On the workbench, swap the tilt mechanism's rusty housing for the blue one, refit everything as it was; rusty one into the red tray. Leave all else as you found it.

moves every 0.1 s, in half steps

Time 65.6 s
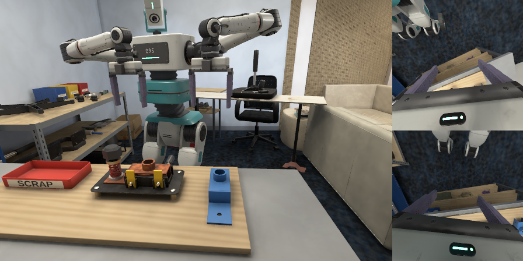C519 R433547467500600500592500461128e366491498 L516545447500600500592500461128e578470487

hold
B500500503
B501500510
B503500521
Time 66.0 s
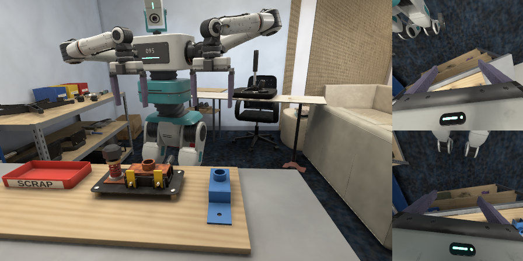C519 R435547466500600500593500463128e367491497 L518545448500600500593500463128e579470489

B504500532
R502500499 L502500499 B505500541
L503500501 B506500550
B507501558
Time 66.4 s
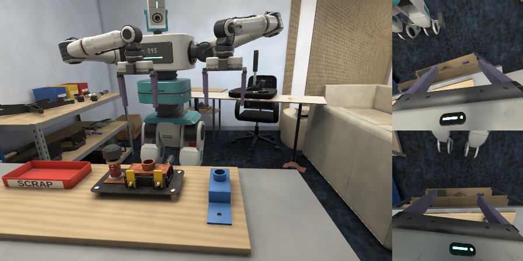C519 R447546461500600500597500476128e374491484 L531545454500600500597500476128e586470502

B508501564
R502500499 B508500570
L501500502 B509500574
B509501577
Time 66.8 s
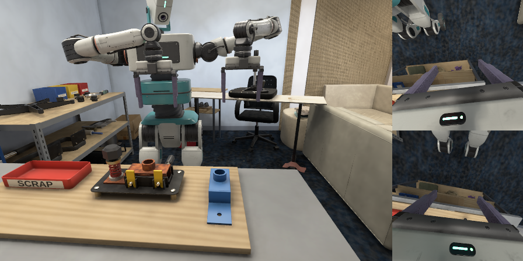C519 R467546456500600500600500497128e390491464 L550545468500600500600500497128e593470526

B509501578
B509501578
B509501577
B509500574
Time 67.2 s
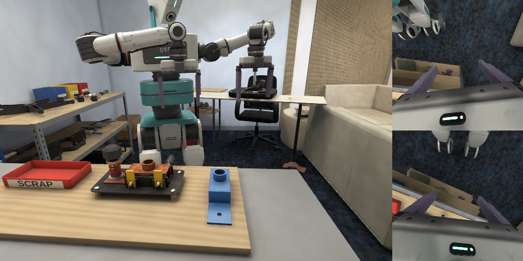C519 R489547456500600500598500521128e413491445 L568545488500600500598500521128e596470554

B508500570
B508500564
B507501557
B506501549
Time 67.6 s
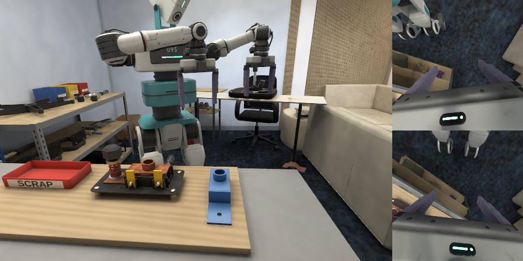C519 R506547460500600500592500539128e435491434 L578546506500600500592500539128e592470577

L500500500 B505500541
B504500531
R497500499 L499500498 B502500521
L499500498 B501500510
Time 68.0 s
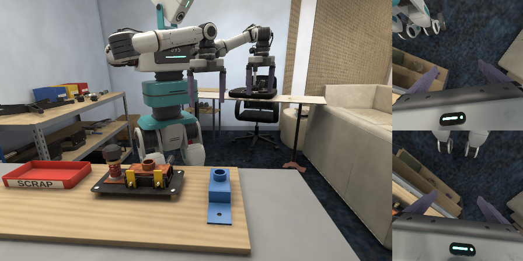C519 R514547463500600500588500547128e447491431 L581546514500600500588500547128e589470588

L499500498 B504500500
B515500489
B529499478
R502504493 L502502495 B542499469
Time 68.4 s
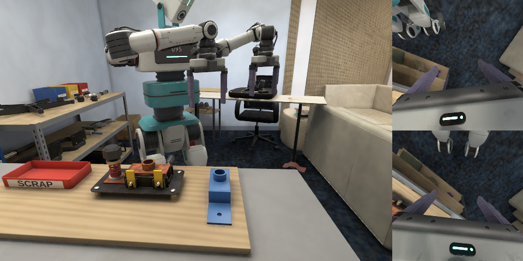C519 R514546453500600500590500543128e446491426 L583545501500600500590500543128e593470579

B552498462
B558498458
L499500498 B559498456
B556498458
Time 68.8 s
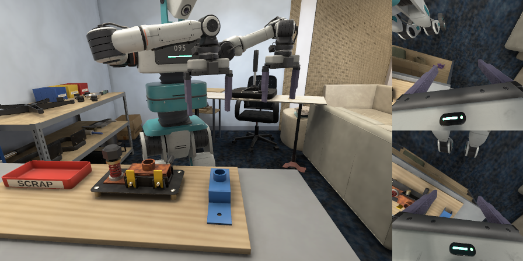C519 R513547424500600500595500531128e442491406 L588546463500600500595500531128e607469540

B550498463
B540499471
R499498503 B527499480
B513499490
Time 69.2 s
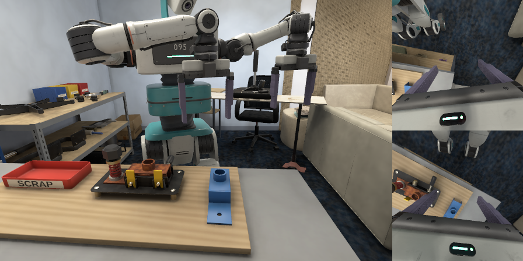C519 R510547405500600501597500523128e437491392 L588546438500600501597500523128e614469510

L500498506
R500498504
hold
hold
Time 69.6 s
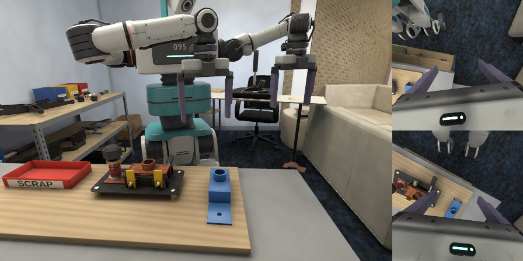C519 R510547406500600500597500523128e437491392 L588545439500600500597500523128e614470509

hold
hold
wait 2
L500500500500502500500
L501500502499506503500
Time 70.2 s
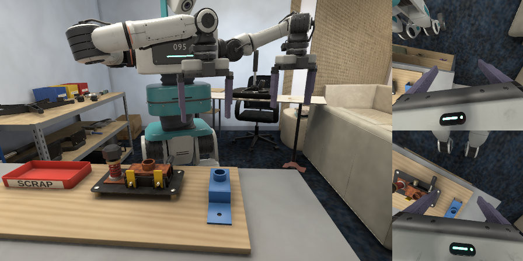C519 R510547406500600500597500523128e437491392 L588545439500600500597500523128e614470509

L501500502499510503500
L503500501499514503500e501506508
L501502504497520503500
L499502503498524505500
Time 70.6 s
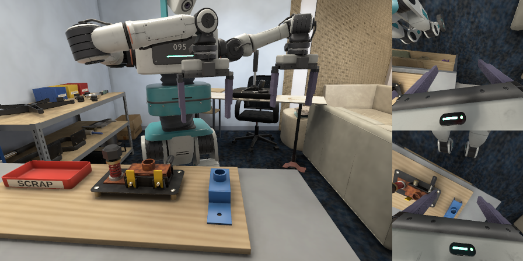C519 R509547406500600500597500523128e437491392 L588546439497600499599503512128e614473511

L499502503496526506500e501514513
L498502501496530506500
L494504500494536507500e504528511
L491506499494540507500e507536506
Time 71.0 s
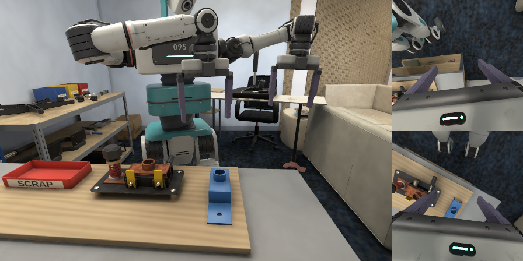C519 R509547406500600500597500523128e437491392 L587546440492600496599508488128e615478514

L489504498492546507500e505534509
L485504495490550508500e505538502
L480504493490552506500e506536500
L479504489490556506500e508536493
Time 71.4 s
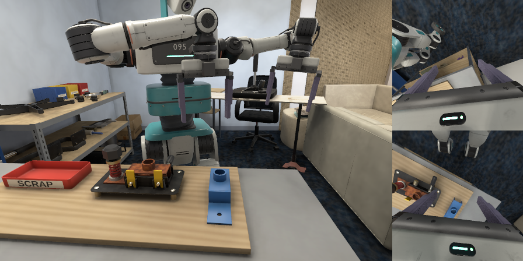C519 R510547406500600500597500523128e437491392 L584547439484599494587511452128e616485515

L476504488487562505500e508536486
L473502485484566504500e508532482
L470500484484568504500
L468498484484570502500
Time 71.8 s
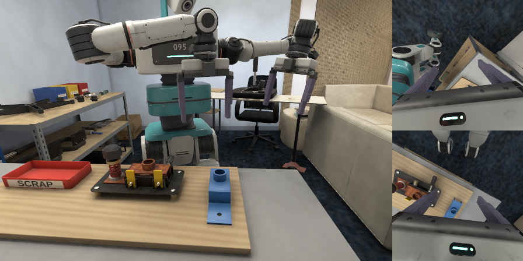C519 R510546406500600500597500523128e437491392 L578548435477597493553506416128e618493511

L467496483483572500500e507528467
L469494482484574498500
L471494481483574496500
L475492484483574496500e503516458
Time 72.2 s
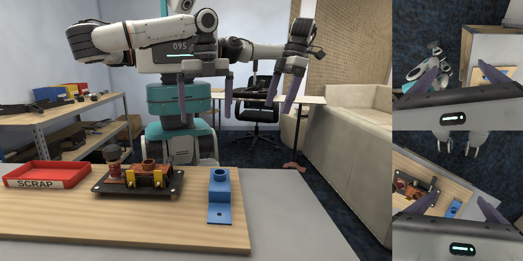C519 R510547406500600500597500523128e437491392 L571547432475597494500494400128e619501501

L477490485484572493500e504482462
L482488486486570491500
L484488487487570490500
L489488489489568489500e501480463
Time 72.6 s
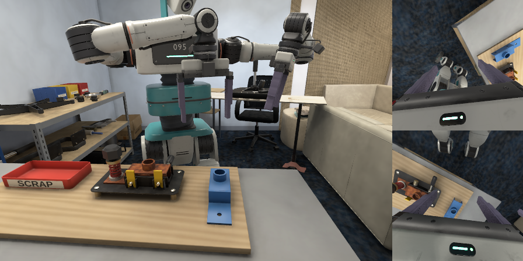C519 R509547406500600500597500523128e437491392 L567544429479598497448486416128e619500492

L494486490489562489500
L496486491491558488500
L500488494493554488500
L503488492496548489500
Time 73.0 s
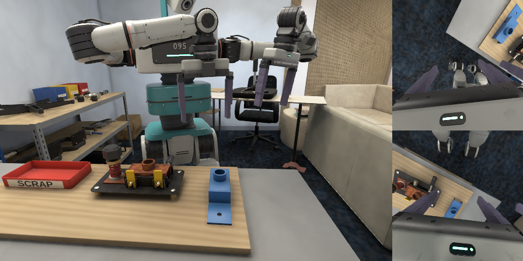C519 R510547406500600500597500523128e437491392 L566541427487599499415488449128e618497485

L504488494498544488500
L505488496498538488500
L506488498498532490500
L506490498499528492500e499390524
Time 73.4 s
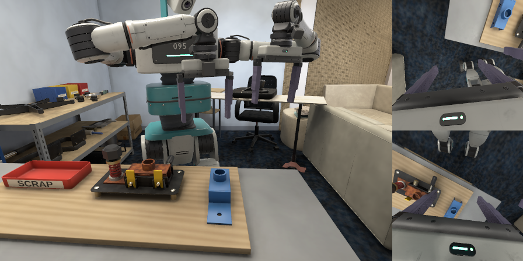C519 R510547406500600500597500523128e437491392 L567539426495600500403495476128e617497479

L506492498500522494500e498384529
L511490500500518494500e495404526
L511492502500514496500
L506496500499508498500
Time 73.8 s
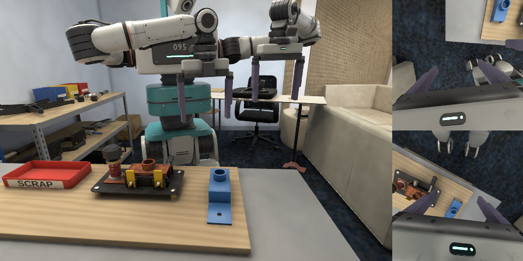C519 R509547406500600500597500523128e437491392 L568537426500600500401500490128e617481482

hold
L500500500
hold
hold
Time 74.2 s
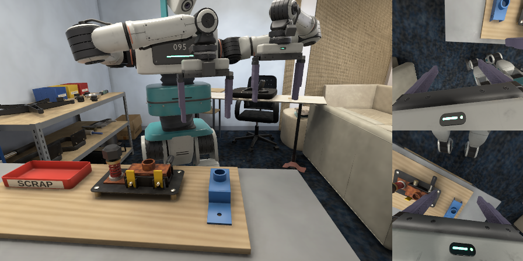C519 R510547406500600500597500523128e437491392 L568537426500600500400500491128e617481482

R483502494500534500460
R464502486500570500460
R452502482500590500460
R450502481500598500500
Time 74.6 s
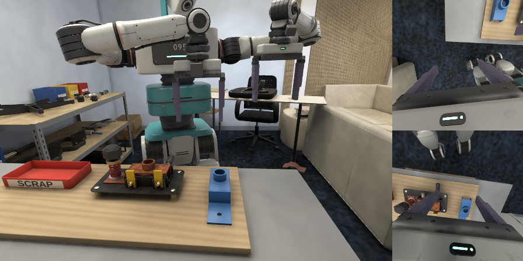C519 R503547404500600500598500480105e430491391 L568537425500600500400500491128e617481482

R447502480500602500460
R447502480500604500472
R447502480500604500500
R447502480503604501500
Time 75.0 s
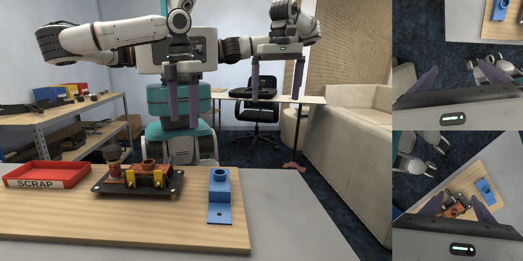C519 R491547399501600499555499416076e417491391 L568537426500600500400500491128e617481482

R447504480503604501500
R448504482500604500500
R448502482500604500500
R447502480501604502500
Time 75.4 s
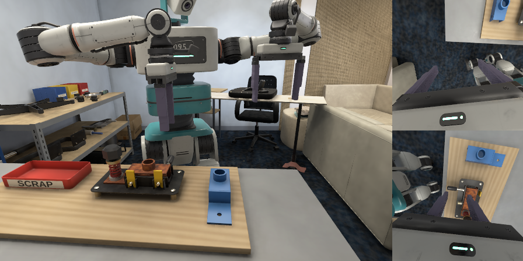C519 R480548395501600500479500402060e405491393 L568537426500600500400500491128e617481482

R447502480501604502500e450492515
R447502480500604500500e447492518
R447502480500604500500e448496520
R447502480501604502500
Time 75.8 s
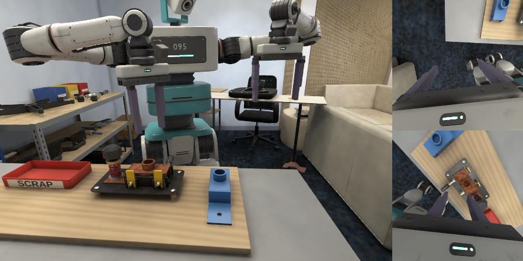C519 R468549391501600500416501446060e393490397 L568537426500600500400500491128e617481482

R450502481501604502500
R450502481498604501500
R447502480498604501500
R447502480500604500500
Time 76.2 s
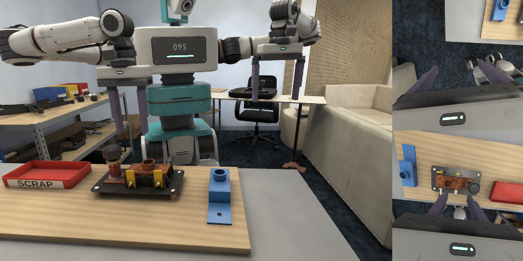C519 R457549386500600499403501523060e383491402 L568537426500600500400500491128e617481482

R447504480503604501500
R449504479501602502500e466494524
R455502483500590500500
R465500488500570500500
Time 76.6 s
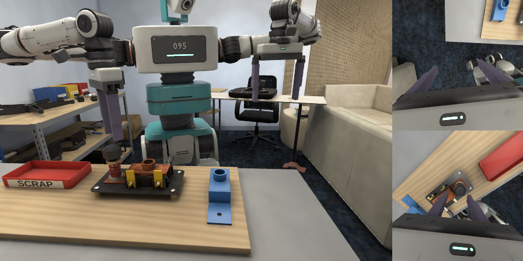C519 R446549382501600500444500583060e375490408 L568537425500600500400500491128e617480482

R480502493501540502500
hold
R500500500
hold
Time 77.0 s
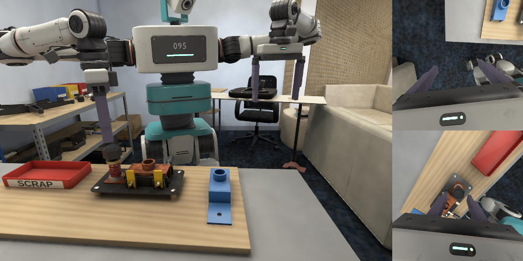C519 R443550381500600500460500592060e374491409 L568537426500600500400500491128e617480482

hold
hold
R501520504499502498500
R503542507497504499500
R500548504
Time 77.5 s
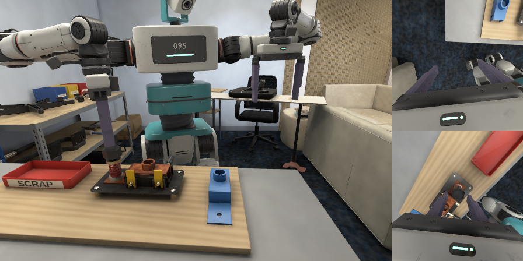C519 R443554382500600500461500592060e373492410 L568537426500600500400500491128e617480482

R501544502500502500500
R500536500
R500528500
R500516500
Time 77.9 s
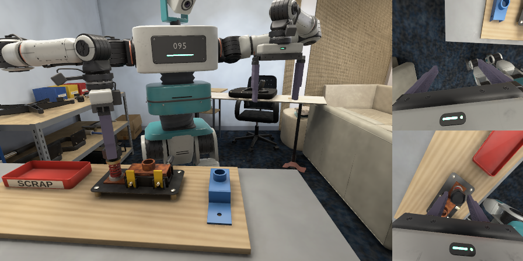C519 R443562382500600500462500592060e373495410 L568537425500600500400500491128e617480482

hold
hold
R500500500500500500460
R500500500500500500460
R500500500500500500460
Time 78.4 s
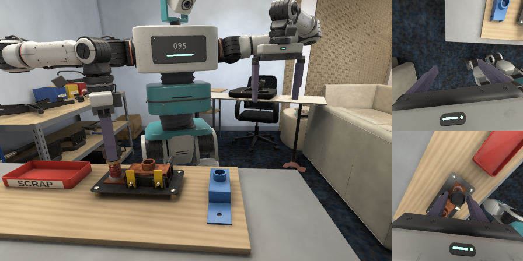C519 R443563382500600500462500592048e373496410 L568537426500600500400500491128e617480482

R500500500500500500460
R500500500500500500490
R500500500500500500490
R500500500500500500490
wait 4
R500500500500488500500
R500500500500478500500
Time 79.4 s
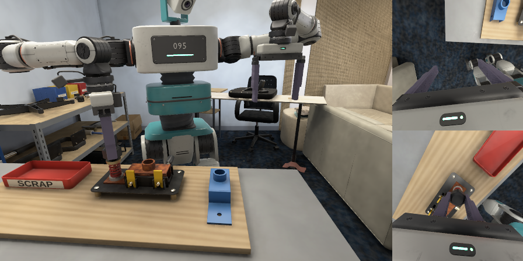C519 R443563382500600500459500591043e373496410 L568537426500600500400500491128e617480482

R500500500500482500500
hold
hold
R500500500500454500500
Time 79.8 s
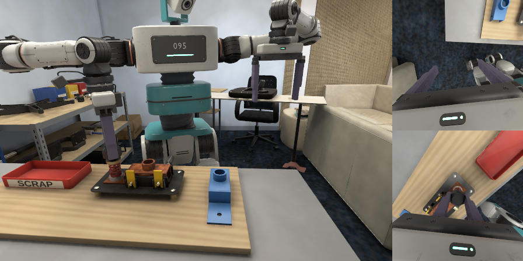C519 R443563382500600500453500588043e373496410 L568537426500600500400500491128e617480482

R500500500500408500500
R500500500500392500500e499492498
R500500500498392501500
R500500500498394501500
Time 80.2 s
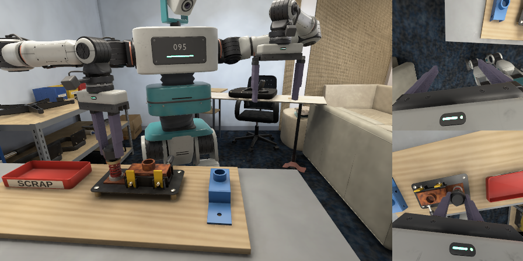C519 R443563382500600500406500533043e373495410 L568537426500600500400500491128e617481482

R498500501500394500500
R498500501498394501500
R498500501498394501500
R498500501498394501500e500496500
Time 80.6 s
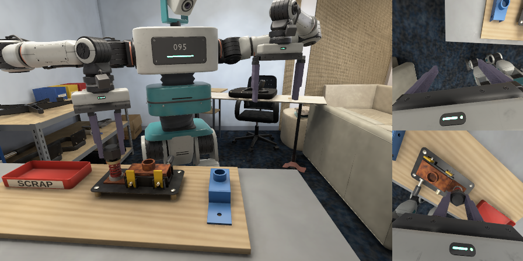C519 R443563382500600500411500455043e373496410 L568537425500600500400500491128e617481482

R498500501498394501500
R498500501498394501500
R498500501498394501500
R497500499498394501500
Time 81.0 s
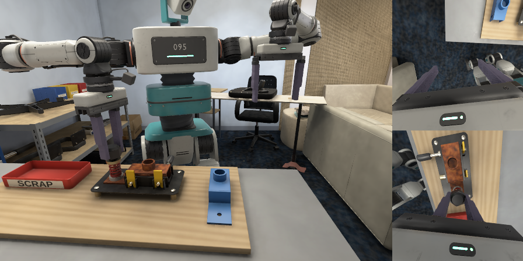C519 R444563382500600500461500408043e373496410 L568537425500600500400500491128e617481482

R497500499498394501500e498494501
R497500499498394501500
R497500499498394501500
R497500499498394501500
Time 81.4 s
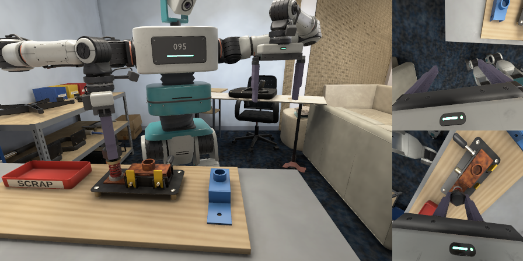C519 R444563383500600500548500412043e373495410 L568537426500600500400500491128e617481482

R497500499498394501500
R497500499498394501500
R497500499498394501500e496496501
R499500498498394501500
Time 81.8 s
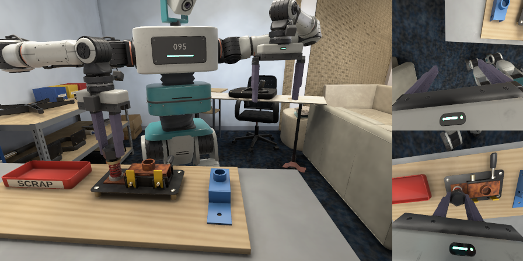C519 R443563383500600500596500474043e373495410 L568537426500600500400500491128e617481482

R499500498498394501500
R499500498497394499500
R499500498497392499500e496496501
R499500498498392501500
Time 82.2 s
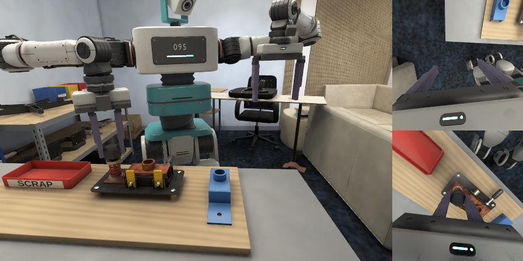C519 R443563383500600500586500552043e373495410 L568537426500600500400500491128e617481482

R499500498500402500500
R499500498499440498500
R499500498499478498500
hold
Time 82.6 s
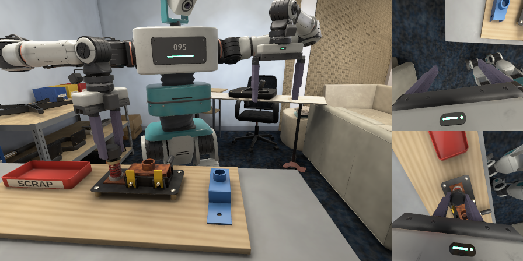C519 R443563383500600500552500585043e373495410 L568537426500600500400500491128e617481482

hold
R499500498500502500514
hold
hold
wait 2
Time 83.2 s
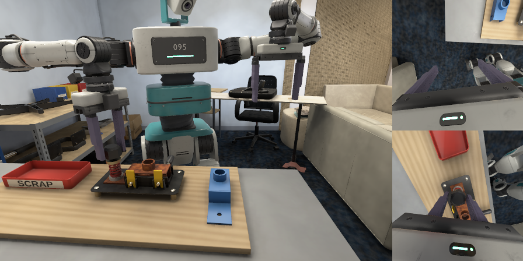C519 R443563382500600500553500585057e373495410 L568537425500600500400500491128e617481482

hold
R501500502499508498500
R501500502499544498500
R500500500500584500500
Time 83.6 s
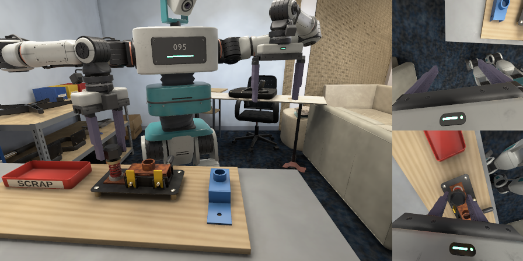C519 R443563382501600500564500577057e373495410 L568537426500600500400500491128e617481482

R500500500500602500500e503494497
R500500500500606500500
R500500500500606500500
R500500500502606499500
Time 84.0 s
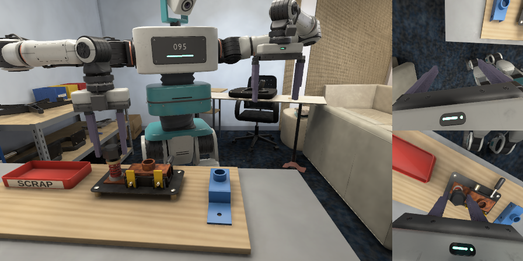C519 R443563382500600499600500508057e373495410 L568537426500600500400500491128e617481482

R500500500500606500500
R500500500500606500500e499496498
R500500500499606498500
R502500499499606498500
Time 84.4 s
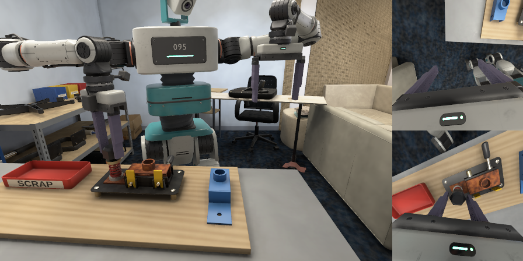C519 R443563382500600499575500434057e373495410 L568537426500600500400500491128e617481482

R500500500500606500500
R500500500500606500500
R500500500499606498500e498496501
R500500500499606498500
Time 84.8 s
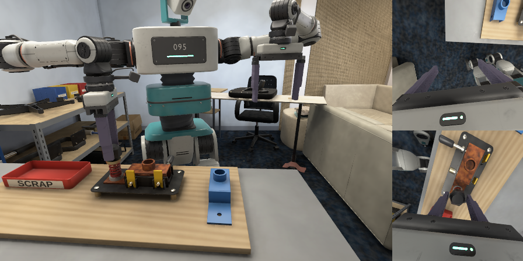C519 R443563382500600499505499400057e373495410 L568537425500600500400500491128e617481482

R500500500500606500500
R500500500502606499500
R500500500499606498500
R500500500500606500500e497494499
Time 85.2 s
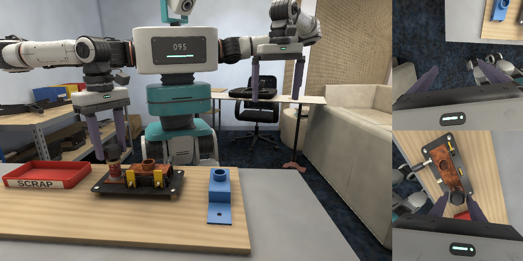C519 R443563382500600500431500428057e373496410 L568537425500600500400500491128e617481482

R500500500500606500500
R500500500500606500500
R499500503500606500500
R500500500499606498500
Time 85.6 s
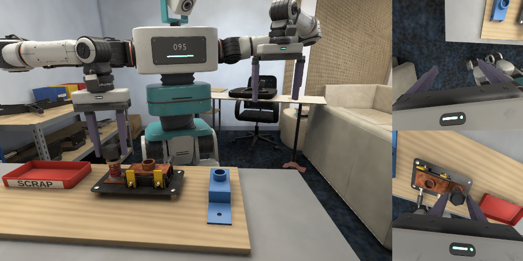C519 R443563383500600500400500499057e373495410 L568537425500600500400500491128e617481482

R502500499499606498500
R500500500500606500500e501494497
R500500500500606500500
R500500500500600500460
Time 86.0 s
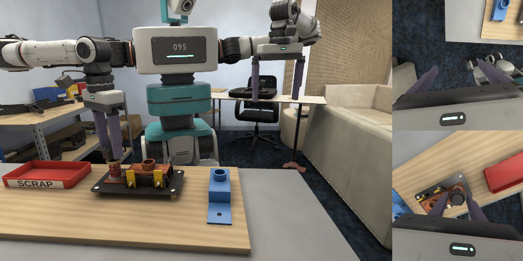C519 R443563382500600499430501572057e373495410 L568537425500600500400500491128e617481482

R498500501502562499460
R500500500500522500460
hold
R501500502500500500490
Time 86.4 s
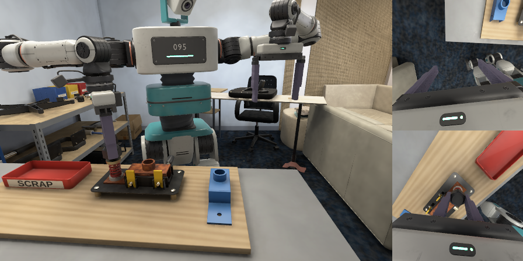C519 R443563382500600499453501588043e373495410 L568537425500600500400500491128e617481482

R501500502500498500490
R501500502500492500490
R501500502500454500500
R501500502500414500500
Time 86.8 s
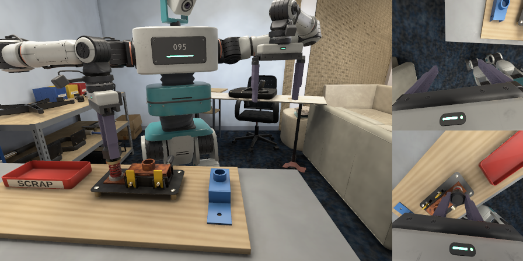C519 R443563382500600500434501575043e373496410 L568537425500600500400500491128e617481482

R501500502500396500500
R501500502500392500500e499492498
R501500502500392500500
R499500503498392501500
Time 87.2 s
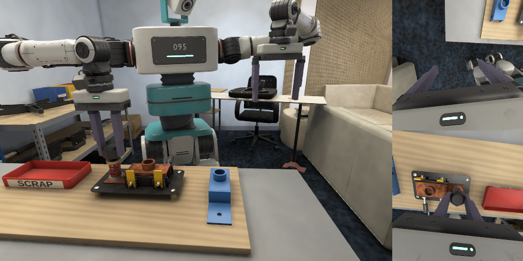C519 R443563382501600500400501505043e373495410 L568537425500600500400500491128e617481482

R499500503498392501500
R499500503498392501500
R499500503498392501500
R499500503498392501500
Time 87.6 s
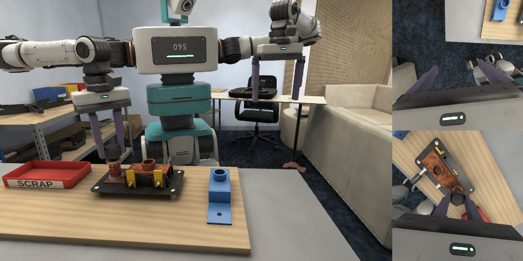C519 R444563382501600500427500431043e373496410 L568537425500600500400500491128e617481482

R498500501498392501500e498496501
R496500501498392501500
R496500501498392501500
R496500501498392501500
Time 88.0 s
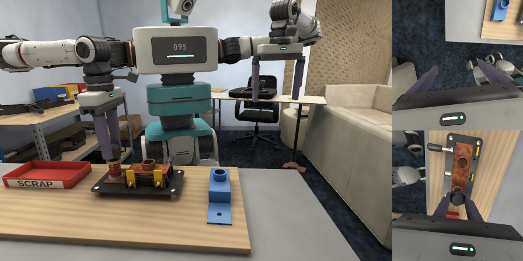C519 R444563382501600500499500400043e373495410 L568537425500600500400500491128e617481482

R496500501498392501500e498494501
R497500499498394501500
R497500499498394501500
R497500499498392501500
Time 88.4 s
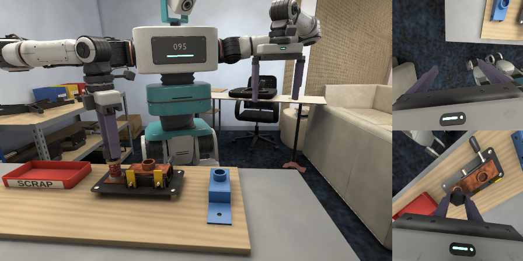C519 R444563383500600501572500430043e373495410 L568537426500600500400500491128e617481482

R497500499498392501500
R497500499498394501500
R497500499497394499500e496494501
R499500498497394499500
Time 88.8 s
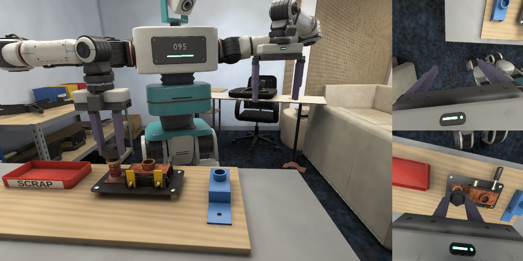C519 R443562383500600500600500504043e373495410 L568537426500600500400500491128e617481482

R499500498497394499500
R499500498497394499500
R499500498497394499500
R499500498499402498500
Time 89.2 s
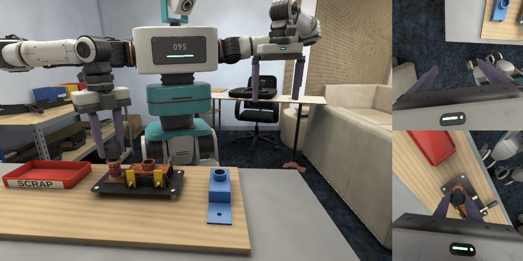C519 R443562383500600500567500574043e373495410 L568537426500600500400500491128e617481482

R499500498499438498500
hold
R500500500499496498500
hold
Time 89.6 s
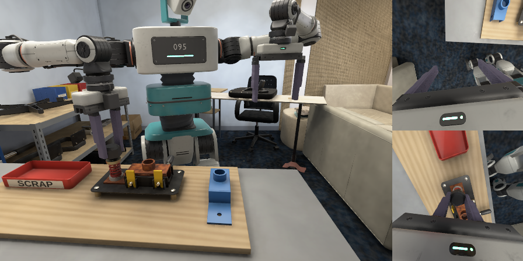C519 R443562383500600500552500585043e373496410 L568537425500600500400500491128e617481482

R500500500499500498514
hold
hold
hold
hold
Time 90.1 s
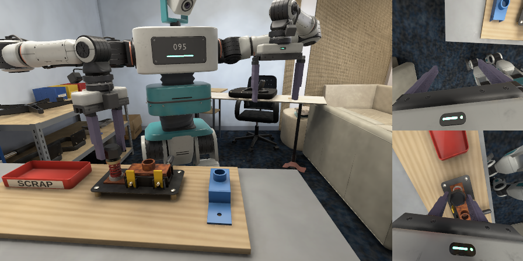C519 R443562383500600500552500585057e373496410 L568537425500600500400500491128e617481482

hold
R502500499500508500500e501494497
R500500500500546500500e502492499
R500500500500584500500
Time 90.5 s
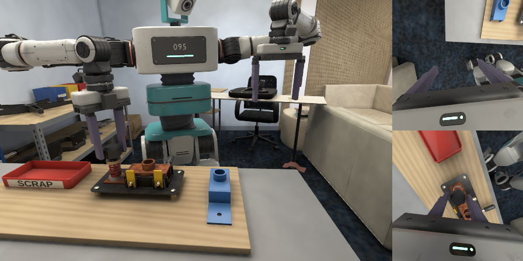C519 R443562383500600500571500571057e373495410 L568537425500600500400500491128e617481482

R500500500500602500500
R500500500500606500500
R500500500500606500500
R500500500499606498500e499496498
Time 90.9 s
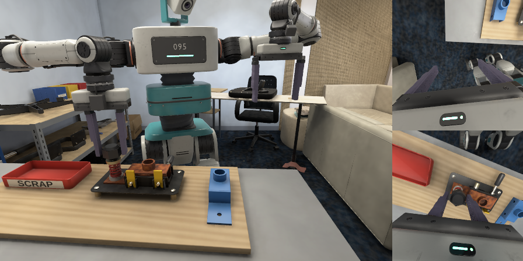C519 R443562383500600500600500509057e373495410 L568537425500600500400500491128e617481482

R500500500499606498500
R500500500502606499500
R500500500502606499500
R500500500500606500500
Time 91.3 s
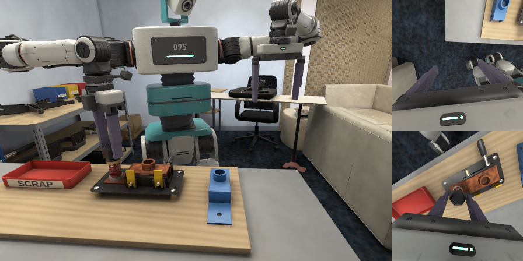C519 R443562382500600500568500427057e373495410 L568537425500600500400500491128e617481482

R500500500500606500500e497496499
R500500500499606498500
R502498499499606498500
R500500500500606500500
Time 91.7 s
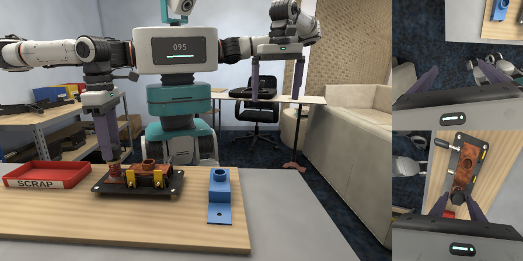C519 R443562383500600500505500400057e373495410 L568537426500600500400500491128e617481482

R500500500500606500500
R500500500500606500500e499494498
R500500500500606500500
R500500500499606498500
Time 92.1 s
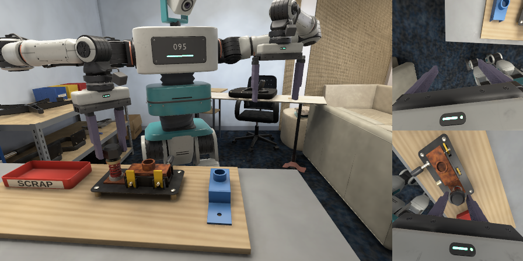C519 R443562382500600500424500435057e373495410 L568537425500600500400500491128e617481482

R500502500499606498500
R500500500500606500500
R500500500500606500500e501496497
R500500500500606500500
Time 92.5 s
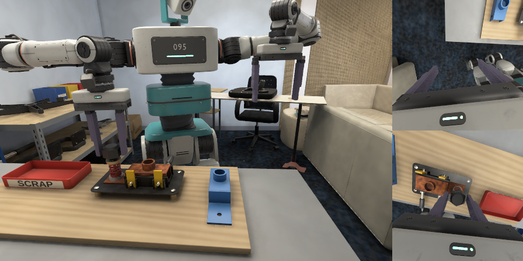C519 R443563383500600499400500499057e373495410 L568537426500600500400500491128e617481482

R500500500500606500500
R500500500502606499500
R500500500499606498500
R500500500500600500460e497494499
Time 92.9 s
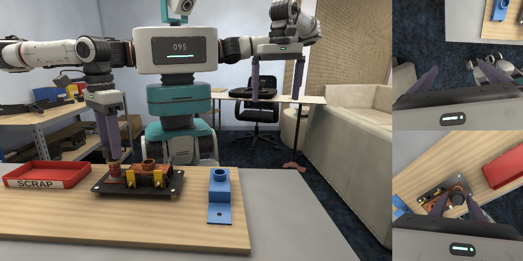C519 R443563383500600499437501578057e373496410 L568537425500600500400500491128e617481482

R500500500500562500460
R500500500500522500460
hold
R500500500500500500460
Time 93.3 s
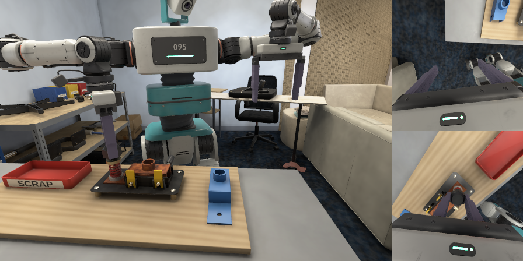C519 R443562382500600499453501588043e373495410 L568537425500600500400500491128e617481482

R498500501500498500490
R498500501500492500490
R498500501500456500490
R498500501500414500500
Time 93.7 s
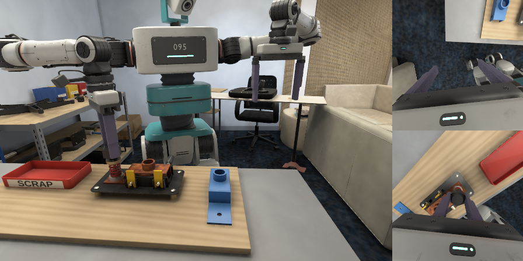C519 R443562382500600499434501575043e373495410 L568537425500600500400500491128e617481482

R498500501500396500500
R498500501500394500500
R498500501501394502500
R498500501499394503500e501494497
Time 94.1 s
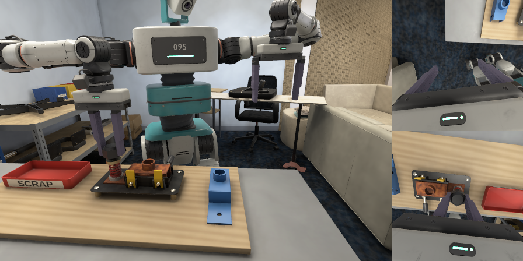C519 R443562382501600500400501504043e373496410 L568537425500600500400500491128e617481482

R498500501498394501500
R498500501498394501500
R498500501499392503500
R498500501499392503500
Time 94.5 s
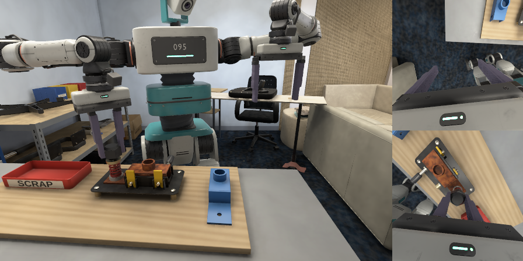C519 R443562382501600500421500438043e373495410 L568537425500600500400500491128e617481482

R498500501498394501500e499494498
R498500501498394501500
R498500501498394501500
R498500501498394501500
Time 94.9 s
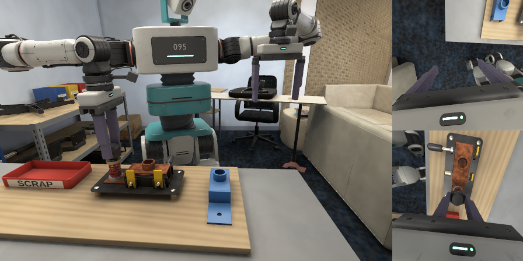C519 R443562382501600500500500400043e373495410 L568537425500600500400500491128e617481482

R498500501498394501500
R498500501498394501500
R498500501498394501500e499494498
R498500501498394501500
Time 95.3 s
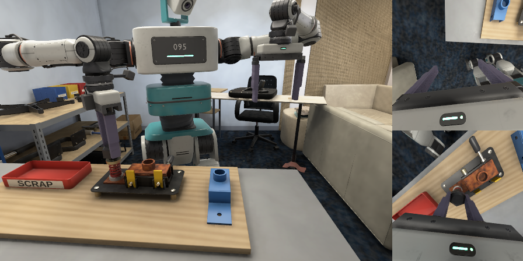C519 R443562383500600501572500430043e373495410 L568537425500600500400500491128e617481482

R498500501498392501500
R498500501498392501500
R498500501497394499500
R498500501497394499500
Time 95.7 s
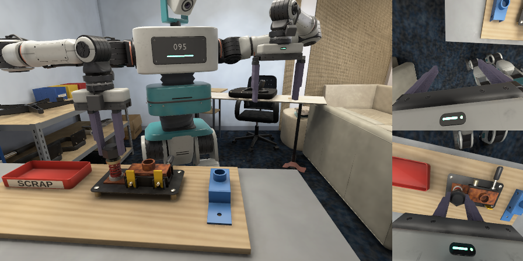C519 R443562383500600500600500504043e373495410 L568537425500600500400500491128e617481482

R498500501497394499500e498494501
R500500500497394499500
R500500500497394499500
R498500501497400499500
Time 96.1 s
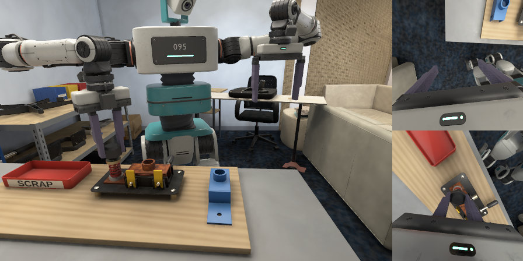C519 R443562383500600500567500574043e373495410 L568537425500600500400500491128e617481482

R498500501499438498500
R498500501500478500500
hold
hold
R500500500500500500514
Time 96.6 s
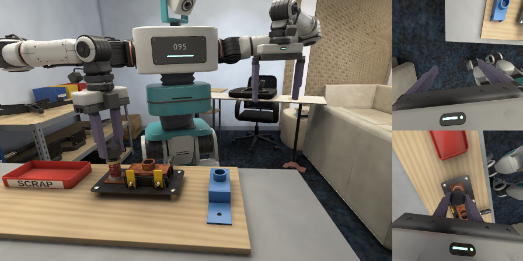C519 R443562383500600500552500585043e373495410 L568537425500600500400500491128e617481482

hold
hold
hold
R500500500499526498500
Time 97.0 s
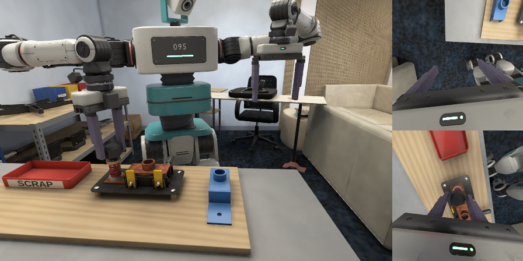C519 R443562383500600500552500585057e373495410 L568537425500600500400500491128e617481482

R500500500499568498500
R500500500500596500500e501496497
R500500500500604500500
R500498500500606500500
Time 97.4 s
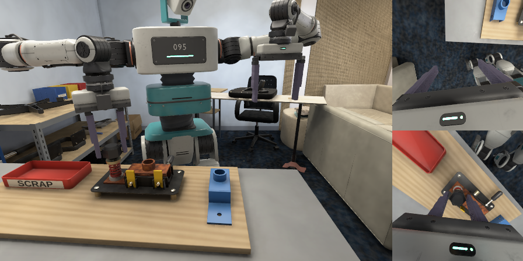C519 R443562383500600499593500538057e373495410 L568537426500600500400500491128e617481482

R500500500500606500500
R500500500500606500500e499496498
R500500500500606500500
R500500500499606498500
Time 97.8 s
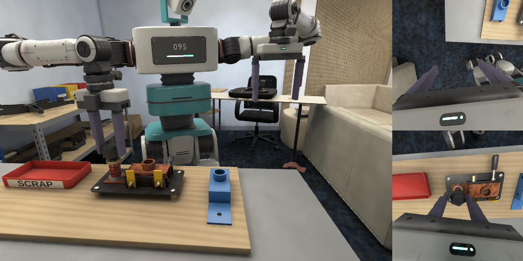C519 R443562383500600499591500460057e373495410 L568537425500600500400500491128e617481482

R500500500499606498500
R500500500499606498500
R500500500502606499500e501496497
R500500500502608499500
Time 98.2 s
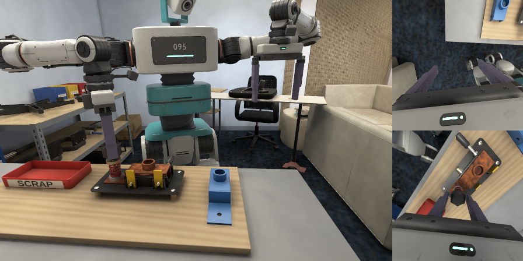C519 R443562383500600500534500406057e373495410 L568537426500600500400500491128e617481482

R502500499500606500500
R500500500500606500500
R500500500499606498500
R500500500499606498500e498494501
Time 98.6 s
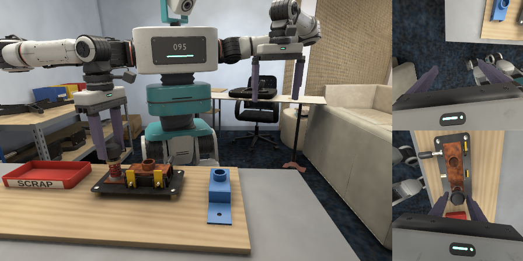C519 R443562383500600500456500410057e373496410 L568537425500600500400500491128e617481482

R500500500500606500500
R500500500500606500500
R500500500500606500500
R500500500500606500500
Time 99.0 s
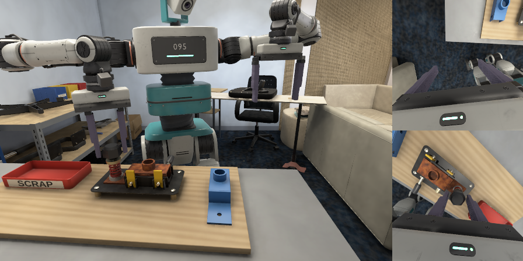C519 R443562383500600500405500470057e373495410 L568537425500600500400500491128e617481482

R500500500500606500500e499496498
R500500500500606500500
R500500500500606500500
R500500500500606500500
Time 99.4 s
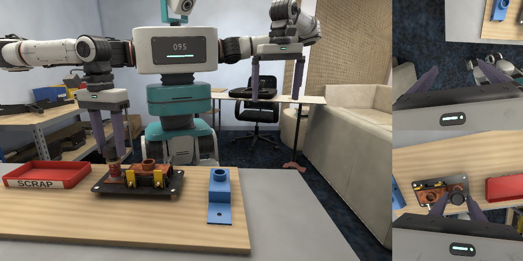C519 R443562383500600500412500548057e373495410 L568537426500600500400500491128e617481482

R500500500499606498500
R500500500499582498460e498496501
R500500500500540500460
R500500500500510500460
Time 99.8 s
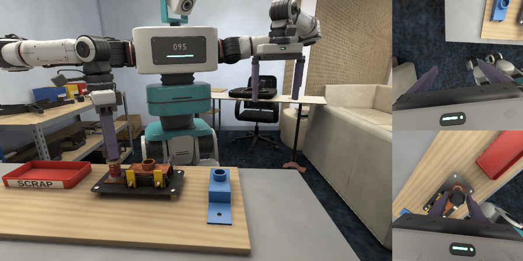C519 R443562383500600499452501588057e373495410 L568537426500600500400500491128e617481482

R500500500
R500500500500500500490
R500500500500500500490
R500500500500476500490
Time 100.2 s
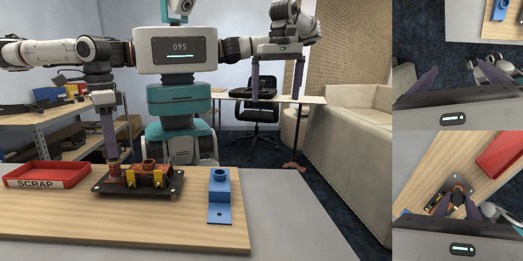C519 R443562382500600499451501587043e373495410 L568537425500600500400500491128e617481482

R500500500500432500500
R500500500501402502500
R500500500501396502500
R498500501500394500500e500496500
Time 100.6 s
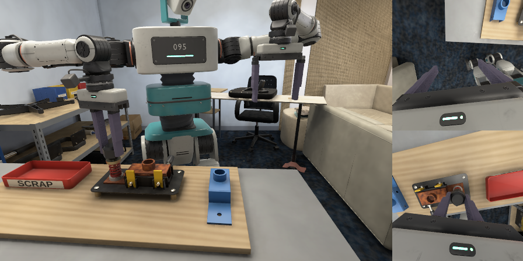C519 R443562382500600500410501543043e373496410 L568537425500600500400500491128e617481482

R498500501500394500500
R498500501499394503500
R500500500499394503500
R500500500499394503500
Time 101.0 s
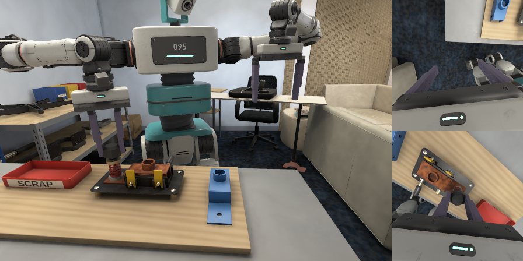C519 R443562382501600500410500456043e373495410 L568537425500600500400500491128e617481482

R498500501499392503500e499496498
R498500501499392503500
R498500501499394503500
R498500501498394501500
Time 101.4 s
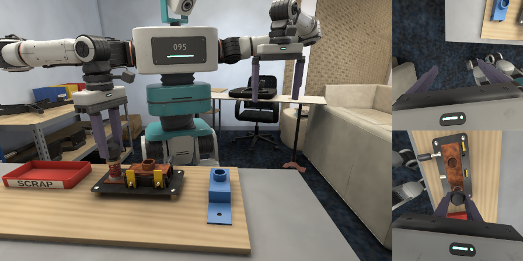C519 R443562382501600500461500408043e373495410 L568537425500600500400500491128e617481482

R498500501498394501500
R498500501498394501500e501494497
R498500501498394501500
R500500500498394501500
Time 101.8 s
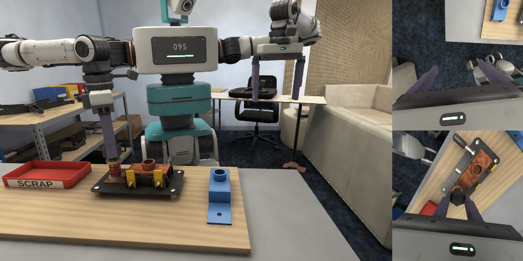C519 R443562383500600501548500412043e373495410 L568537425500600500400500491128e617481482

R500500500498394501500
R500500500498392501500
R498500501498392501500e497496499
R500500500497394499500
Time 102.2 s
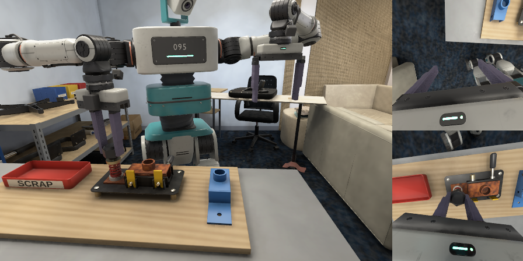C519 R443562383500600501597500474043e373495410 L568537425500600500400500491128e617481482

R500500500497394499500
R500500500497394499500
R500500500497394499500
R500500500497394499500e496496501
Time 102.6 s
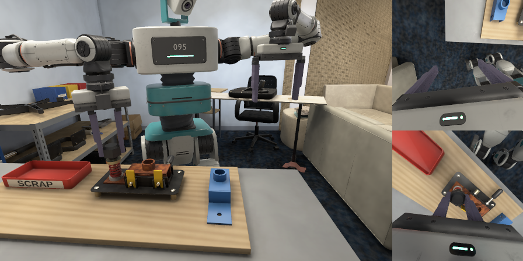C519 R443562383500600500586500551043e373496409 L568537425500600500400500491128e617481482

R500500500497394499500
R500500500499418498500
R500500500499460498500
hold
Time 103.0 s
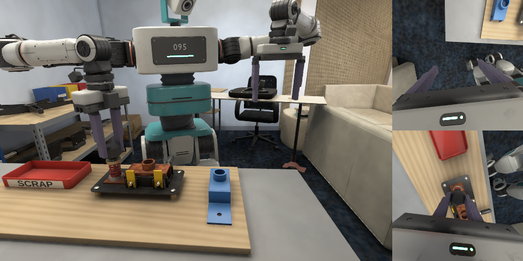C519 R443562382500600500553500585043e373495409 L568537425500600500400500491128e617481482

hold
R500500500499500498514
hold
hold
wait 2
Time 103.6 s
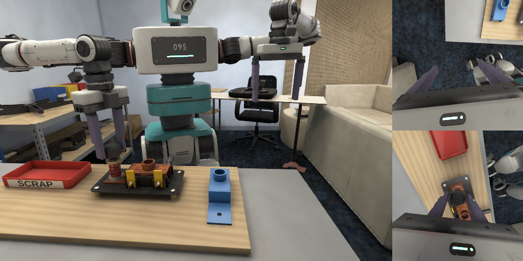C519 R443562383500600500553500585057e373495410 L568537425500600500400500491128e617481482

R500500500
R500500500500508500500
R500500500500544500500
R500500500500584500500
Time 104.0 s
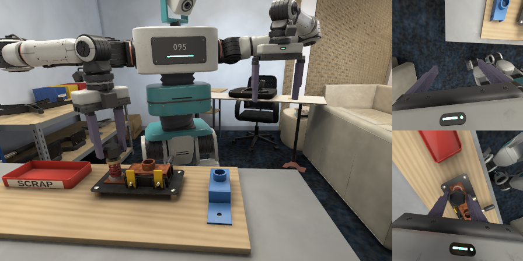C519 R443562383500600500571500571057e373495410 L568537425500600500400500491128e617481482

R500500500500602500500e499496498
R500500500500606500500
R500500500499606498500
R500500500499606498500
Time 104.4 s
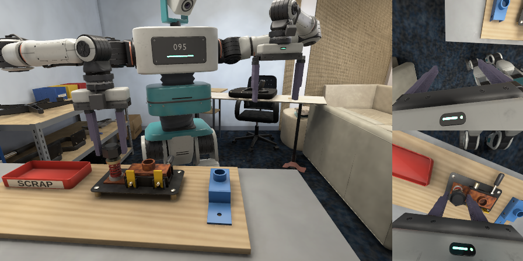C519 R443562383500600499600500499057e373495410 L568537425500600500400500491128e617481482

R500500500500606500500e499496498
R500500500502606499500
R500500500500606500500
R500500500500606500500
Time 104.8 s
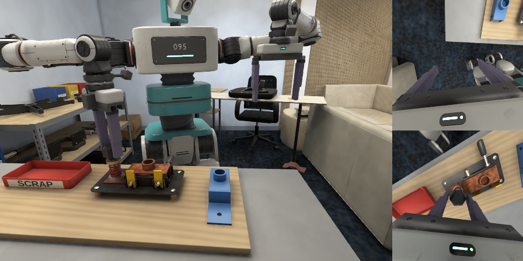C519 R443562383500600500568500427057e373495410 L568537425500600500400500491128e617481482

R502500499499606498500
R500500500499606498500e496496501
R498500501500606500500
R500500500500606500500
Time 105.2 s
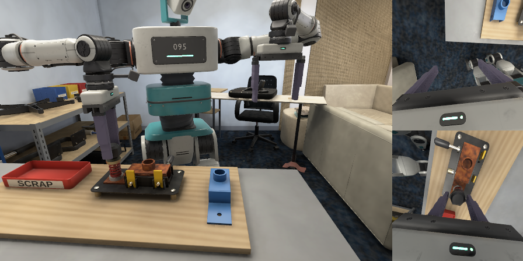C519 R443562383500600499495499400057e373495410 L568537426500600500400500491128e617481482

R502500499499606498500
R500500500499606498500e498498501
R500500500502606499500
R500500500502608499500
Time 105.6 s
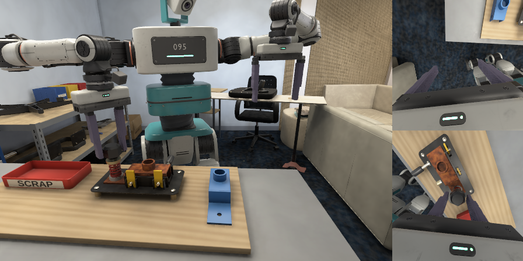C519 R443562382500600500424500435057e373495410 L568537426500600500400500491128e617481482

R500500500500606500500
R500500500500606500500e497496499
R500500500500606500500
R500500500500606500500
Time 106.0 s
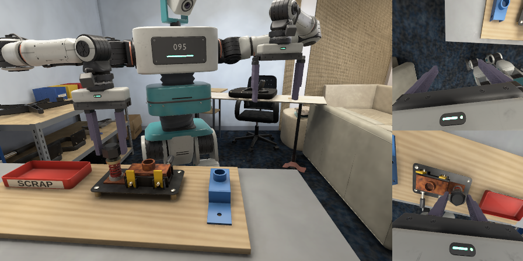C519 R443562382500600500400500510057e373495410 L568537426500600500400500491128e617481482

R500500500500606500500
R500500500500606500500
R500500500500606500500e499496498
R500500500500598500460
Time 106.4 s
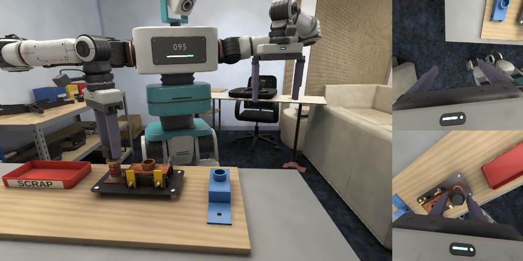C519 R443562382500600500437500578057e373495410 L568537425500600500400500491128e617481482

R500500500500562500460
R500500500500522500460
R500500500500502500460
R500500500500492500490
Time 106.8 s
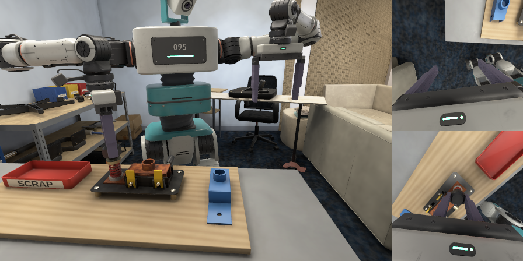C519 R443562382500600500452500588043e373495410 L568537425500600500400500491128e617481482

R500500500500456500490
R500500500500418500490
R500500500500400500500e499496498
R500500500500396500500
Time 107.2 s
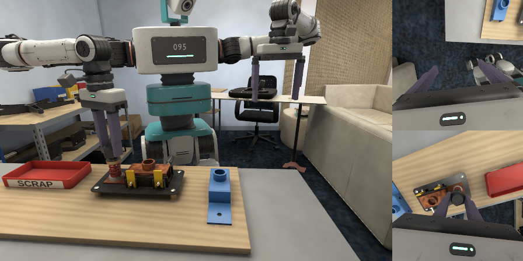C519 R443562382500600500411500545043e373495410 L568537425500600500400500491128e617481482

R500498500500396500500
R500498500500396500500
R500498500498396501500
R500498500498396501500e499496498
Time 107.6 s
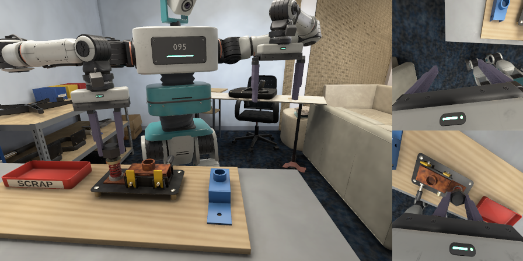C519 R443562382500600500405500468043e373495410 L568537425500600500400500491128e617481482

R500498500498396501500
R500498500498396501500
R500498500498396501500
R500498500498396501500e499496498
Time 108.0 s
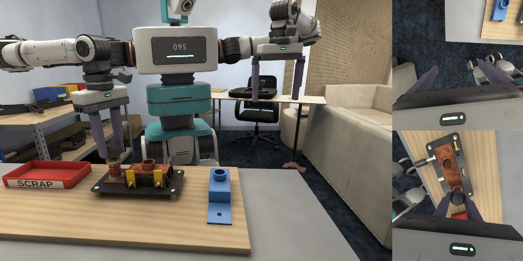C519 R443562382500600500447500415043e373495410 L568537425500600500400500491128e617481482

R500498500498396501500
R500498500498396501500
R500498500498396501500
R500498500498398501500
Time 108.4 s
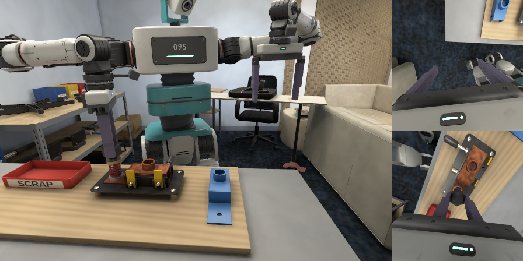C519 R443562382500600500532500405043e373495410 L568537425500600500400500491128e617481482

R500498500498398501500e497496499
R500498500498396501500
R500498500498396501500
R500498500498396501500
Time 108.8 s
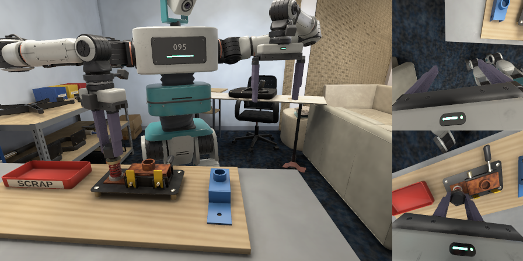C519 R443562383500600500590500455043e373495409 L568537425500600500400500491128e617481482

R500498500498396501500e497496499
R500498500500396500500
R500496500500396500500
R500498500500404500500
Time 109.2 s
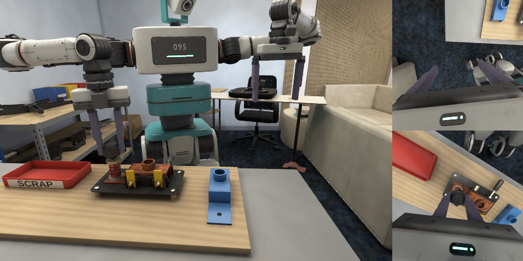C519 R443561382500600500595500532043e373495410 L568537425500600500400500491128e617481482

R500498500500440500500
hold
hold
R498498501500500500500
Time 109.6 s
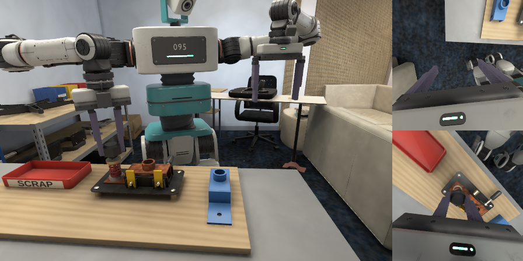C519 R443561382500600500588500547043e373495410 L568537426500600500400500491128e617481482

hold
R500500500
R500496500
R500472500e499482503
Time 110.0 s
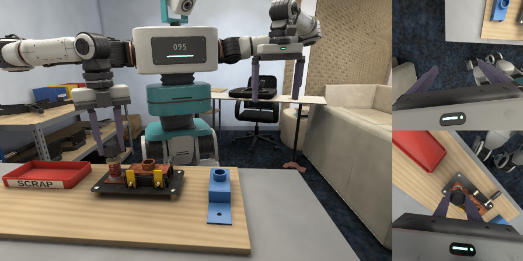C519 R443560383500600500588500548043e373495410 L568537425500600500400500491128e617481482

R500452494500504500500
R493476466500522500500
R485514435500542500500
R482544421500552500500
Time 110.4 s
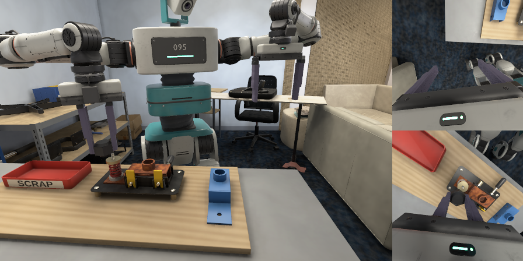C519 R441558373500600500596500528043e374493409 L568537425500600500400500491128e617481482

R483560419498552501500
R484572427498546501500
R487578439497540499500
R490582457497528499500
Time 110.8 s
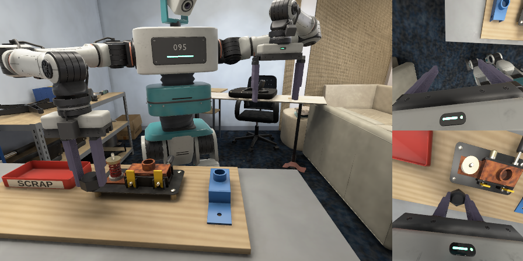C519 R438574358500600501600500495043e379499405 L568537425500600500400500491128e617481482

R494576474498516501500
R498550490
R499524498
R500514500
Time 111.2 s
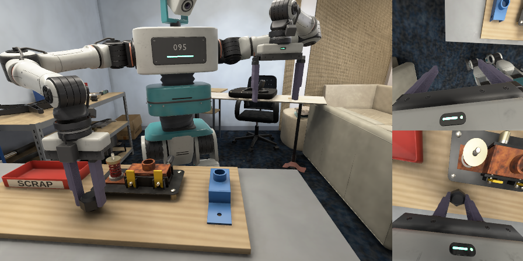C519 R437583356500600500600500490043e381503404 L568537425500600500400500491128e617481482

R501516502
R501512502
hold
hold
R500502500499500498514
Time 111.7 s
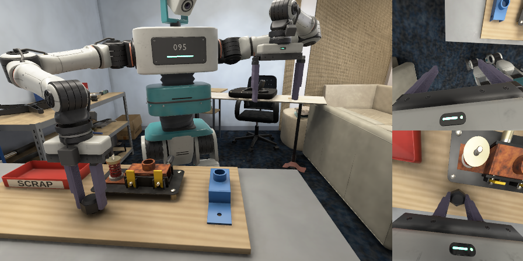C519 R437585356500600500600500491043e381504404 L568537426500600500400500491128e617481482

hold
R500502500500500500500
hold
hold
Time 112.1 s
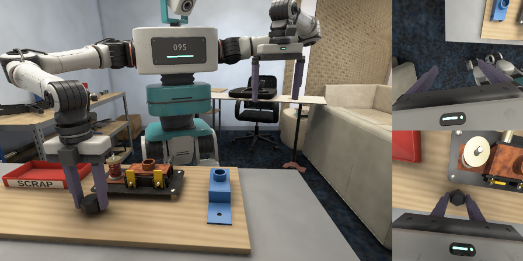C519 R437585356500600500600500491057e381504404 L568537426500600500400500491128e617481482

hold
R502478499
R501442497
R501418508500516500500e489464504
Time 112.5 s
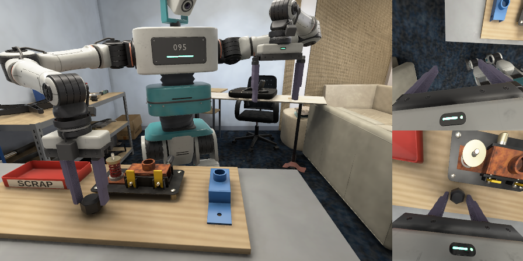C519 R438580356500600500600500491057e380502404 L568537425500600500400500491128e617481482

R504418526500546500500e484462508
R508430542500570500500
R511448551502586499500
R513462555502596499500
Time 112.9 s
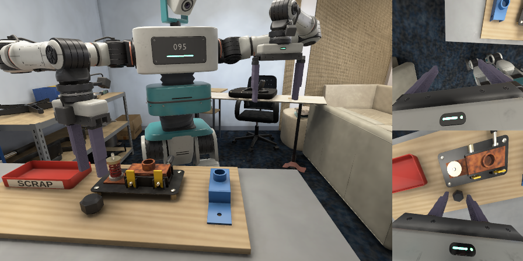C519 R439564364500600499584499446057e377496407 L568537426500600500400500491128e617481482

R513470555502598499500
R511476556502598499500
R511482556502598499500e490488508 Le501500502
R511498549502588499500
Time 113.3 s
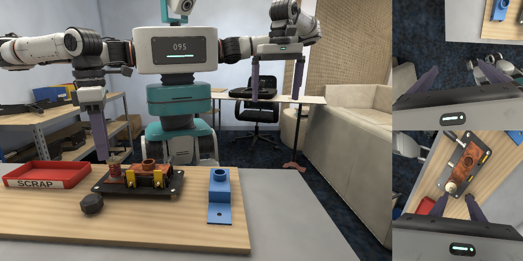C519 R442559375500600499534499406057e374494409 L568537426500600500400500491128e617481482

R508520538502568499500
R505526524502544499500
hold
hold
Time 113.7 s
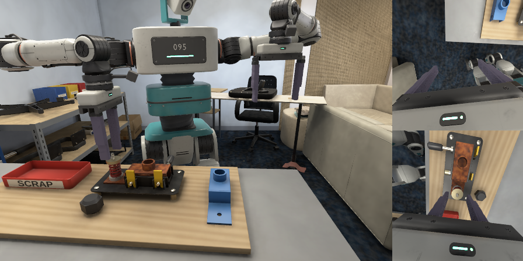C519 R443562382500600500490500400057e373495410 L568537425500600500400500491128e617481482

R500500500500500500500
hold
hold
R501532502
R503562501
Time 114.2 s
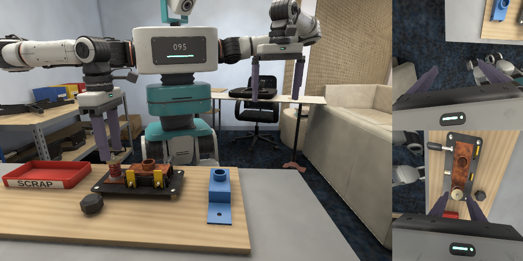C519 R443565382500600500490500400057e373496410 L568537426500600500400500491128e617481482

R502572499
R500568500
R500552500
R500532500
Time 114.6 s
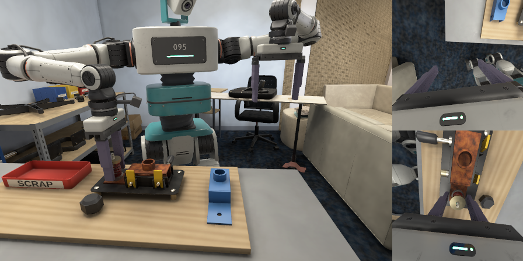C519 R443578383500600500490500400057e374502409 L568537425500600500400500491128e617481482

R500514500
hold
hold
R500500500500500500460
R499500498500500500460
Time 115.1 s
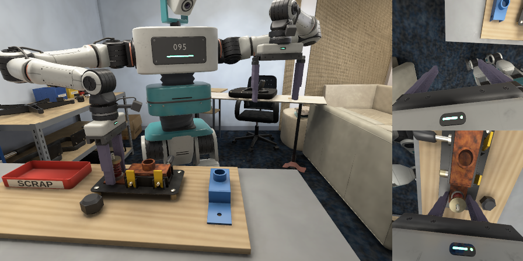C519 R443581382500600500490500400057e374502410 L568537426500600500400500491128e617481482

R499500498500500500460
R500500500
hold
R500500500500500500461
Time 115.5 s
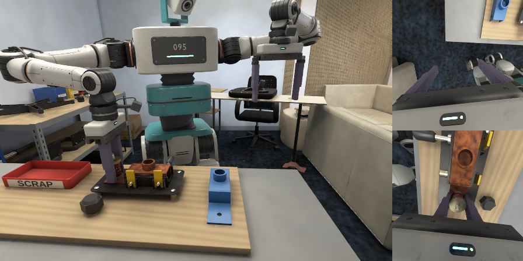C519 R443581382500600500490500400039e374502410 L568537425500600500400500491128e617481482

hold
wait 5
R500470500
R500440500
R500426500e499464498
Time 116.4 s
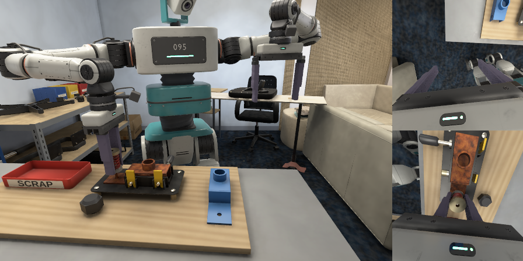C519 R443573382500600500490500400039e373500410 L568537426500600500400500491128e617481482

R500424500e501464497
R500422500
R495428498
R469468480
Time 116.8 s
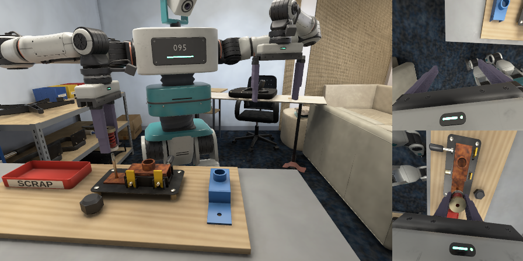C519 R442557382500600500491500400039e373493410 L568537426500600500400500491128e617481482

R441512463
R427542455
R425556456
R435570459
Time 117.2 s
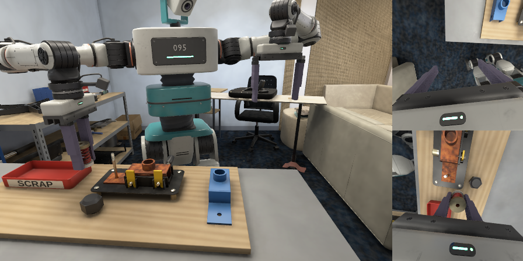C519 R426567372501600500490500400039e366496416 L568537425500600500400500491128e617481482

R446580467
R463582478
R480576486e499514503
R492550495
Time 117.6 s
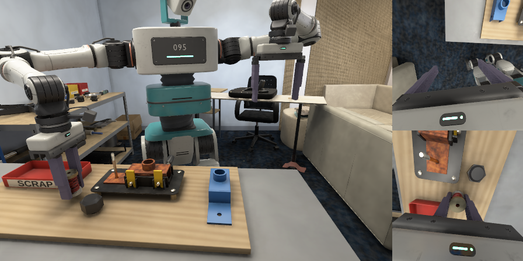C519 R419584368500600500490500400039e365501418 L568537425500600500400500491128e617481482

R499522498
R503514501
R503514501
R500510500
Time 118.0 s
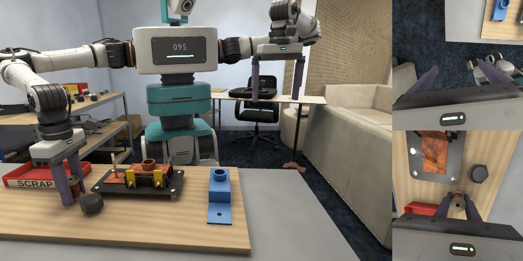C519 R420588368500600500490500400039e366502418 L568537426500600500400500491128e617481482

hold
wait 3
R500502500500500500514
hold
hold
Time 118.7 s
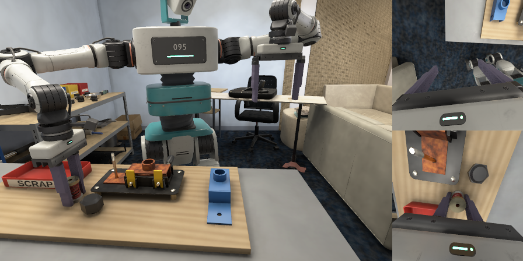C519 R420588368500600500490500400051e366502417 L568537426500600500400500491128e617481482

R500500500
R500482500
R500450500
R500426500
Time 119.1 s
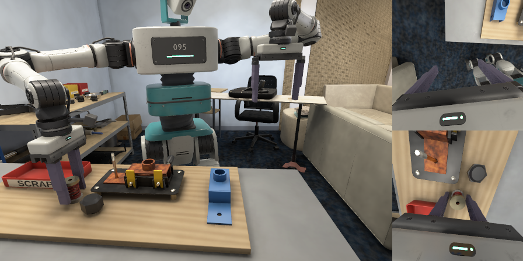C519 R419583368500600500490500400053e365501418 L568537425500600500400500491128e617481482

R500416500
R517426500500518500483
R544448502500552500500
R566468504502576499500
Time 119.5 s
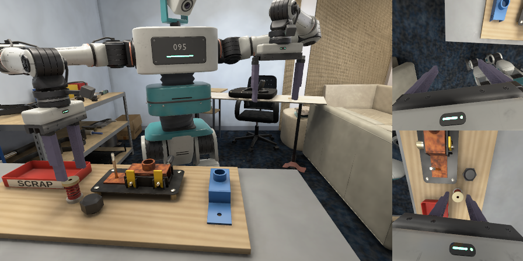C519 R424568368500600499473499404053e366497417 L568537426500600500400500491128e617481482

R574478503502586499500e543488455
R577484504500592500500
R578486502500592500500
R577488504500592500500
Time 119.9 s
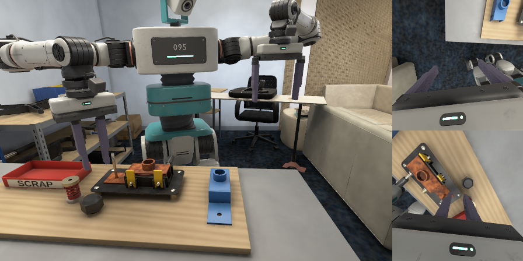C519 R441564369500600500419500442036e376495407 L568537426500600500400500491128e617481482

R577488504500592500500
R570488503499584498500
R558490501499570498500
R539494502500548500500
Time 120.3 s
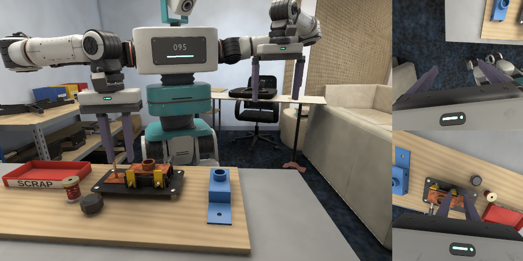C519 R456561370500600500400500500036e387495400 L568537425500600500400500491128e617481482

R518496502500522500500
hold
hold
hold
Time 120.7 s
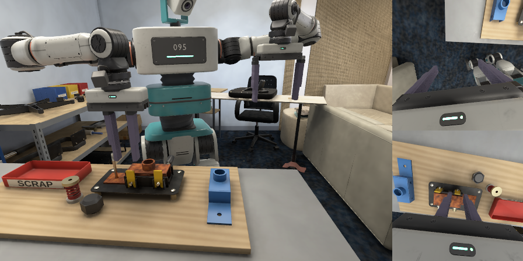C519 R458561370500600500400500510036e389495399 L568537426500600500400500491128e617481482

hold
R500522500
R501540502
R501546502
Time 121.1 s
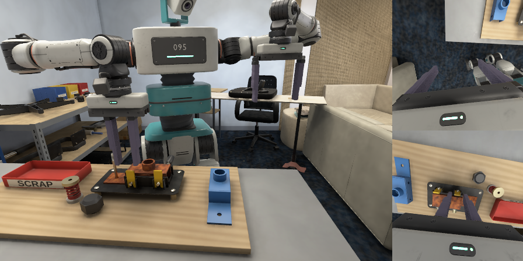C519 R458565370500600500400500510036e389497399 L568537426500600500400500491128e617481482

R500542500
R500536500
R500528500e502502499
R500514500e500498500
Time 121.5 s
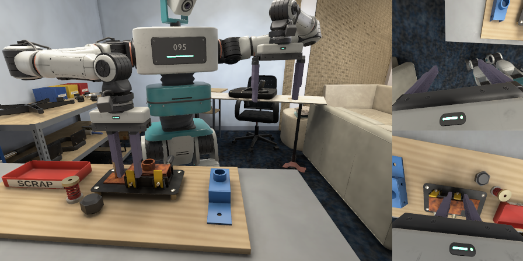C519 R458573370500600500400500510036e389500399 L568537425500600500400500491128e617481482

hold
hold
R500500500500500500464
hold
R500502500
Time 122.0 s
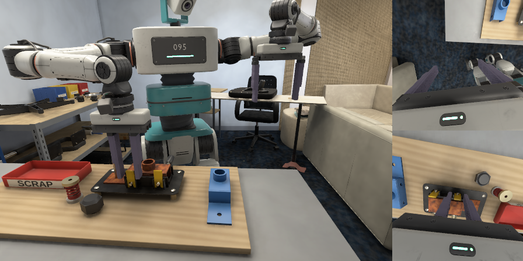C519 R458573370500600500400500510036e389500399 L568537426500600500400500491128e617481482

hold
hold
hold
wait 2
R500476500
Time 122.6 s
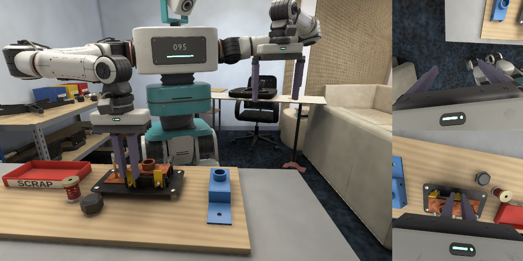C519 R458573370500600500400500510021e389500399 L568537426500600500400500491128e617481482

R500450500
R500434500
R499440496
R498478479
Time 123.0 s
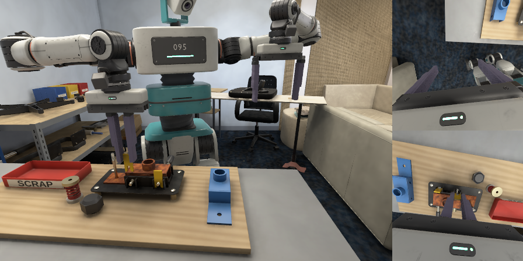C519 R458561369500600500400500510021e389495399 L568537426500600500400500491128e617481482

R497520460
R495550455
R496560457
R497560465
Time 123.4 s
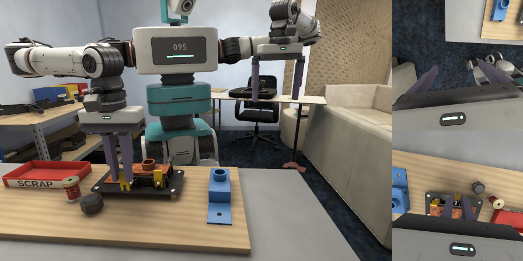C519 R457571360500600501400500510021e392499398 L568537425500600500400500491128e617481482

R499552475
R499534487
R499520496
R499514498
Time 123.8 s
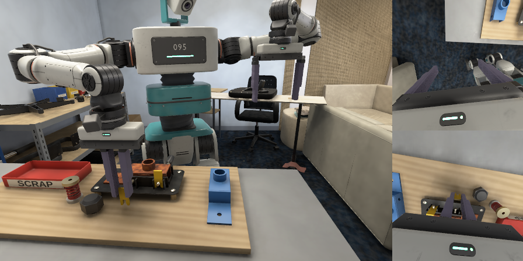C519 R457578357500600500400500510021e394502397 L568537425500600500400500491128e617481482

R500516500
R501512502
hold
R500502500
hold
R500502500500500500514
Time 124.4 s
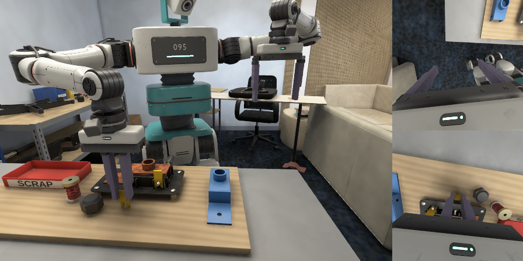C519 R457580357500600500400500510021e394503397 L568537426500600500400500491128e617481482

hold
hold
hold
hold
hold
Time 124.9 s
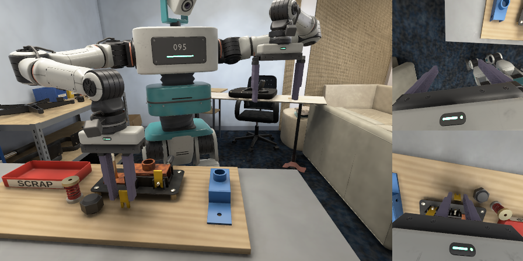C519 R457580357500600500400500510035e394503397 L568537426500600500400500491128e617481482

R500494500
R500470500
R505444502
R525438514
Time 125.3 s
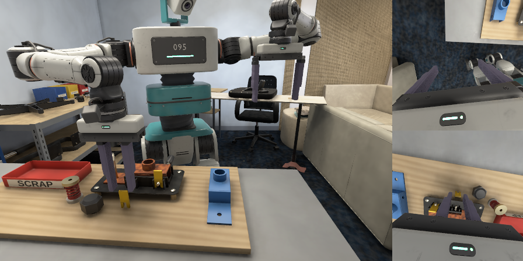C519 R458572358500600500400500510035e393501397 L568537425500600500400500491128e617481482

R547444527498500501500
R564454537e535474486 Le500500500
R571460539498500501500
R563468536
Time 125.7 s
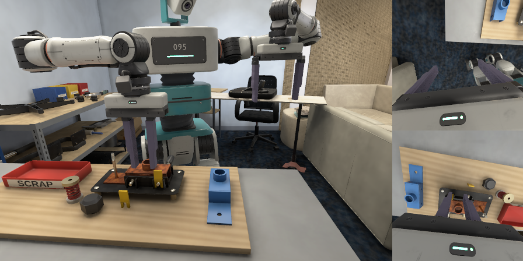C519 R470563365500600498400500510035e400495394 L568537426500600500400500491128e617481482

R548478529
R527488515
hold
hold
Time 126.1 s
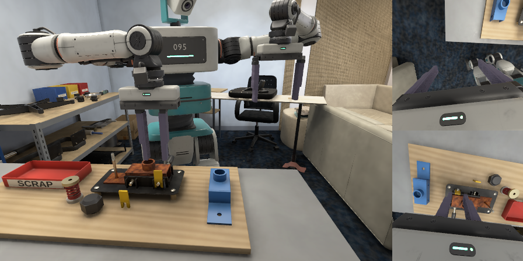C519 R477560368500600498400500510035e405494393 L568537425500600500400500491128e617481482

hold
hold
R500520500
R500540500
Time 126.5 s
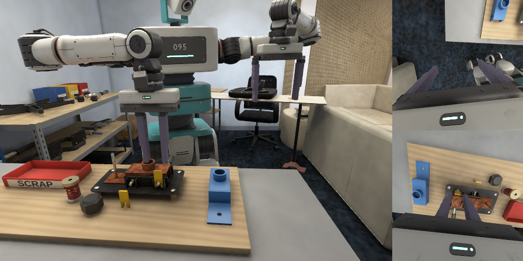C519 R476563369500600498400500510035e405495393 L568537426500600500400500491128e617481482

R499548498
R500542500
R500536500497500499500
R500528500
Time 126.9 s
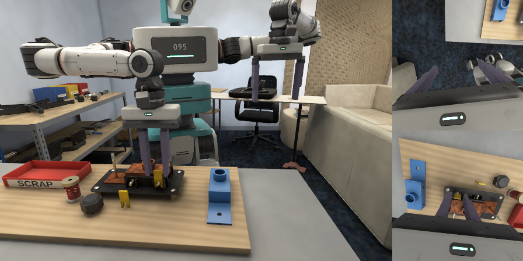C519 R476571368500600498400500510035e405499393 L568537425500600500400500491128e617481482

R498516501
hold
hold
R500500500500500500465
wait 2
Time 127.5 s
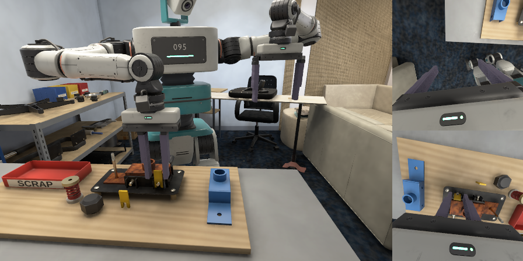C519 R476573368500600497400500510035e405500393 L568537425500600500400500491128e617481482

hold
hold
hold
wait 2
R500476500
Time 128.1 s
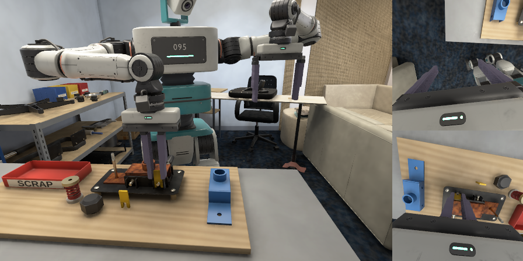C519 R476573369500600497400500510021e405500393 L568537425500600500400500491128e617481482

R500450500
R502436499
R500444496
R498480479503500501500
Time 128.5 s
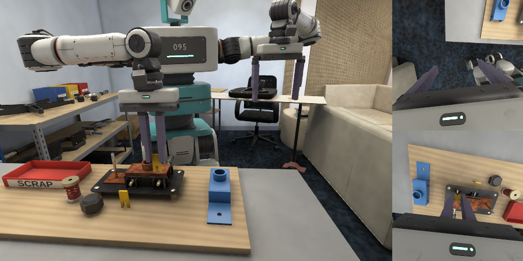C519 R476561367500600497400500510021e405495393 L568537426500600500400500491128e617481482

R497522460
R497550454
R500560455500500500500
R499560464
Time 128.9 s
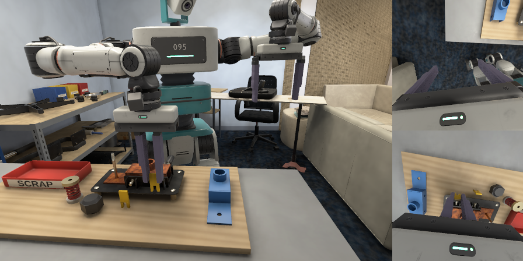C519 R476571358499600499400499510021e409499392 L568537426500600500400500491128e617481482

R499552475499500498500
R499534486
R499520496
R500514500
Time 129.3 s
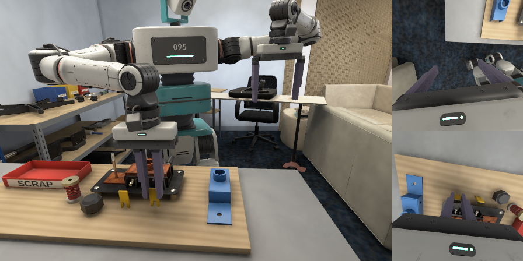C519 R476578356500600499400500510021e410503392 L568537426500600500400500491128e617481482

R500516500
R500512500
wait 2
R500502500500500500514
hold
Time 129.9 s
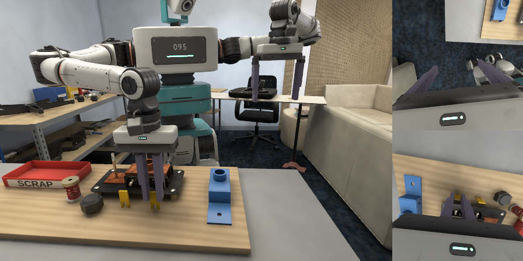C519 R476580355500600499400500510021e410504392 L568537426500600500400500491128e617481482

hold
hold
hold
hold
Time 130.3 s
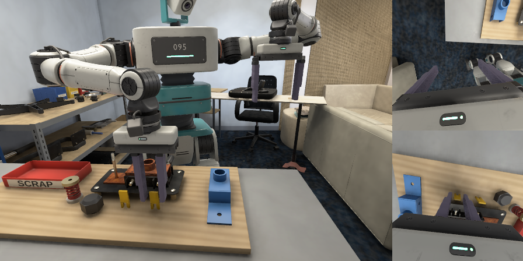C519 R476580356500600499400500510035e410504392 L568537426500600500400500491128e617481482

R500484500
R500456500
R494438517
R482438548e462468506
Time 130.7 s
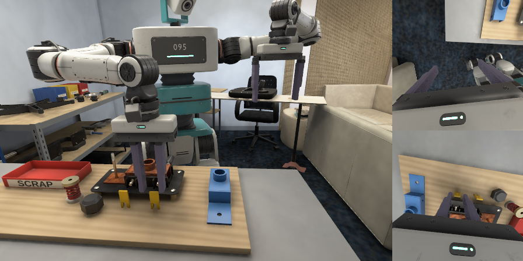C519 R475572357500600499400500510035e408501392 L568537425500600500400500491128e617481482

R468454572e442472512
R462472590 Le500502500
R457488600503500501500
R457490600504500500500
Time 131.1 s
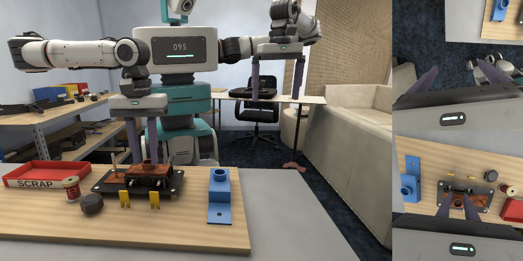C519 R468565375500600498400501510035e395495396 L568537425500600500400500491128e617481482

R460496595
R467494581
R477498556
R490500525
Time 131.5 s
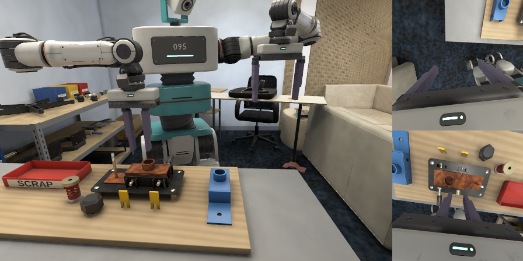C519 R460564392500600499400501510035e385495401 L568537426500600500400500491128e617481482

hold
hold
hold
R501528502
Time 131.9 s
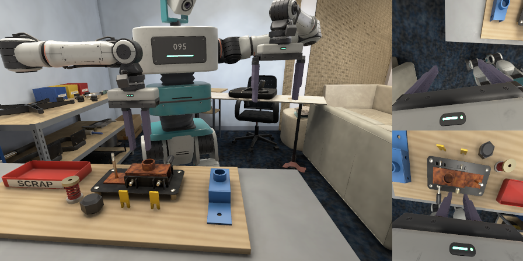C519 R460564393500600500400500510035e385495401 L568537426500600500400500491128e617481482

R501554502
R501562502
R500558500
R500546500
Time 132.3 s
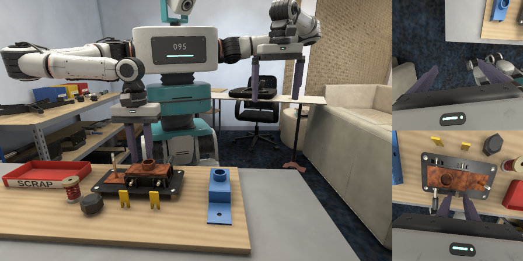C519 R460576393500600500400500510035e386501401 L568537425500600500400500491128e617481482

R500530500
R498516501
hold
hold
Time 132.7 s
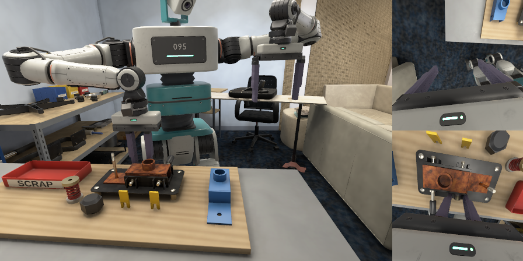C519 R460581393500600500400500510035e386503401 L568537426500600500400500491128e617481482

R500498500500500500495
hold
R502500499
hold
R500500500500500500495
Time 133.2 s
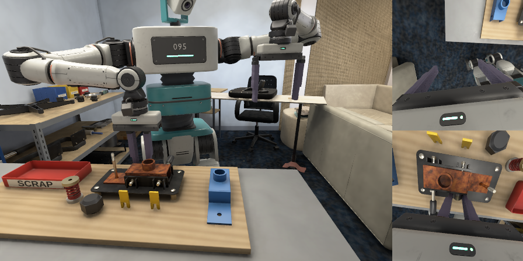C519 R460580393500600500400500510030e386503401 L568537426500600500400500491128e617481482

hold
R500500500500500500495
hold
R500500500500500500495
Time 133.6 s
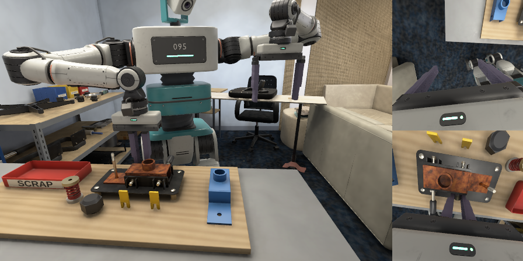C519 R460580393500600500400500510020e386503401 L568537426500600500400500491128e617481482

hold
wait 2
R501500502
R500500504
R501500513
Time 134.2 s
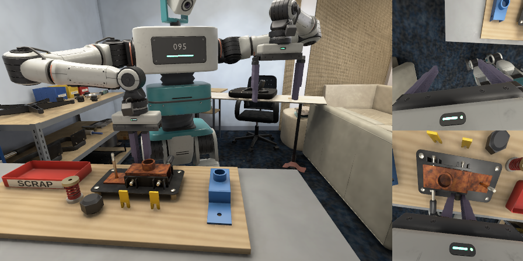C519 R460580394500600500400500510020e386503401 L568537425500600500400500491128e617481482

R501498519
R502498523
R502500523
hold
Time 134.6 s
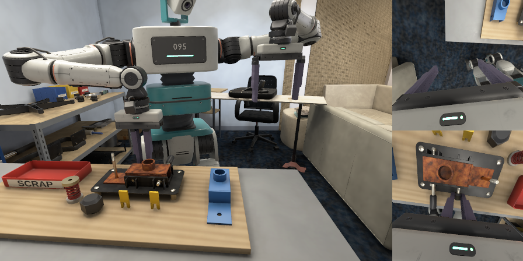C519 R461580398500600500400500510020e386504401 L568537426500600500400500491128e617481482

R500500504
hold
hold
R502500521
R504500543
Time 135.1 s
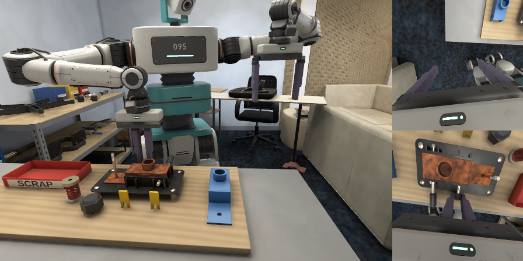C519 R461580401500600500400500510020e386504401 L568537425500600500400500491128e617481482

R506498549
R504498543
R503500531
R504500520500500500500
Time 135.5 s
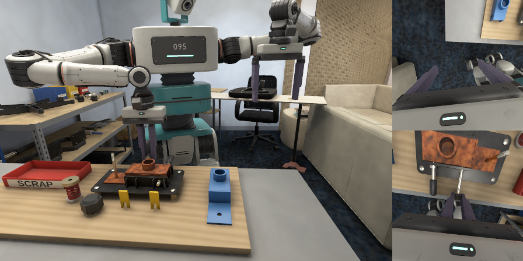C519 R462580410500600500400500510020e388505401 L568537426500600500400500491128e617481482

R501500514
R501500513
R501500508
hold
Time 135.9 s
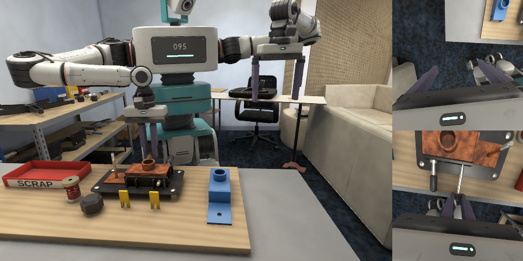C519 R462580412500600500400500510020e388506400 L568537426500600500400500491128e617481482

hold
R501500519 L469510491500502500460
R503494535e510498494 L437522482500504500460
R501464525e510478492 L417528474500504500460
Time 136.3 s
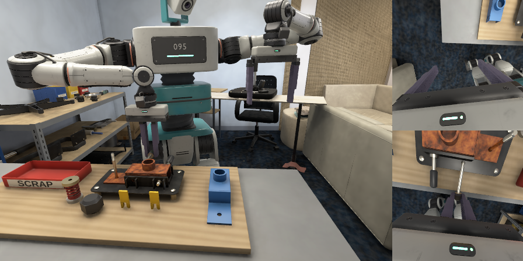C519 R462580415500600500400500510020e390506400 L564539424500600500400500492128e615479476

R494438507 L408530473498506501500
R464454490502500499500 L405532470498506501460e456484410
R428486481504500500500 L405532470498506501460e451486412
R411512475 L403532471498506501460e443494413
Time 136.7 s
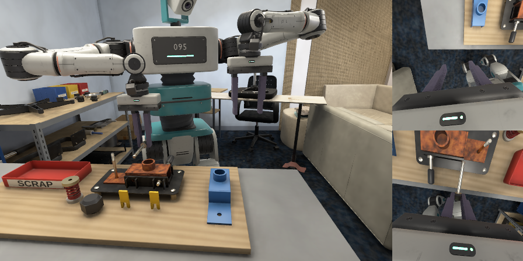C519 R455571415500600501400500510020e380500405 L541547417501600500400501497060e605476456

R406526474504500500500 L403532471498506501474e437500415
R407532472504500500500 L405532470499506503500e430504420
R410536473504500500500 L405532470499506503500e424506426
R423542478 L405532470498506501500
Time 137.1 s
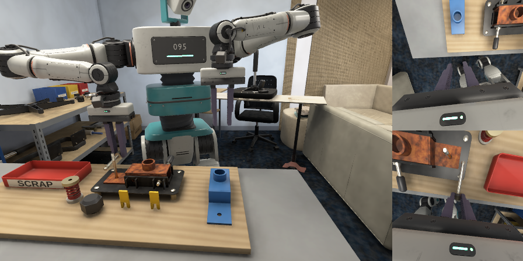C519 R435578409501600505400500510020e362500423 L520554411500600499400500501034e589477438

R440546485503500501500 L405532470498506501500
R469532491 L405532470498506501500
R492518495 L405532470496506501500e414516454
R500514500 L406530472497506503500e415516462
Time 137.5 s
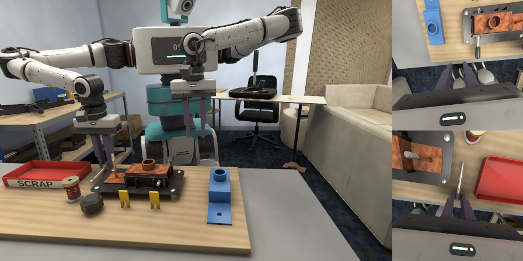C519 R426585407500600506400500510020e358501429 L499561405501600499400501506034e570480425

R501516502 L407530472499506503500e415522469
L420528475498504501500e422524477
L437522482498504501500e438520485
L465512488e470508495
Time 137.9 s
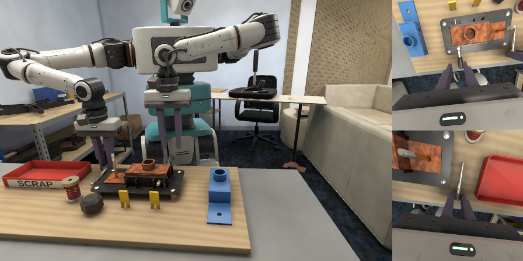C519 R426587407500600506400500510020e358501428 L481567400500600498400500509034e552485420

hold
R500500500
hold
L500502500
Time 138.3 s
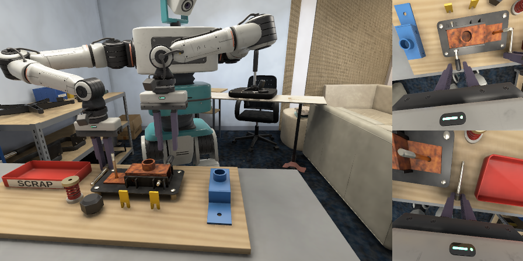C519 R426587407500600506400500510020e358501428 L480567399500600498400500510034e551485420

L500518500
L503538501
L501544502
L500542500
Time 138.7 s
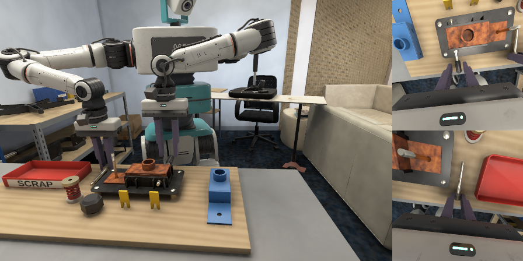C519 R426587407500600506400500510020e358501428 L480574400500600498400500510034e551489419

L500536500
L500528500
L500516500
L500504500
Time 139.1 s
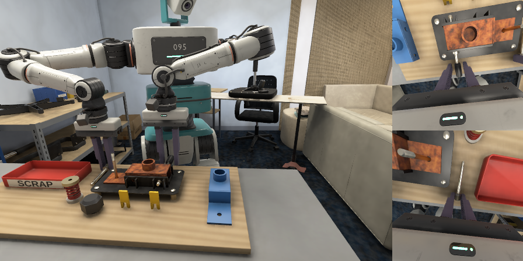C519 R426587407500600506400500510020e358501428 L480580399500600498400500510034e550493419

hold
L500498500498500501495
L500500500
hold
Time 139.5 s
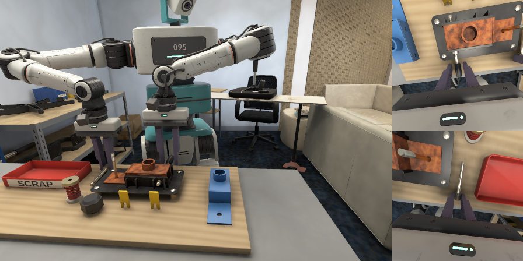C519 R426587407500600506400500510020e358501428 L480580400499600497400500510034e550492419

hold
L500500500500500500495
hold
L500500500500500500495
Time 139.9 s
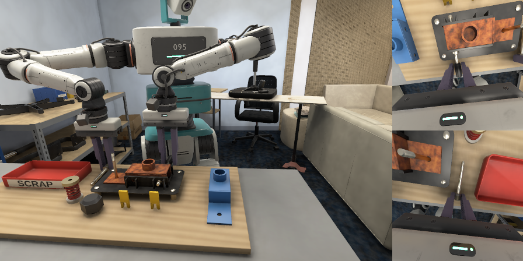C519 R426587407500600506400500510020e358501428 L480580400499600497400500510024e550493419

hold
L500500500500500500495
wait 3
L498498501502500499500
L500496504504500499500
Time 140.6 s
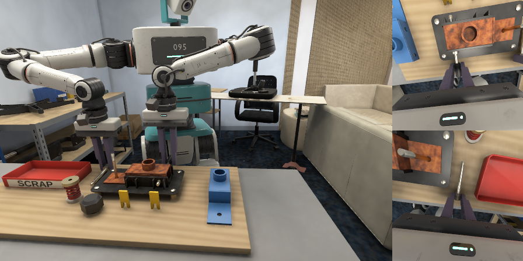C519 R426587407500600506400500510020e358501428 L480580400500600498400500510020e550493419

L501496513
L502498521
L502498523
L502500523e507490502
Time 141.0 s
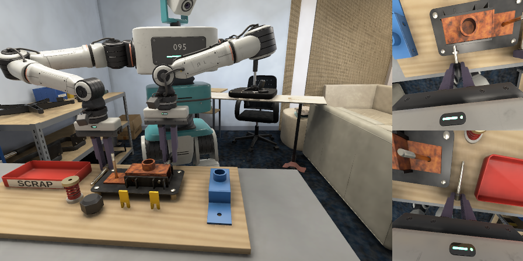C519 R426587407500600506400500510020e358501428 L480580404500600499400500510020e551492419

L501500514
hold
hold
hold
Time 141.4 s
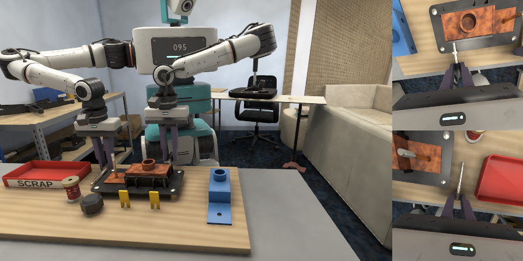C519 R426587407500600506400500510020e358501428 L480580405500600499400500510020e551491419

L502500523
L504500543
L506498549
L504500543
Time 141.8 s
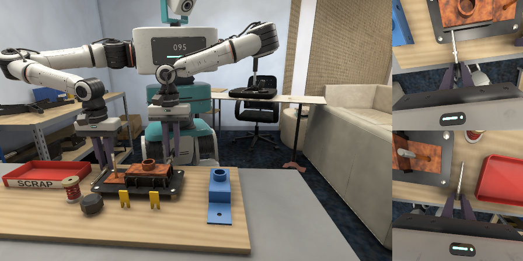C519 R426587407500600506400500510020e358501428 L481579414500600498400500510020e553490419

L502500532
L501500519
L501500514
L502500512
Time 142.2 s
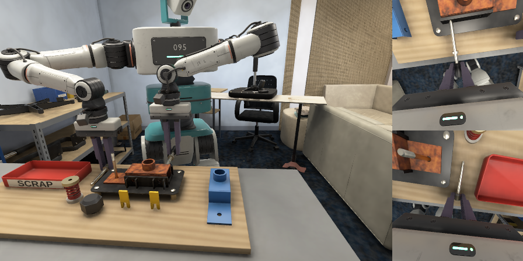C519 R426587407500600506400500510020e358501428 L481580418500600499400500510020e553490419

hold
L501498502
hold
hold
R500502500500500500514 L501500519
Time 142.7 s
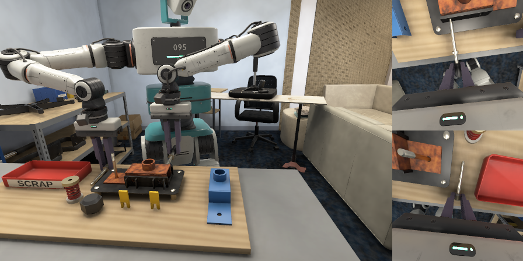C519 R426587407500600506400500510020e358501428 L481579419500600499400500510020e553490420

L503496535
L502466527498500501500e503470503
L507436506
L536446488502494499500
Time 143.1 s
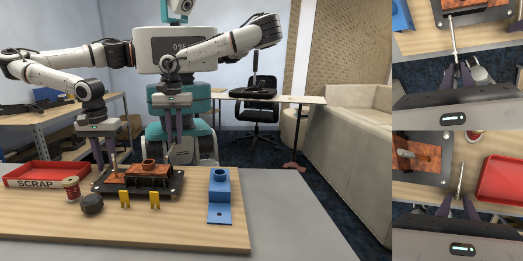C519 R426588407500600506400500510034e358501428 L483571423500600498400500509020e555485420

L570474477502490499500
L588492468500486500500
R500496500 L594500466500486500500
R500478500 L595504467500486500500
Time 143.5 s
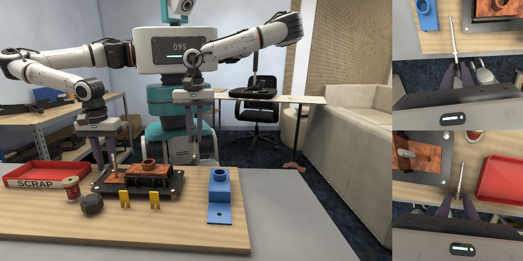C519 R426587407500600506400500510034e358501428 L503569416499600498400499499020e573483426

R500458500 L595506467499486498500e576498541
R502446499 L597508467501486497500e566496543
R505444496500500500540 L594506466499486498500
R529446480498500501540 L594506466500486500500
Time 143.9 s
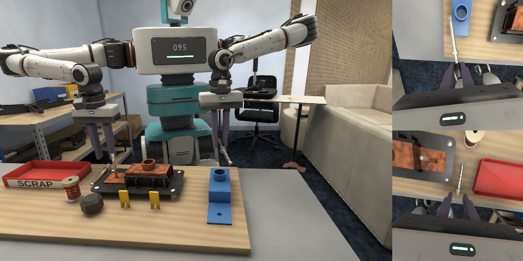C519 R427575406501600505400500510034e357499429 L523571409500600498401500488020e589484436

R556448463498500501540 L596506465500486500500
R575454451498500501540e561488418 L596508465499484498500
R582458447497500499540e571482419 L596508465499484498500
R582462447496500500540e576484425 L594506466499486498500
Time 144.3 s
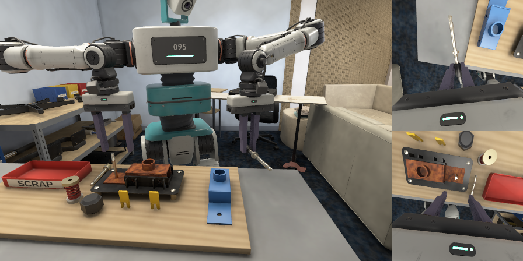C519 R444565396500600504400500510074e369496414 L545572401500600499403500477020e600485446

R584464446496500500540 L595506467499486498500
R585466443496500500540 L595506467499486498500
R581470445496498500525 L594508466500486500500e519504527
R572482453 L594508466500486500500e515502522
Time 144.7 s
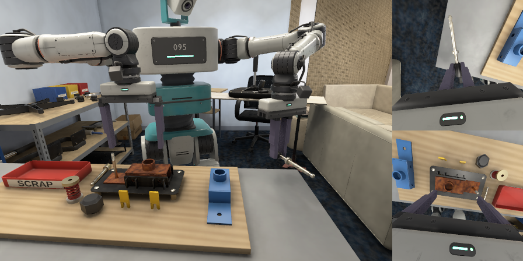C519 R462558384500600501400500509128e387493400 L565574393500600499406500467020e606487453

R556492463497500499500 L592506466499486498500e510504515
R531500479 L579506471499488498500
L562504478499490498500
R500500500 L534500487
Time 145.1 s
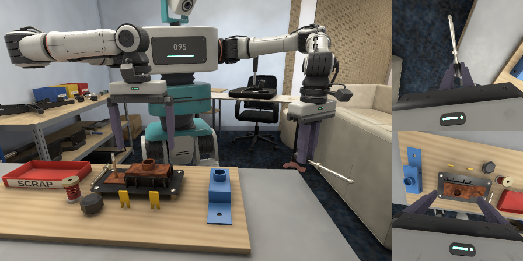C519 R468558380500600500400500509128e395493396 L581575388501600499409500459020e608489456

L511498496
hold
hold
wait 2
R500536500
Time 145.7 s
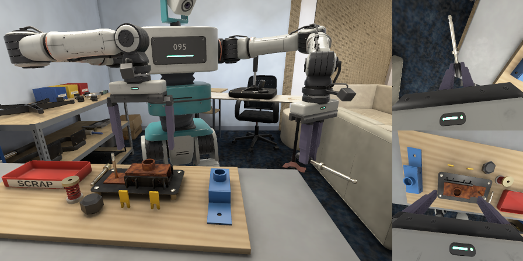C519 R468558380500600500400500509128e394493397 L582575388501600499409500459020e608489456

R498570501500502500500
R498580501
R500574500
R502554499498500501500
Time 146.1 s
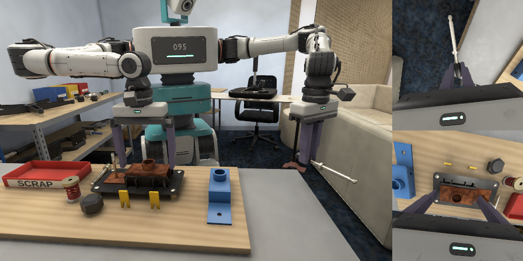C519 R468574380500600500401500510128e395500397 L582575387501600499409500459020e608489456

R500534500
R500516500
hold
hold
R500500500500500500460
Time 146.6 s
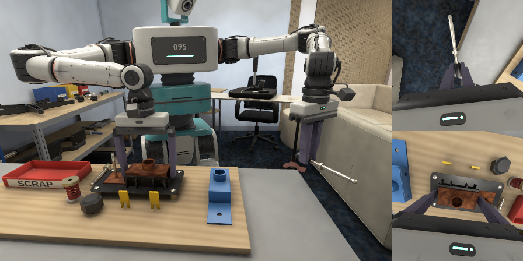C519 R468578380500600500401500510128e395502397 L582575387501600499409500459020e608489456

R500500500500500500460
R500500500500500500460
hold
R500500500500500500490
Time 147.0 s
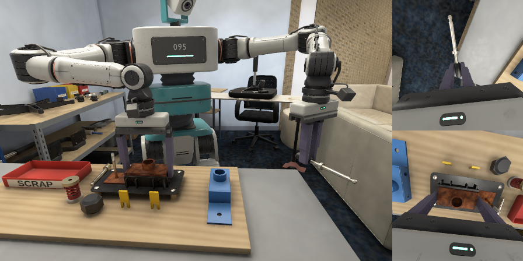C519 R468578380500600500401500510114e395502397 L582575387501600499409500459020e608489456

R500500500500500500490
R500500500500500500490
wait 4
R500492500
R500482500
R499460498
R500438500 L500500500498500501500
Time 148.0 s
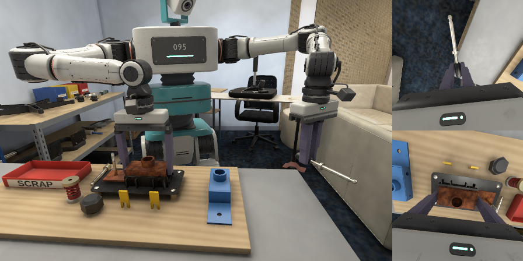C519 R467575380500600500401500510114e395501397 L582575387501600499409500459020e608489456

R502424499
R502420499
R500422500
R494428500
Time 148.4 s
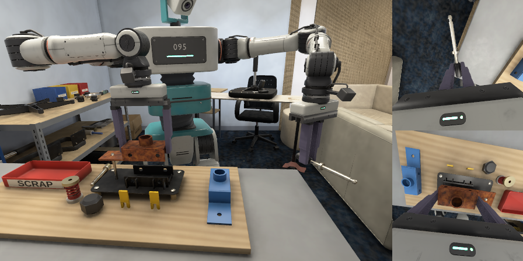C519 R468558380500600500401500510114e394494397 L582575387501600498409500459020e608489456

R464448506
R430470512500498500500e435486532
R410492516e419494545 L498498501
R404504518
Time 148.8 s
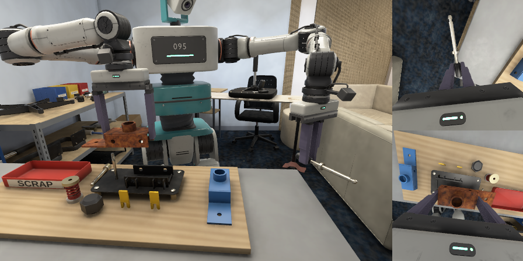C519 R455551382501600499400501509114e382491403 L581575387501600498409500459020e608489456

R402512519
R403514516
R403514516
R404514518
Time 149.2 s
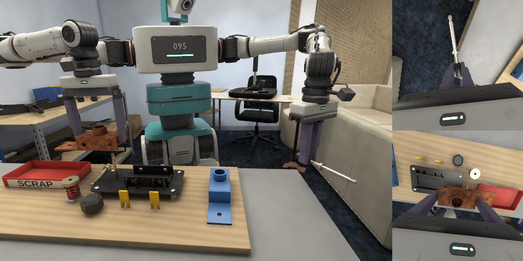C519 R433554386501600499400501509114e365493418 L581575387501600498409500459020e608489456

R404514518
R404516518
R403518516
R406522517
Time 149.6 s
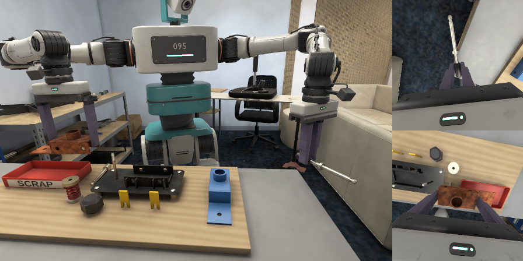C519 R412558390501600499400501509114e353494437 L581575387501600498409500459020e608489456

R408530517
R413536514e479502573
R436542512e487504548
R462544508e492502524
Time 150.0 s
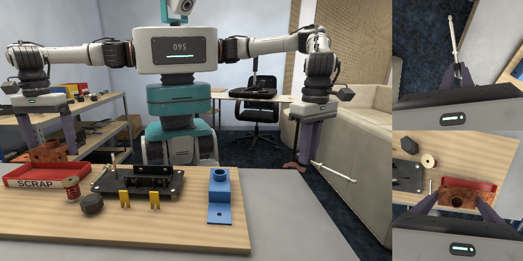C519 R394567393501600500400501509114e348494453 L581575387501600498409500459020e608489456

R482526503e497500508
Re498500501
hold
hold
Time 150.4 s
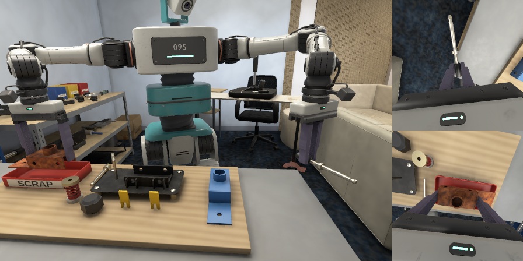C519 R392571393500600500400500509114e348494454 L581575387501600498409500459020e608489456

hold
hold
R503522501
R503544503
R501548504
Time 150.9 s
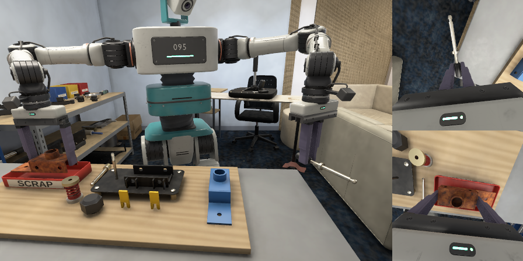C519 R392576394500600500400500509114e348495453 L581575387501600498409500459020e608489456

R501538502
R500528500
R500518500
R497506499499500503500
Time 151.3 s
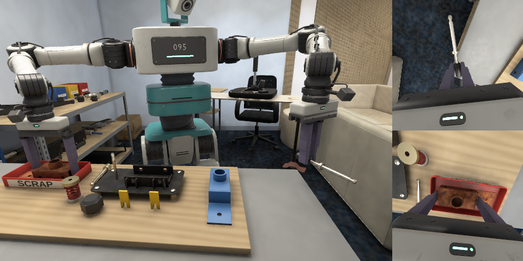C519 R392583394500600500400500509114e348495451 L581575387501600498409500459020e608489456

R500500500
hold
hold
R500502500500500500510
hold
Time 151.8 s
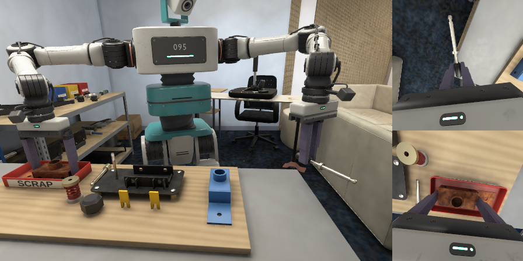C519 R392583394500600499400500509114e348495451 L582575387501600498409500459020e608489456

hold
hold
hold
hold
R499480503
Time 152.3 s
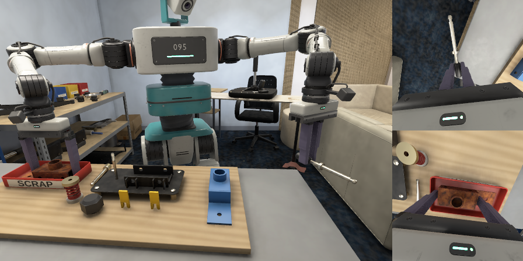C519 R392583394500600499400500509124e348495451 L582575387501600498409500459020e608489456

R498448501
R520432496500494500504
R557442491500482500500
R585464486500470500500
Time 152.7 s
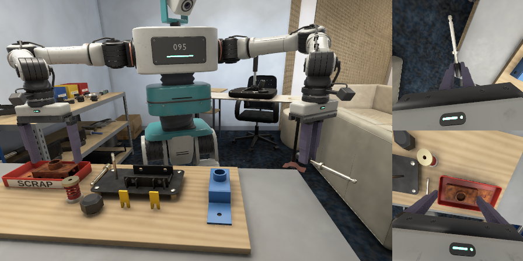C519 R398571393500600499400500503128e349495450 L581575388501600498409500459020e608489456

R599482483502462499500
R605492483502460499500e539504401
R609500483500462500500e549500399
R609502481500462500500
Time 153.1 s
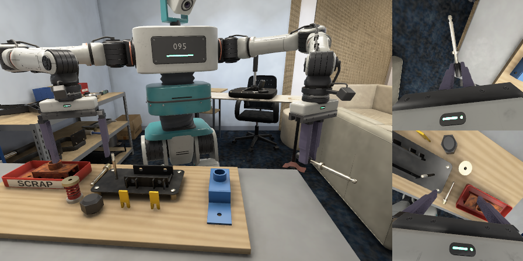C519 R421569389500600499403500474128e357496429 L581575387501600498409500459020e608489456

R607502482500460500500
R607502484499460498500
R607502484499462498500
R609502481499462498500
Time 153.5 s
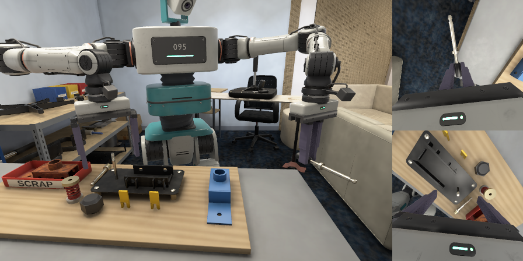C519 R444569385500600500415499447128e373498409 L581575387501600498409500459020e608489456

R609502481499462498500e589498435
R607502484500460500500 Le500498500
R607500484500460500500e600504453
R609502481499462498500e597512462
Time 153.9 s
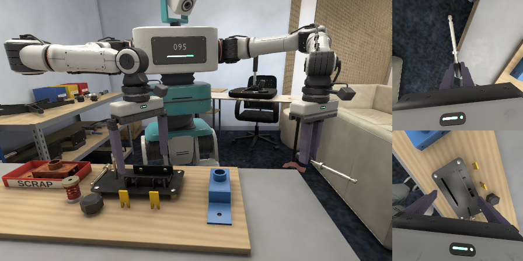C519 R465569382499600500433499426128e395497396 L582575387501600498409500459020e608488456

R607508482499462498500e600506470
R607504482499460498500
R607500484499460498500
R607502484499462498500
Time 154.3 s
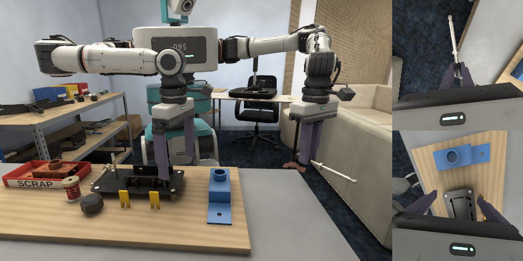C519 R492570377499600501461500408128e418498391 L582575387501600498409500459020e608489456

R609502481499462498500
R599502483499464498500
R585502486497470499500
R556502489497480499500
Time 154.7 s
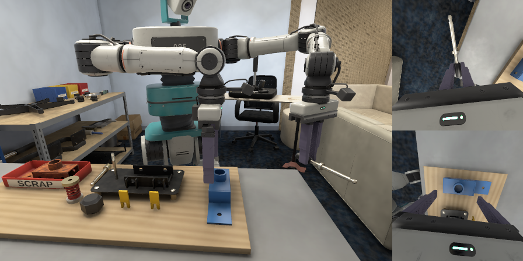C519 R511571374499600501484501401128e441499393 L582575387501600498409500459020e608489456

R524502495
R503502497499498498500
hold
hold
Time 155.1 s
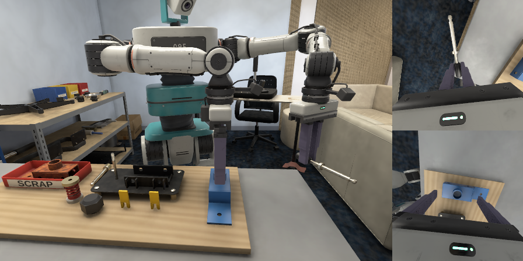C519 R516571373500600500491500400128e444499393 L581575387501600498409500459020e608489456

R502520499500502500500
R501540497
R501546497500502500500
R501542497
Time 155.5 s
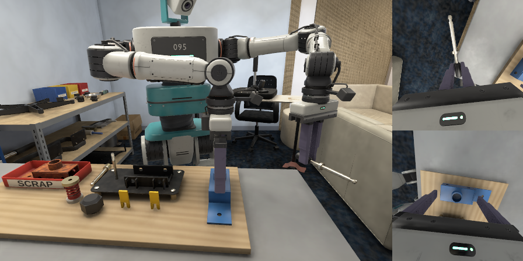C519 R517578373500600500490500401128e445503394 L582575387501600498409500459020e608489456

R500536500
R498528501
R500516500
hold
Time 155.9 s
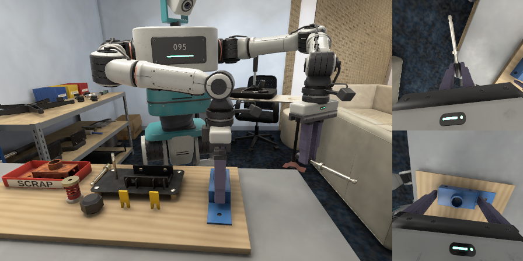C519 R517584373500600500490500401128e446506394 L582575387501600498409500459020e608489456

hold
R500498500500500500460
R500500500500500500460
R500500500500500500460
R500500500500500500460
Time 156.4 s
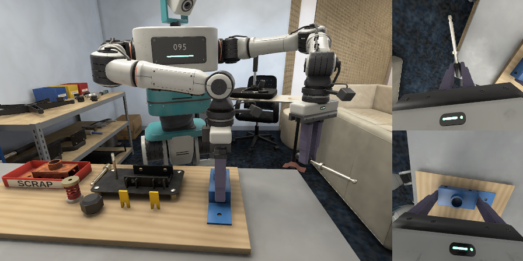C519 R517584373500600500490500401114e446506395 L582575387501600498409500459020e608489456

R500500500500500500490
R500500500500500500490
R500500500500500500490
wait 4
R500478500
R494458500500504500500
R473442502497526499500
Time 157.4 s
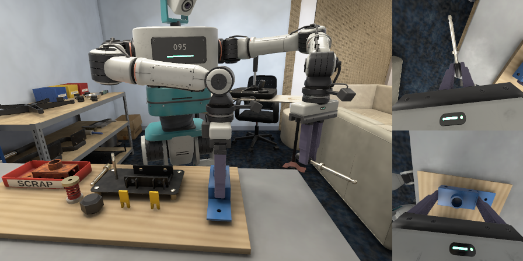C519 R516580373500600500488500401114e445504394 L582575387501600498409500459020e608489456

R445440508498550501500
R429442510500564500500
R423448511502570499500
R418452510502574499500
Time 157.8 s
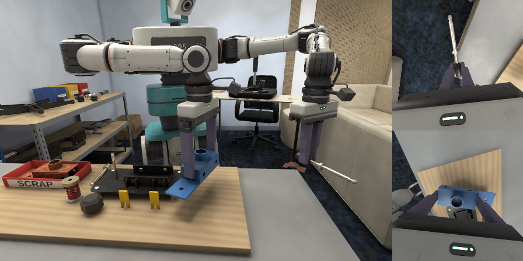C519 R502568375500600500446500416114e429498391 L581575387500600498409500459020e608489456

R416452511500576500500
R417454513501576502500
R417454513501576502500
R414458512501578502500
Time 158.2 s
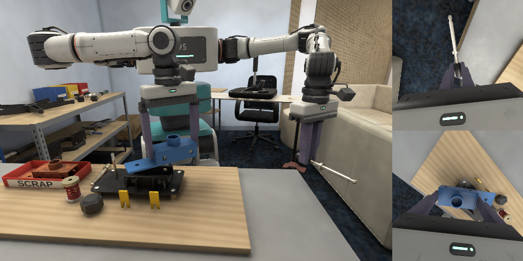C519 R484558377501600500409500459114e410493392 L582575387500600498409500459020e608489456

R416464511501576502500
R429478510500564500500
R445492508501548502500
R470498505501528502500
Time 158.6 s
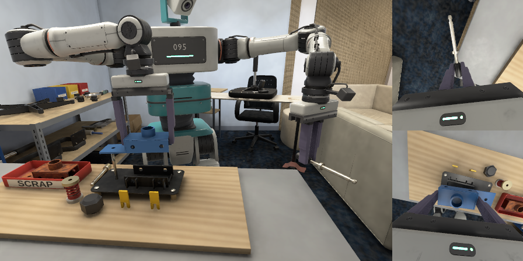C519 R469554380501600499400501506114e395492396 L581575387501600498409500459020e608489456

hold
R500498500
hold
hold
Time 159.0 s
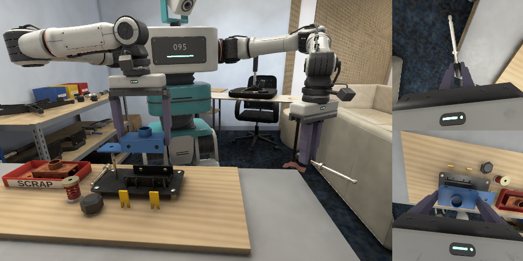C519 R468554380500600500401500510114e394492397 L582575387501600498409500459020e608489456

R500502500
R500506500
R500512500
R500516500
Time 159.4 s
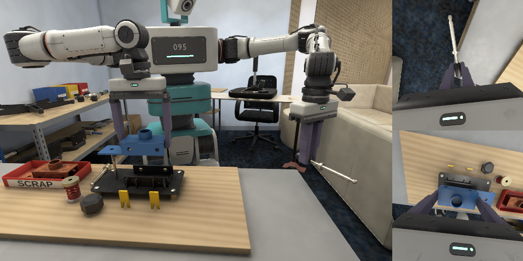C519 R468556380500600500400500510114e394493397 L582575387501600498409500459020e608489456

R500518500
R501516502
R500508500
R500500500501500502500
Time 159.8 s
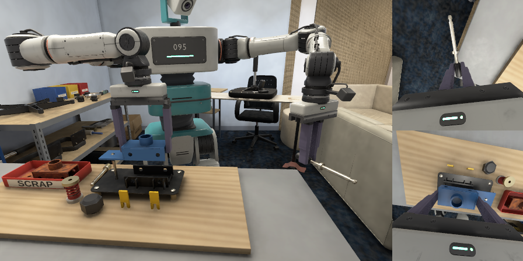C519 R468560380500600500400500510114e394494396 L581575387501600498409500459020e608489456

hold
hold
R498520501
R498544501
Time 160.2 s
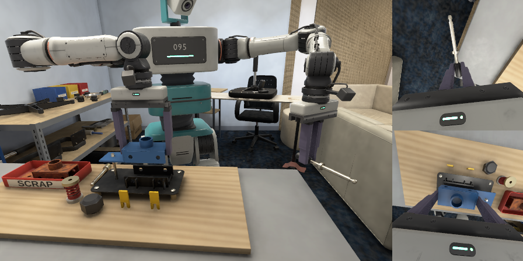C519 R468563380499600500400499510114e395495396 L582575387501600498409500459020e608489456

R498554501
R502552499e498516501
R503550501
R501544502
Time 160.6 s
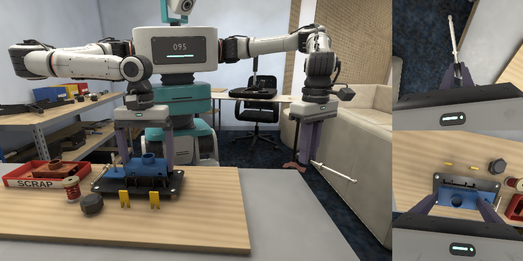C519 R468575380500600500400500510114e395500396 L582575387501600498409500459020e608489456

R498528501
R500514500
R500504500
R500500500
hold
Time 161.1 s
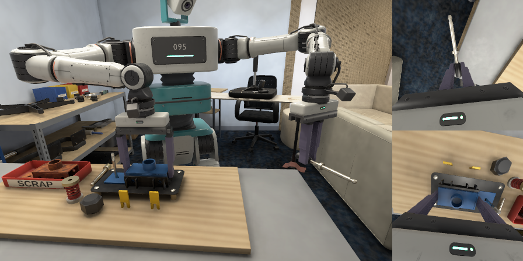C519 R468578380500600500400500510114e395502397 L582575387501600498409500459020e608489456

hold
R498502501500500500510
hold
hold
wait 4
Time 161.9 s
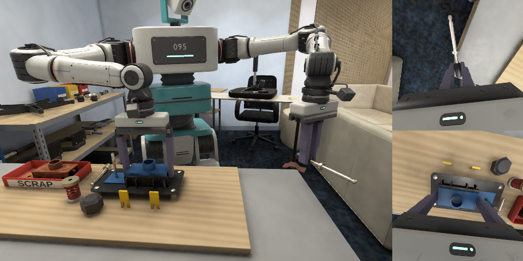C519 R468578380500600500400500510124e395502397 L582575387501600498409500459020e608489456

hold
R500486500 L483498507500502500500
R500462500 L449496518500506500500
R500442500 L420492527500512500500
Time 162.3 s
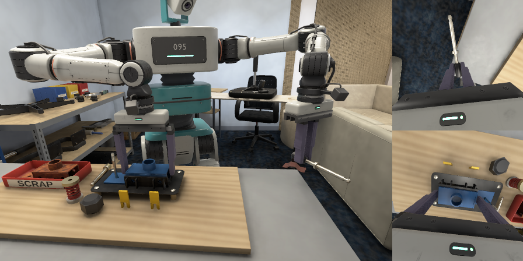C519 R468576380500600500400500510124e395501397 L579575389501600498408500460020e608488456

R500434500 L403492533500516500500
R487436510500500500460 L396492536500516500500e481490473
R461444526503500501460 L397494538501516502500e478486470
R435466542504500500460 L397492538501516502500
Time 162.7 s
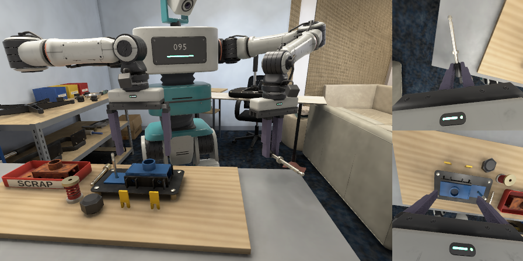C519 R464561382500600500400500510123e390495398 L555574397501600498404500472020e604486451

R420496553 L394492537501516502500
R411520558504500500460 L394492537502516499500
R409532559506500500460 L396494536502516499500
R413538557504500500465 L398494535501516502500e446490450
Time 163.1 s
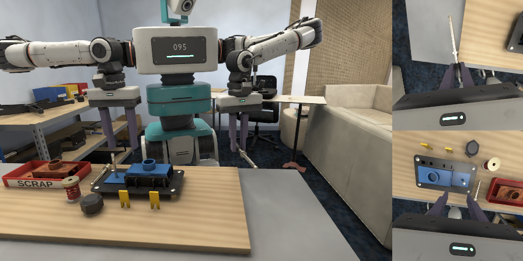C519 R445564395501600503400501510048e372496411 L532572405501600498401501484020e595485441

R413540557504500500500 L396494536501516502500
R423540551504500500500 L396494536500514500500
R436542540504500500500 L396494536500514500500
R459532527 L398494535501516502500
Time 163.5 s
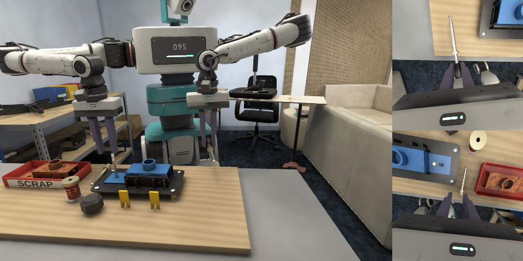C519 R429573406501600505400501510035e358498428 L509571413501600498400501495020e579484429

R483514511 L397494538501516502500e416496460
L398500535499516503500e409498465
L400510535499516503500e405506470
L425528527501512502500
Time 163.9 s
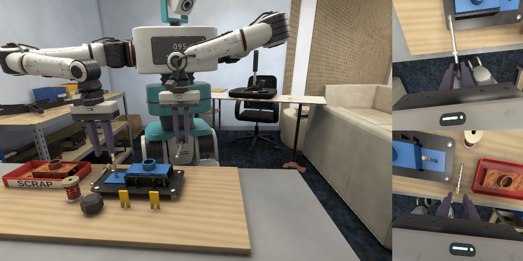C519 R426574407501600506400500510035e356498431 L486571421500600498400500508020e559484421

R500500500 L466550511
L494550502
L502526499
hold
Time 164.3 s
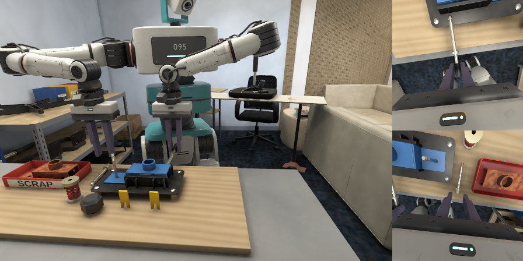C519 R426574407501600506400500510035e356498431 L482580423500600499401500510020e554490420

hold
hold
L502498493
L500498489
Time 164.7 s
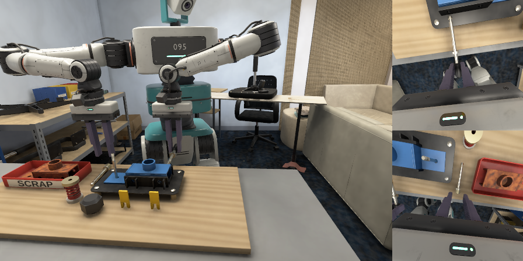C519 R426574407501600506400500510035e356498431 L482580422500600498401500510020e554490420

L499500487
L498500490
L498500490
L498498490
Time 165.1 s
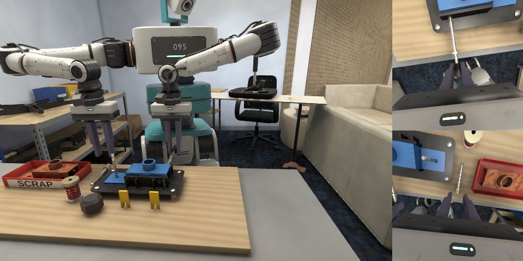C519 R426574407501600506400500510035e356498431 L482580420500600498401500510020e554490420

hold
L501500497
hold
hold
L498500490
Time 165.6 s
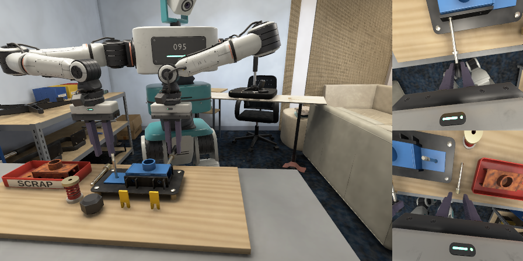C519 R426574407501600506400500510035e356498431 L482580419500600498401500510020e554490420

L498500479
L497498475
L498498477
L499500486
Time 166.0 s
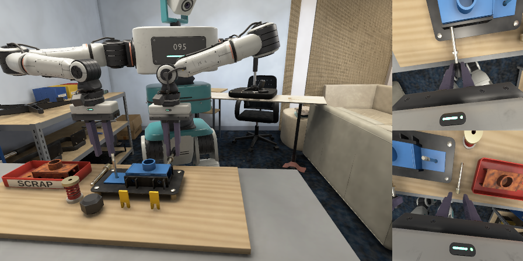C519 R426574407501600506400500510035e356498431 L481580414500600499400500510020e553491419

hold
hold
hold
hold
L498500477
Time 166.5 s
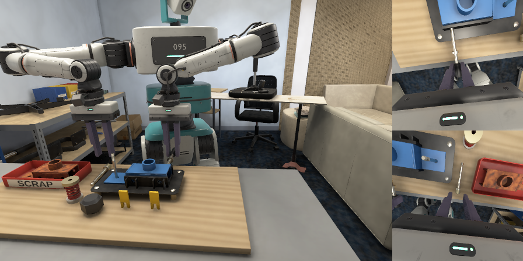C519 R426574407501600506400500510035e356498431 L481580413500600498401500510020e553491419

L496500457
L496500450
L496498457
L497498469497498499500
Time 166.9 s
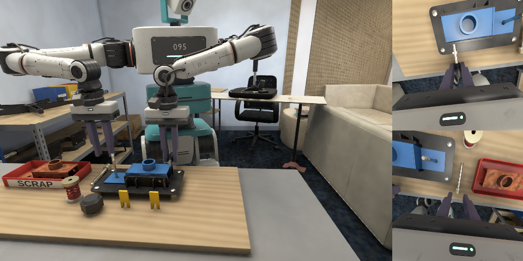C519 R426574407501600506400500510035e356498431 L480580403500600499401500510020e552492419

L496498480
L499500486e491494499
L500500489
L500498489
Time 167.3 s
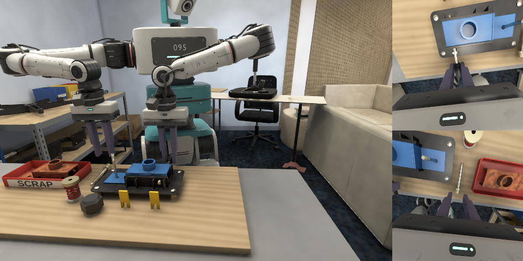C519 R426574407501600506400500510035e356499431 L480580402500600499400500510020e550492419

hold
hold
L500500496
L500500500
L500500500496498501500
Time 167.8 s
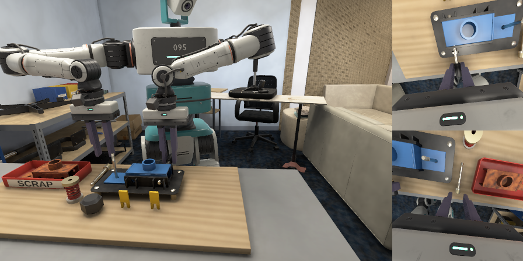C519 R426574407501600506400500510035e356499431 L480580402500600498400500510020e550492419

L498500501496496501500
L500498500502498499500
L502496499508502499500
L504498499502506499500
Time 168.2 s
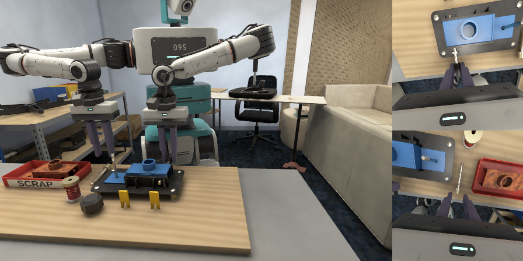C519 R426574407501600506400500510035e356499431 L480579402500600500400500509020e550492419

L502502499492504501500
L497502499494498500500
L496500501502492499500
L500498500506498500500
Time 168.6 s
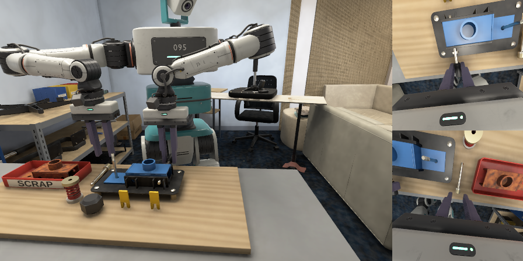C519 R426574407501600506400500510035e356499431 L480580402500600497400500508020e550492419

L504498499504506500500
L502500499498504501500
L499502498492498501500
L497500499497496499500
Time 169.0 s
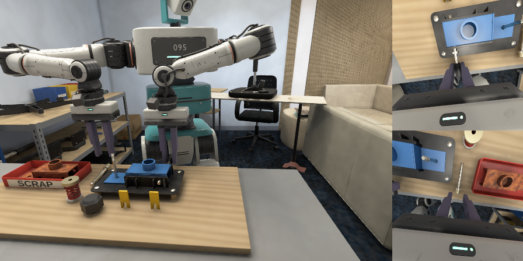C519 R426574407501600506400500510035e356499431 L480580401500600497400500510020e551492419

L497496499506496500500
L502498499506502500500
L504500500498508501500
L500502500494502500500
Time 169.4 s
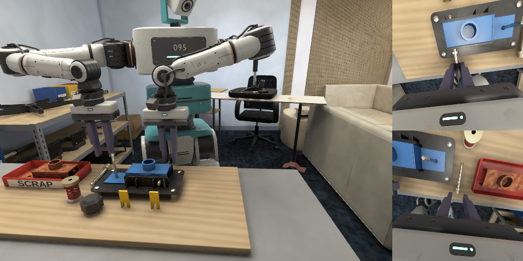C519 R426574407501600506400500510035e356499431 L480580401500600499401500511020e551492419

L495502498496492500500
L497500499500494500500e496494500
L502498499502502499500e500496500
Le500498500
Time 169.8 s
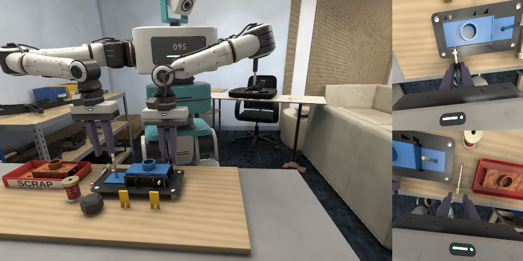C519 R426574407501600506400500510035e356498431 L480580401500600498400500509020e550492419

hold
hold
hold
L500498496
L499500492
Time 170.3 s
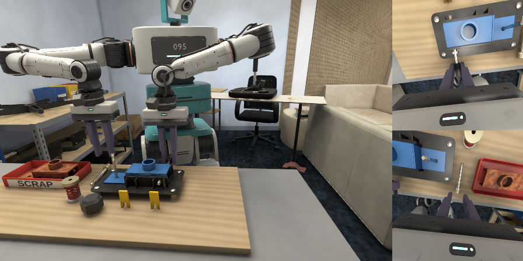C519 R426574407501600506400500510035e356498430 L480580401500600498400500510020e550491419

L498500490
L499500492
hold
hold
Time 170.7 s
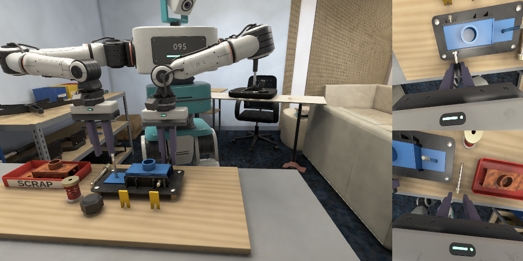C519 R426574407501600506400500510035e356498431 L480580399500600498400501510020e549492419

R500520500 L499500496500500500500
R500540500
R499546498
R500542500
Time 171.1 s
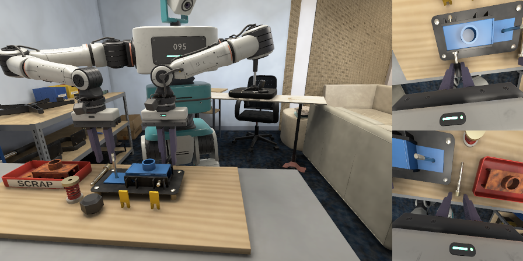C519 R426581407501600506400500510035e357500430 L480580399501600498400501510020e549492419

R500536500 L500498496
R499528498
R500516500
hold
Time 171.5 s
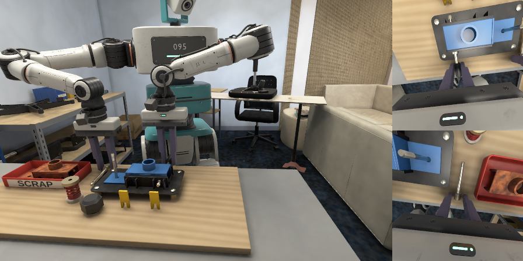C519 R426587407501600506400500510035e358502429 L480580399501600499400501510020e549492419

hold
R500500500500500500495
hold
hold
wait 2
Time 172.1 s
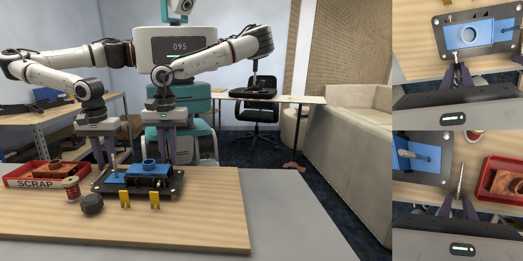C519 R426587407501600506400500510030e358502429 L480580399500600499400501510020e549492419

R500500500500500500495
hold
R500500500500500500495
hold
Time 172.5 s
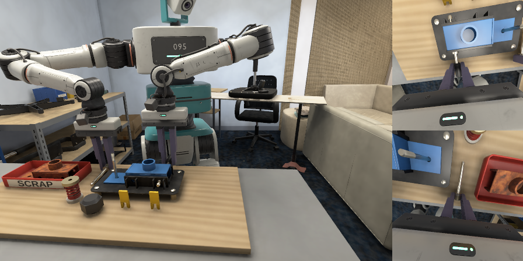C519 R426587407501600506400500510020e358502429 L480580399500600499400501510020e549492419

R500500500500500500495
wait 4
L500500496498500501514
hold
hold
hold
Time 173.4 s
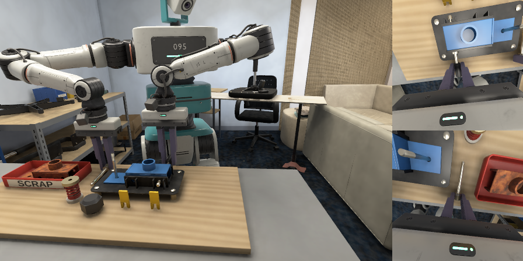C519 R426587407501600506400500510020e358502429 L480580399500600498400500510027e549492419

hold
hold
R499490498 L500484500
R499468498 L500458500
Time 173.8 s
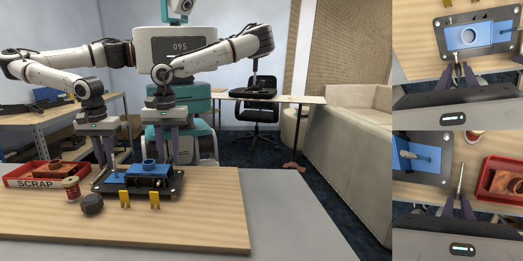C519 R426586407501600506400500510020e357501429 L479577399500600498400500510034e550491419

R504440500 L519448505500500500540
R510416503e499474498 L553460514502500499540e556468512
R524406508 L581474520502500499540e581472520
R546410514499500503500 L592484522500500500536e590480527
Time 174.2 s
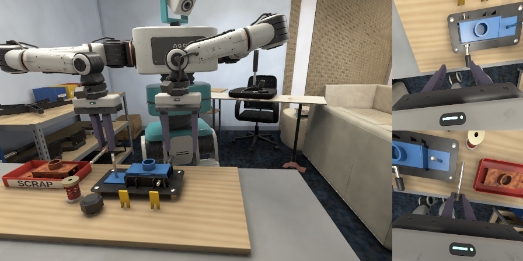C519 R430567408501600505401500510020e357497429 L492569402500600498400500510074e560485421

R570432520496500501500 L595490523e588486532
R589460523496500501500 L597492522e588492539
R600488525496500500500 L597494522e584492545
R603510527496500500500 L597496522
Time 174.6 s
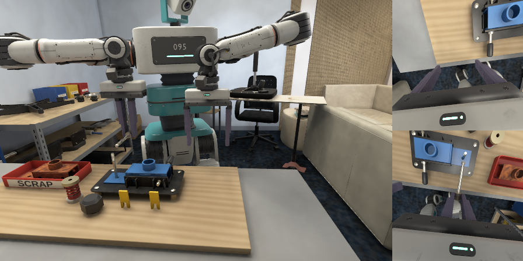C519 R450561413499600502400499510020e372494410 L513567407500600497400500510110e581482430

R589536525496500500500 L588494522
R569564518 L572494519
R543580511 L547498512
R517580504 L521500505
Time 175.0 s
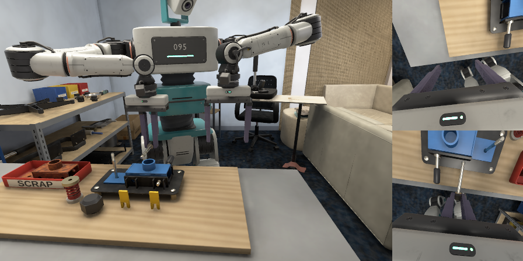C519 R463575417499600500400499510020e390501399 L527567410499600498400500510110e594483440

R501558502
R497526499
R499506498
hold
hold
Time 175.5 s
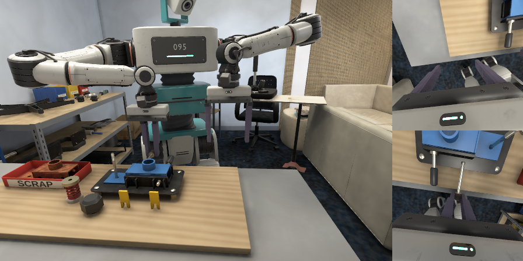C519 R463580417500600500400500510020e390505399 L527567410500600498400500510110e594483441

R498498494
R498498488
R498498484497500499500
R498500484
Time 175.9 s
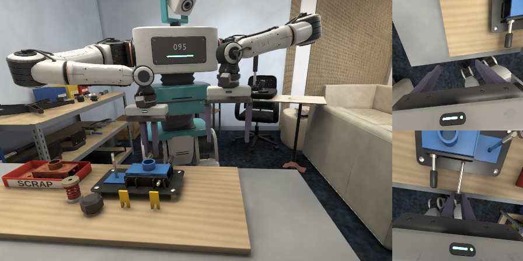C519 R462580414500600500400500510020e389505400 L527567410500600498400500510110e594483441

R500500489500500500500
hold
hold
hold
hold
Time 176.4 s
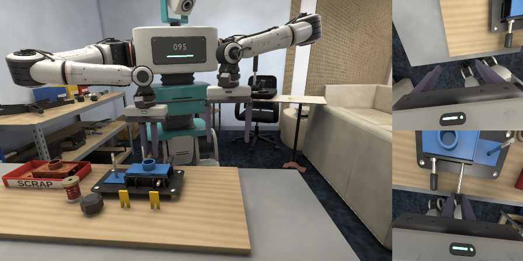C519 R462580413500600500400500510020e389505400 L527567410500600498400500510110e594483441

hold
R499500503
hold
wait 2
R500500489
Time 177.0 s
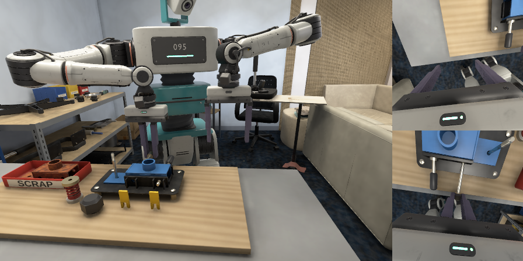C519 R462580413500600500400500510020e389505400 L527567410500600498400500510110e594483441

R498498477
R498498473e496490501
R497500475e496490501
R499500486
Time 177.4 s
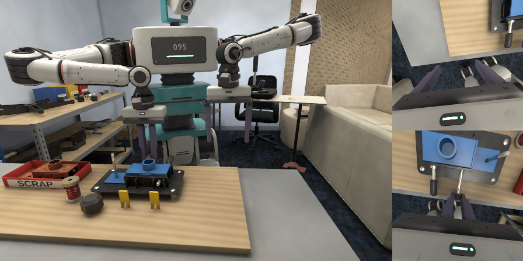C519 R462580408500600500400500510020e388503400 L527567410500600498400500510110e594483441

hold
hold
hold
R498500479
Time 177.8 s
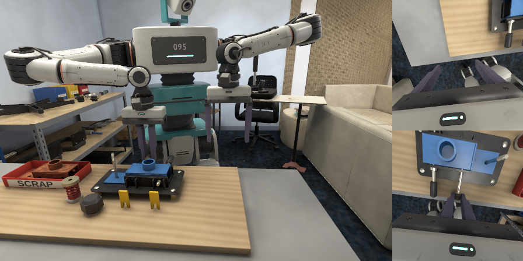C519 R462580408500600500400500510020e388503400 L527567410500600498400500510110e594483441

R496500457
R496498450
R495498455
R497500469
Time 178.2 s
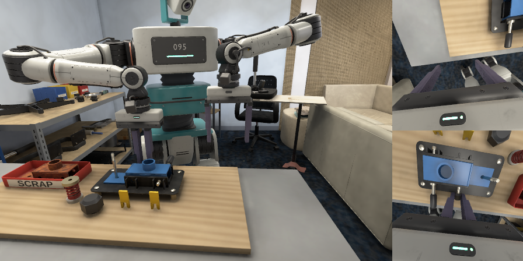C519 R461580397500600500400500510020e387503401 L527567410500600498400500510110e594483441

R497500482
R499500487
R500498489
R500498494
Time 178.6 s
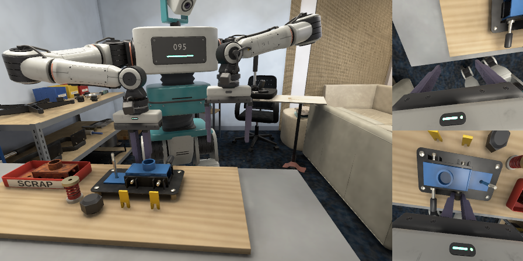C519 R461580395500600500400500510020e386502401 L527567410500600498400500510110e594483441

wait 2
R500500500
hold
R499500498
R500500494
R499500492
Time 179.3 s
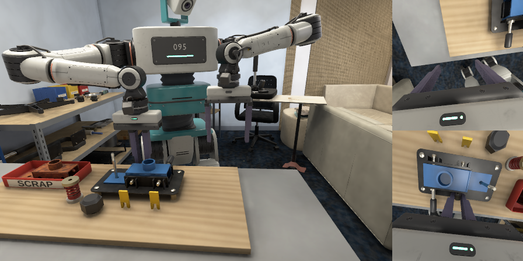C519 R460580394500600500400500510020e386502401 L527567410500600498400500510110e594483441

R500500494
R500500496
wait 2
R499500498500500500514
hold
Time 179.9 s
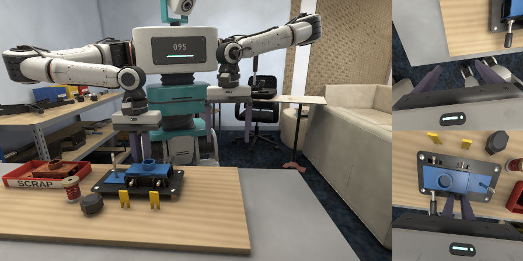C519 R460580393500600500400500510020e386502401 L527566410500600498400500510110e594483441

hold
hold
hold
hold
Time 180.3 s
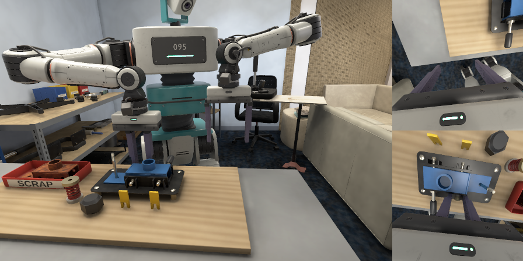C519 R460580393500600500401500510034e386502401 L527567410500600498400500510110e594483441

R501490502
R501472502
R500458500
R500452500
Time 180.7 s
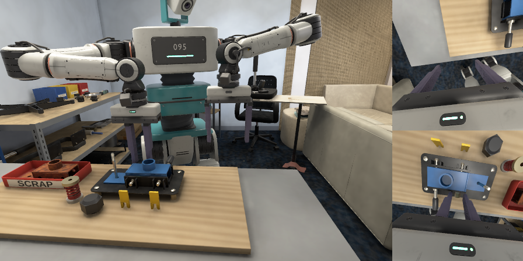C519 R460573393500600500401500510034e386500401 L527567410500600498400500510110e594483441

R507448484500500500503
R517442457e521468488
R529454431e537472479
R538478410
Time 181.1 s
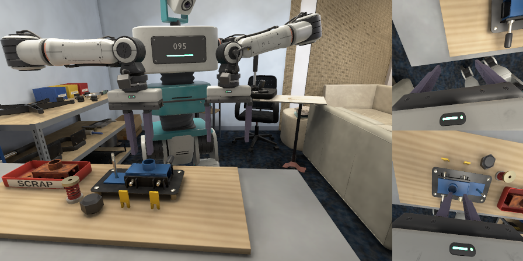C519 R465563382500600500401500510037e390494398 L527566410500600498400500510110e594482440

R543500400
R544512397
R538518406
R531520419
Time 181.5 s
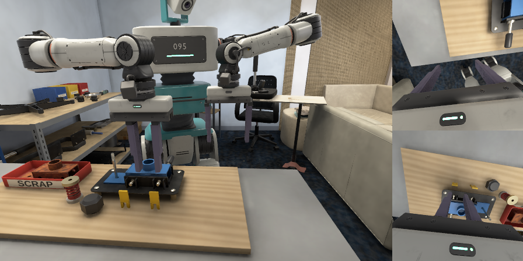C519 R474565361500600501401500510037e404496393 L527567410500600498400500510110e594482440

R521516444
R510510475
hold
hold
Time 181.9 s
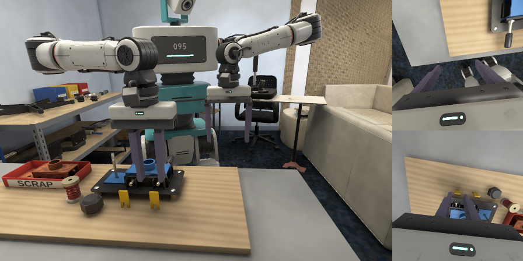C519 R476567356500600500401500510037e410497392 L527566410500600498400500510110e594482440

R498502501500500500500
hold
R500500500
R500510500
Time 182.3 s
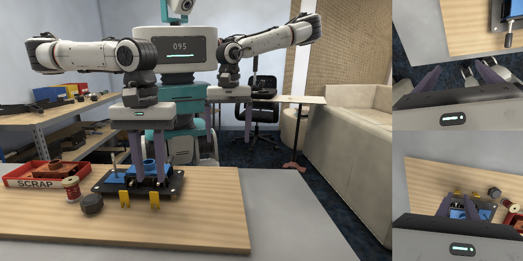C519 R475567356500600500401500510037e410497392 L527566410500600498400500510110e594482440

R502530499
R502544499
R502544499
R500538500
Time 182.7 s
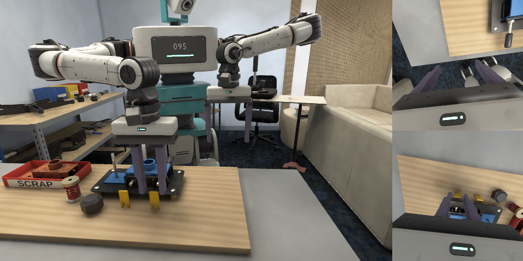C519 R476575355500600500401500510037e411501392 L527567410500600498400500510110e594482440

R500532500
R500522500
R500510500
hold
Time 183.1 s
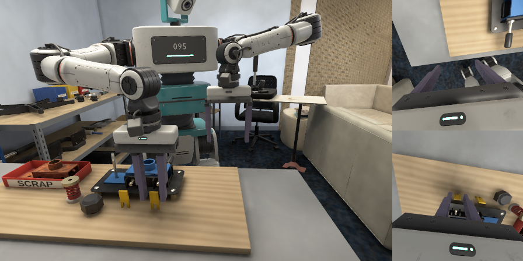C519 R476580356500600500400500510037e411503392 L527566410500600498400500510110e594482440

hold
R500498500500502500463
R500500500
hold
hold
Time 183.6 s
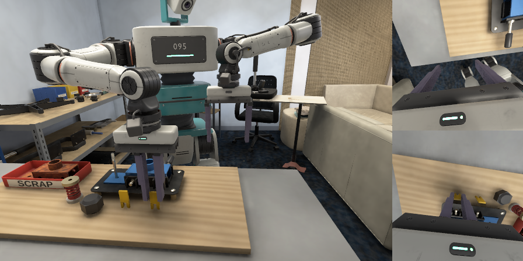C519 R476580356500600500401500511021e411503392 L527566410500600498400500510110e594482440

hold
hold
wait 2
R500478500
R501456502
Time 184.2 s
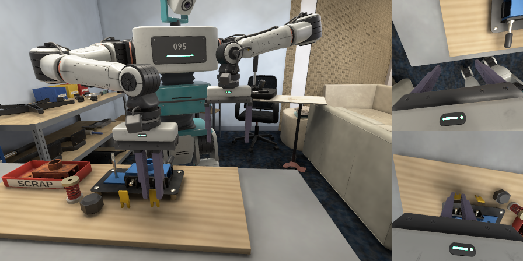C519 R476577355500600500401500511021e411502392 L527567410500600498400500510110e594482440

R501438519
R501432540500498500500
R503438557
R504456561
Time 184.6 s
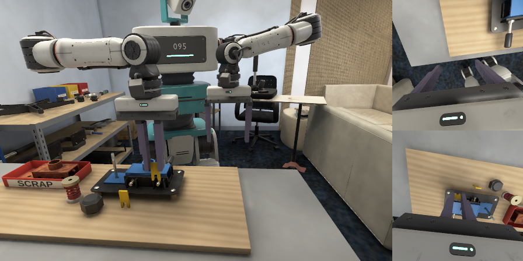C519 R476563365500600499400500510021e407496393 L527566410500600498400500510110e594482440

R502490538e492488501
R501516513
R500518500
R500508500
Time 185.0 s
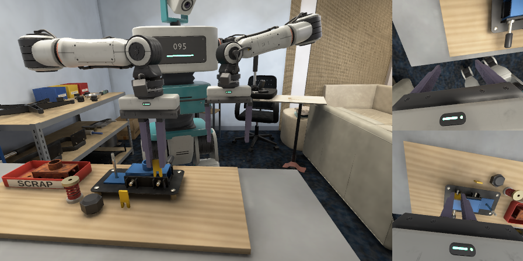C519 R476565368500600500400500510021e405495393 L527567410500600498400500510110e594482440

hold
R500500500
hold
R500504500
R500508500
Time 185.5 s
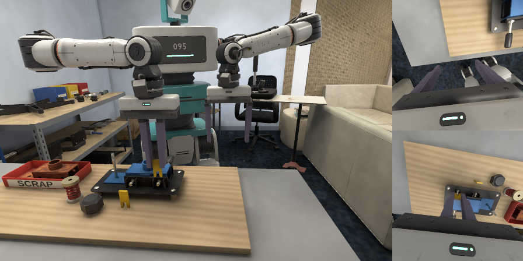C519 R476565368500600500400500510021e405495393 L527567410500600498400500510110e594482440

R500516500
R500520500
R501514502
R501506502
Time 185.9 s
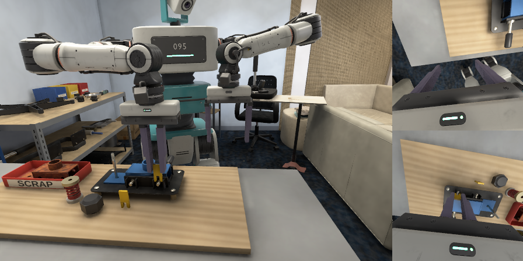C519 R476569368500600500400500510021e405497393 L527567410500600498400500510110e594482440

hold
hold
R499504498
R499508498
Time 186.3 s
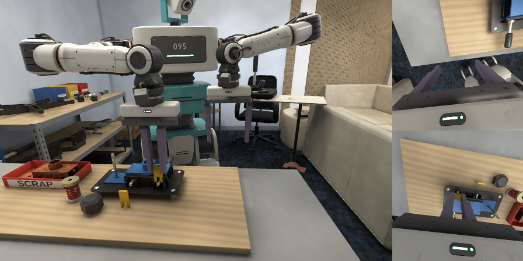C519 R476569368500600500400500510021e406497393 L527566410500600498400500510110e594482440

R499512498
R500514500
R500516500
R500514500
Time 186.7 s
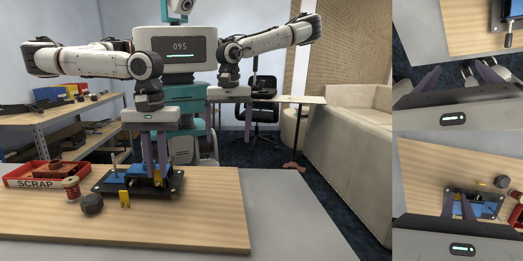C519 R476572368500600500400500510021e406499393 L527566410500600498400500510110e594482440

R500508500
hold
hold
R500500500500500500514
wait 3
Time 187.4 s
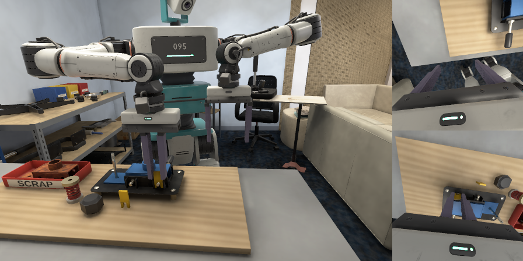C519 R476573368500600500400500510021e406499393 L527567410500600498400500510110e594482440

hold
hold
R500496500
R500472500
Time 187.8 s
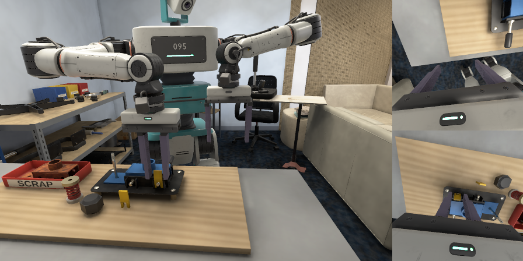C519 R476573368500600500400500510035e406499393 L527567410500600498400500510110e594482440

R497448497
R473456485
R449478473
R432498464
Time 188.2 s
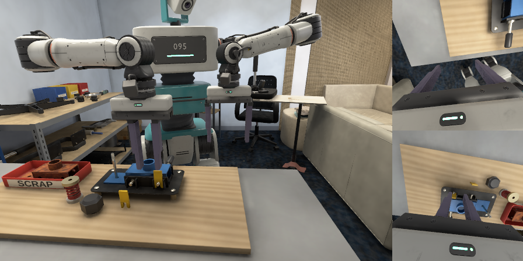C519 R471565365500600500400500510035e401495394 L527567410500600498400500510110e594482440

R429510461
R440514467
R456512474
R475506486
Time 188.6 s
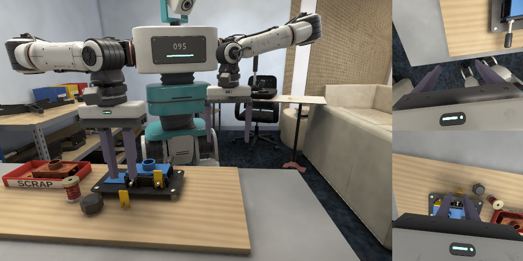C519 R458567358500600500400500510035e393496397 L527566410500600498400500510110e594482440

hold
hold
hold
R500520500
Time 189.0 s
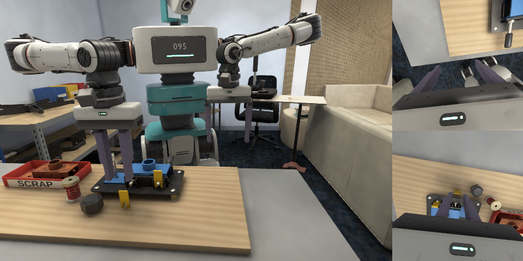C519 R457567357500600500400500510035e393497397 L527566410500600498400500510110e594482440

R499540498500502500500
R499546498
R500542500
R501536502
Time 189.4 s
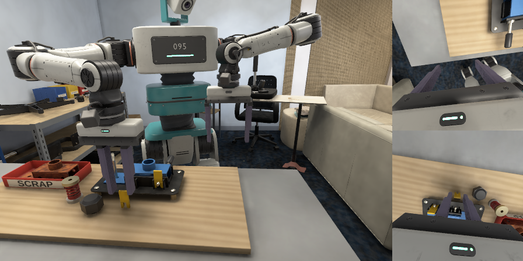C519 R457577357500600500401500511035e393500397 L527566410500600498400500510110e594482440

R500528500
R499514498
R500504500
hold
R500500500500500500465
hold
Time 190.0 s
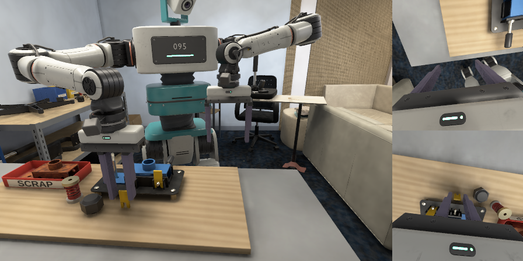C519 R457580357500600500401500511035e394502397 L527567410500600498400500510110e594482440

hold
hold
hold
hold
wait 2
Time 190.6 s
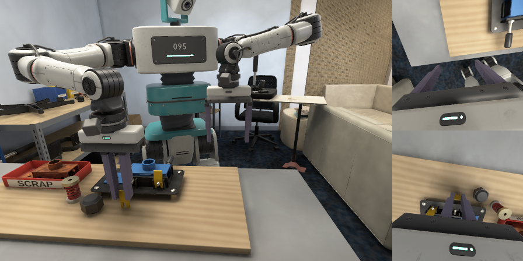C519 R457580357500600500401500511021e394502397 L527567410500600498400500510110e594482440

R500480500
R500456504
R502438521
R504430539e484462504
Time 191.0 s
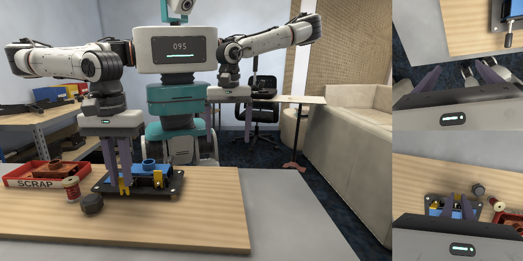C519 R457570360500600499401500511021e392499398 L527567410500600498400500510110e594482440

R506438554500498500500
R505456558
R504488537
R501516513
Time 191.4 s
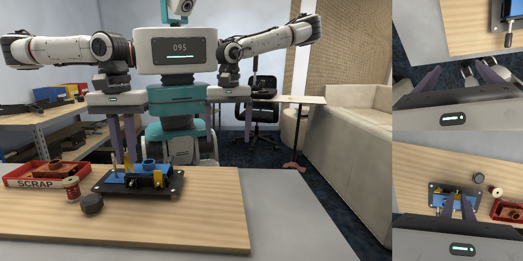C519 R458563370500600499400500510021e388494399 L527566410500600498400500510110e594483441

R500520500
hold
hold
hold
R500504500
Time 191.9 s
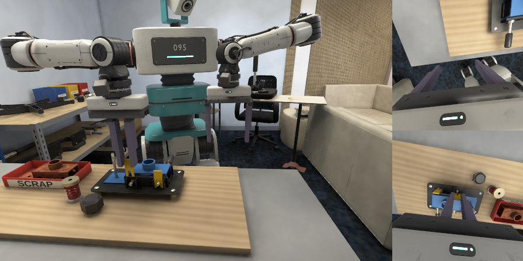C519 R458565370500600499400500510021e389495399 L527566410500600498400500510110e594483441

R502510499
R502518499
R500520500
R499514498
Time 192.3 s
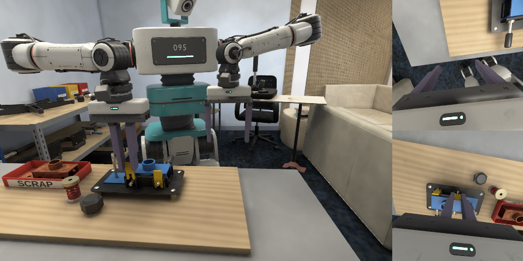C519 R458567369500600500400500510021e389496399 L527566410500600498400500510110e594483441

hold
hold
R497498499
R497484499
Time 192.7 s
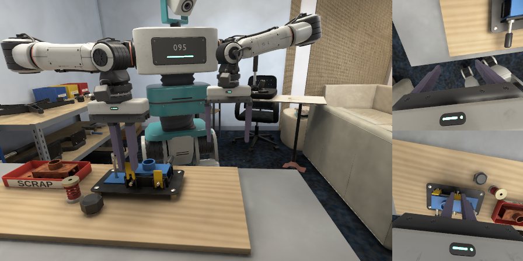C519 R458567369500600500400500510021e389496399 L527567410500600498400500510110e594483441

R500482500
R501494502
R500514500
R499526498
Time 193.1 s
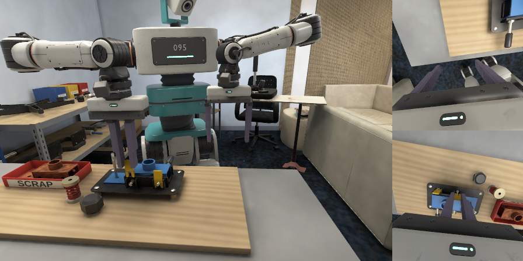C519 R458566369500600499400500510021e389496399 L527566410500600498400500510110e594483441

R500518500
R500506500
hold
hold
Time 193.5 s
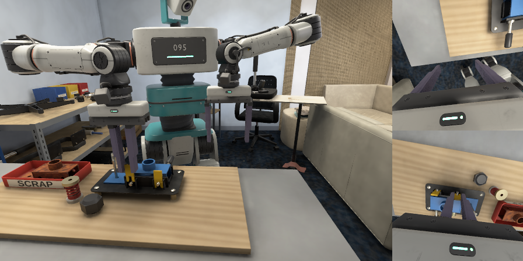C519 R458569369500600499400500510021e389497399 L527566410500600498400500510110e594483441

R500510500
R501520502
R501524502
R500520500
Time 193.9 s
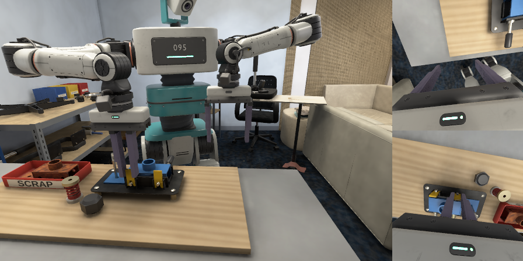C519 R458573370500600500400500510021e389498399 L527566410500600498400500510110e594483441

R499512498
R500504500
hold
hold
R500502500500500500514
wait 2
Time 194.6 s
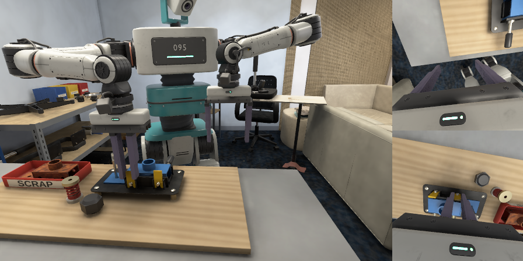C519 R458573369500600499400500510021e389499399 L527566410500600498400500510110e594483441

hold
hold
hold
R500484500
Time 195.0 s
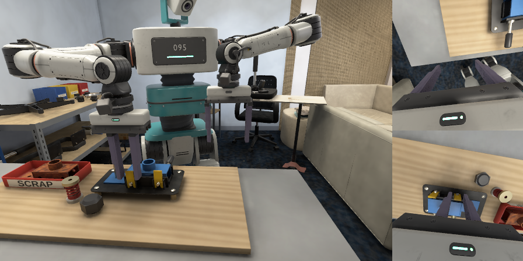C519 R458573369500600500400500510035e389499399 L527567410500600498400500510110e594483441

R500456500
R485448499500482500521
R456466498500448500500
R435488498500422500500
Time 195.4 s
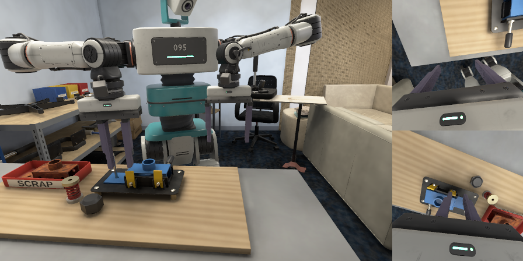C519 R452565369500600499401500484035e385496401 L527567410500600498400500510110e594483441

R424502497500412500500
R423508496501408502500e446498538
R423512496501408502500e452498538
R424512497501408502500e455500539
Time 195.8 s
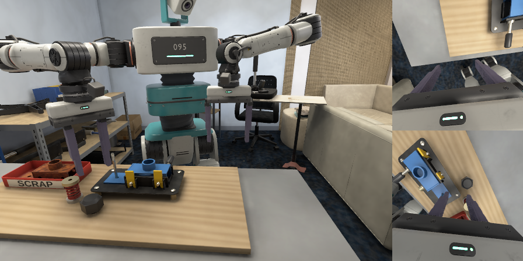C519 R437566369500600499428500431056e373496410 L527566410500600498400500510110e594482441

R424514497501408502500e456500541
R430512497500416500500
R441508497500430500500
R461506498501452502500
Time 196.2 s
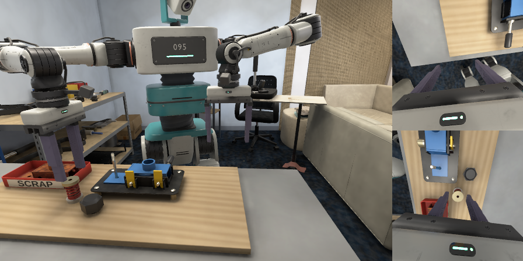C519 R420569368501600500486500401056e365496418 L527566410500600498400500510110e594483441

hold
R498500501501496502500
hold
R500500500500500500500
hold
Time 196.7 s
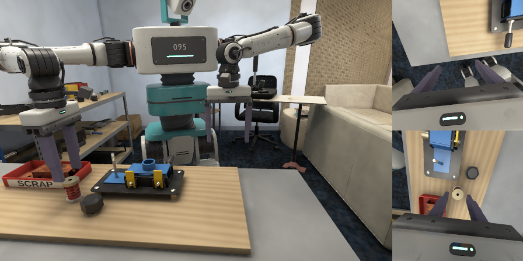C519 R420569368500600500491500400056e364496419 L527566410500600498400500510110e594483441

hold
R500532500
R500562500
R499572498
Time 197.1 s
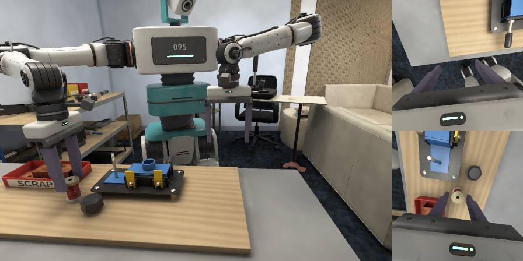C519 R419578368500600500490500400056e365498418 L527567410500600498400500510110e594483441

R502566499
R502550499
R500532500
R500516500
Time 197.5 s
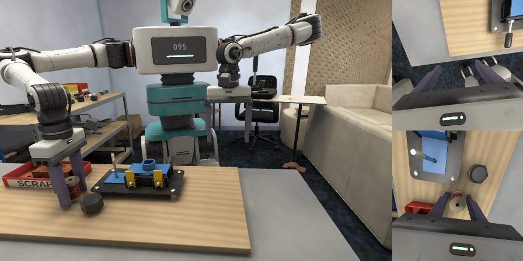C519 R420588368500600500491500400056e366502417 L527566410500600498400500510110e594483441

hold
R500500500
R500500500500500500460
R500500500500500500460
R500500500500500500460
hold
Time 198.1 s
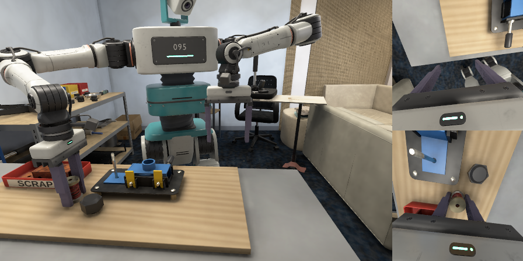C519 R420588368500600500491500400044e366502417 L527567410500600498400500510110e594483441

R500500500500500500460
R500500500500500500490
R500500500500500500490
R500500500500500500490
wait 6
R500480500
R501454502
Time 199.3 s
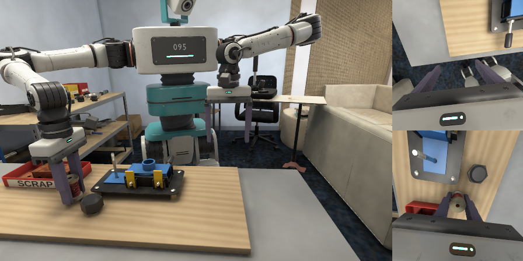C519 R420585368500600500491500400039e366501417 L527567410500600498400500510110e594483441

R509428507
R522412513e499472498
R542412525e505472492
R559420535e514476482
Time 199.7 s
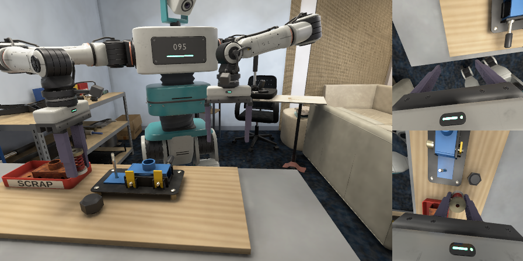C519 R426567372500600500491500400039e365496417 L527566410500600498400500510110e594482441

R570434542e525476475
R574448546
R566470543502502499500
R551490532
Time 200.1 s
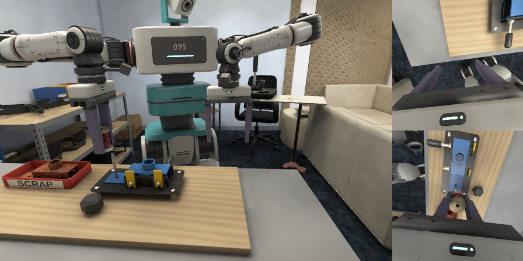C519 R441558381500600500490500401039e371492411 L527567410500600498400500510110e594483441

R528500517
hold
R501500502
hold
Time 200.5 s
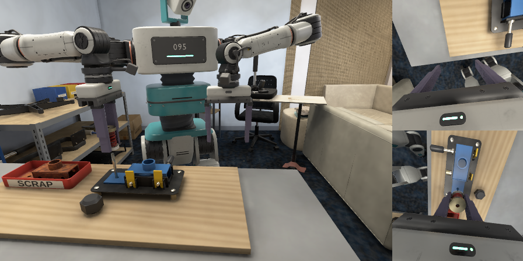C519 R443558383500600500490500401039e373492410 L527566410500600498400500510110e594483441

R500500500
R499510498
R500520500
R500524500
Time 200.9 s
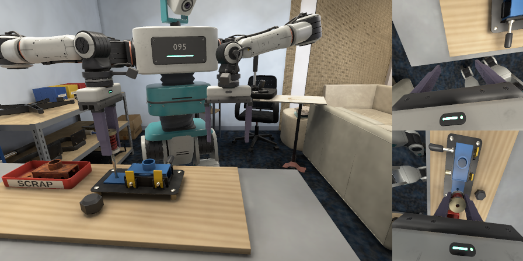C519 R443561383500600500490500401039e373493410 L527567410500600498400500510110e594483441

R502522499
R500512500
hold
hold
hold
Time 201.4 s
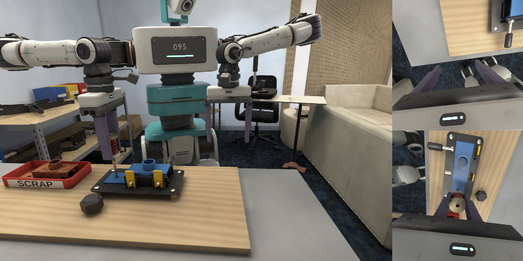C519 R443563383500600500490500401039e373494410 L527566410500600498400500510110e594483441

R502520499
R500542500
R500552500
R500552500
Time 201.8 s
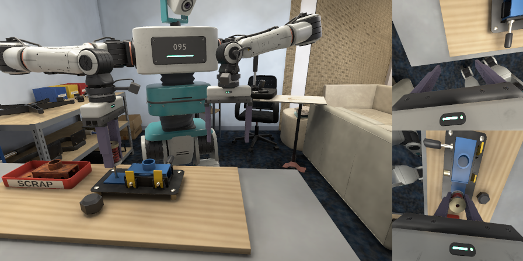C519 R443571383500600500490500401039e374497409 L527567410500600498400500510110e594483441

R500548500
R500542500
R500528500
R500516500
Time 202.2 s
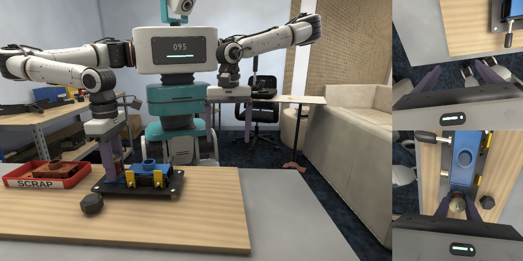C519 R443580383500600500490500401039e374501409 L527567410500600498400500510110e594483441

hold
hold
R500502500500500500514
hold
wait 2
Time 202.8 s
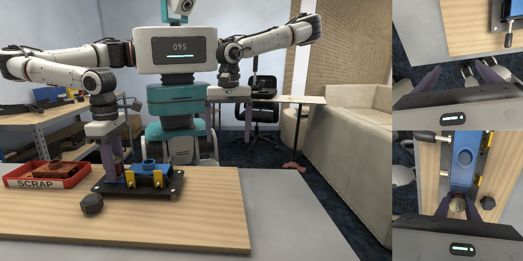C519 R443581383500600500490500401039e374501409 L527566410500600498400500510110e594483441

hold
hold
R500494500
R500466500
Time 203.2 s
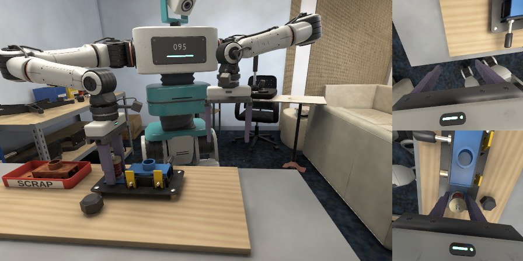C519 R443581383500600500490500401053e374501409 L527567410500600498400500510110e594483441

R500434500
R500418500e497462499
R499418498500494500507
R495432482500468500500
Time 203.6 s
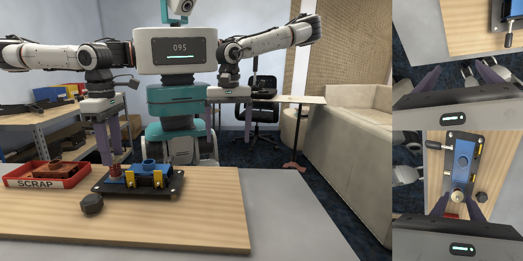C519 R443564382500600500491500400053e373495410 L527567410500600498400500510110e594483441

R493454464501440502500
R490484452501422502500
R490508448500410500500
R486526447500404500500
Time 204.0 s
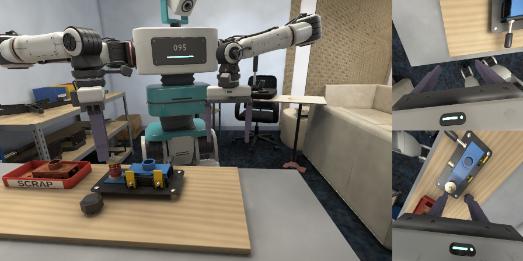C519 R441559373500600500545500411060e375494408 L527567410500600498400500510110e594483441

R487532445500404500500
R487534445500404500500e515506488
R488536447498406501500
R491538454498420501500
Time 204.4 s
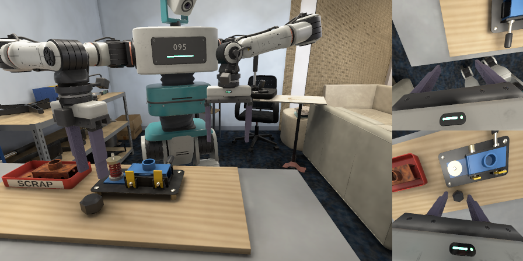C519 R439567361500600501593500463060e378496406 L527566410500600498400500510110e594483441

R491538467498440501500
R495524481498466501500
hold
hold
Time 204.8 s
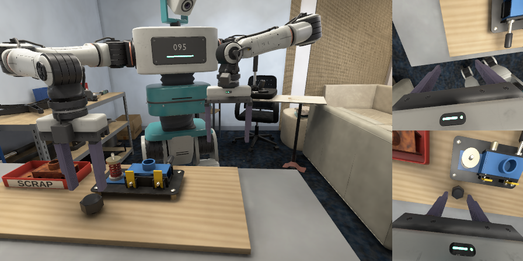C519 R437572356500600500600500491060e380498404 L527567410500600498400500510110e594483441

hold
R500520500499500498500
R500540500
R500546500
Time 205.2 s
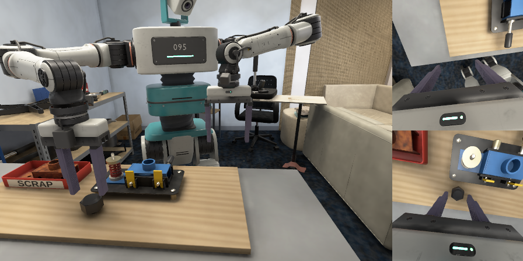C519 R437577356500600500600500491060e380500405 L527567410500600498400500510110e594483441

R502542499
R500536500
R500528500
R500516500
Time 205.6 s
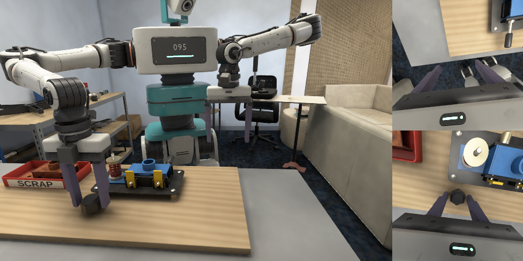C519 R437584356500600500600500491060e381503404 L527566410500600498400500510110e594483441

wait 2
R500500500500500500460
R500500500500500500460
R500500500500500500460
hold
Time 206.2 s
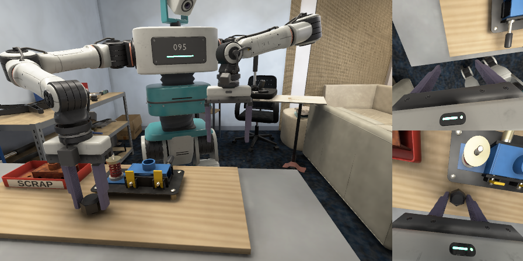C519 R437585356500600500600500491044e381503404 L527567410500600498400500510110e594483441

R500500500500500500460
R500500500500500500490
R500500500500500500490
R500500500500500500490
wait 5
R500478500
R501454502500498500500
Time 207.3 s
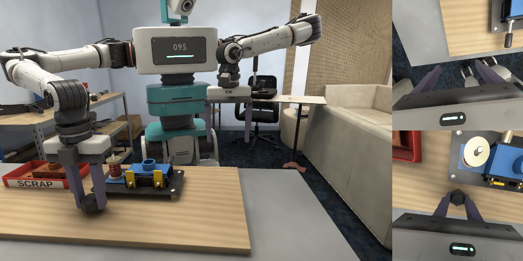C519 R437584356500600500600500491043e381502404 L527567410500600498400500510110e594483441

R502428512500484500500
R506412526500468500500
R512410547500442500500e481462512
R515422567501420502500e481466516
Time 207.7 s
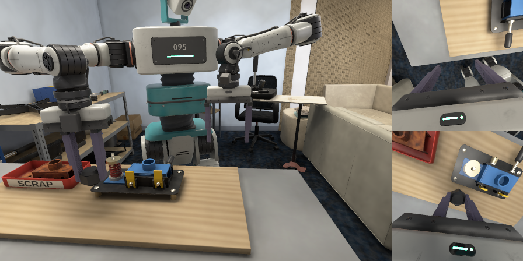C519 R439568360501600499600499509043e377496406 L527566410500600498400500510110e594482441

R518436579501406502500e479472517
R517452581503402501500
R515474571503414501500
R513496555502434499500
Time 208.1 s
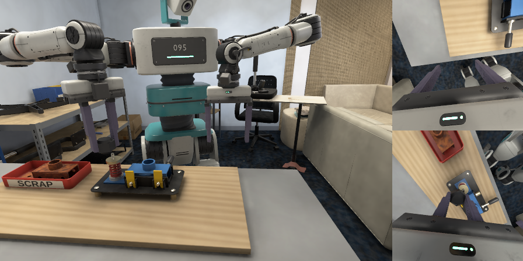C519 R442555379500600499566501575043e374492409 L527566410500600498400500510110e594483441

R508504531502464499500
hold
R500500500500498500500
hold
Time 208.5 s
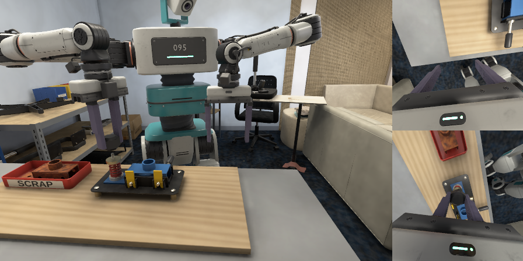C519 R443556383500600500553500585043e373492410 L527566410500600498400500510110e594483441

hold
R500504500
R499510498
R499518498
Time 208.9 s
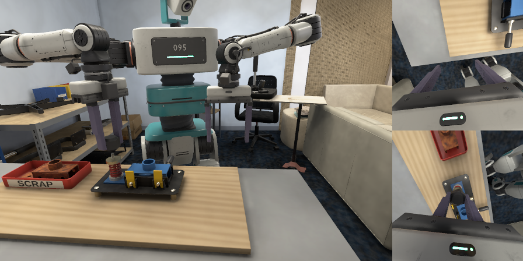C519 R443557382500600499552500585043e373492410 L527567410500600498400500510110e594483441

R500522500
R500514500
hold
hold
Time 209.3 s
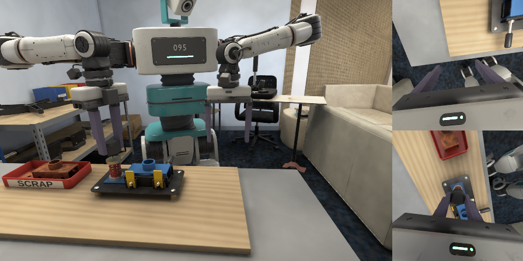C519 R443560382500600499552500585043e373494410 L527567410500600498400500510110e594483441

R500510500
R500518500
R500514500
hold
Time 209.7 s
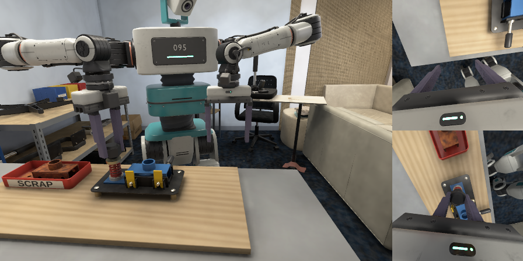C519 R443562382501600500552500585043e373494410 L527566410500600498400500510110e594483441

hold
R500502500500546500500
R500502500500590500500
R500502500500604500500e500496500
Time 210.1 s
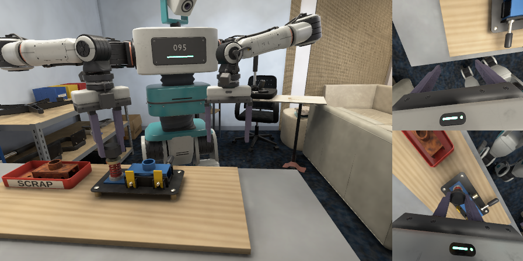C519 R443562382500600499577500564043e373495410 L527567410500600498400500510110e594483441

R500502500502606499500
R500502500502608499500
R500502500502606499500
R500502500501606497500
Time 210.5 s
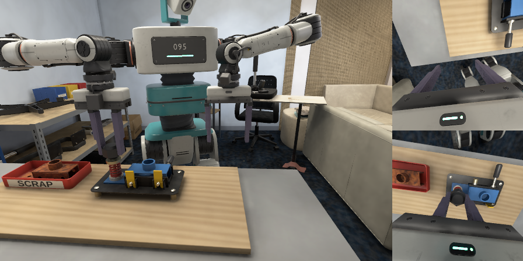C519 R443562382500600499598500479043e373495410 L527567410500600498400500510110e594482440

R500502500501606497500e498496501
R500502500501606497500
R502502499501606497500
R502502499501606497500
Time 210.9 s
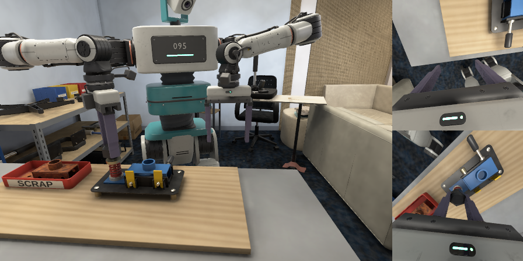C519 R443562382500600500552500415043e373494409 L527567410500600498400500510110e594482440

R502502499499606498500
R502502499499606498500e497496503 Le501500502
R502502499499606498500
R502502499499606498500
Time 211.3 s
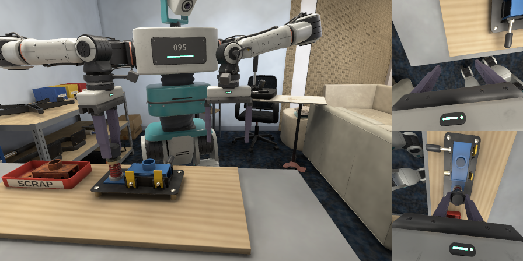C519 R443562382499600500475500403043e374494409 L527567410500600498400500510110e594482441

R502502499499606496500
R502502499499606498500
R502502499499606498500e499498503
R502502499499606498500
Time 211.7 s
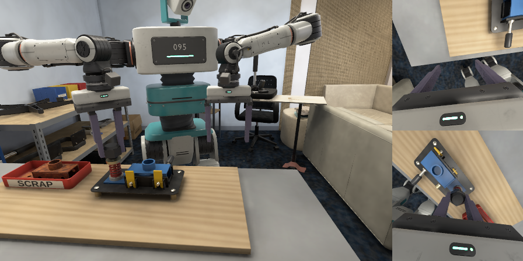C519 R443562383500600500413500451043e373494409 L527566410500600498400500510110e594482441

R502502499499604498500
R502500499499604498500
R502500499499606498500e496498501
R502500499497606499500
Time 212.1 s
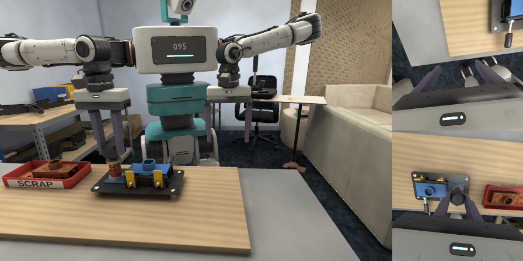C519 R443562383500600501402500518043e373494410 L527566410500600498400500510110e594482440

R500500500497606499500
R500500500499606498500
R500500500500606500500e498496501 Le501500502
R500500500500606500500
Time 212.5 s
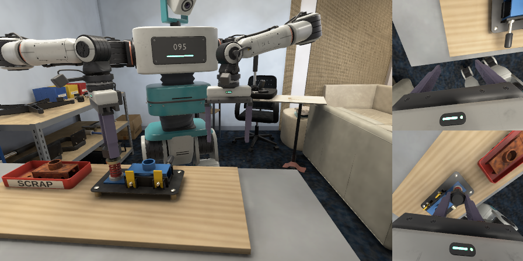C519 R443562383500600500453500588043e373494410 L527567410500600498400500510110e594482441

R500500500500600500500
R500500500500562500500
hold
hold
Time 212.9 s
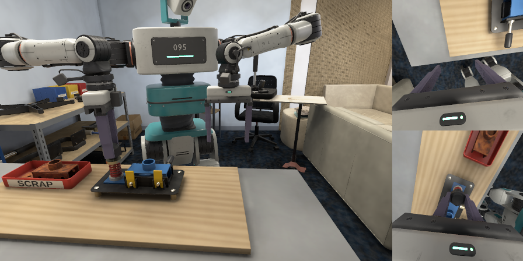C519 R443562382500600500489500599043e373494410 L527566410500600498400500510110e594482441

hold
R500500500500500500514
hold
hold
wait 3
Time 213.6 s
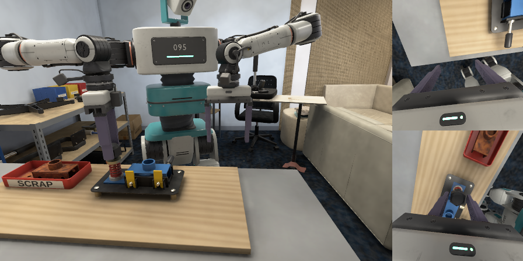C519 R443562382500600500489500599057e373494410 L527567410500600498400500510110e594482441

R500500500500476500500
R500500500498434501500
R500500500498404501500e502498499
R500500500500396500500
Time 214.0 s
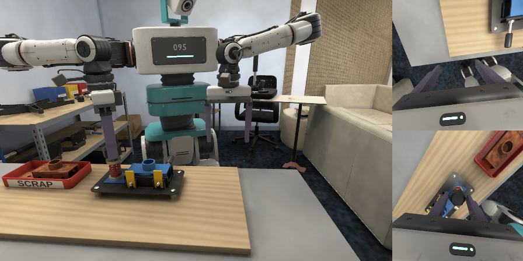C519 R443562383500600499448501586057e373494410 L527566410500600498400500510110e594482441

R500500500500394500500
R500502500500394500500e497498499
R500500500500394500500
R500500500500394500500
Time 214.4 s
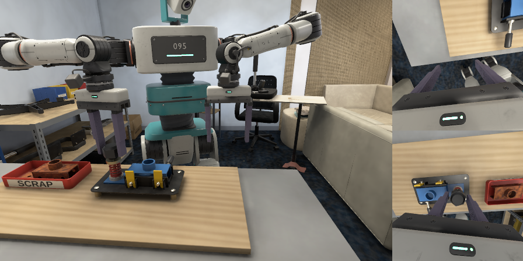C519 R443562382500600500405500532057e373494410 L527566410500600498400500510110e594481440

R500500500500394500500
R500500500498394501500
R500500500498394501500e498494501 Le501500502
R500500500500394500500
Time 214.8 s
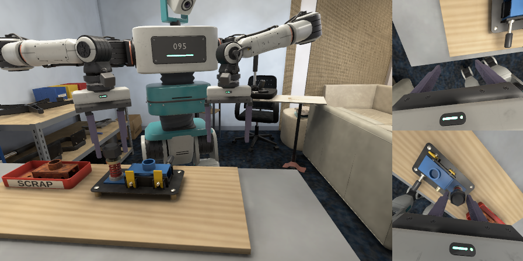C519 R443562383500600500411500454057e373494410 L527567410500600498400500510110e594481440

R500498500500394500500
R500500500500394500500
R500500500500394500500
R500500500500394500500e500498500
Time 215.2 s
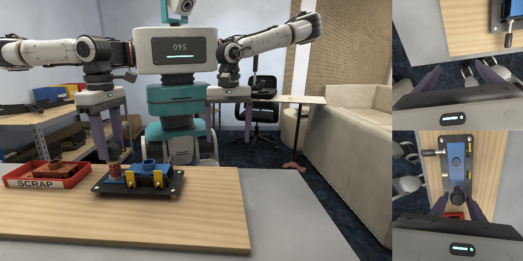C519 R443562382500600500482500402057e373495410 L527566410500600498400500510110e594481441

R500500500500394500500
R500500500500394500500
R500502500500394500500
R500500500498394501500e500496500
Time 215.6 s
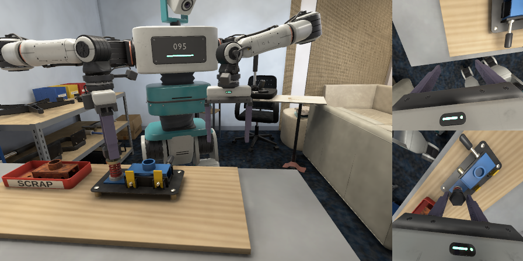C519 R444562383501600500558500419057e373495410 L527567410500600498400500510110e594481440

R500500500498394501500 Le500506500
R500500500500394500500
R499500498500394500500e499498498 L500500500
R499498498500394500500
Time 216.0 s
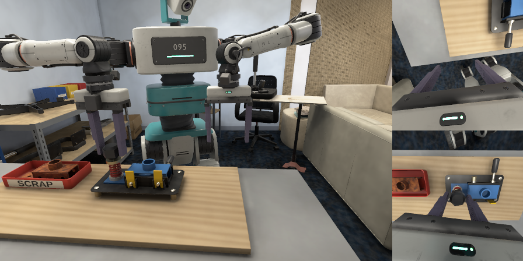C519 R443562382501600500599499485057e373495410 L527566410500600498400500510110e594482440

R500500500498394501500
R501502502498394501500
R500500500500418500500
R500498500500460500500
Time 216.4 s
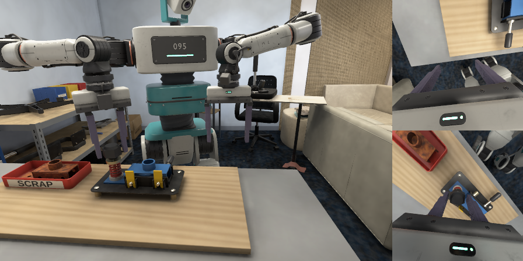C519 R443562382501600500583499556057e373495410 L527567410500600498400500510110e594482440

R500500500
hold
R500500500501500502460
R500500500501500502460
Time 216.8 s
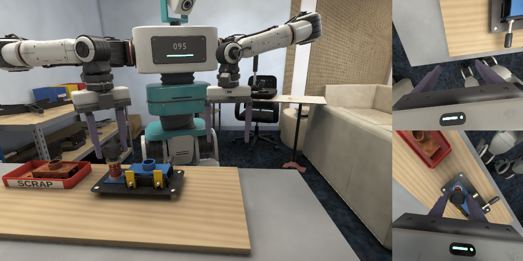C519 R443562382500600500580500560057e373495410 L527566410500600498400500510110e594482440

R500500500500500500460
hold
R500500500500500500460
R500500500500502500490
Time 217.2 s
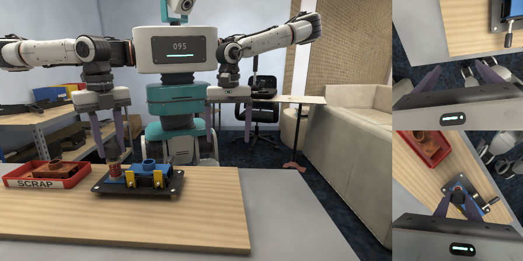C519 R443562382500600500580500560043e373495410 L527566410500600498400500510110e594482440

R500500500500524500490e498492501 Le501500502
R500500500500566500490
R500500500500596500500
R500500500500606500500
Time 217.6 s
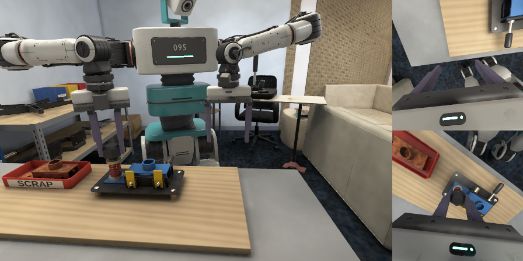C519 R443562382500600500598500520043e373494410 L527566410500600498400500510110e594482441

R500500500500606500500
R500500500500606500500
R500500500499606498500e499496503
R500500500499606498500
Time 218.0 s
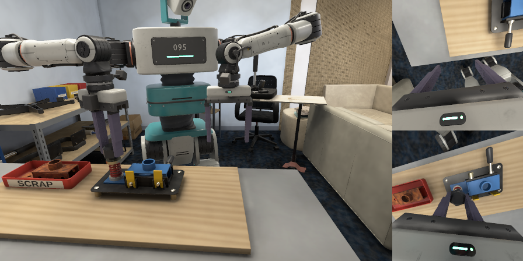C519 R443562382500600500583500444043e373494410 L527566410500600498400500510110e594481441

R500500500500606500500
R502500499501608497500
R502500499499608498500e497498499
R502500499499606498500
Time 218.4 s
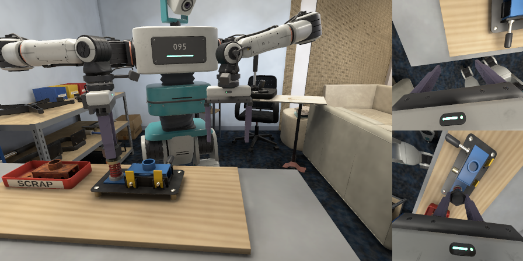C519 R443562382500600500526500403043e373494410 L527567410500600498400500510110e594481440

R502500499499606498500
R502500499499606498500
R502500499499606498500e499496503 Le500502500
R502500499499606498500
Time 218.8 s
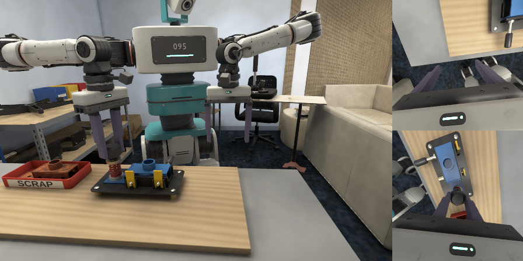C519 R443562383500600500440500420043e373494410 L527567410500600498400500510110e594481440

R502500499499606498500
R502500499499606498500
R502500499499606498500e496498501
R502500499499606498500
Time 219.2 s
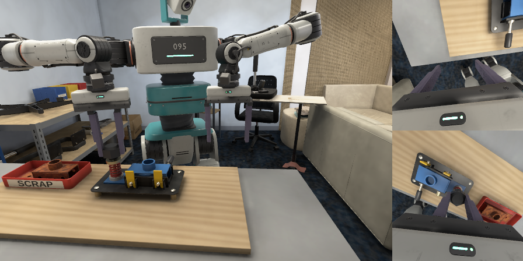C519 R443562383500600500401500487043e373494409 L527566410500600498400500510110e594481440

R502500499499606498500
R502500499499606498500
R500500500499608498500e496496501
R500500500499608498500
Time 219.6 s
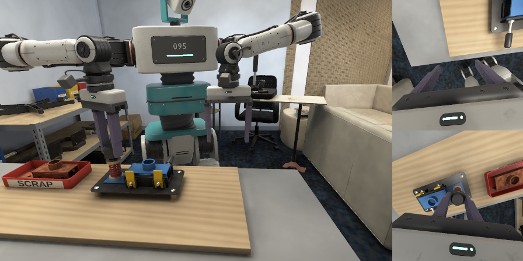C519 R443562383500600500422500563043e373494409 L527566410500600498400500510110e594481440

R500500500499606498500
R500500500499606498500
R500500500499582498500
R500500500499540498500
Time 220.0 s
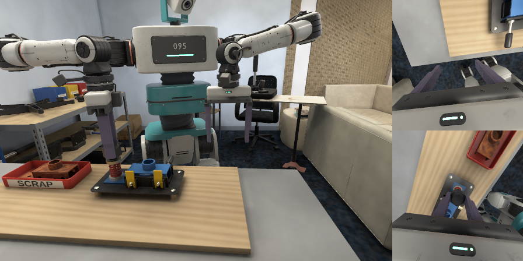C519 R443562382500600500485500599043e373495410 L527567410500600498400500510110e594481440

hold
hold
R500500500498500501514
hold
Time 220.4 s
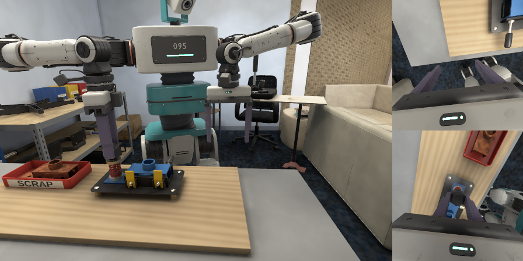C519 R443562382500600500489500599043e373495409 L527567410500600498400500510110e594481440

hold
hold
hold
hold
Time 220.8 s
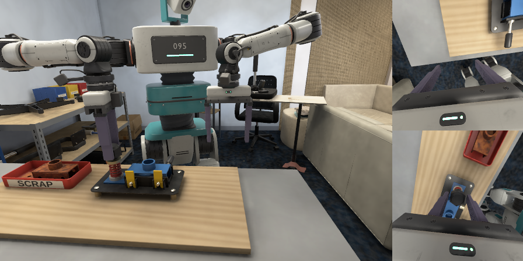C519 R443562383500600500489500599057e373495410 L527567410500600498400500510110e594481440

R500500500499492498500
R500500500500454500500e498494501 Le501500502
R500500500500416500500
R501500497500398500500
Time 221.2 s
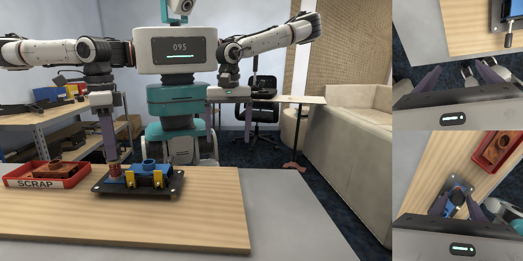C519 R443563383500600500457501590057e373494410 L527567410500600498400500510110e594481441

R500500500500394500500
R500500500500394500500e501498502
R500500500498394501500
R500500500498394501500
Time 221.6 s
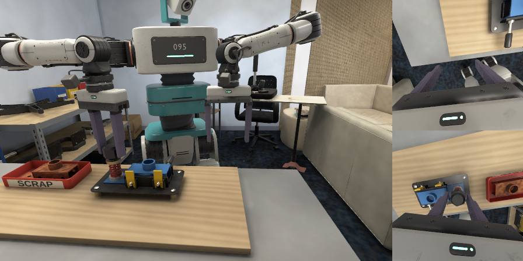C519 R443562382501600500405501532057e373494410 L527566410500600498400500510110e594481441

R500500500500394500500
R500500500500394500500e499498498
R500500500500394500500
R500500500498394501500
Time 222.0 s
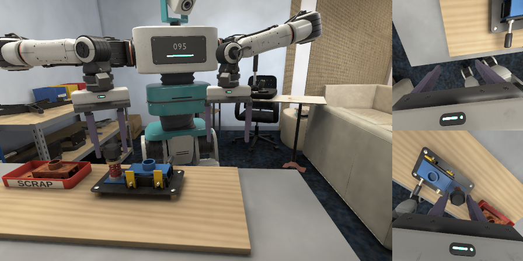C519 R444562382501600500411501454057e373494410 L527566410500600498400500510110e594481440

R500500500498394501500
R500500500500394500500e500494500 Le500502500
R500500500500394500500
R500500500500394500500
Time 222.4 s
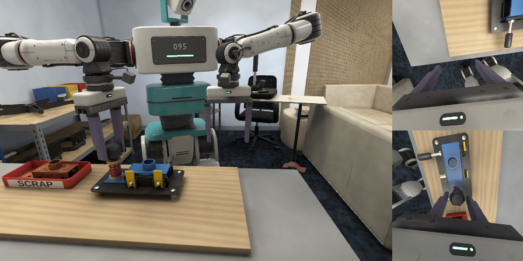C519 R443562382501600500472500404057e373494410 L527567410500600498400500510110e594481440

R500500500500394500500
R500500500498394501500
R500500500498394501500
R498500501500394500500e499496498
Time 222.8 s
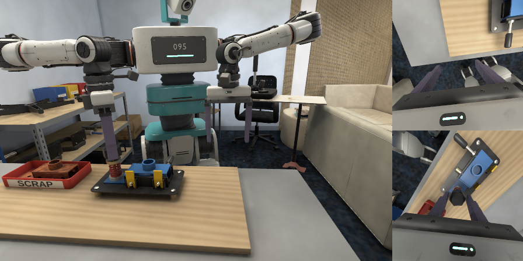C519 R444562382501600499550499413057e373495410 L527567410500600498400500510110e594481440

R500500500500394500500
R500500500498394501500
R500500500498394501500
R500500500501394502500
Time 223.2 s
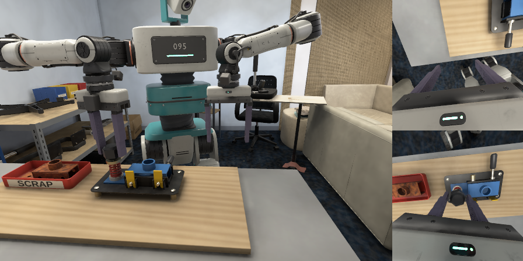C519 R443563383501600499594499466057e373495410 L527567410500600498400500510110e594481440

R500500500501394502500e501496497
R500500500500394500500
R500498500498400501460
R500500500498438501460
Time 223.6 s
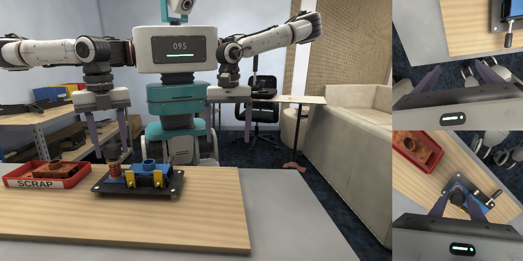C519 R443562382501600500586500551057e373495410 L527567410500600498400500510110e594481440

R500500500500478500460
hold
R500500500500500500460
R500500500500502500490
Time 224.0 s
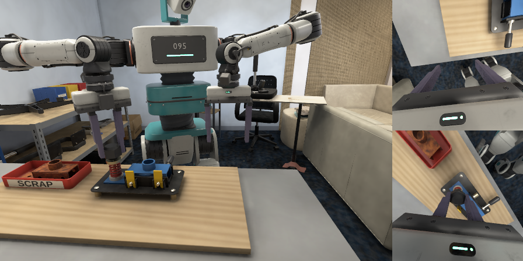C519 R443562382500600500580500560043e373495410 L527567410500600498400500510110e594481440

R500500500500508500490
R500500500500544500490
R500500500500584500500e499496498
R500500500502604499500
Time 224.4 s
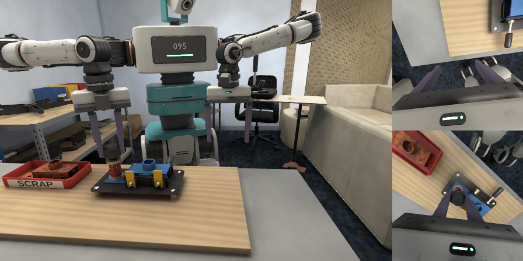C519 R443562382500600499595500530043e373494410 L527567410500600498400500510110e594481440

R500500500502606499500
R500500500502606499500
R500500500501606497500e498496501
R502500499501606497500
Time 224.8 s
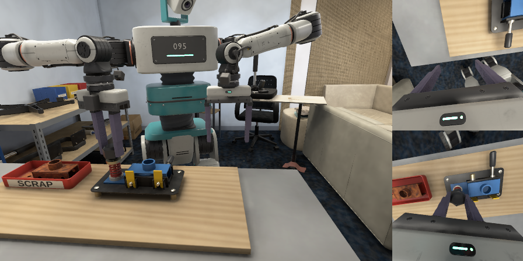C519 R443562382500600499588500452043e373494410 L527566410500600498400500510110e594481440

R502500499501606497500
R502500499501606497500
R502500499501608497500
R502500499499608498500e497496503 Le501500502
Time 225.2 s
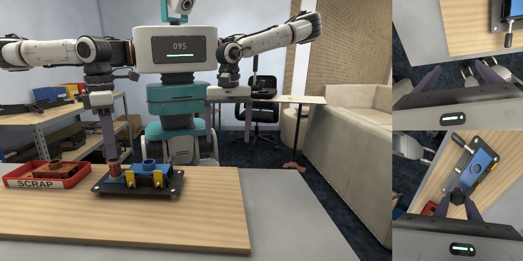C519 R443563382499600500526500403043e373495409 L527566410500600498400500510110e594481440

R502500499499606498500
R502500499499606498500
R502500499499606498500
R502500499499606498500
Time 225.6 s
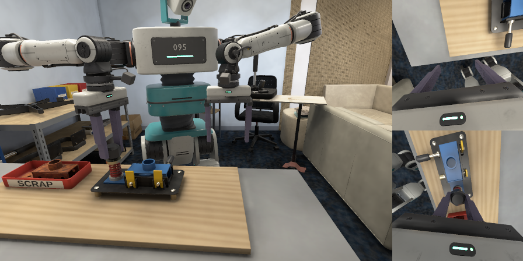C519 R443563383500600500448500414043e374495409 L527566410500600498400500510110e594481441

R502500499499606498500e494498502
R502500499499606498500 Le502508499
R502500499499606498500
R502500499497606499500
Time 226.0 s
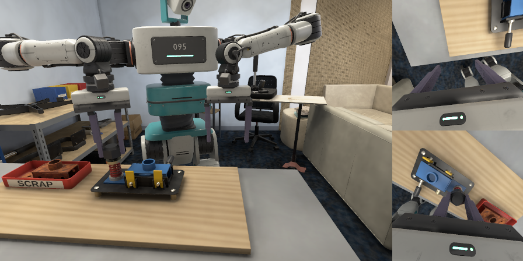C519 R443563383500600501403500478043e373495409 L527567410500600498400500510110e594482440

R502500499497606499500e496496501
R502500499497606499500
R502500499497606499500
R500500500499606498500
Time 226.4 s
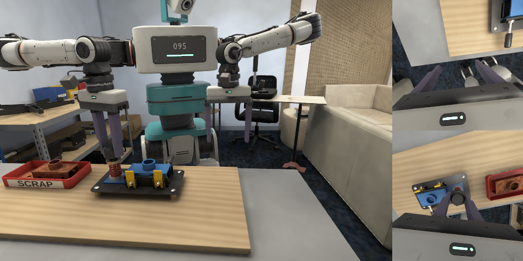C519 R443563383500600500416500555043e373495410 L527567410500600498400500510110e594482440

R500500500500606500500e496498501
R500500500500608500500
R500500500500600500500
R500500500500562500500
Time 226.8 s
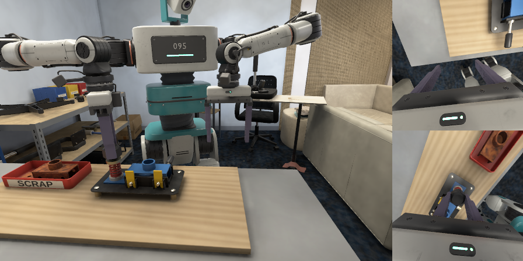C519 R443563382500600500480500598043e373495410 L527567410500600498400500510110e594482440

hold
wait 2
R500500500500500500514
hold
hold
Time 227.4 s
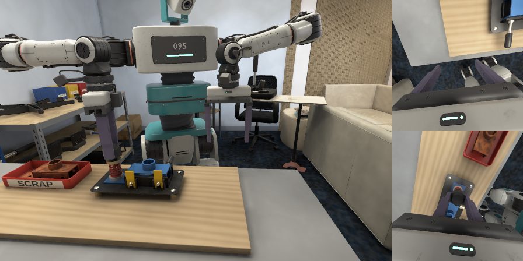C519 R443563382500600500489500599043e373495410 L527567410500600498400500510110e594482440

hold
hold
hold
R500500500500476500500
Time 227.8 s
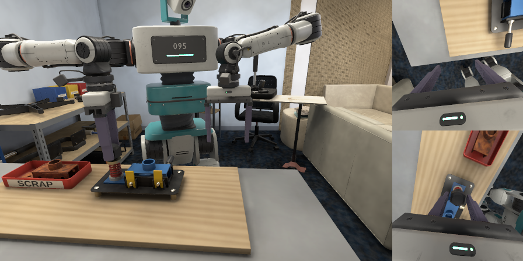C519 R443563382500600500487500599057e373495410 L527567410500600498400500510110e594482440

R500500500498434501500
R500500500498404501500e500494500 Le501500502
R500500500500394500500
R500500500500394500500
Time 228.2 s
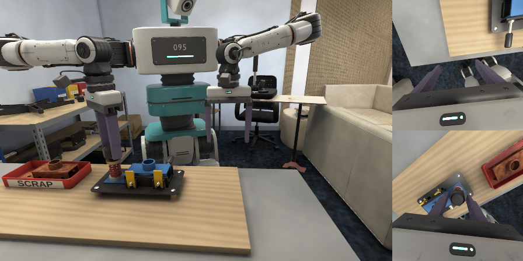C519 R443563382500600500432500574057e373494410 L527567410500600498400500510110e594482441

R500500500500394500500
R500500500500394500500
R500500500500394500500e499498498
R500500500500394500500
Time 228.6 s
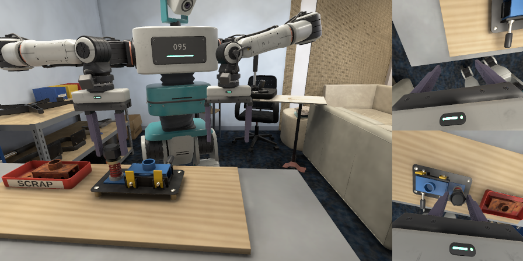C519 R443563382500600500400500492057e373495410 L527566410500600498400500510110e594482441

R500500500498394501500
R500502500498394501500
R500500500500394500500e500494500 Le500502500
R500500500500394500500
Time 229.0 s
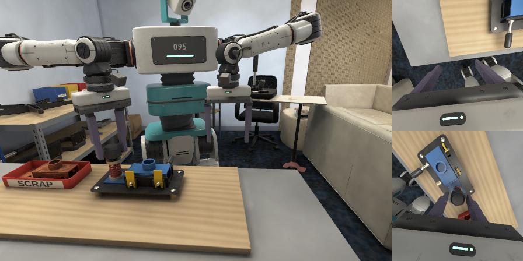C519 R443563382500600500436500423057e373494410 L527567410500600498400500510110e594482440

R500500500500394500500
R500500500500394500500
R500500500500394500500
R500500500500394500500e499498498
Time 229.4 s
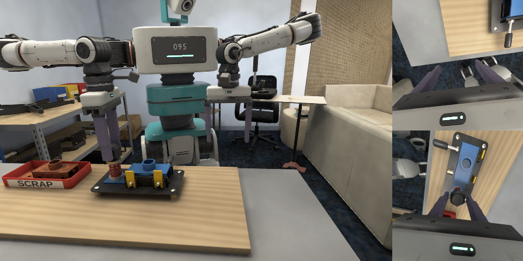C519 R443563383500600500512500401057e373495410 L527566410500600498400500510110e594482440

R500500500500394500500
R500500500498394501500
R500500500498394501500
R500500500500394500500e499496498
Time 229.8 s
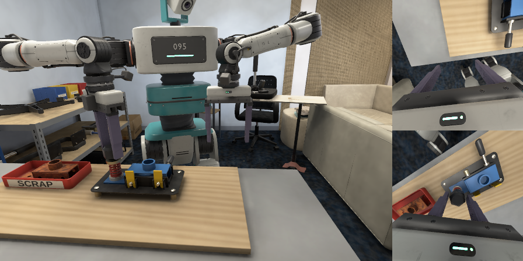C519 R444563383501600499580499440057e373495410 L527567410500600498400500510110e594482440

R500500500500394500500
R500500500500394500500
R500500500500394500500
R500500500498394501500
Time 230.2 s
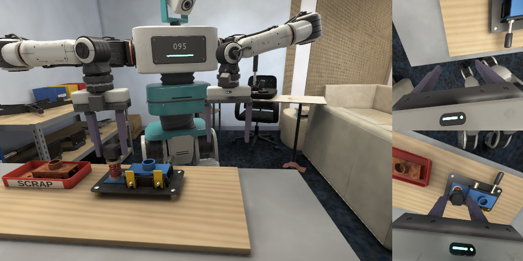C519 R444563382501600500599499516057e373495410 L527567410500600498400500510110e594482440

R500500500498394501500e499496498
R500500500498418501500
R499498498500460500500
R500500500
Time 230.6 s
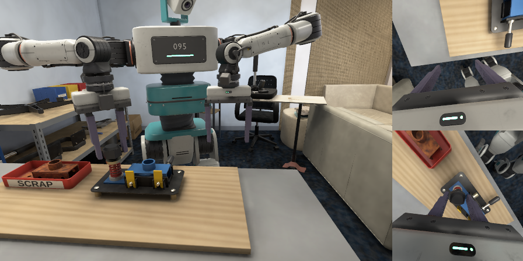C519 R443563382501600500580499560057e373494410 L527567410500600498400500510110e594482440

hold
R500500500500502500460
R500500500500500500460
R500500500500500500460
R500500500500500500460
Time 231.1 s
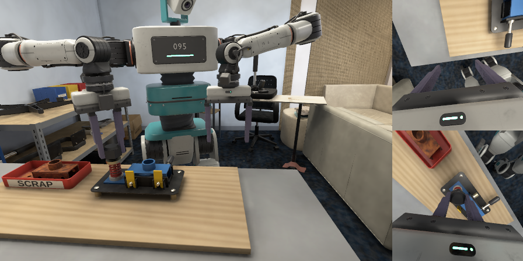C519 R443563382501600500580499560043e373494410 L527566410500600498400500510110e594482440

R500500500500500500490
R500500500500500500490
R500500500500524500490
R500500500500568500500
R500500500500596500500
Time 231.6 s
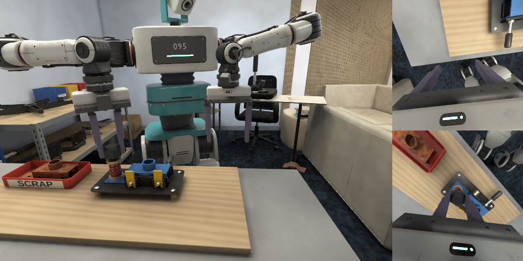C519 R443563382501600500592499539043e373495410 L527566410500600498400500510110e594482440

R500500500500604500500e499496498
R501500502502606499500
R501500502502606499500
R501500502502606499500
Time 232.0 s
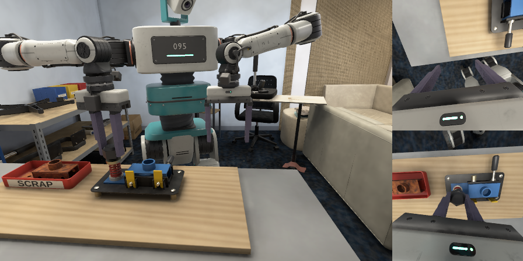C519 R443563382500600499592499461043e373495410 L527567410500600498400500510110e594481440

R503500501502608499500e499498498
R503500501501608497500
R503500501501606497500
R503500501501606497500
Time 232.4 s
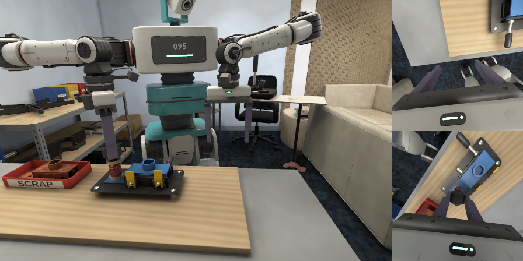C519 R443563382499600499536500407043e373495410 L527567410500600498400500510110e594482440

R503500501501606497500e496498501
R502500499501606497500
R502500499500606496500
R502500499499606496500
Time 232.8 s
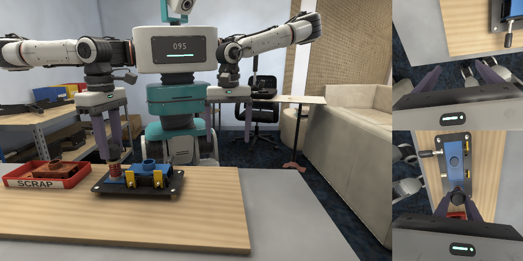C519 R443563383499600500457500410043e373495409 L527566410500600498400500510110e594481440

R502500499499606498500e494496502
R502500499499606498500
R502500499499606498500
R502500499499606498500
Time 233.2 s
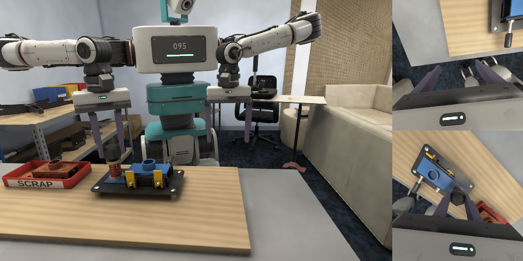C519 R443563383500600500405500468043e374495409 L527567410500600498400500510110e594481440

R502500499499606498500e494498502
R502500499499606498500
R502500499499608498500
R502500499499608498500
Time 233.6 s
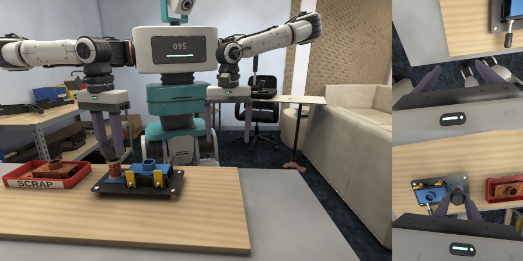C519 R443563383500600501411500546043e373495409 L527567410500600498400500510110e594482440

R500500500497606499500e494498502
R500500500497606499500
R500500500499606498500
R500500500499582498500
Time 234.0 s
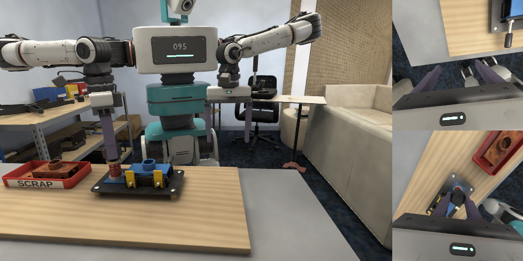C519 R443563383500600500472500596043e373495410 L527567410500600498400500510110e594482440

R500500500499540498500
hold
hold
R500500500497500499514
hold
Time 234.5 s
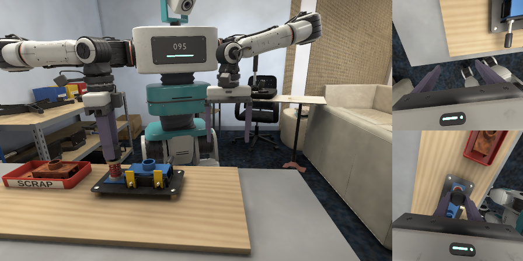C519 R443563382500600500489500599043e373495410 L527567410500600498400500510110e594482440

hold
hold
hold
hold
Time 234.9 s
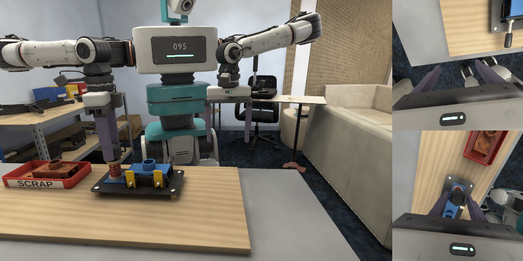C519 R443563383501600500489501599057e373495410 L527566410500600498400500510110e594482440

R500500500500492500500
R500500500500454500500e499494498
R499500498500416500500
R499500498500398500500
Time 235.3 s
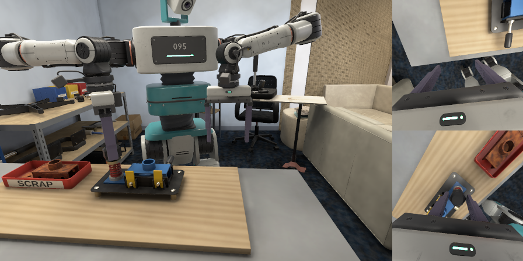C519 R443563382501600500449500586057e373494410 L527566410500600498400500510110e594482440

R500502500500394500500
R503500501498394501500
R500500500498394501500e499496498
R500500500500394500500
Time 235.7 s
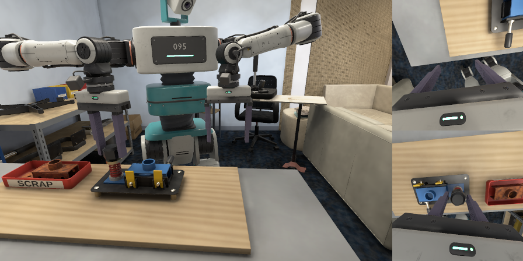C519 R443563382500600500403500522057e373495410 L527567410500600498400500510110e594482440

R500500500500394500500
R500500500500394500500
R500500500498394501500e500496500
R500500500498394501500
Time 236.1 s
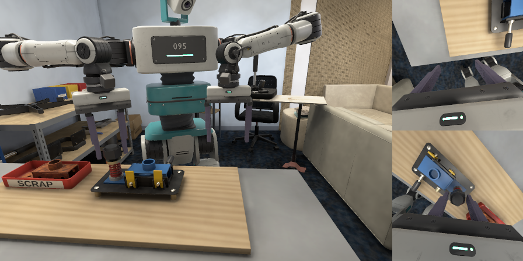C519 R443563382500600500416500445057e373495410 L527566410500600498400500510110e594481440

R500500500500394500500
R500500500500394500500
R500500500500394500500
R500500500500394500500e500496500 Le501500502
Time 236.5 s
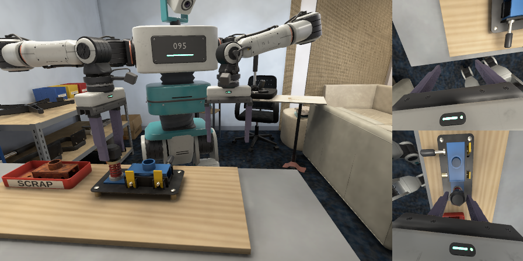C519 R443563383500600500481500402057e373495410 L527567410500600498400500510110e594481440

R500500500500394500500
R500498500500394500500
R500500500500394500500
R500502500498394501500
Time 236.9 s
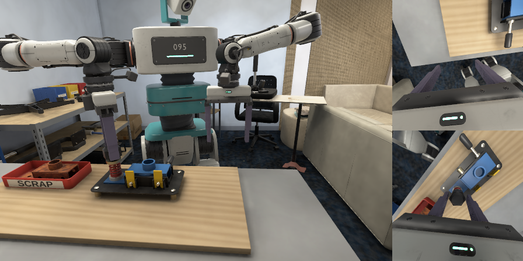C519 R444563382501600500558499419057e373495410 L527566410500600498400500510110e594481441

R500500500498394501500e499496498
R500498500500394500500
R500500500500394500500
R500502500500394500500
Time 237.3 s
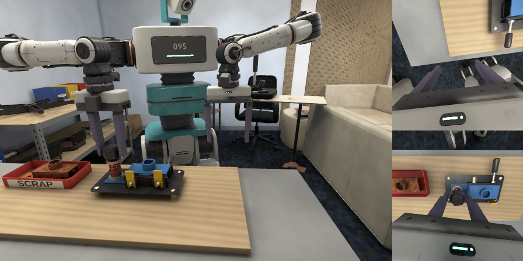C519 R444563383501600500599499485057e373495410 L527567410500600498400500510110e594481440

R500500500498394501500
R500500500498394501500e499494498
R500500500499400503500
R499498498501438502500
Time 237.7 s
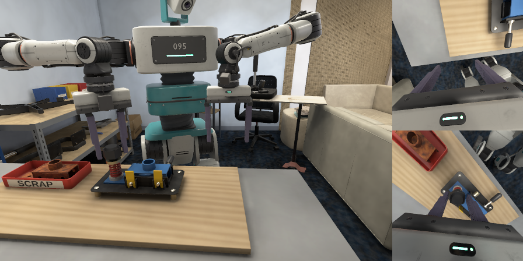C519 R444563382500600500583500556057e373494410 L527566410500600498400500510110e594481440

R500500500500478500500
hold
R500500500500502500460
R500500500500502500460
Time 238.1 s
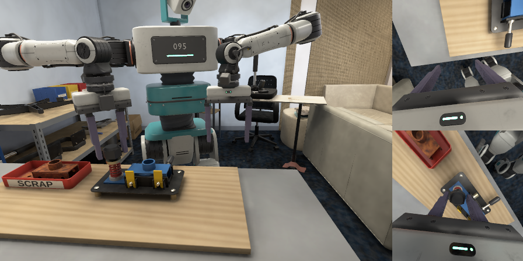C519 R443563382500600500581500559057e373494410 L527567410500600498400500510110e594481440

R500500500500500500460
hold
hold
R500500500500500500460
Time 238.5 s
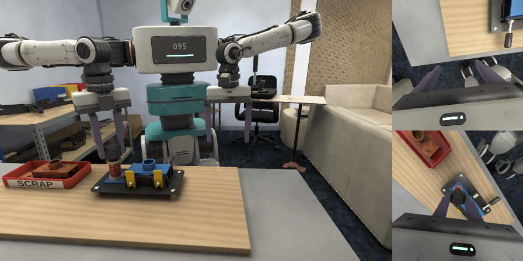C519 R443563382500600500581500559043e373494410 L527567410500600498400500510110e594481440

R500500500500506500490
R500500500500542500490
R500500500500580500490
R500500500502596499500
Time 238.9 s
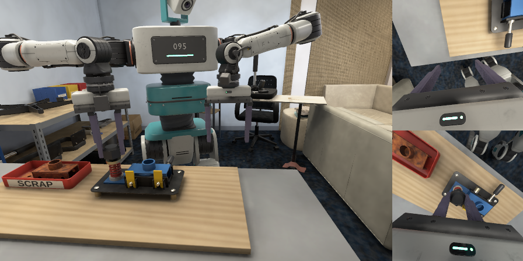C519 R443563382500600499597500523043e373495410 L527567410500600498400500510110e594481440

R500500500502598499500e500496500 Le500502500
R500500500501598497500
R501500502501598497500
R503500501501600497500
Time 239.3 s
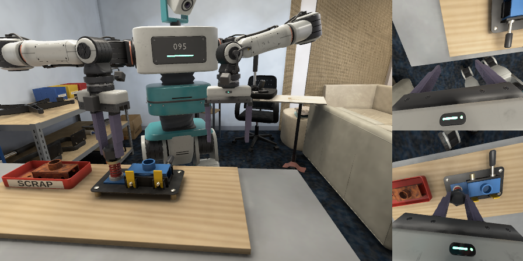C519 R443563382500600500587500451043e373495410 L527567410500600498400500510110e594481440

R503500501501600497500
R502500499501598497500e496496501
R502500499501598497500
R502500499499598498500
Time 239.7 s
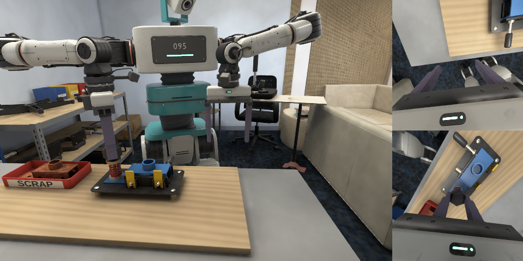C519 R443563382499600500530500405043e373494409 L527566410500600498400500510110e594481440

R502500499499598498500
R502500499499600498500
R502500499499600498500e494498502
R502500499499598498500
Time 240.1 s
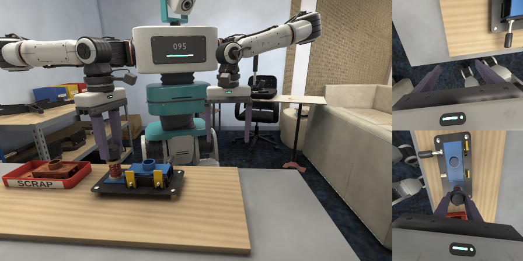C519 R443563383499600500466500406043e374495409 L527567410500600498400500510110e594481440

R502500499499598498500
R502500499499598498500
R502500499499598498500e494498502
R502500499497592499500
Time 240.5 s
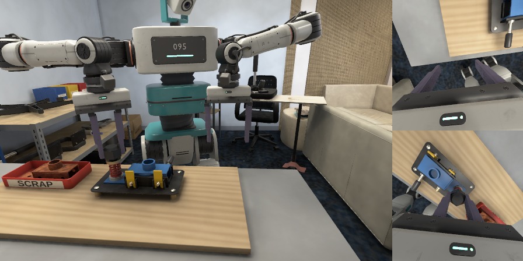C519 R443563383500600501408500462043e373495409 L527567410500600498400500510110e594481440

R502500499497584499500
R502500499497572499500
R502500499497558499500
R502500499497534499500
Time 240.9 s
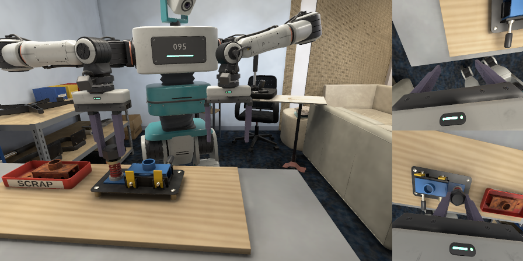C519 R443563383500600500400500510043e373495410 L527566410500600498400500510110e594481440

hold
hold
R502500499497536499500e496494501
R502500499499568498500
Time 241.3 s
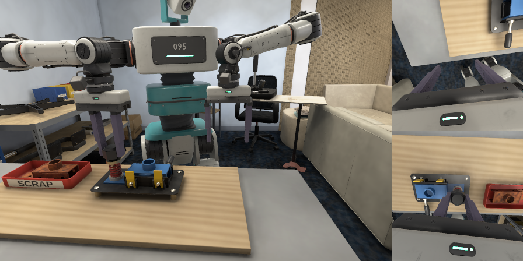C519 R443563383500600500404500529043e373495410 L527566410500600498400500510110e594481440

R502500499499550498500
R502500499500520500500
hold
hold
R500500500500504500514
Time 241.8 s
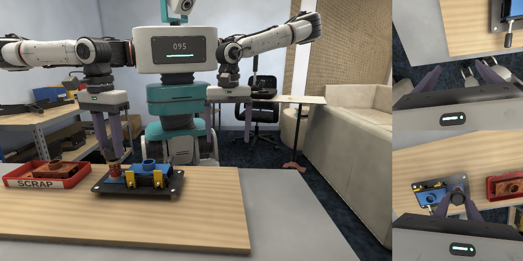C519 R443563383500600500409500542043e373495410 L527566410500600498400500510110e594481440

hold
hold
hold
R500494500
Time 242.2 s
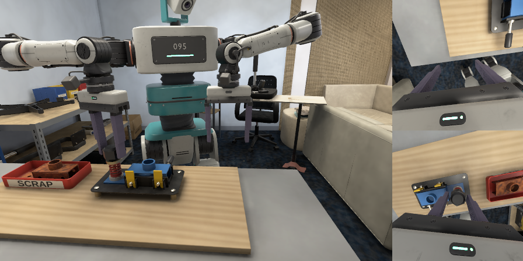C519 R443563383500600500410500544057e373495410 L527567410500600498400500510110e594481440

R500462500
R499430503500500500540
R495424521500500500540
R490432540500500500533
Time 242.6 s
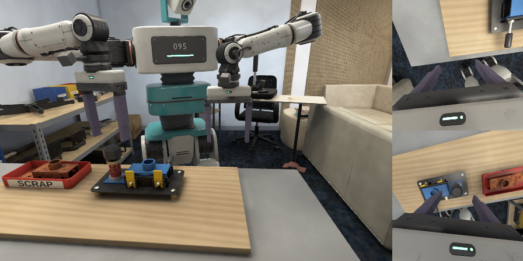C519 R443551384500600500410500544096e373491410 L527567410500600498400500510110e594481440

R485440555
R485446562
R487458554
R491468542e487482516
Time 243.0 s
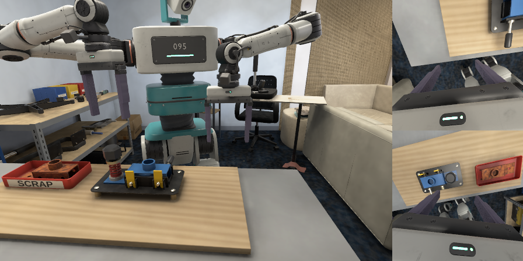C519 R440538398501600499410501544110e368487415 L527567410500600498400500510110e594481440

R494484524
hold
R500500500
hold
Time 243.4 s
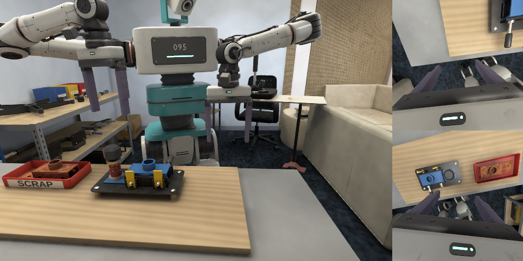C519 R439537400500600500410501544110e367485416 L527566410500600498400500510110e594482441

hold
hold
hold
hold
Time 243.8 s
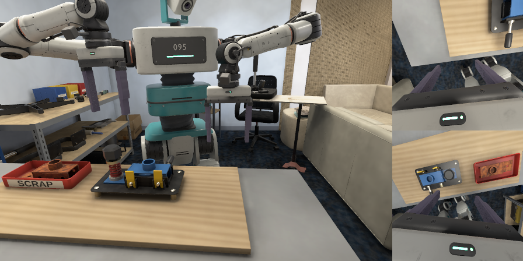C519 R439537399500600500410500544110e368485416 L527566410500600498400500510110e594482441

hold
hold
hold
hold
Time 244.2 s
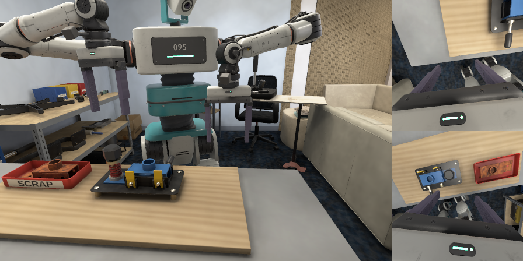C519 R439537399500600500410500544110e368485416 L527566410500600498400500510110e594482441

done
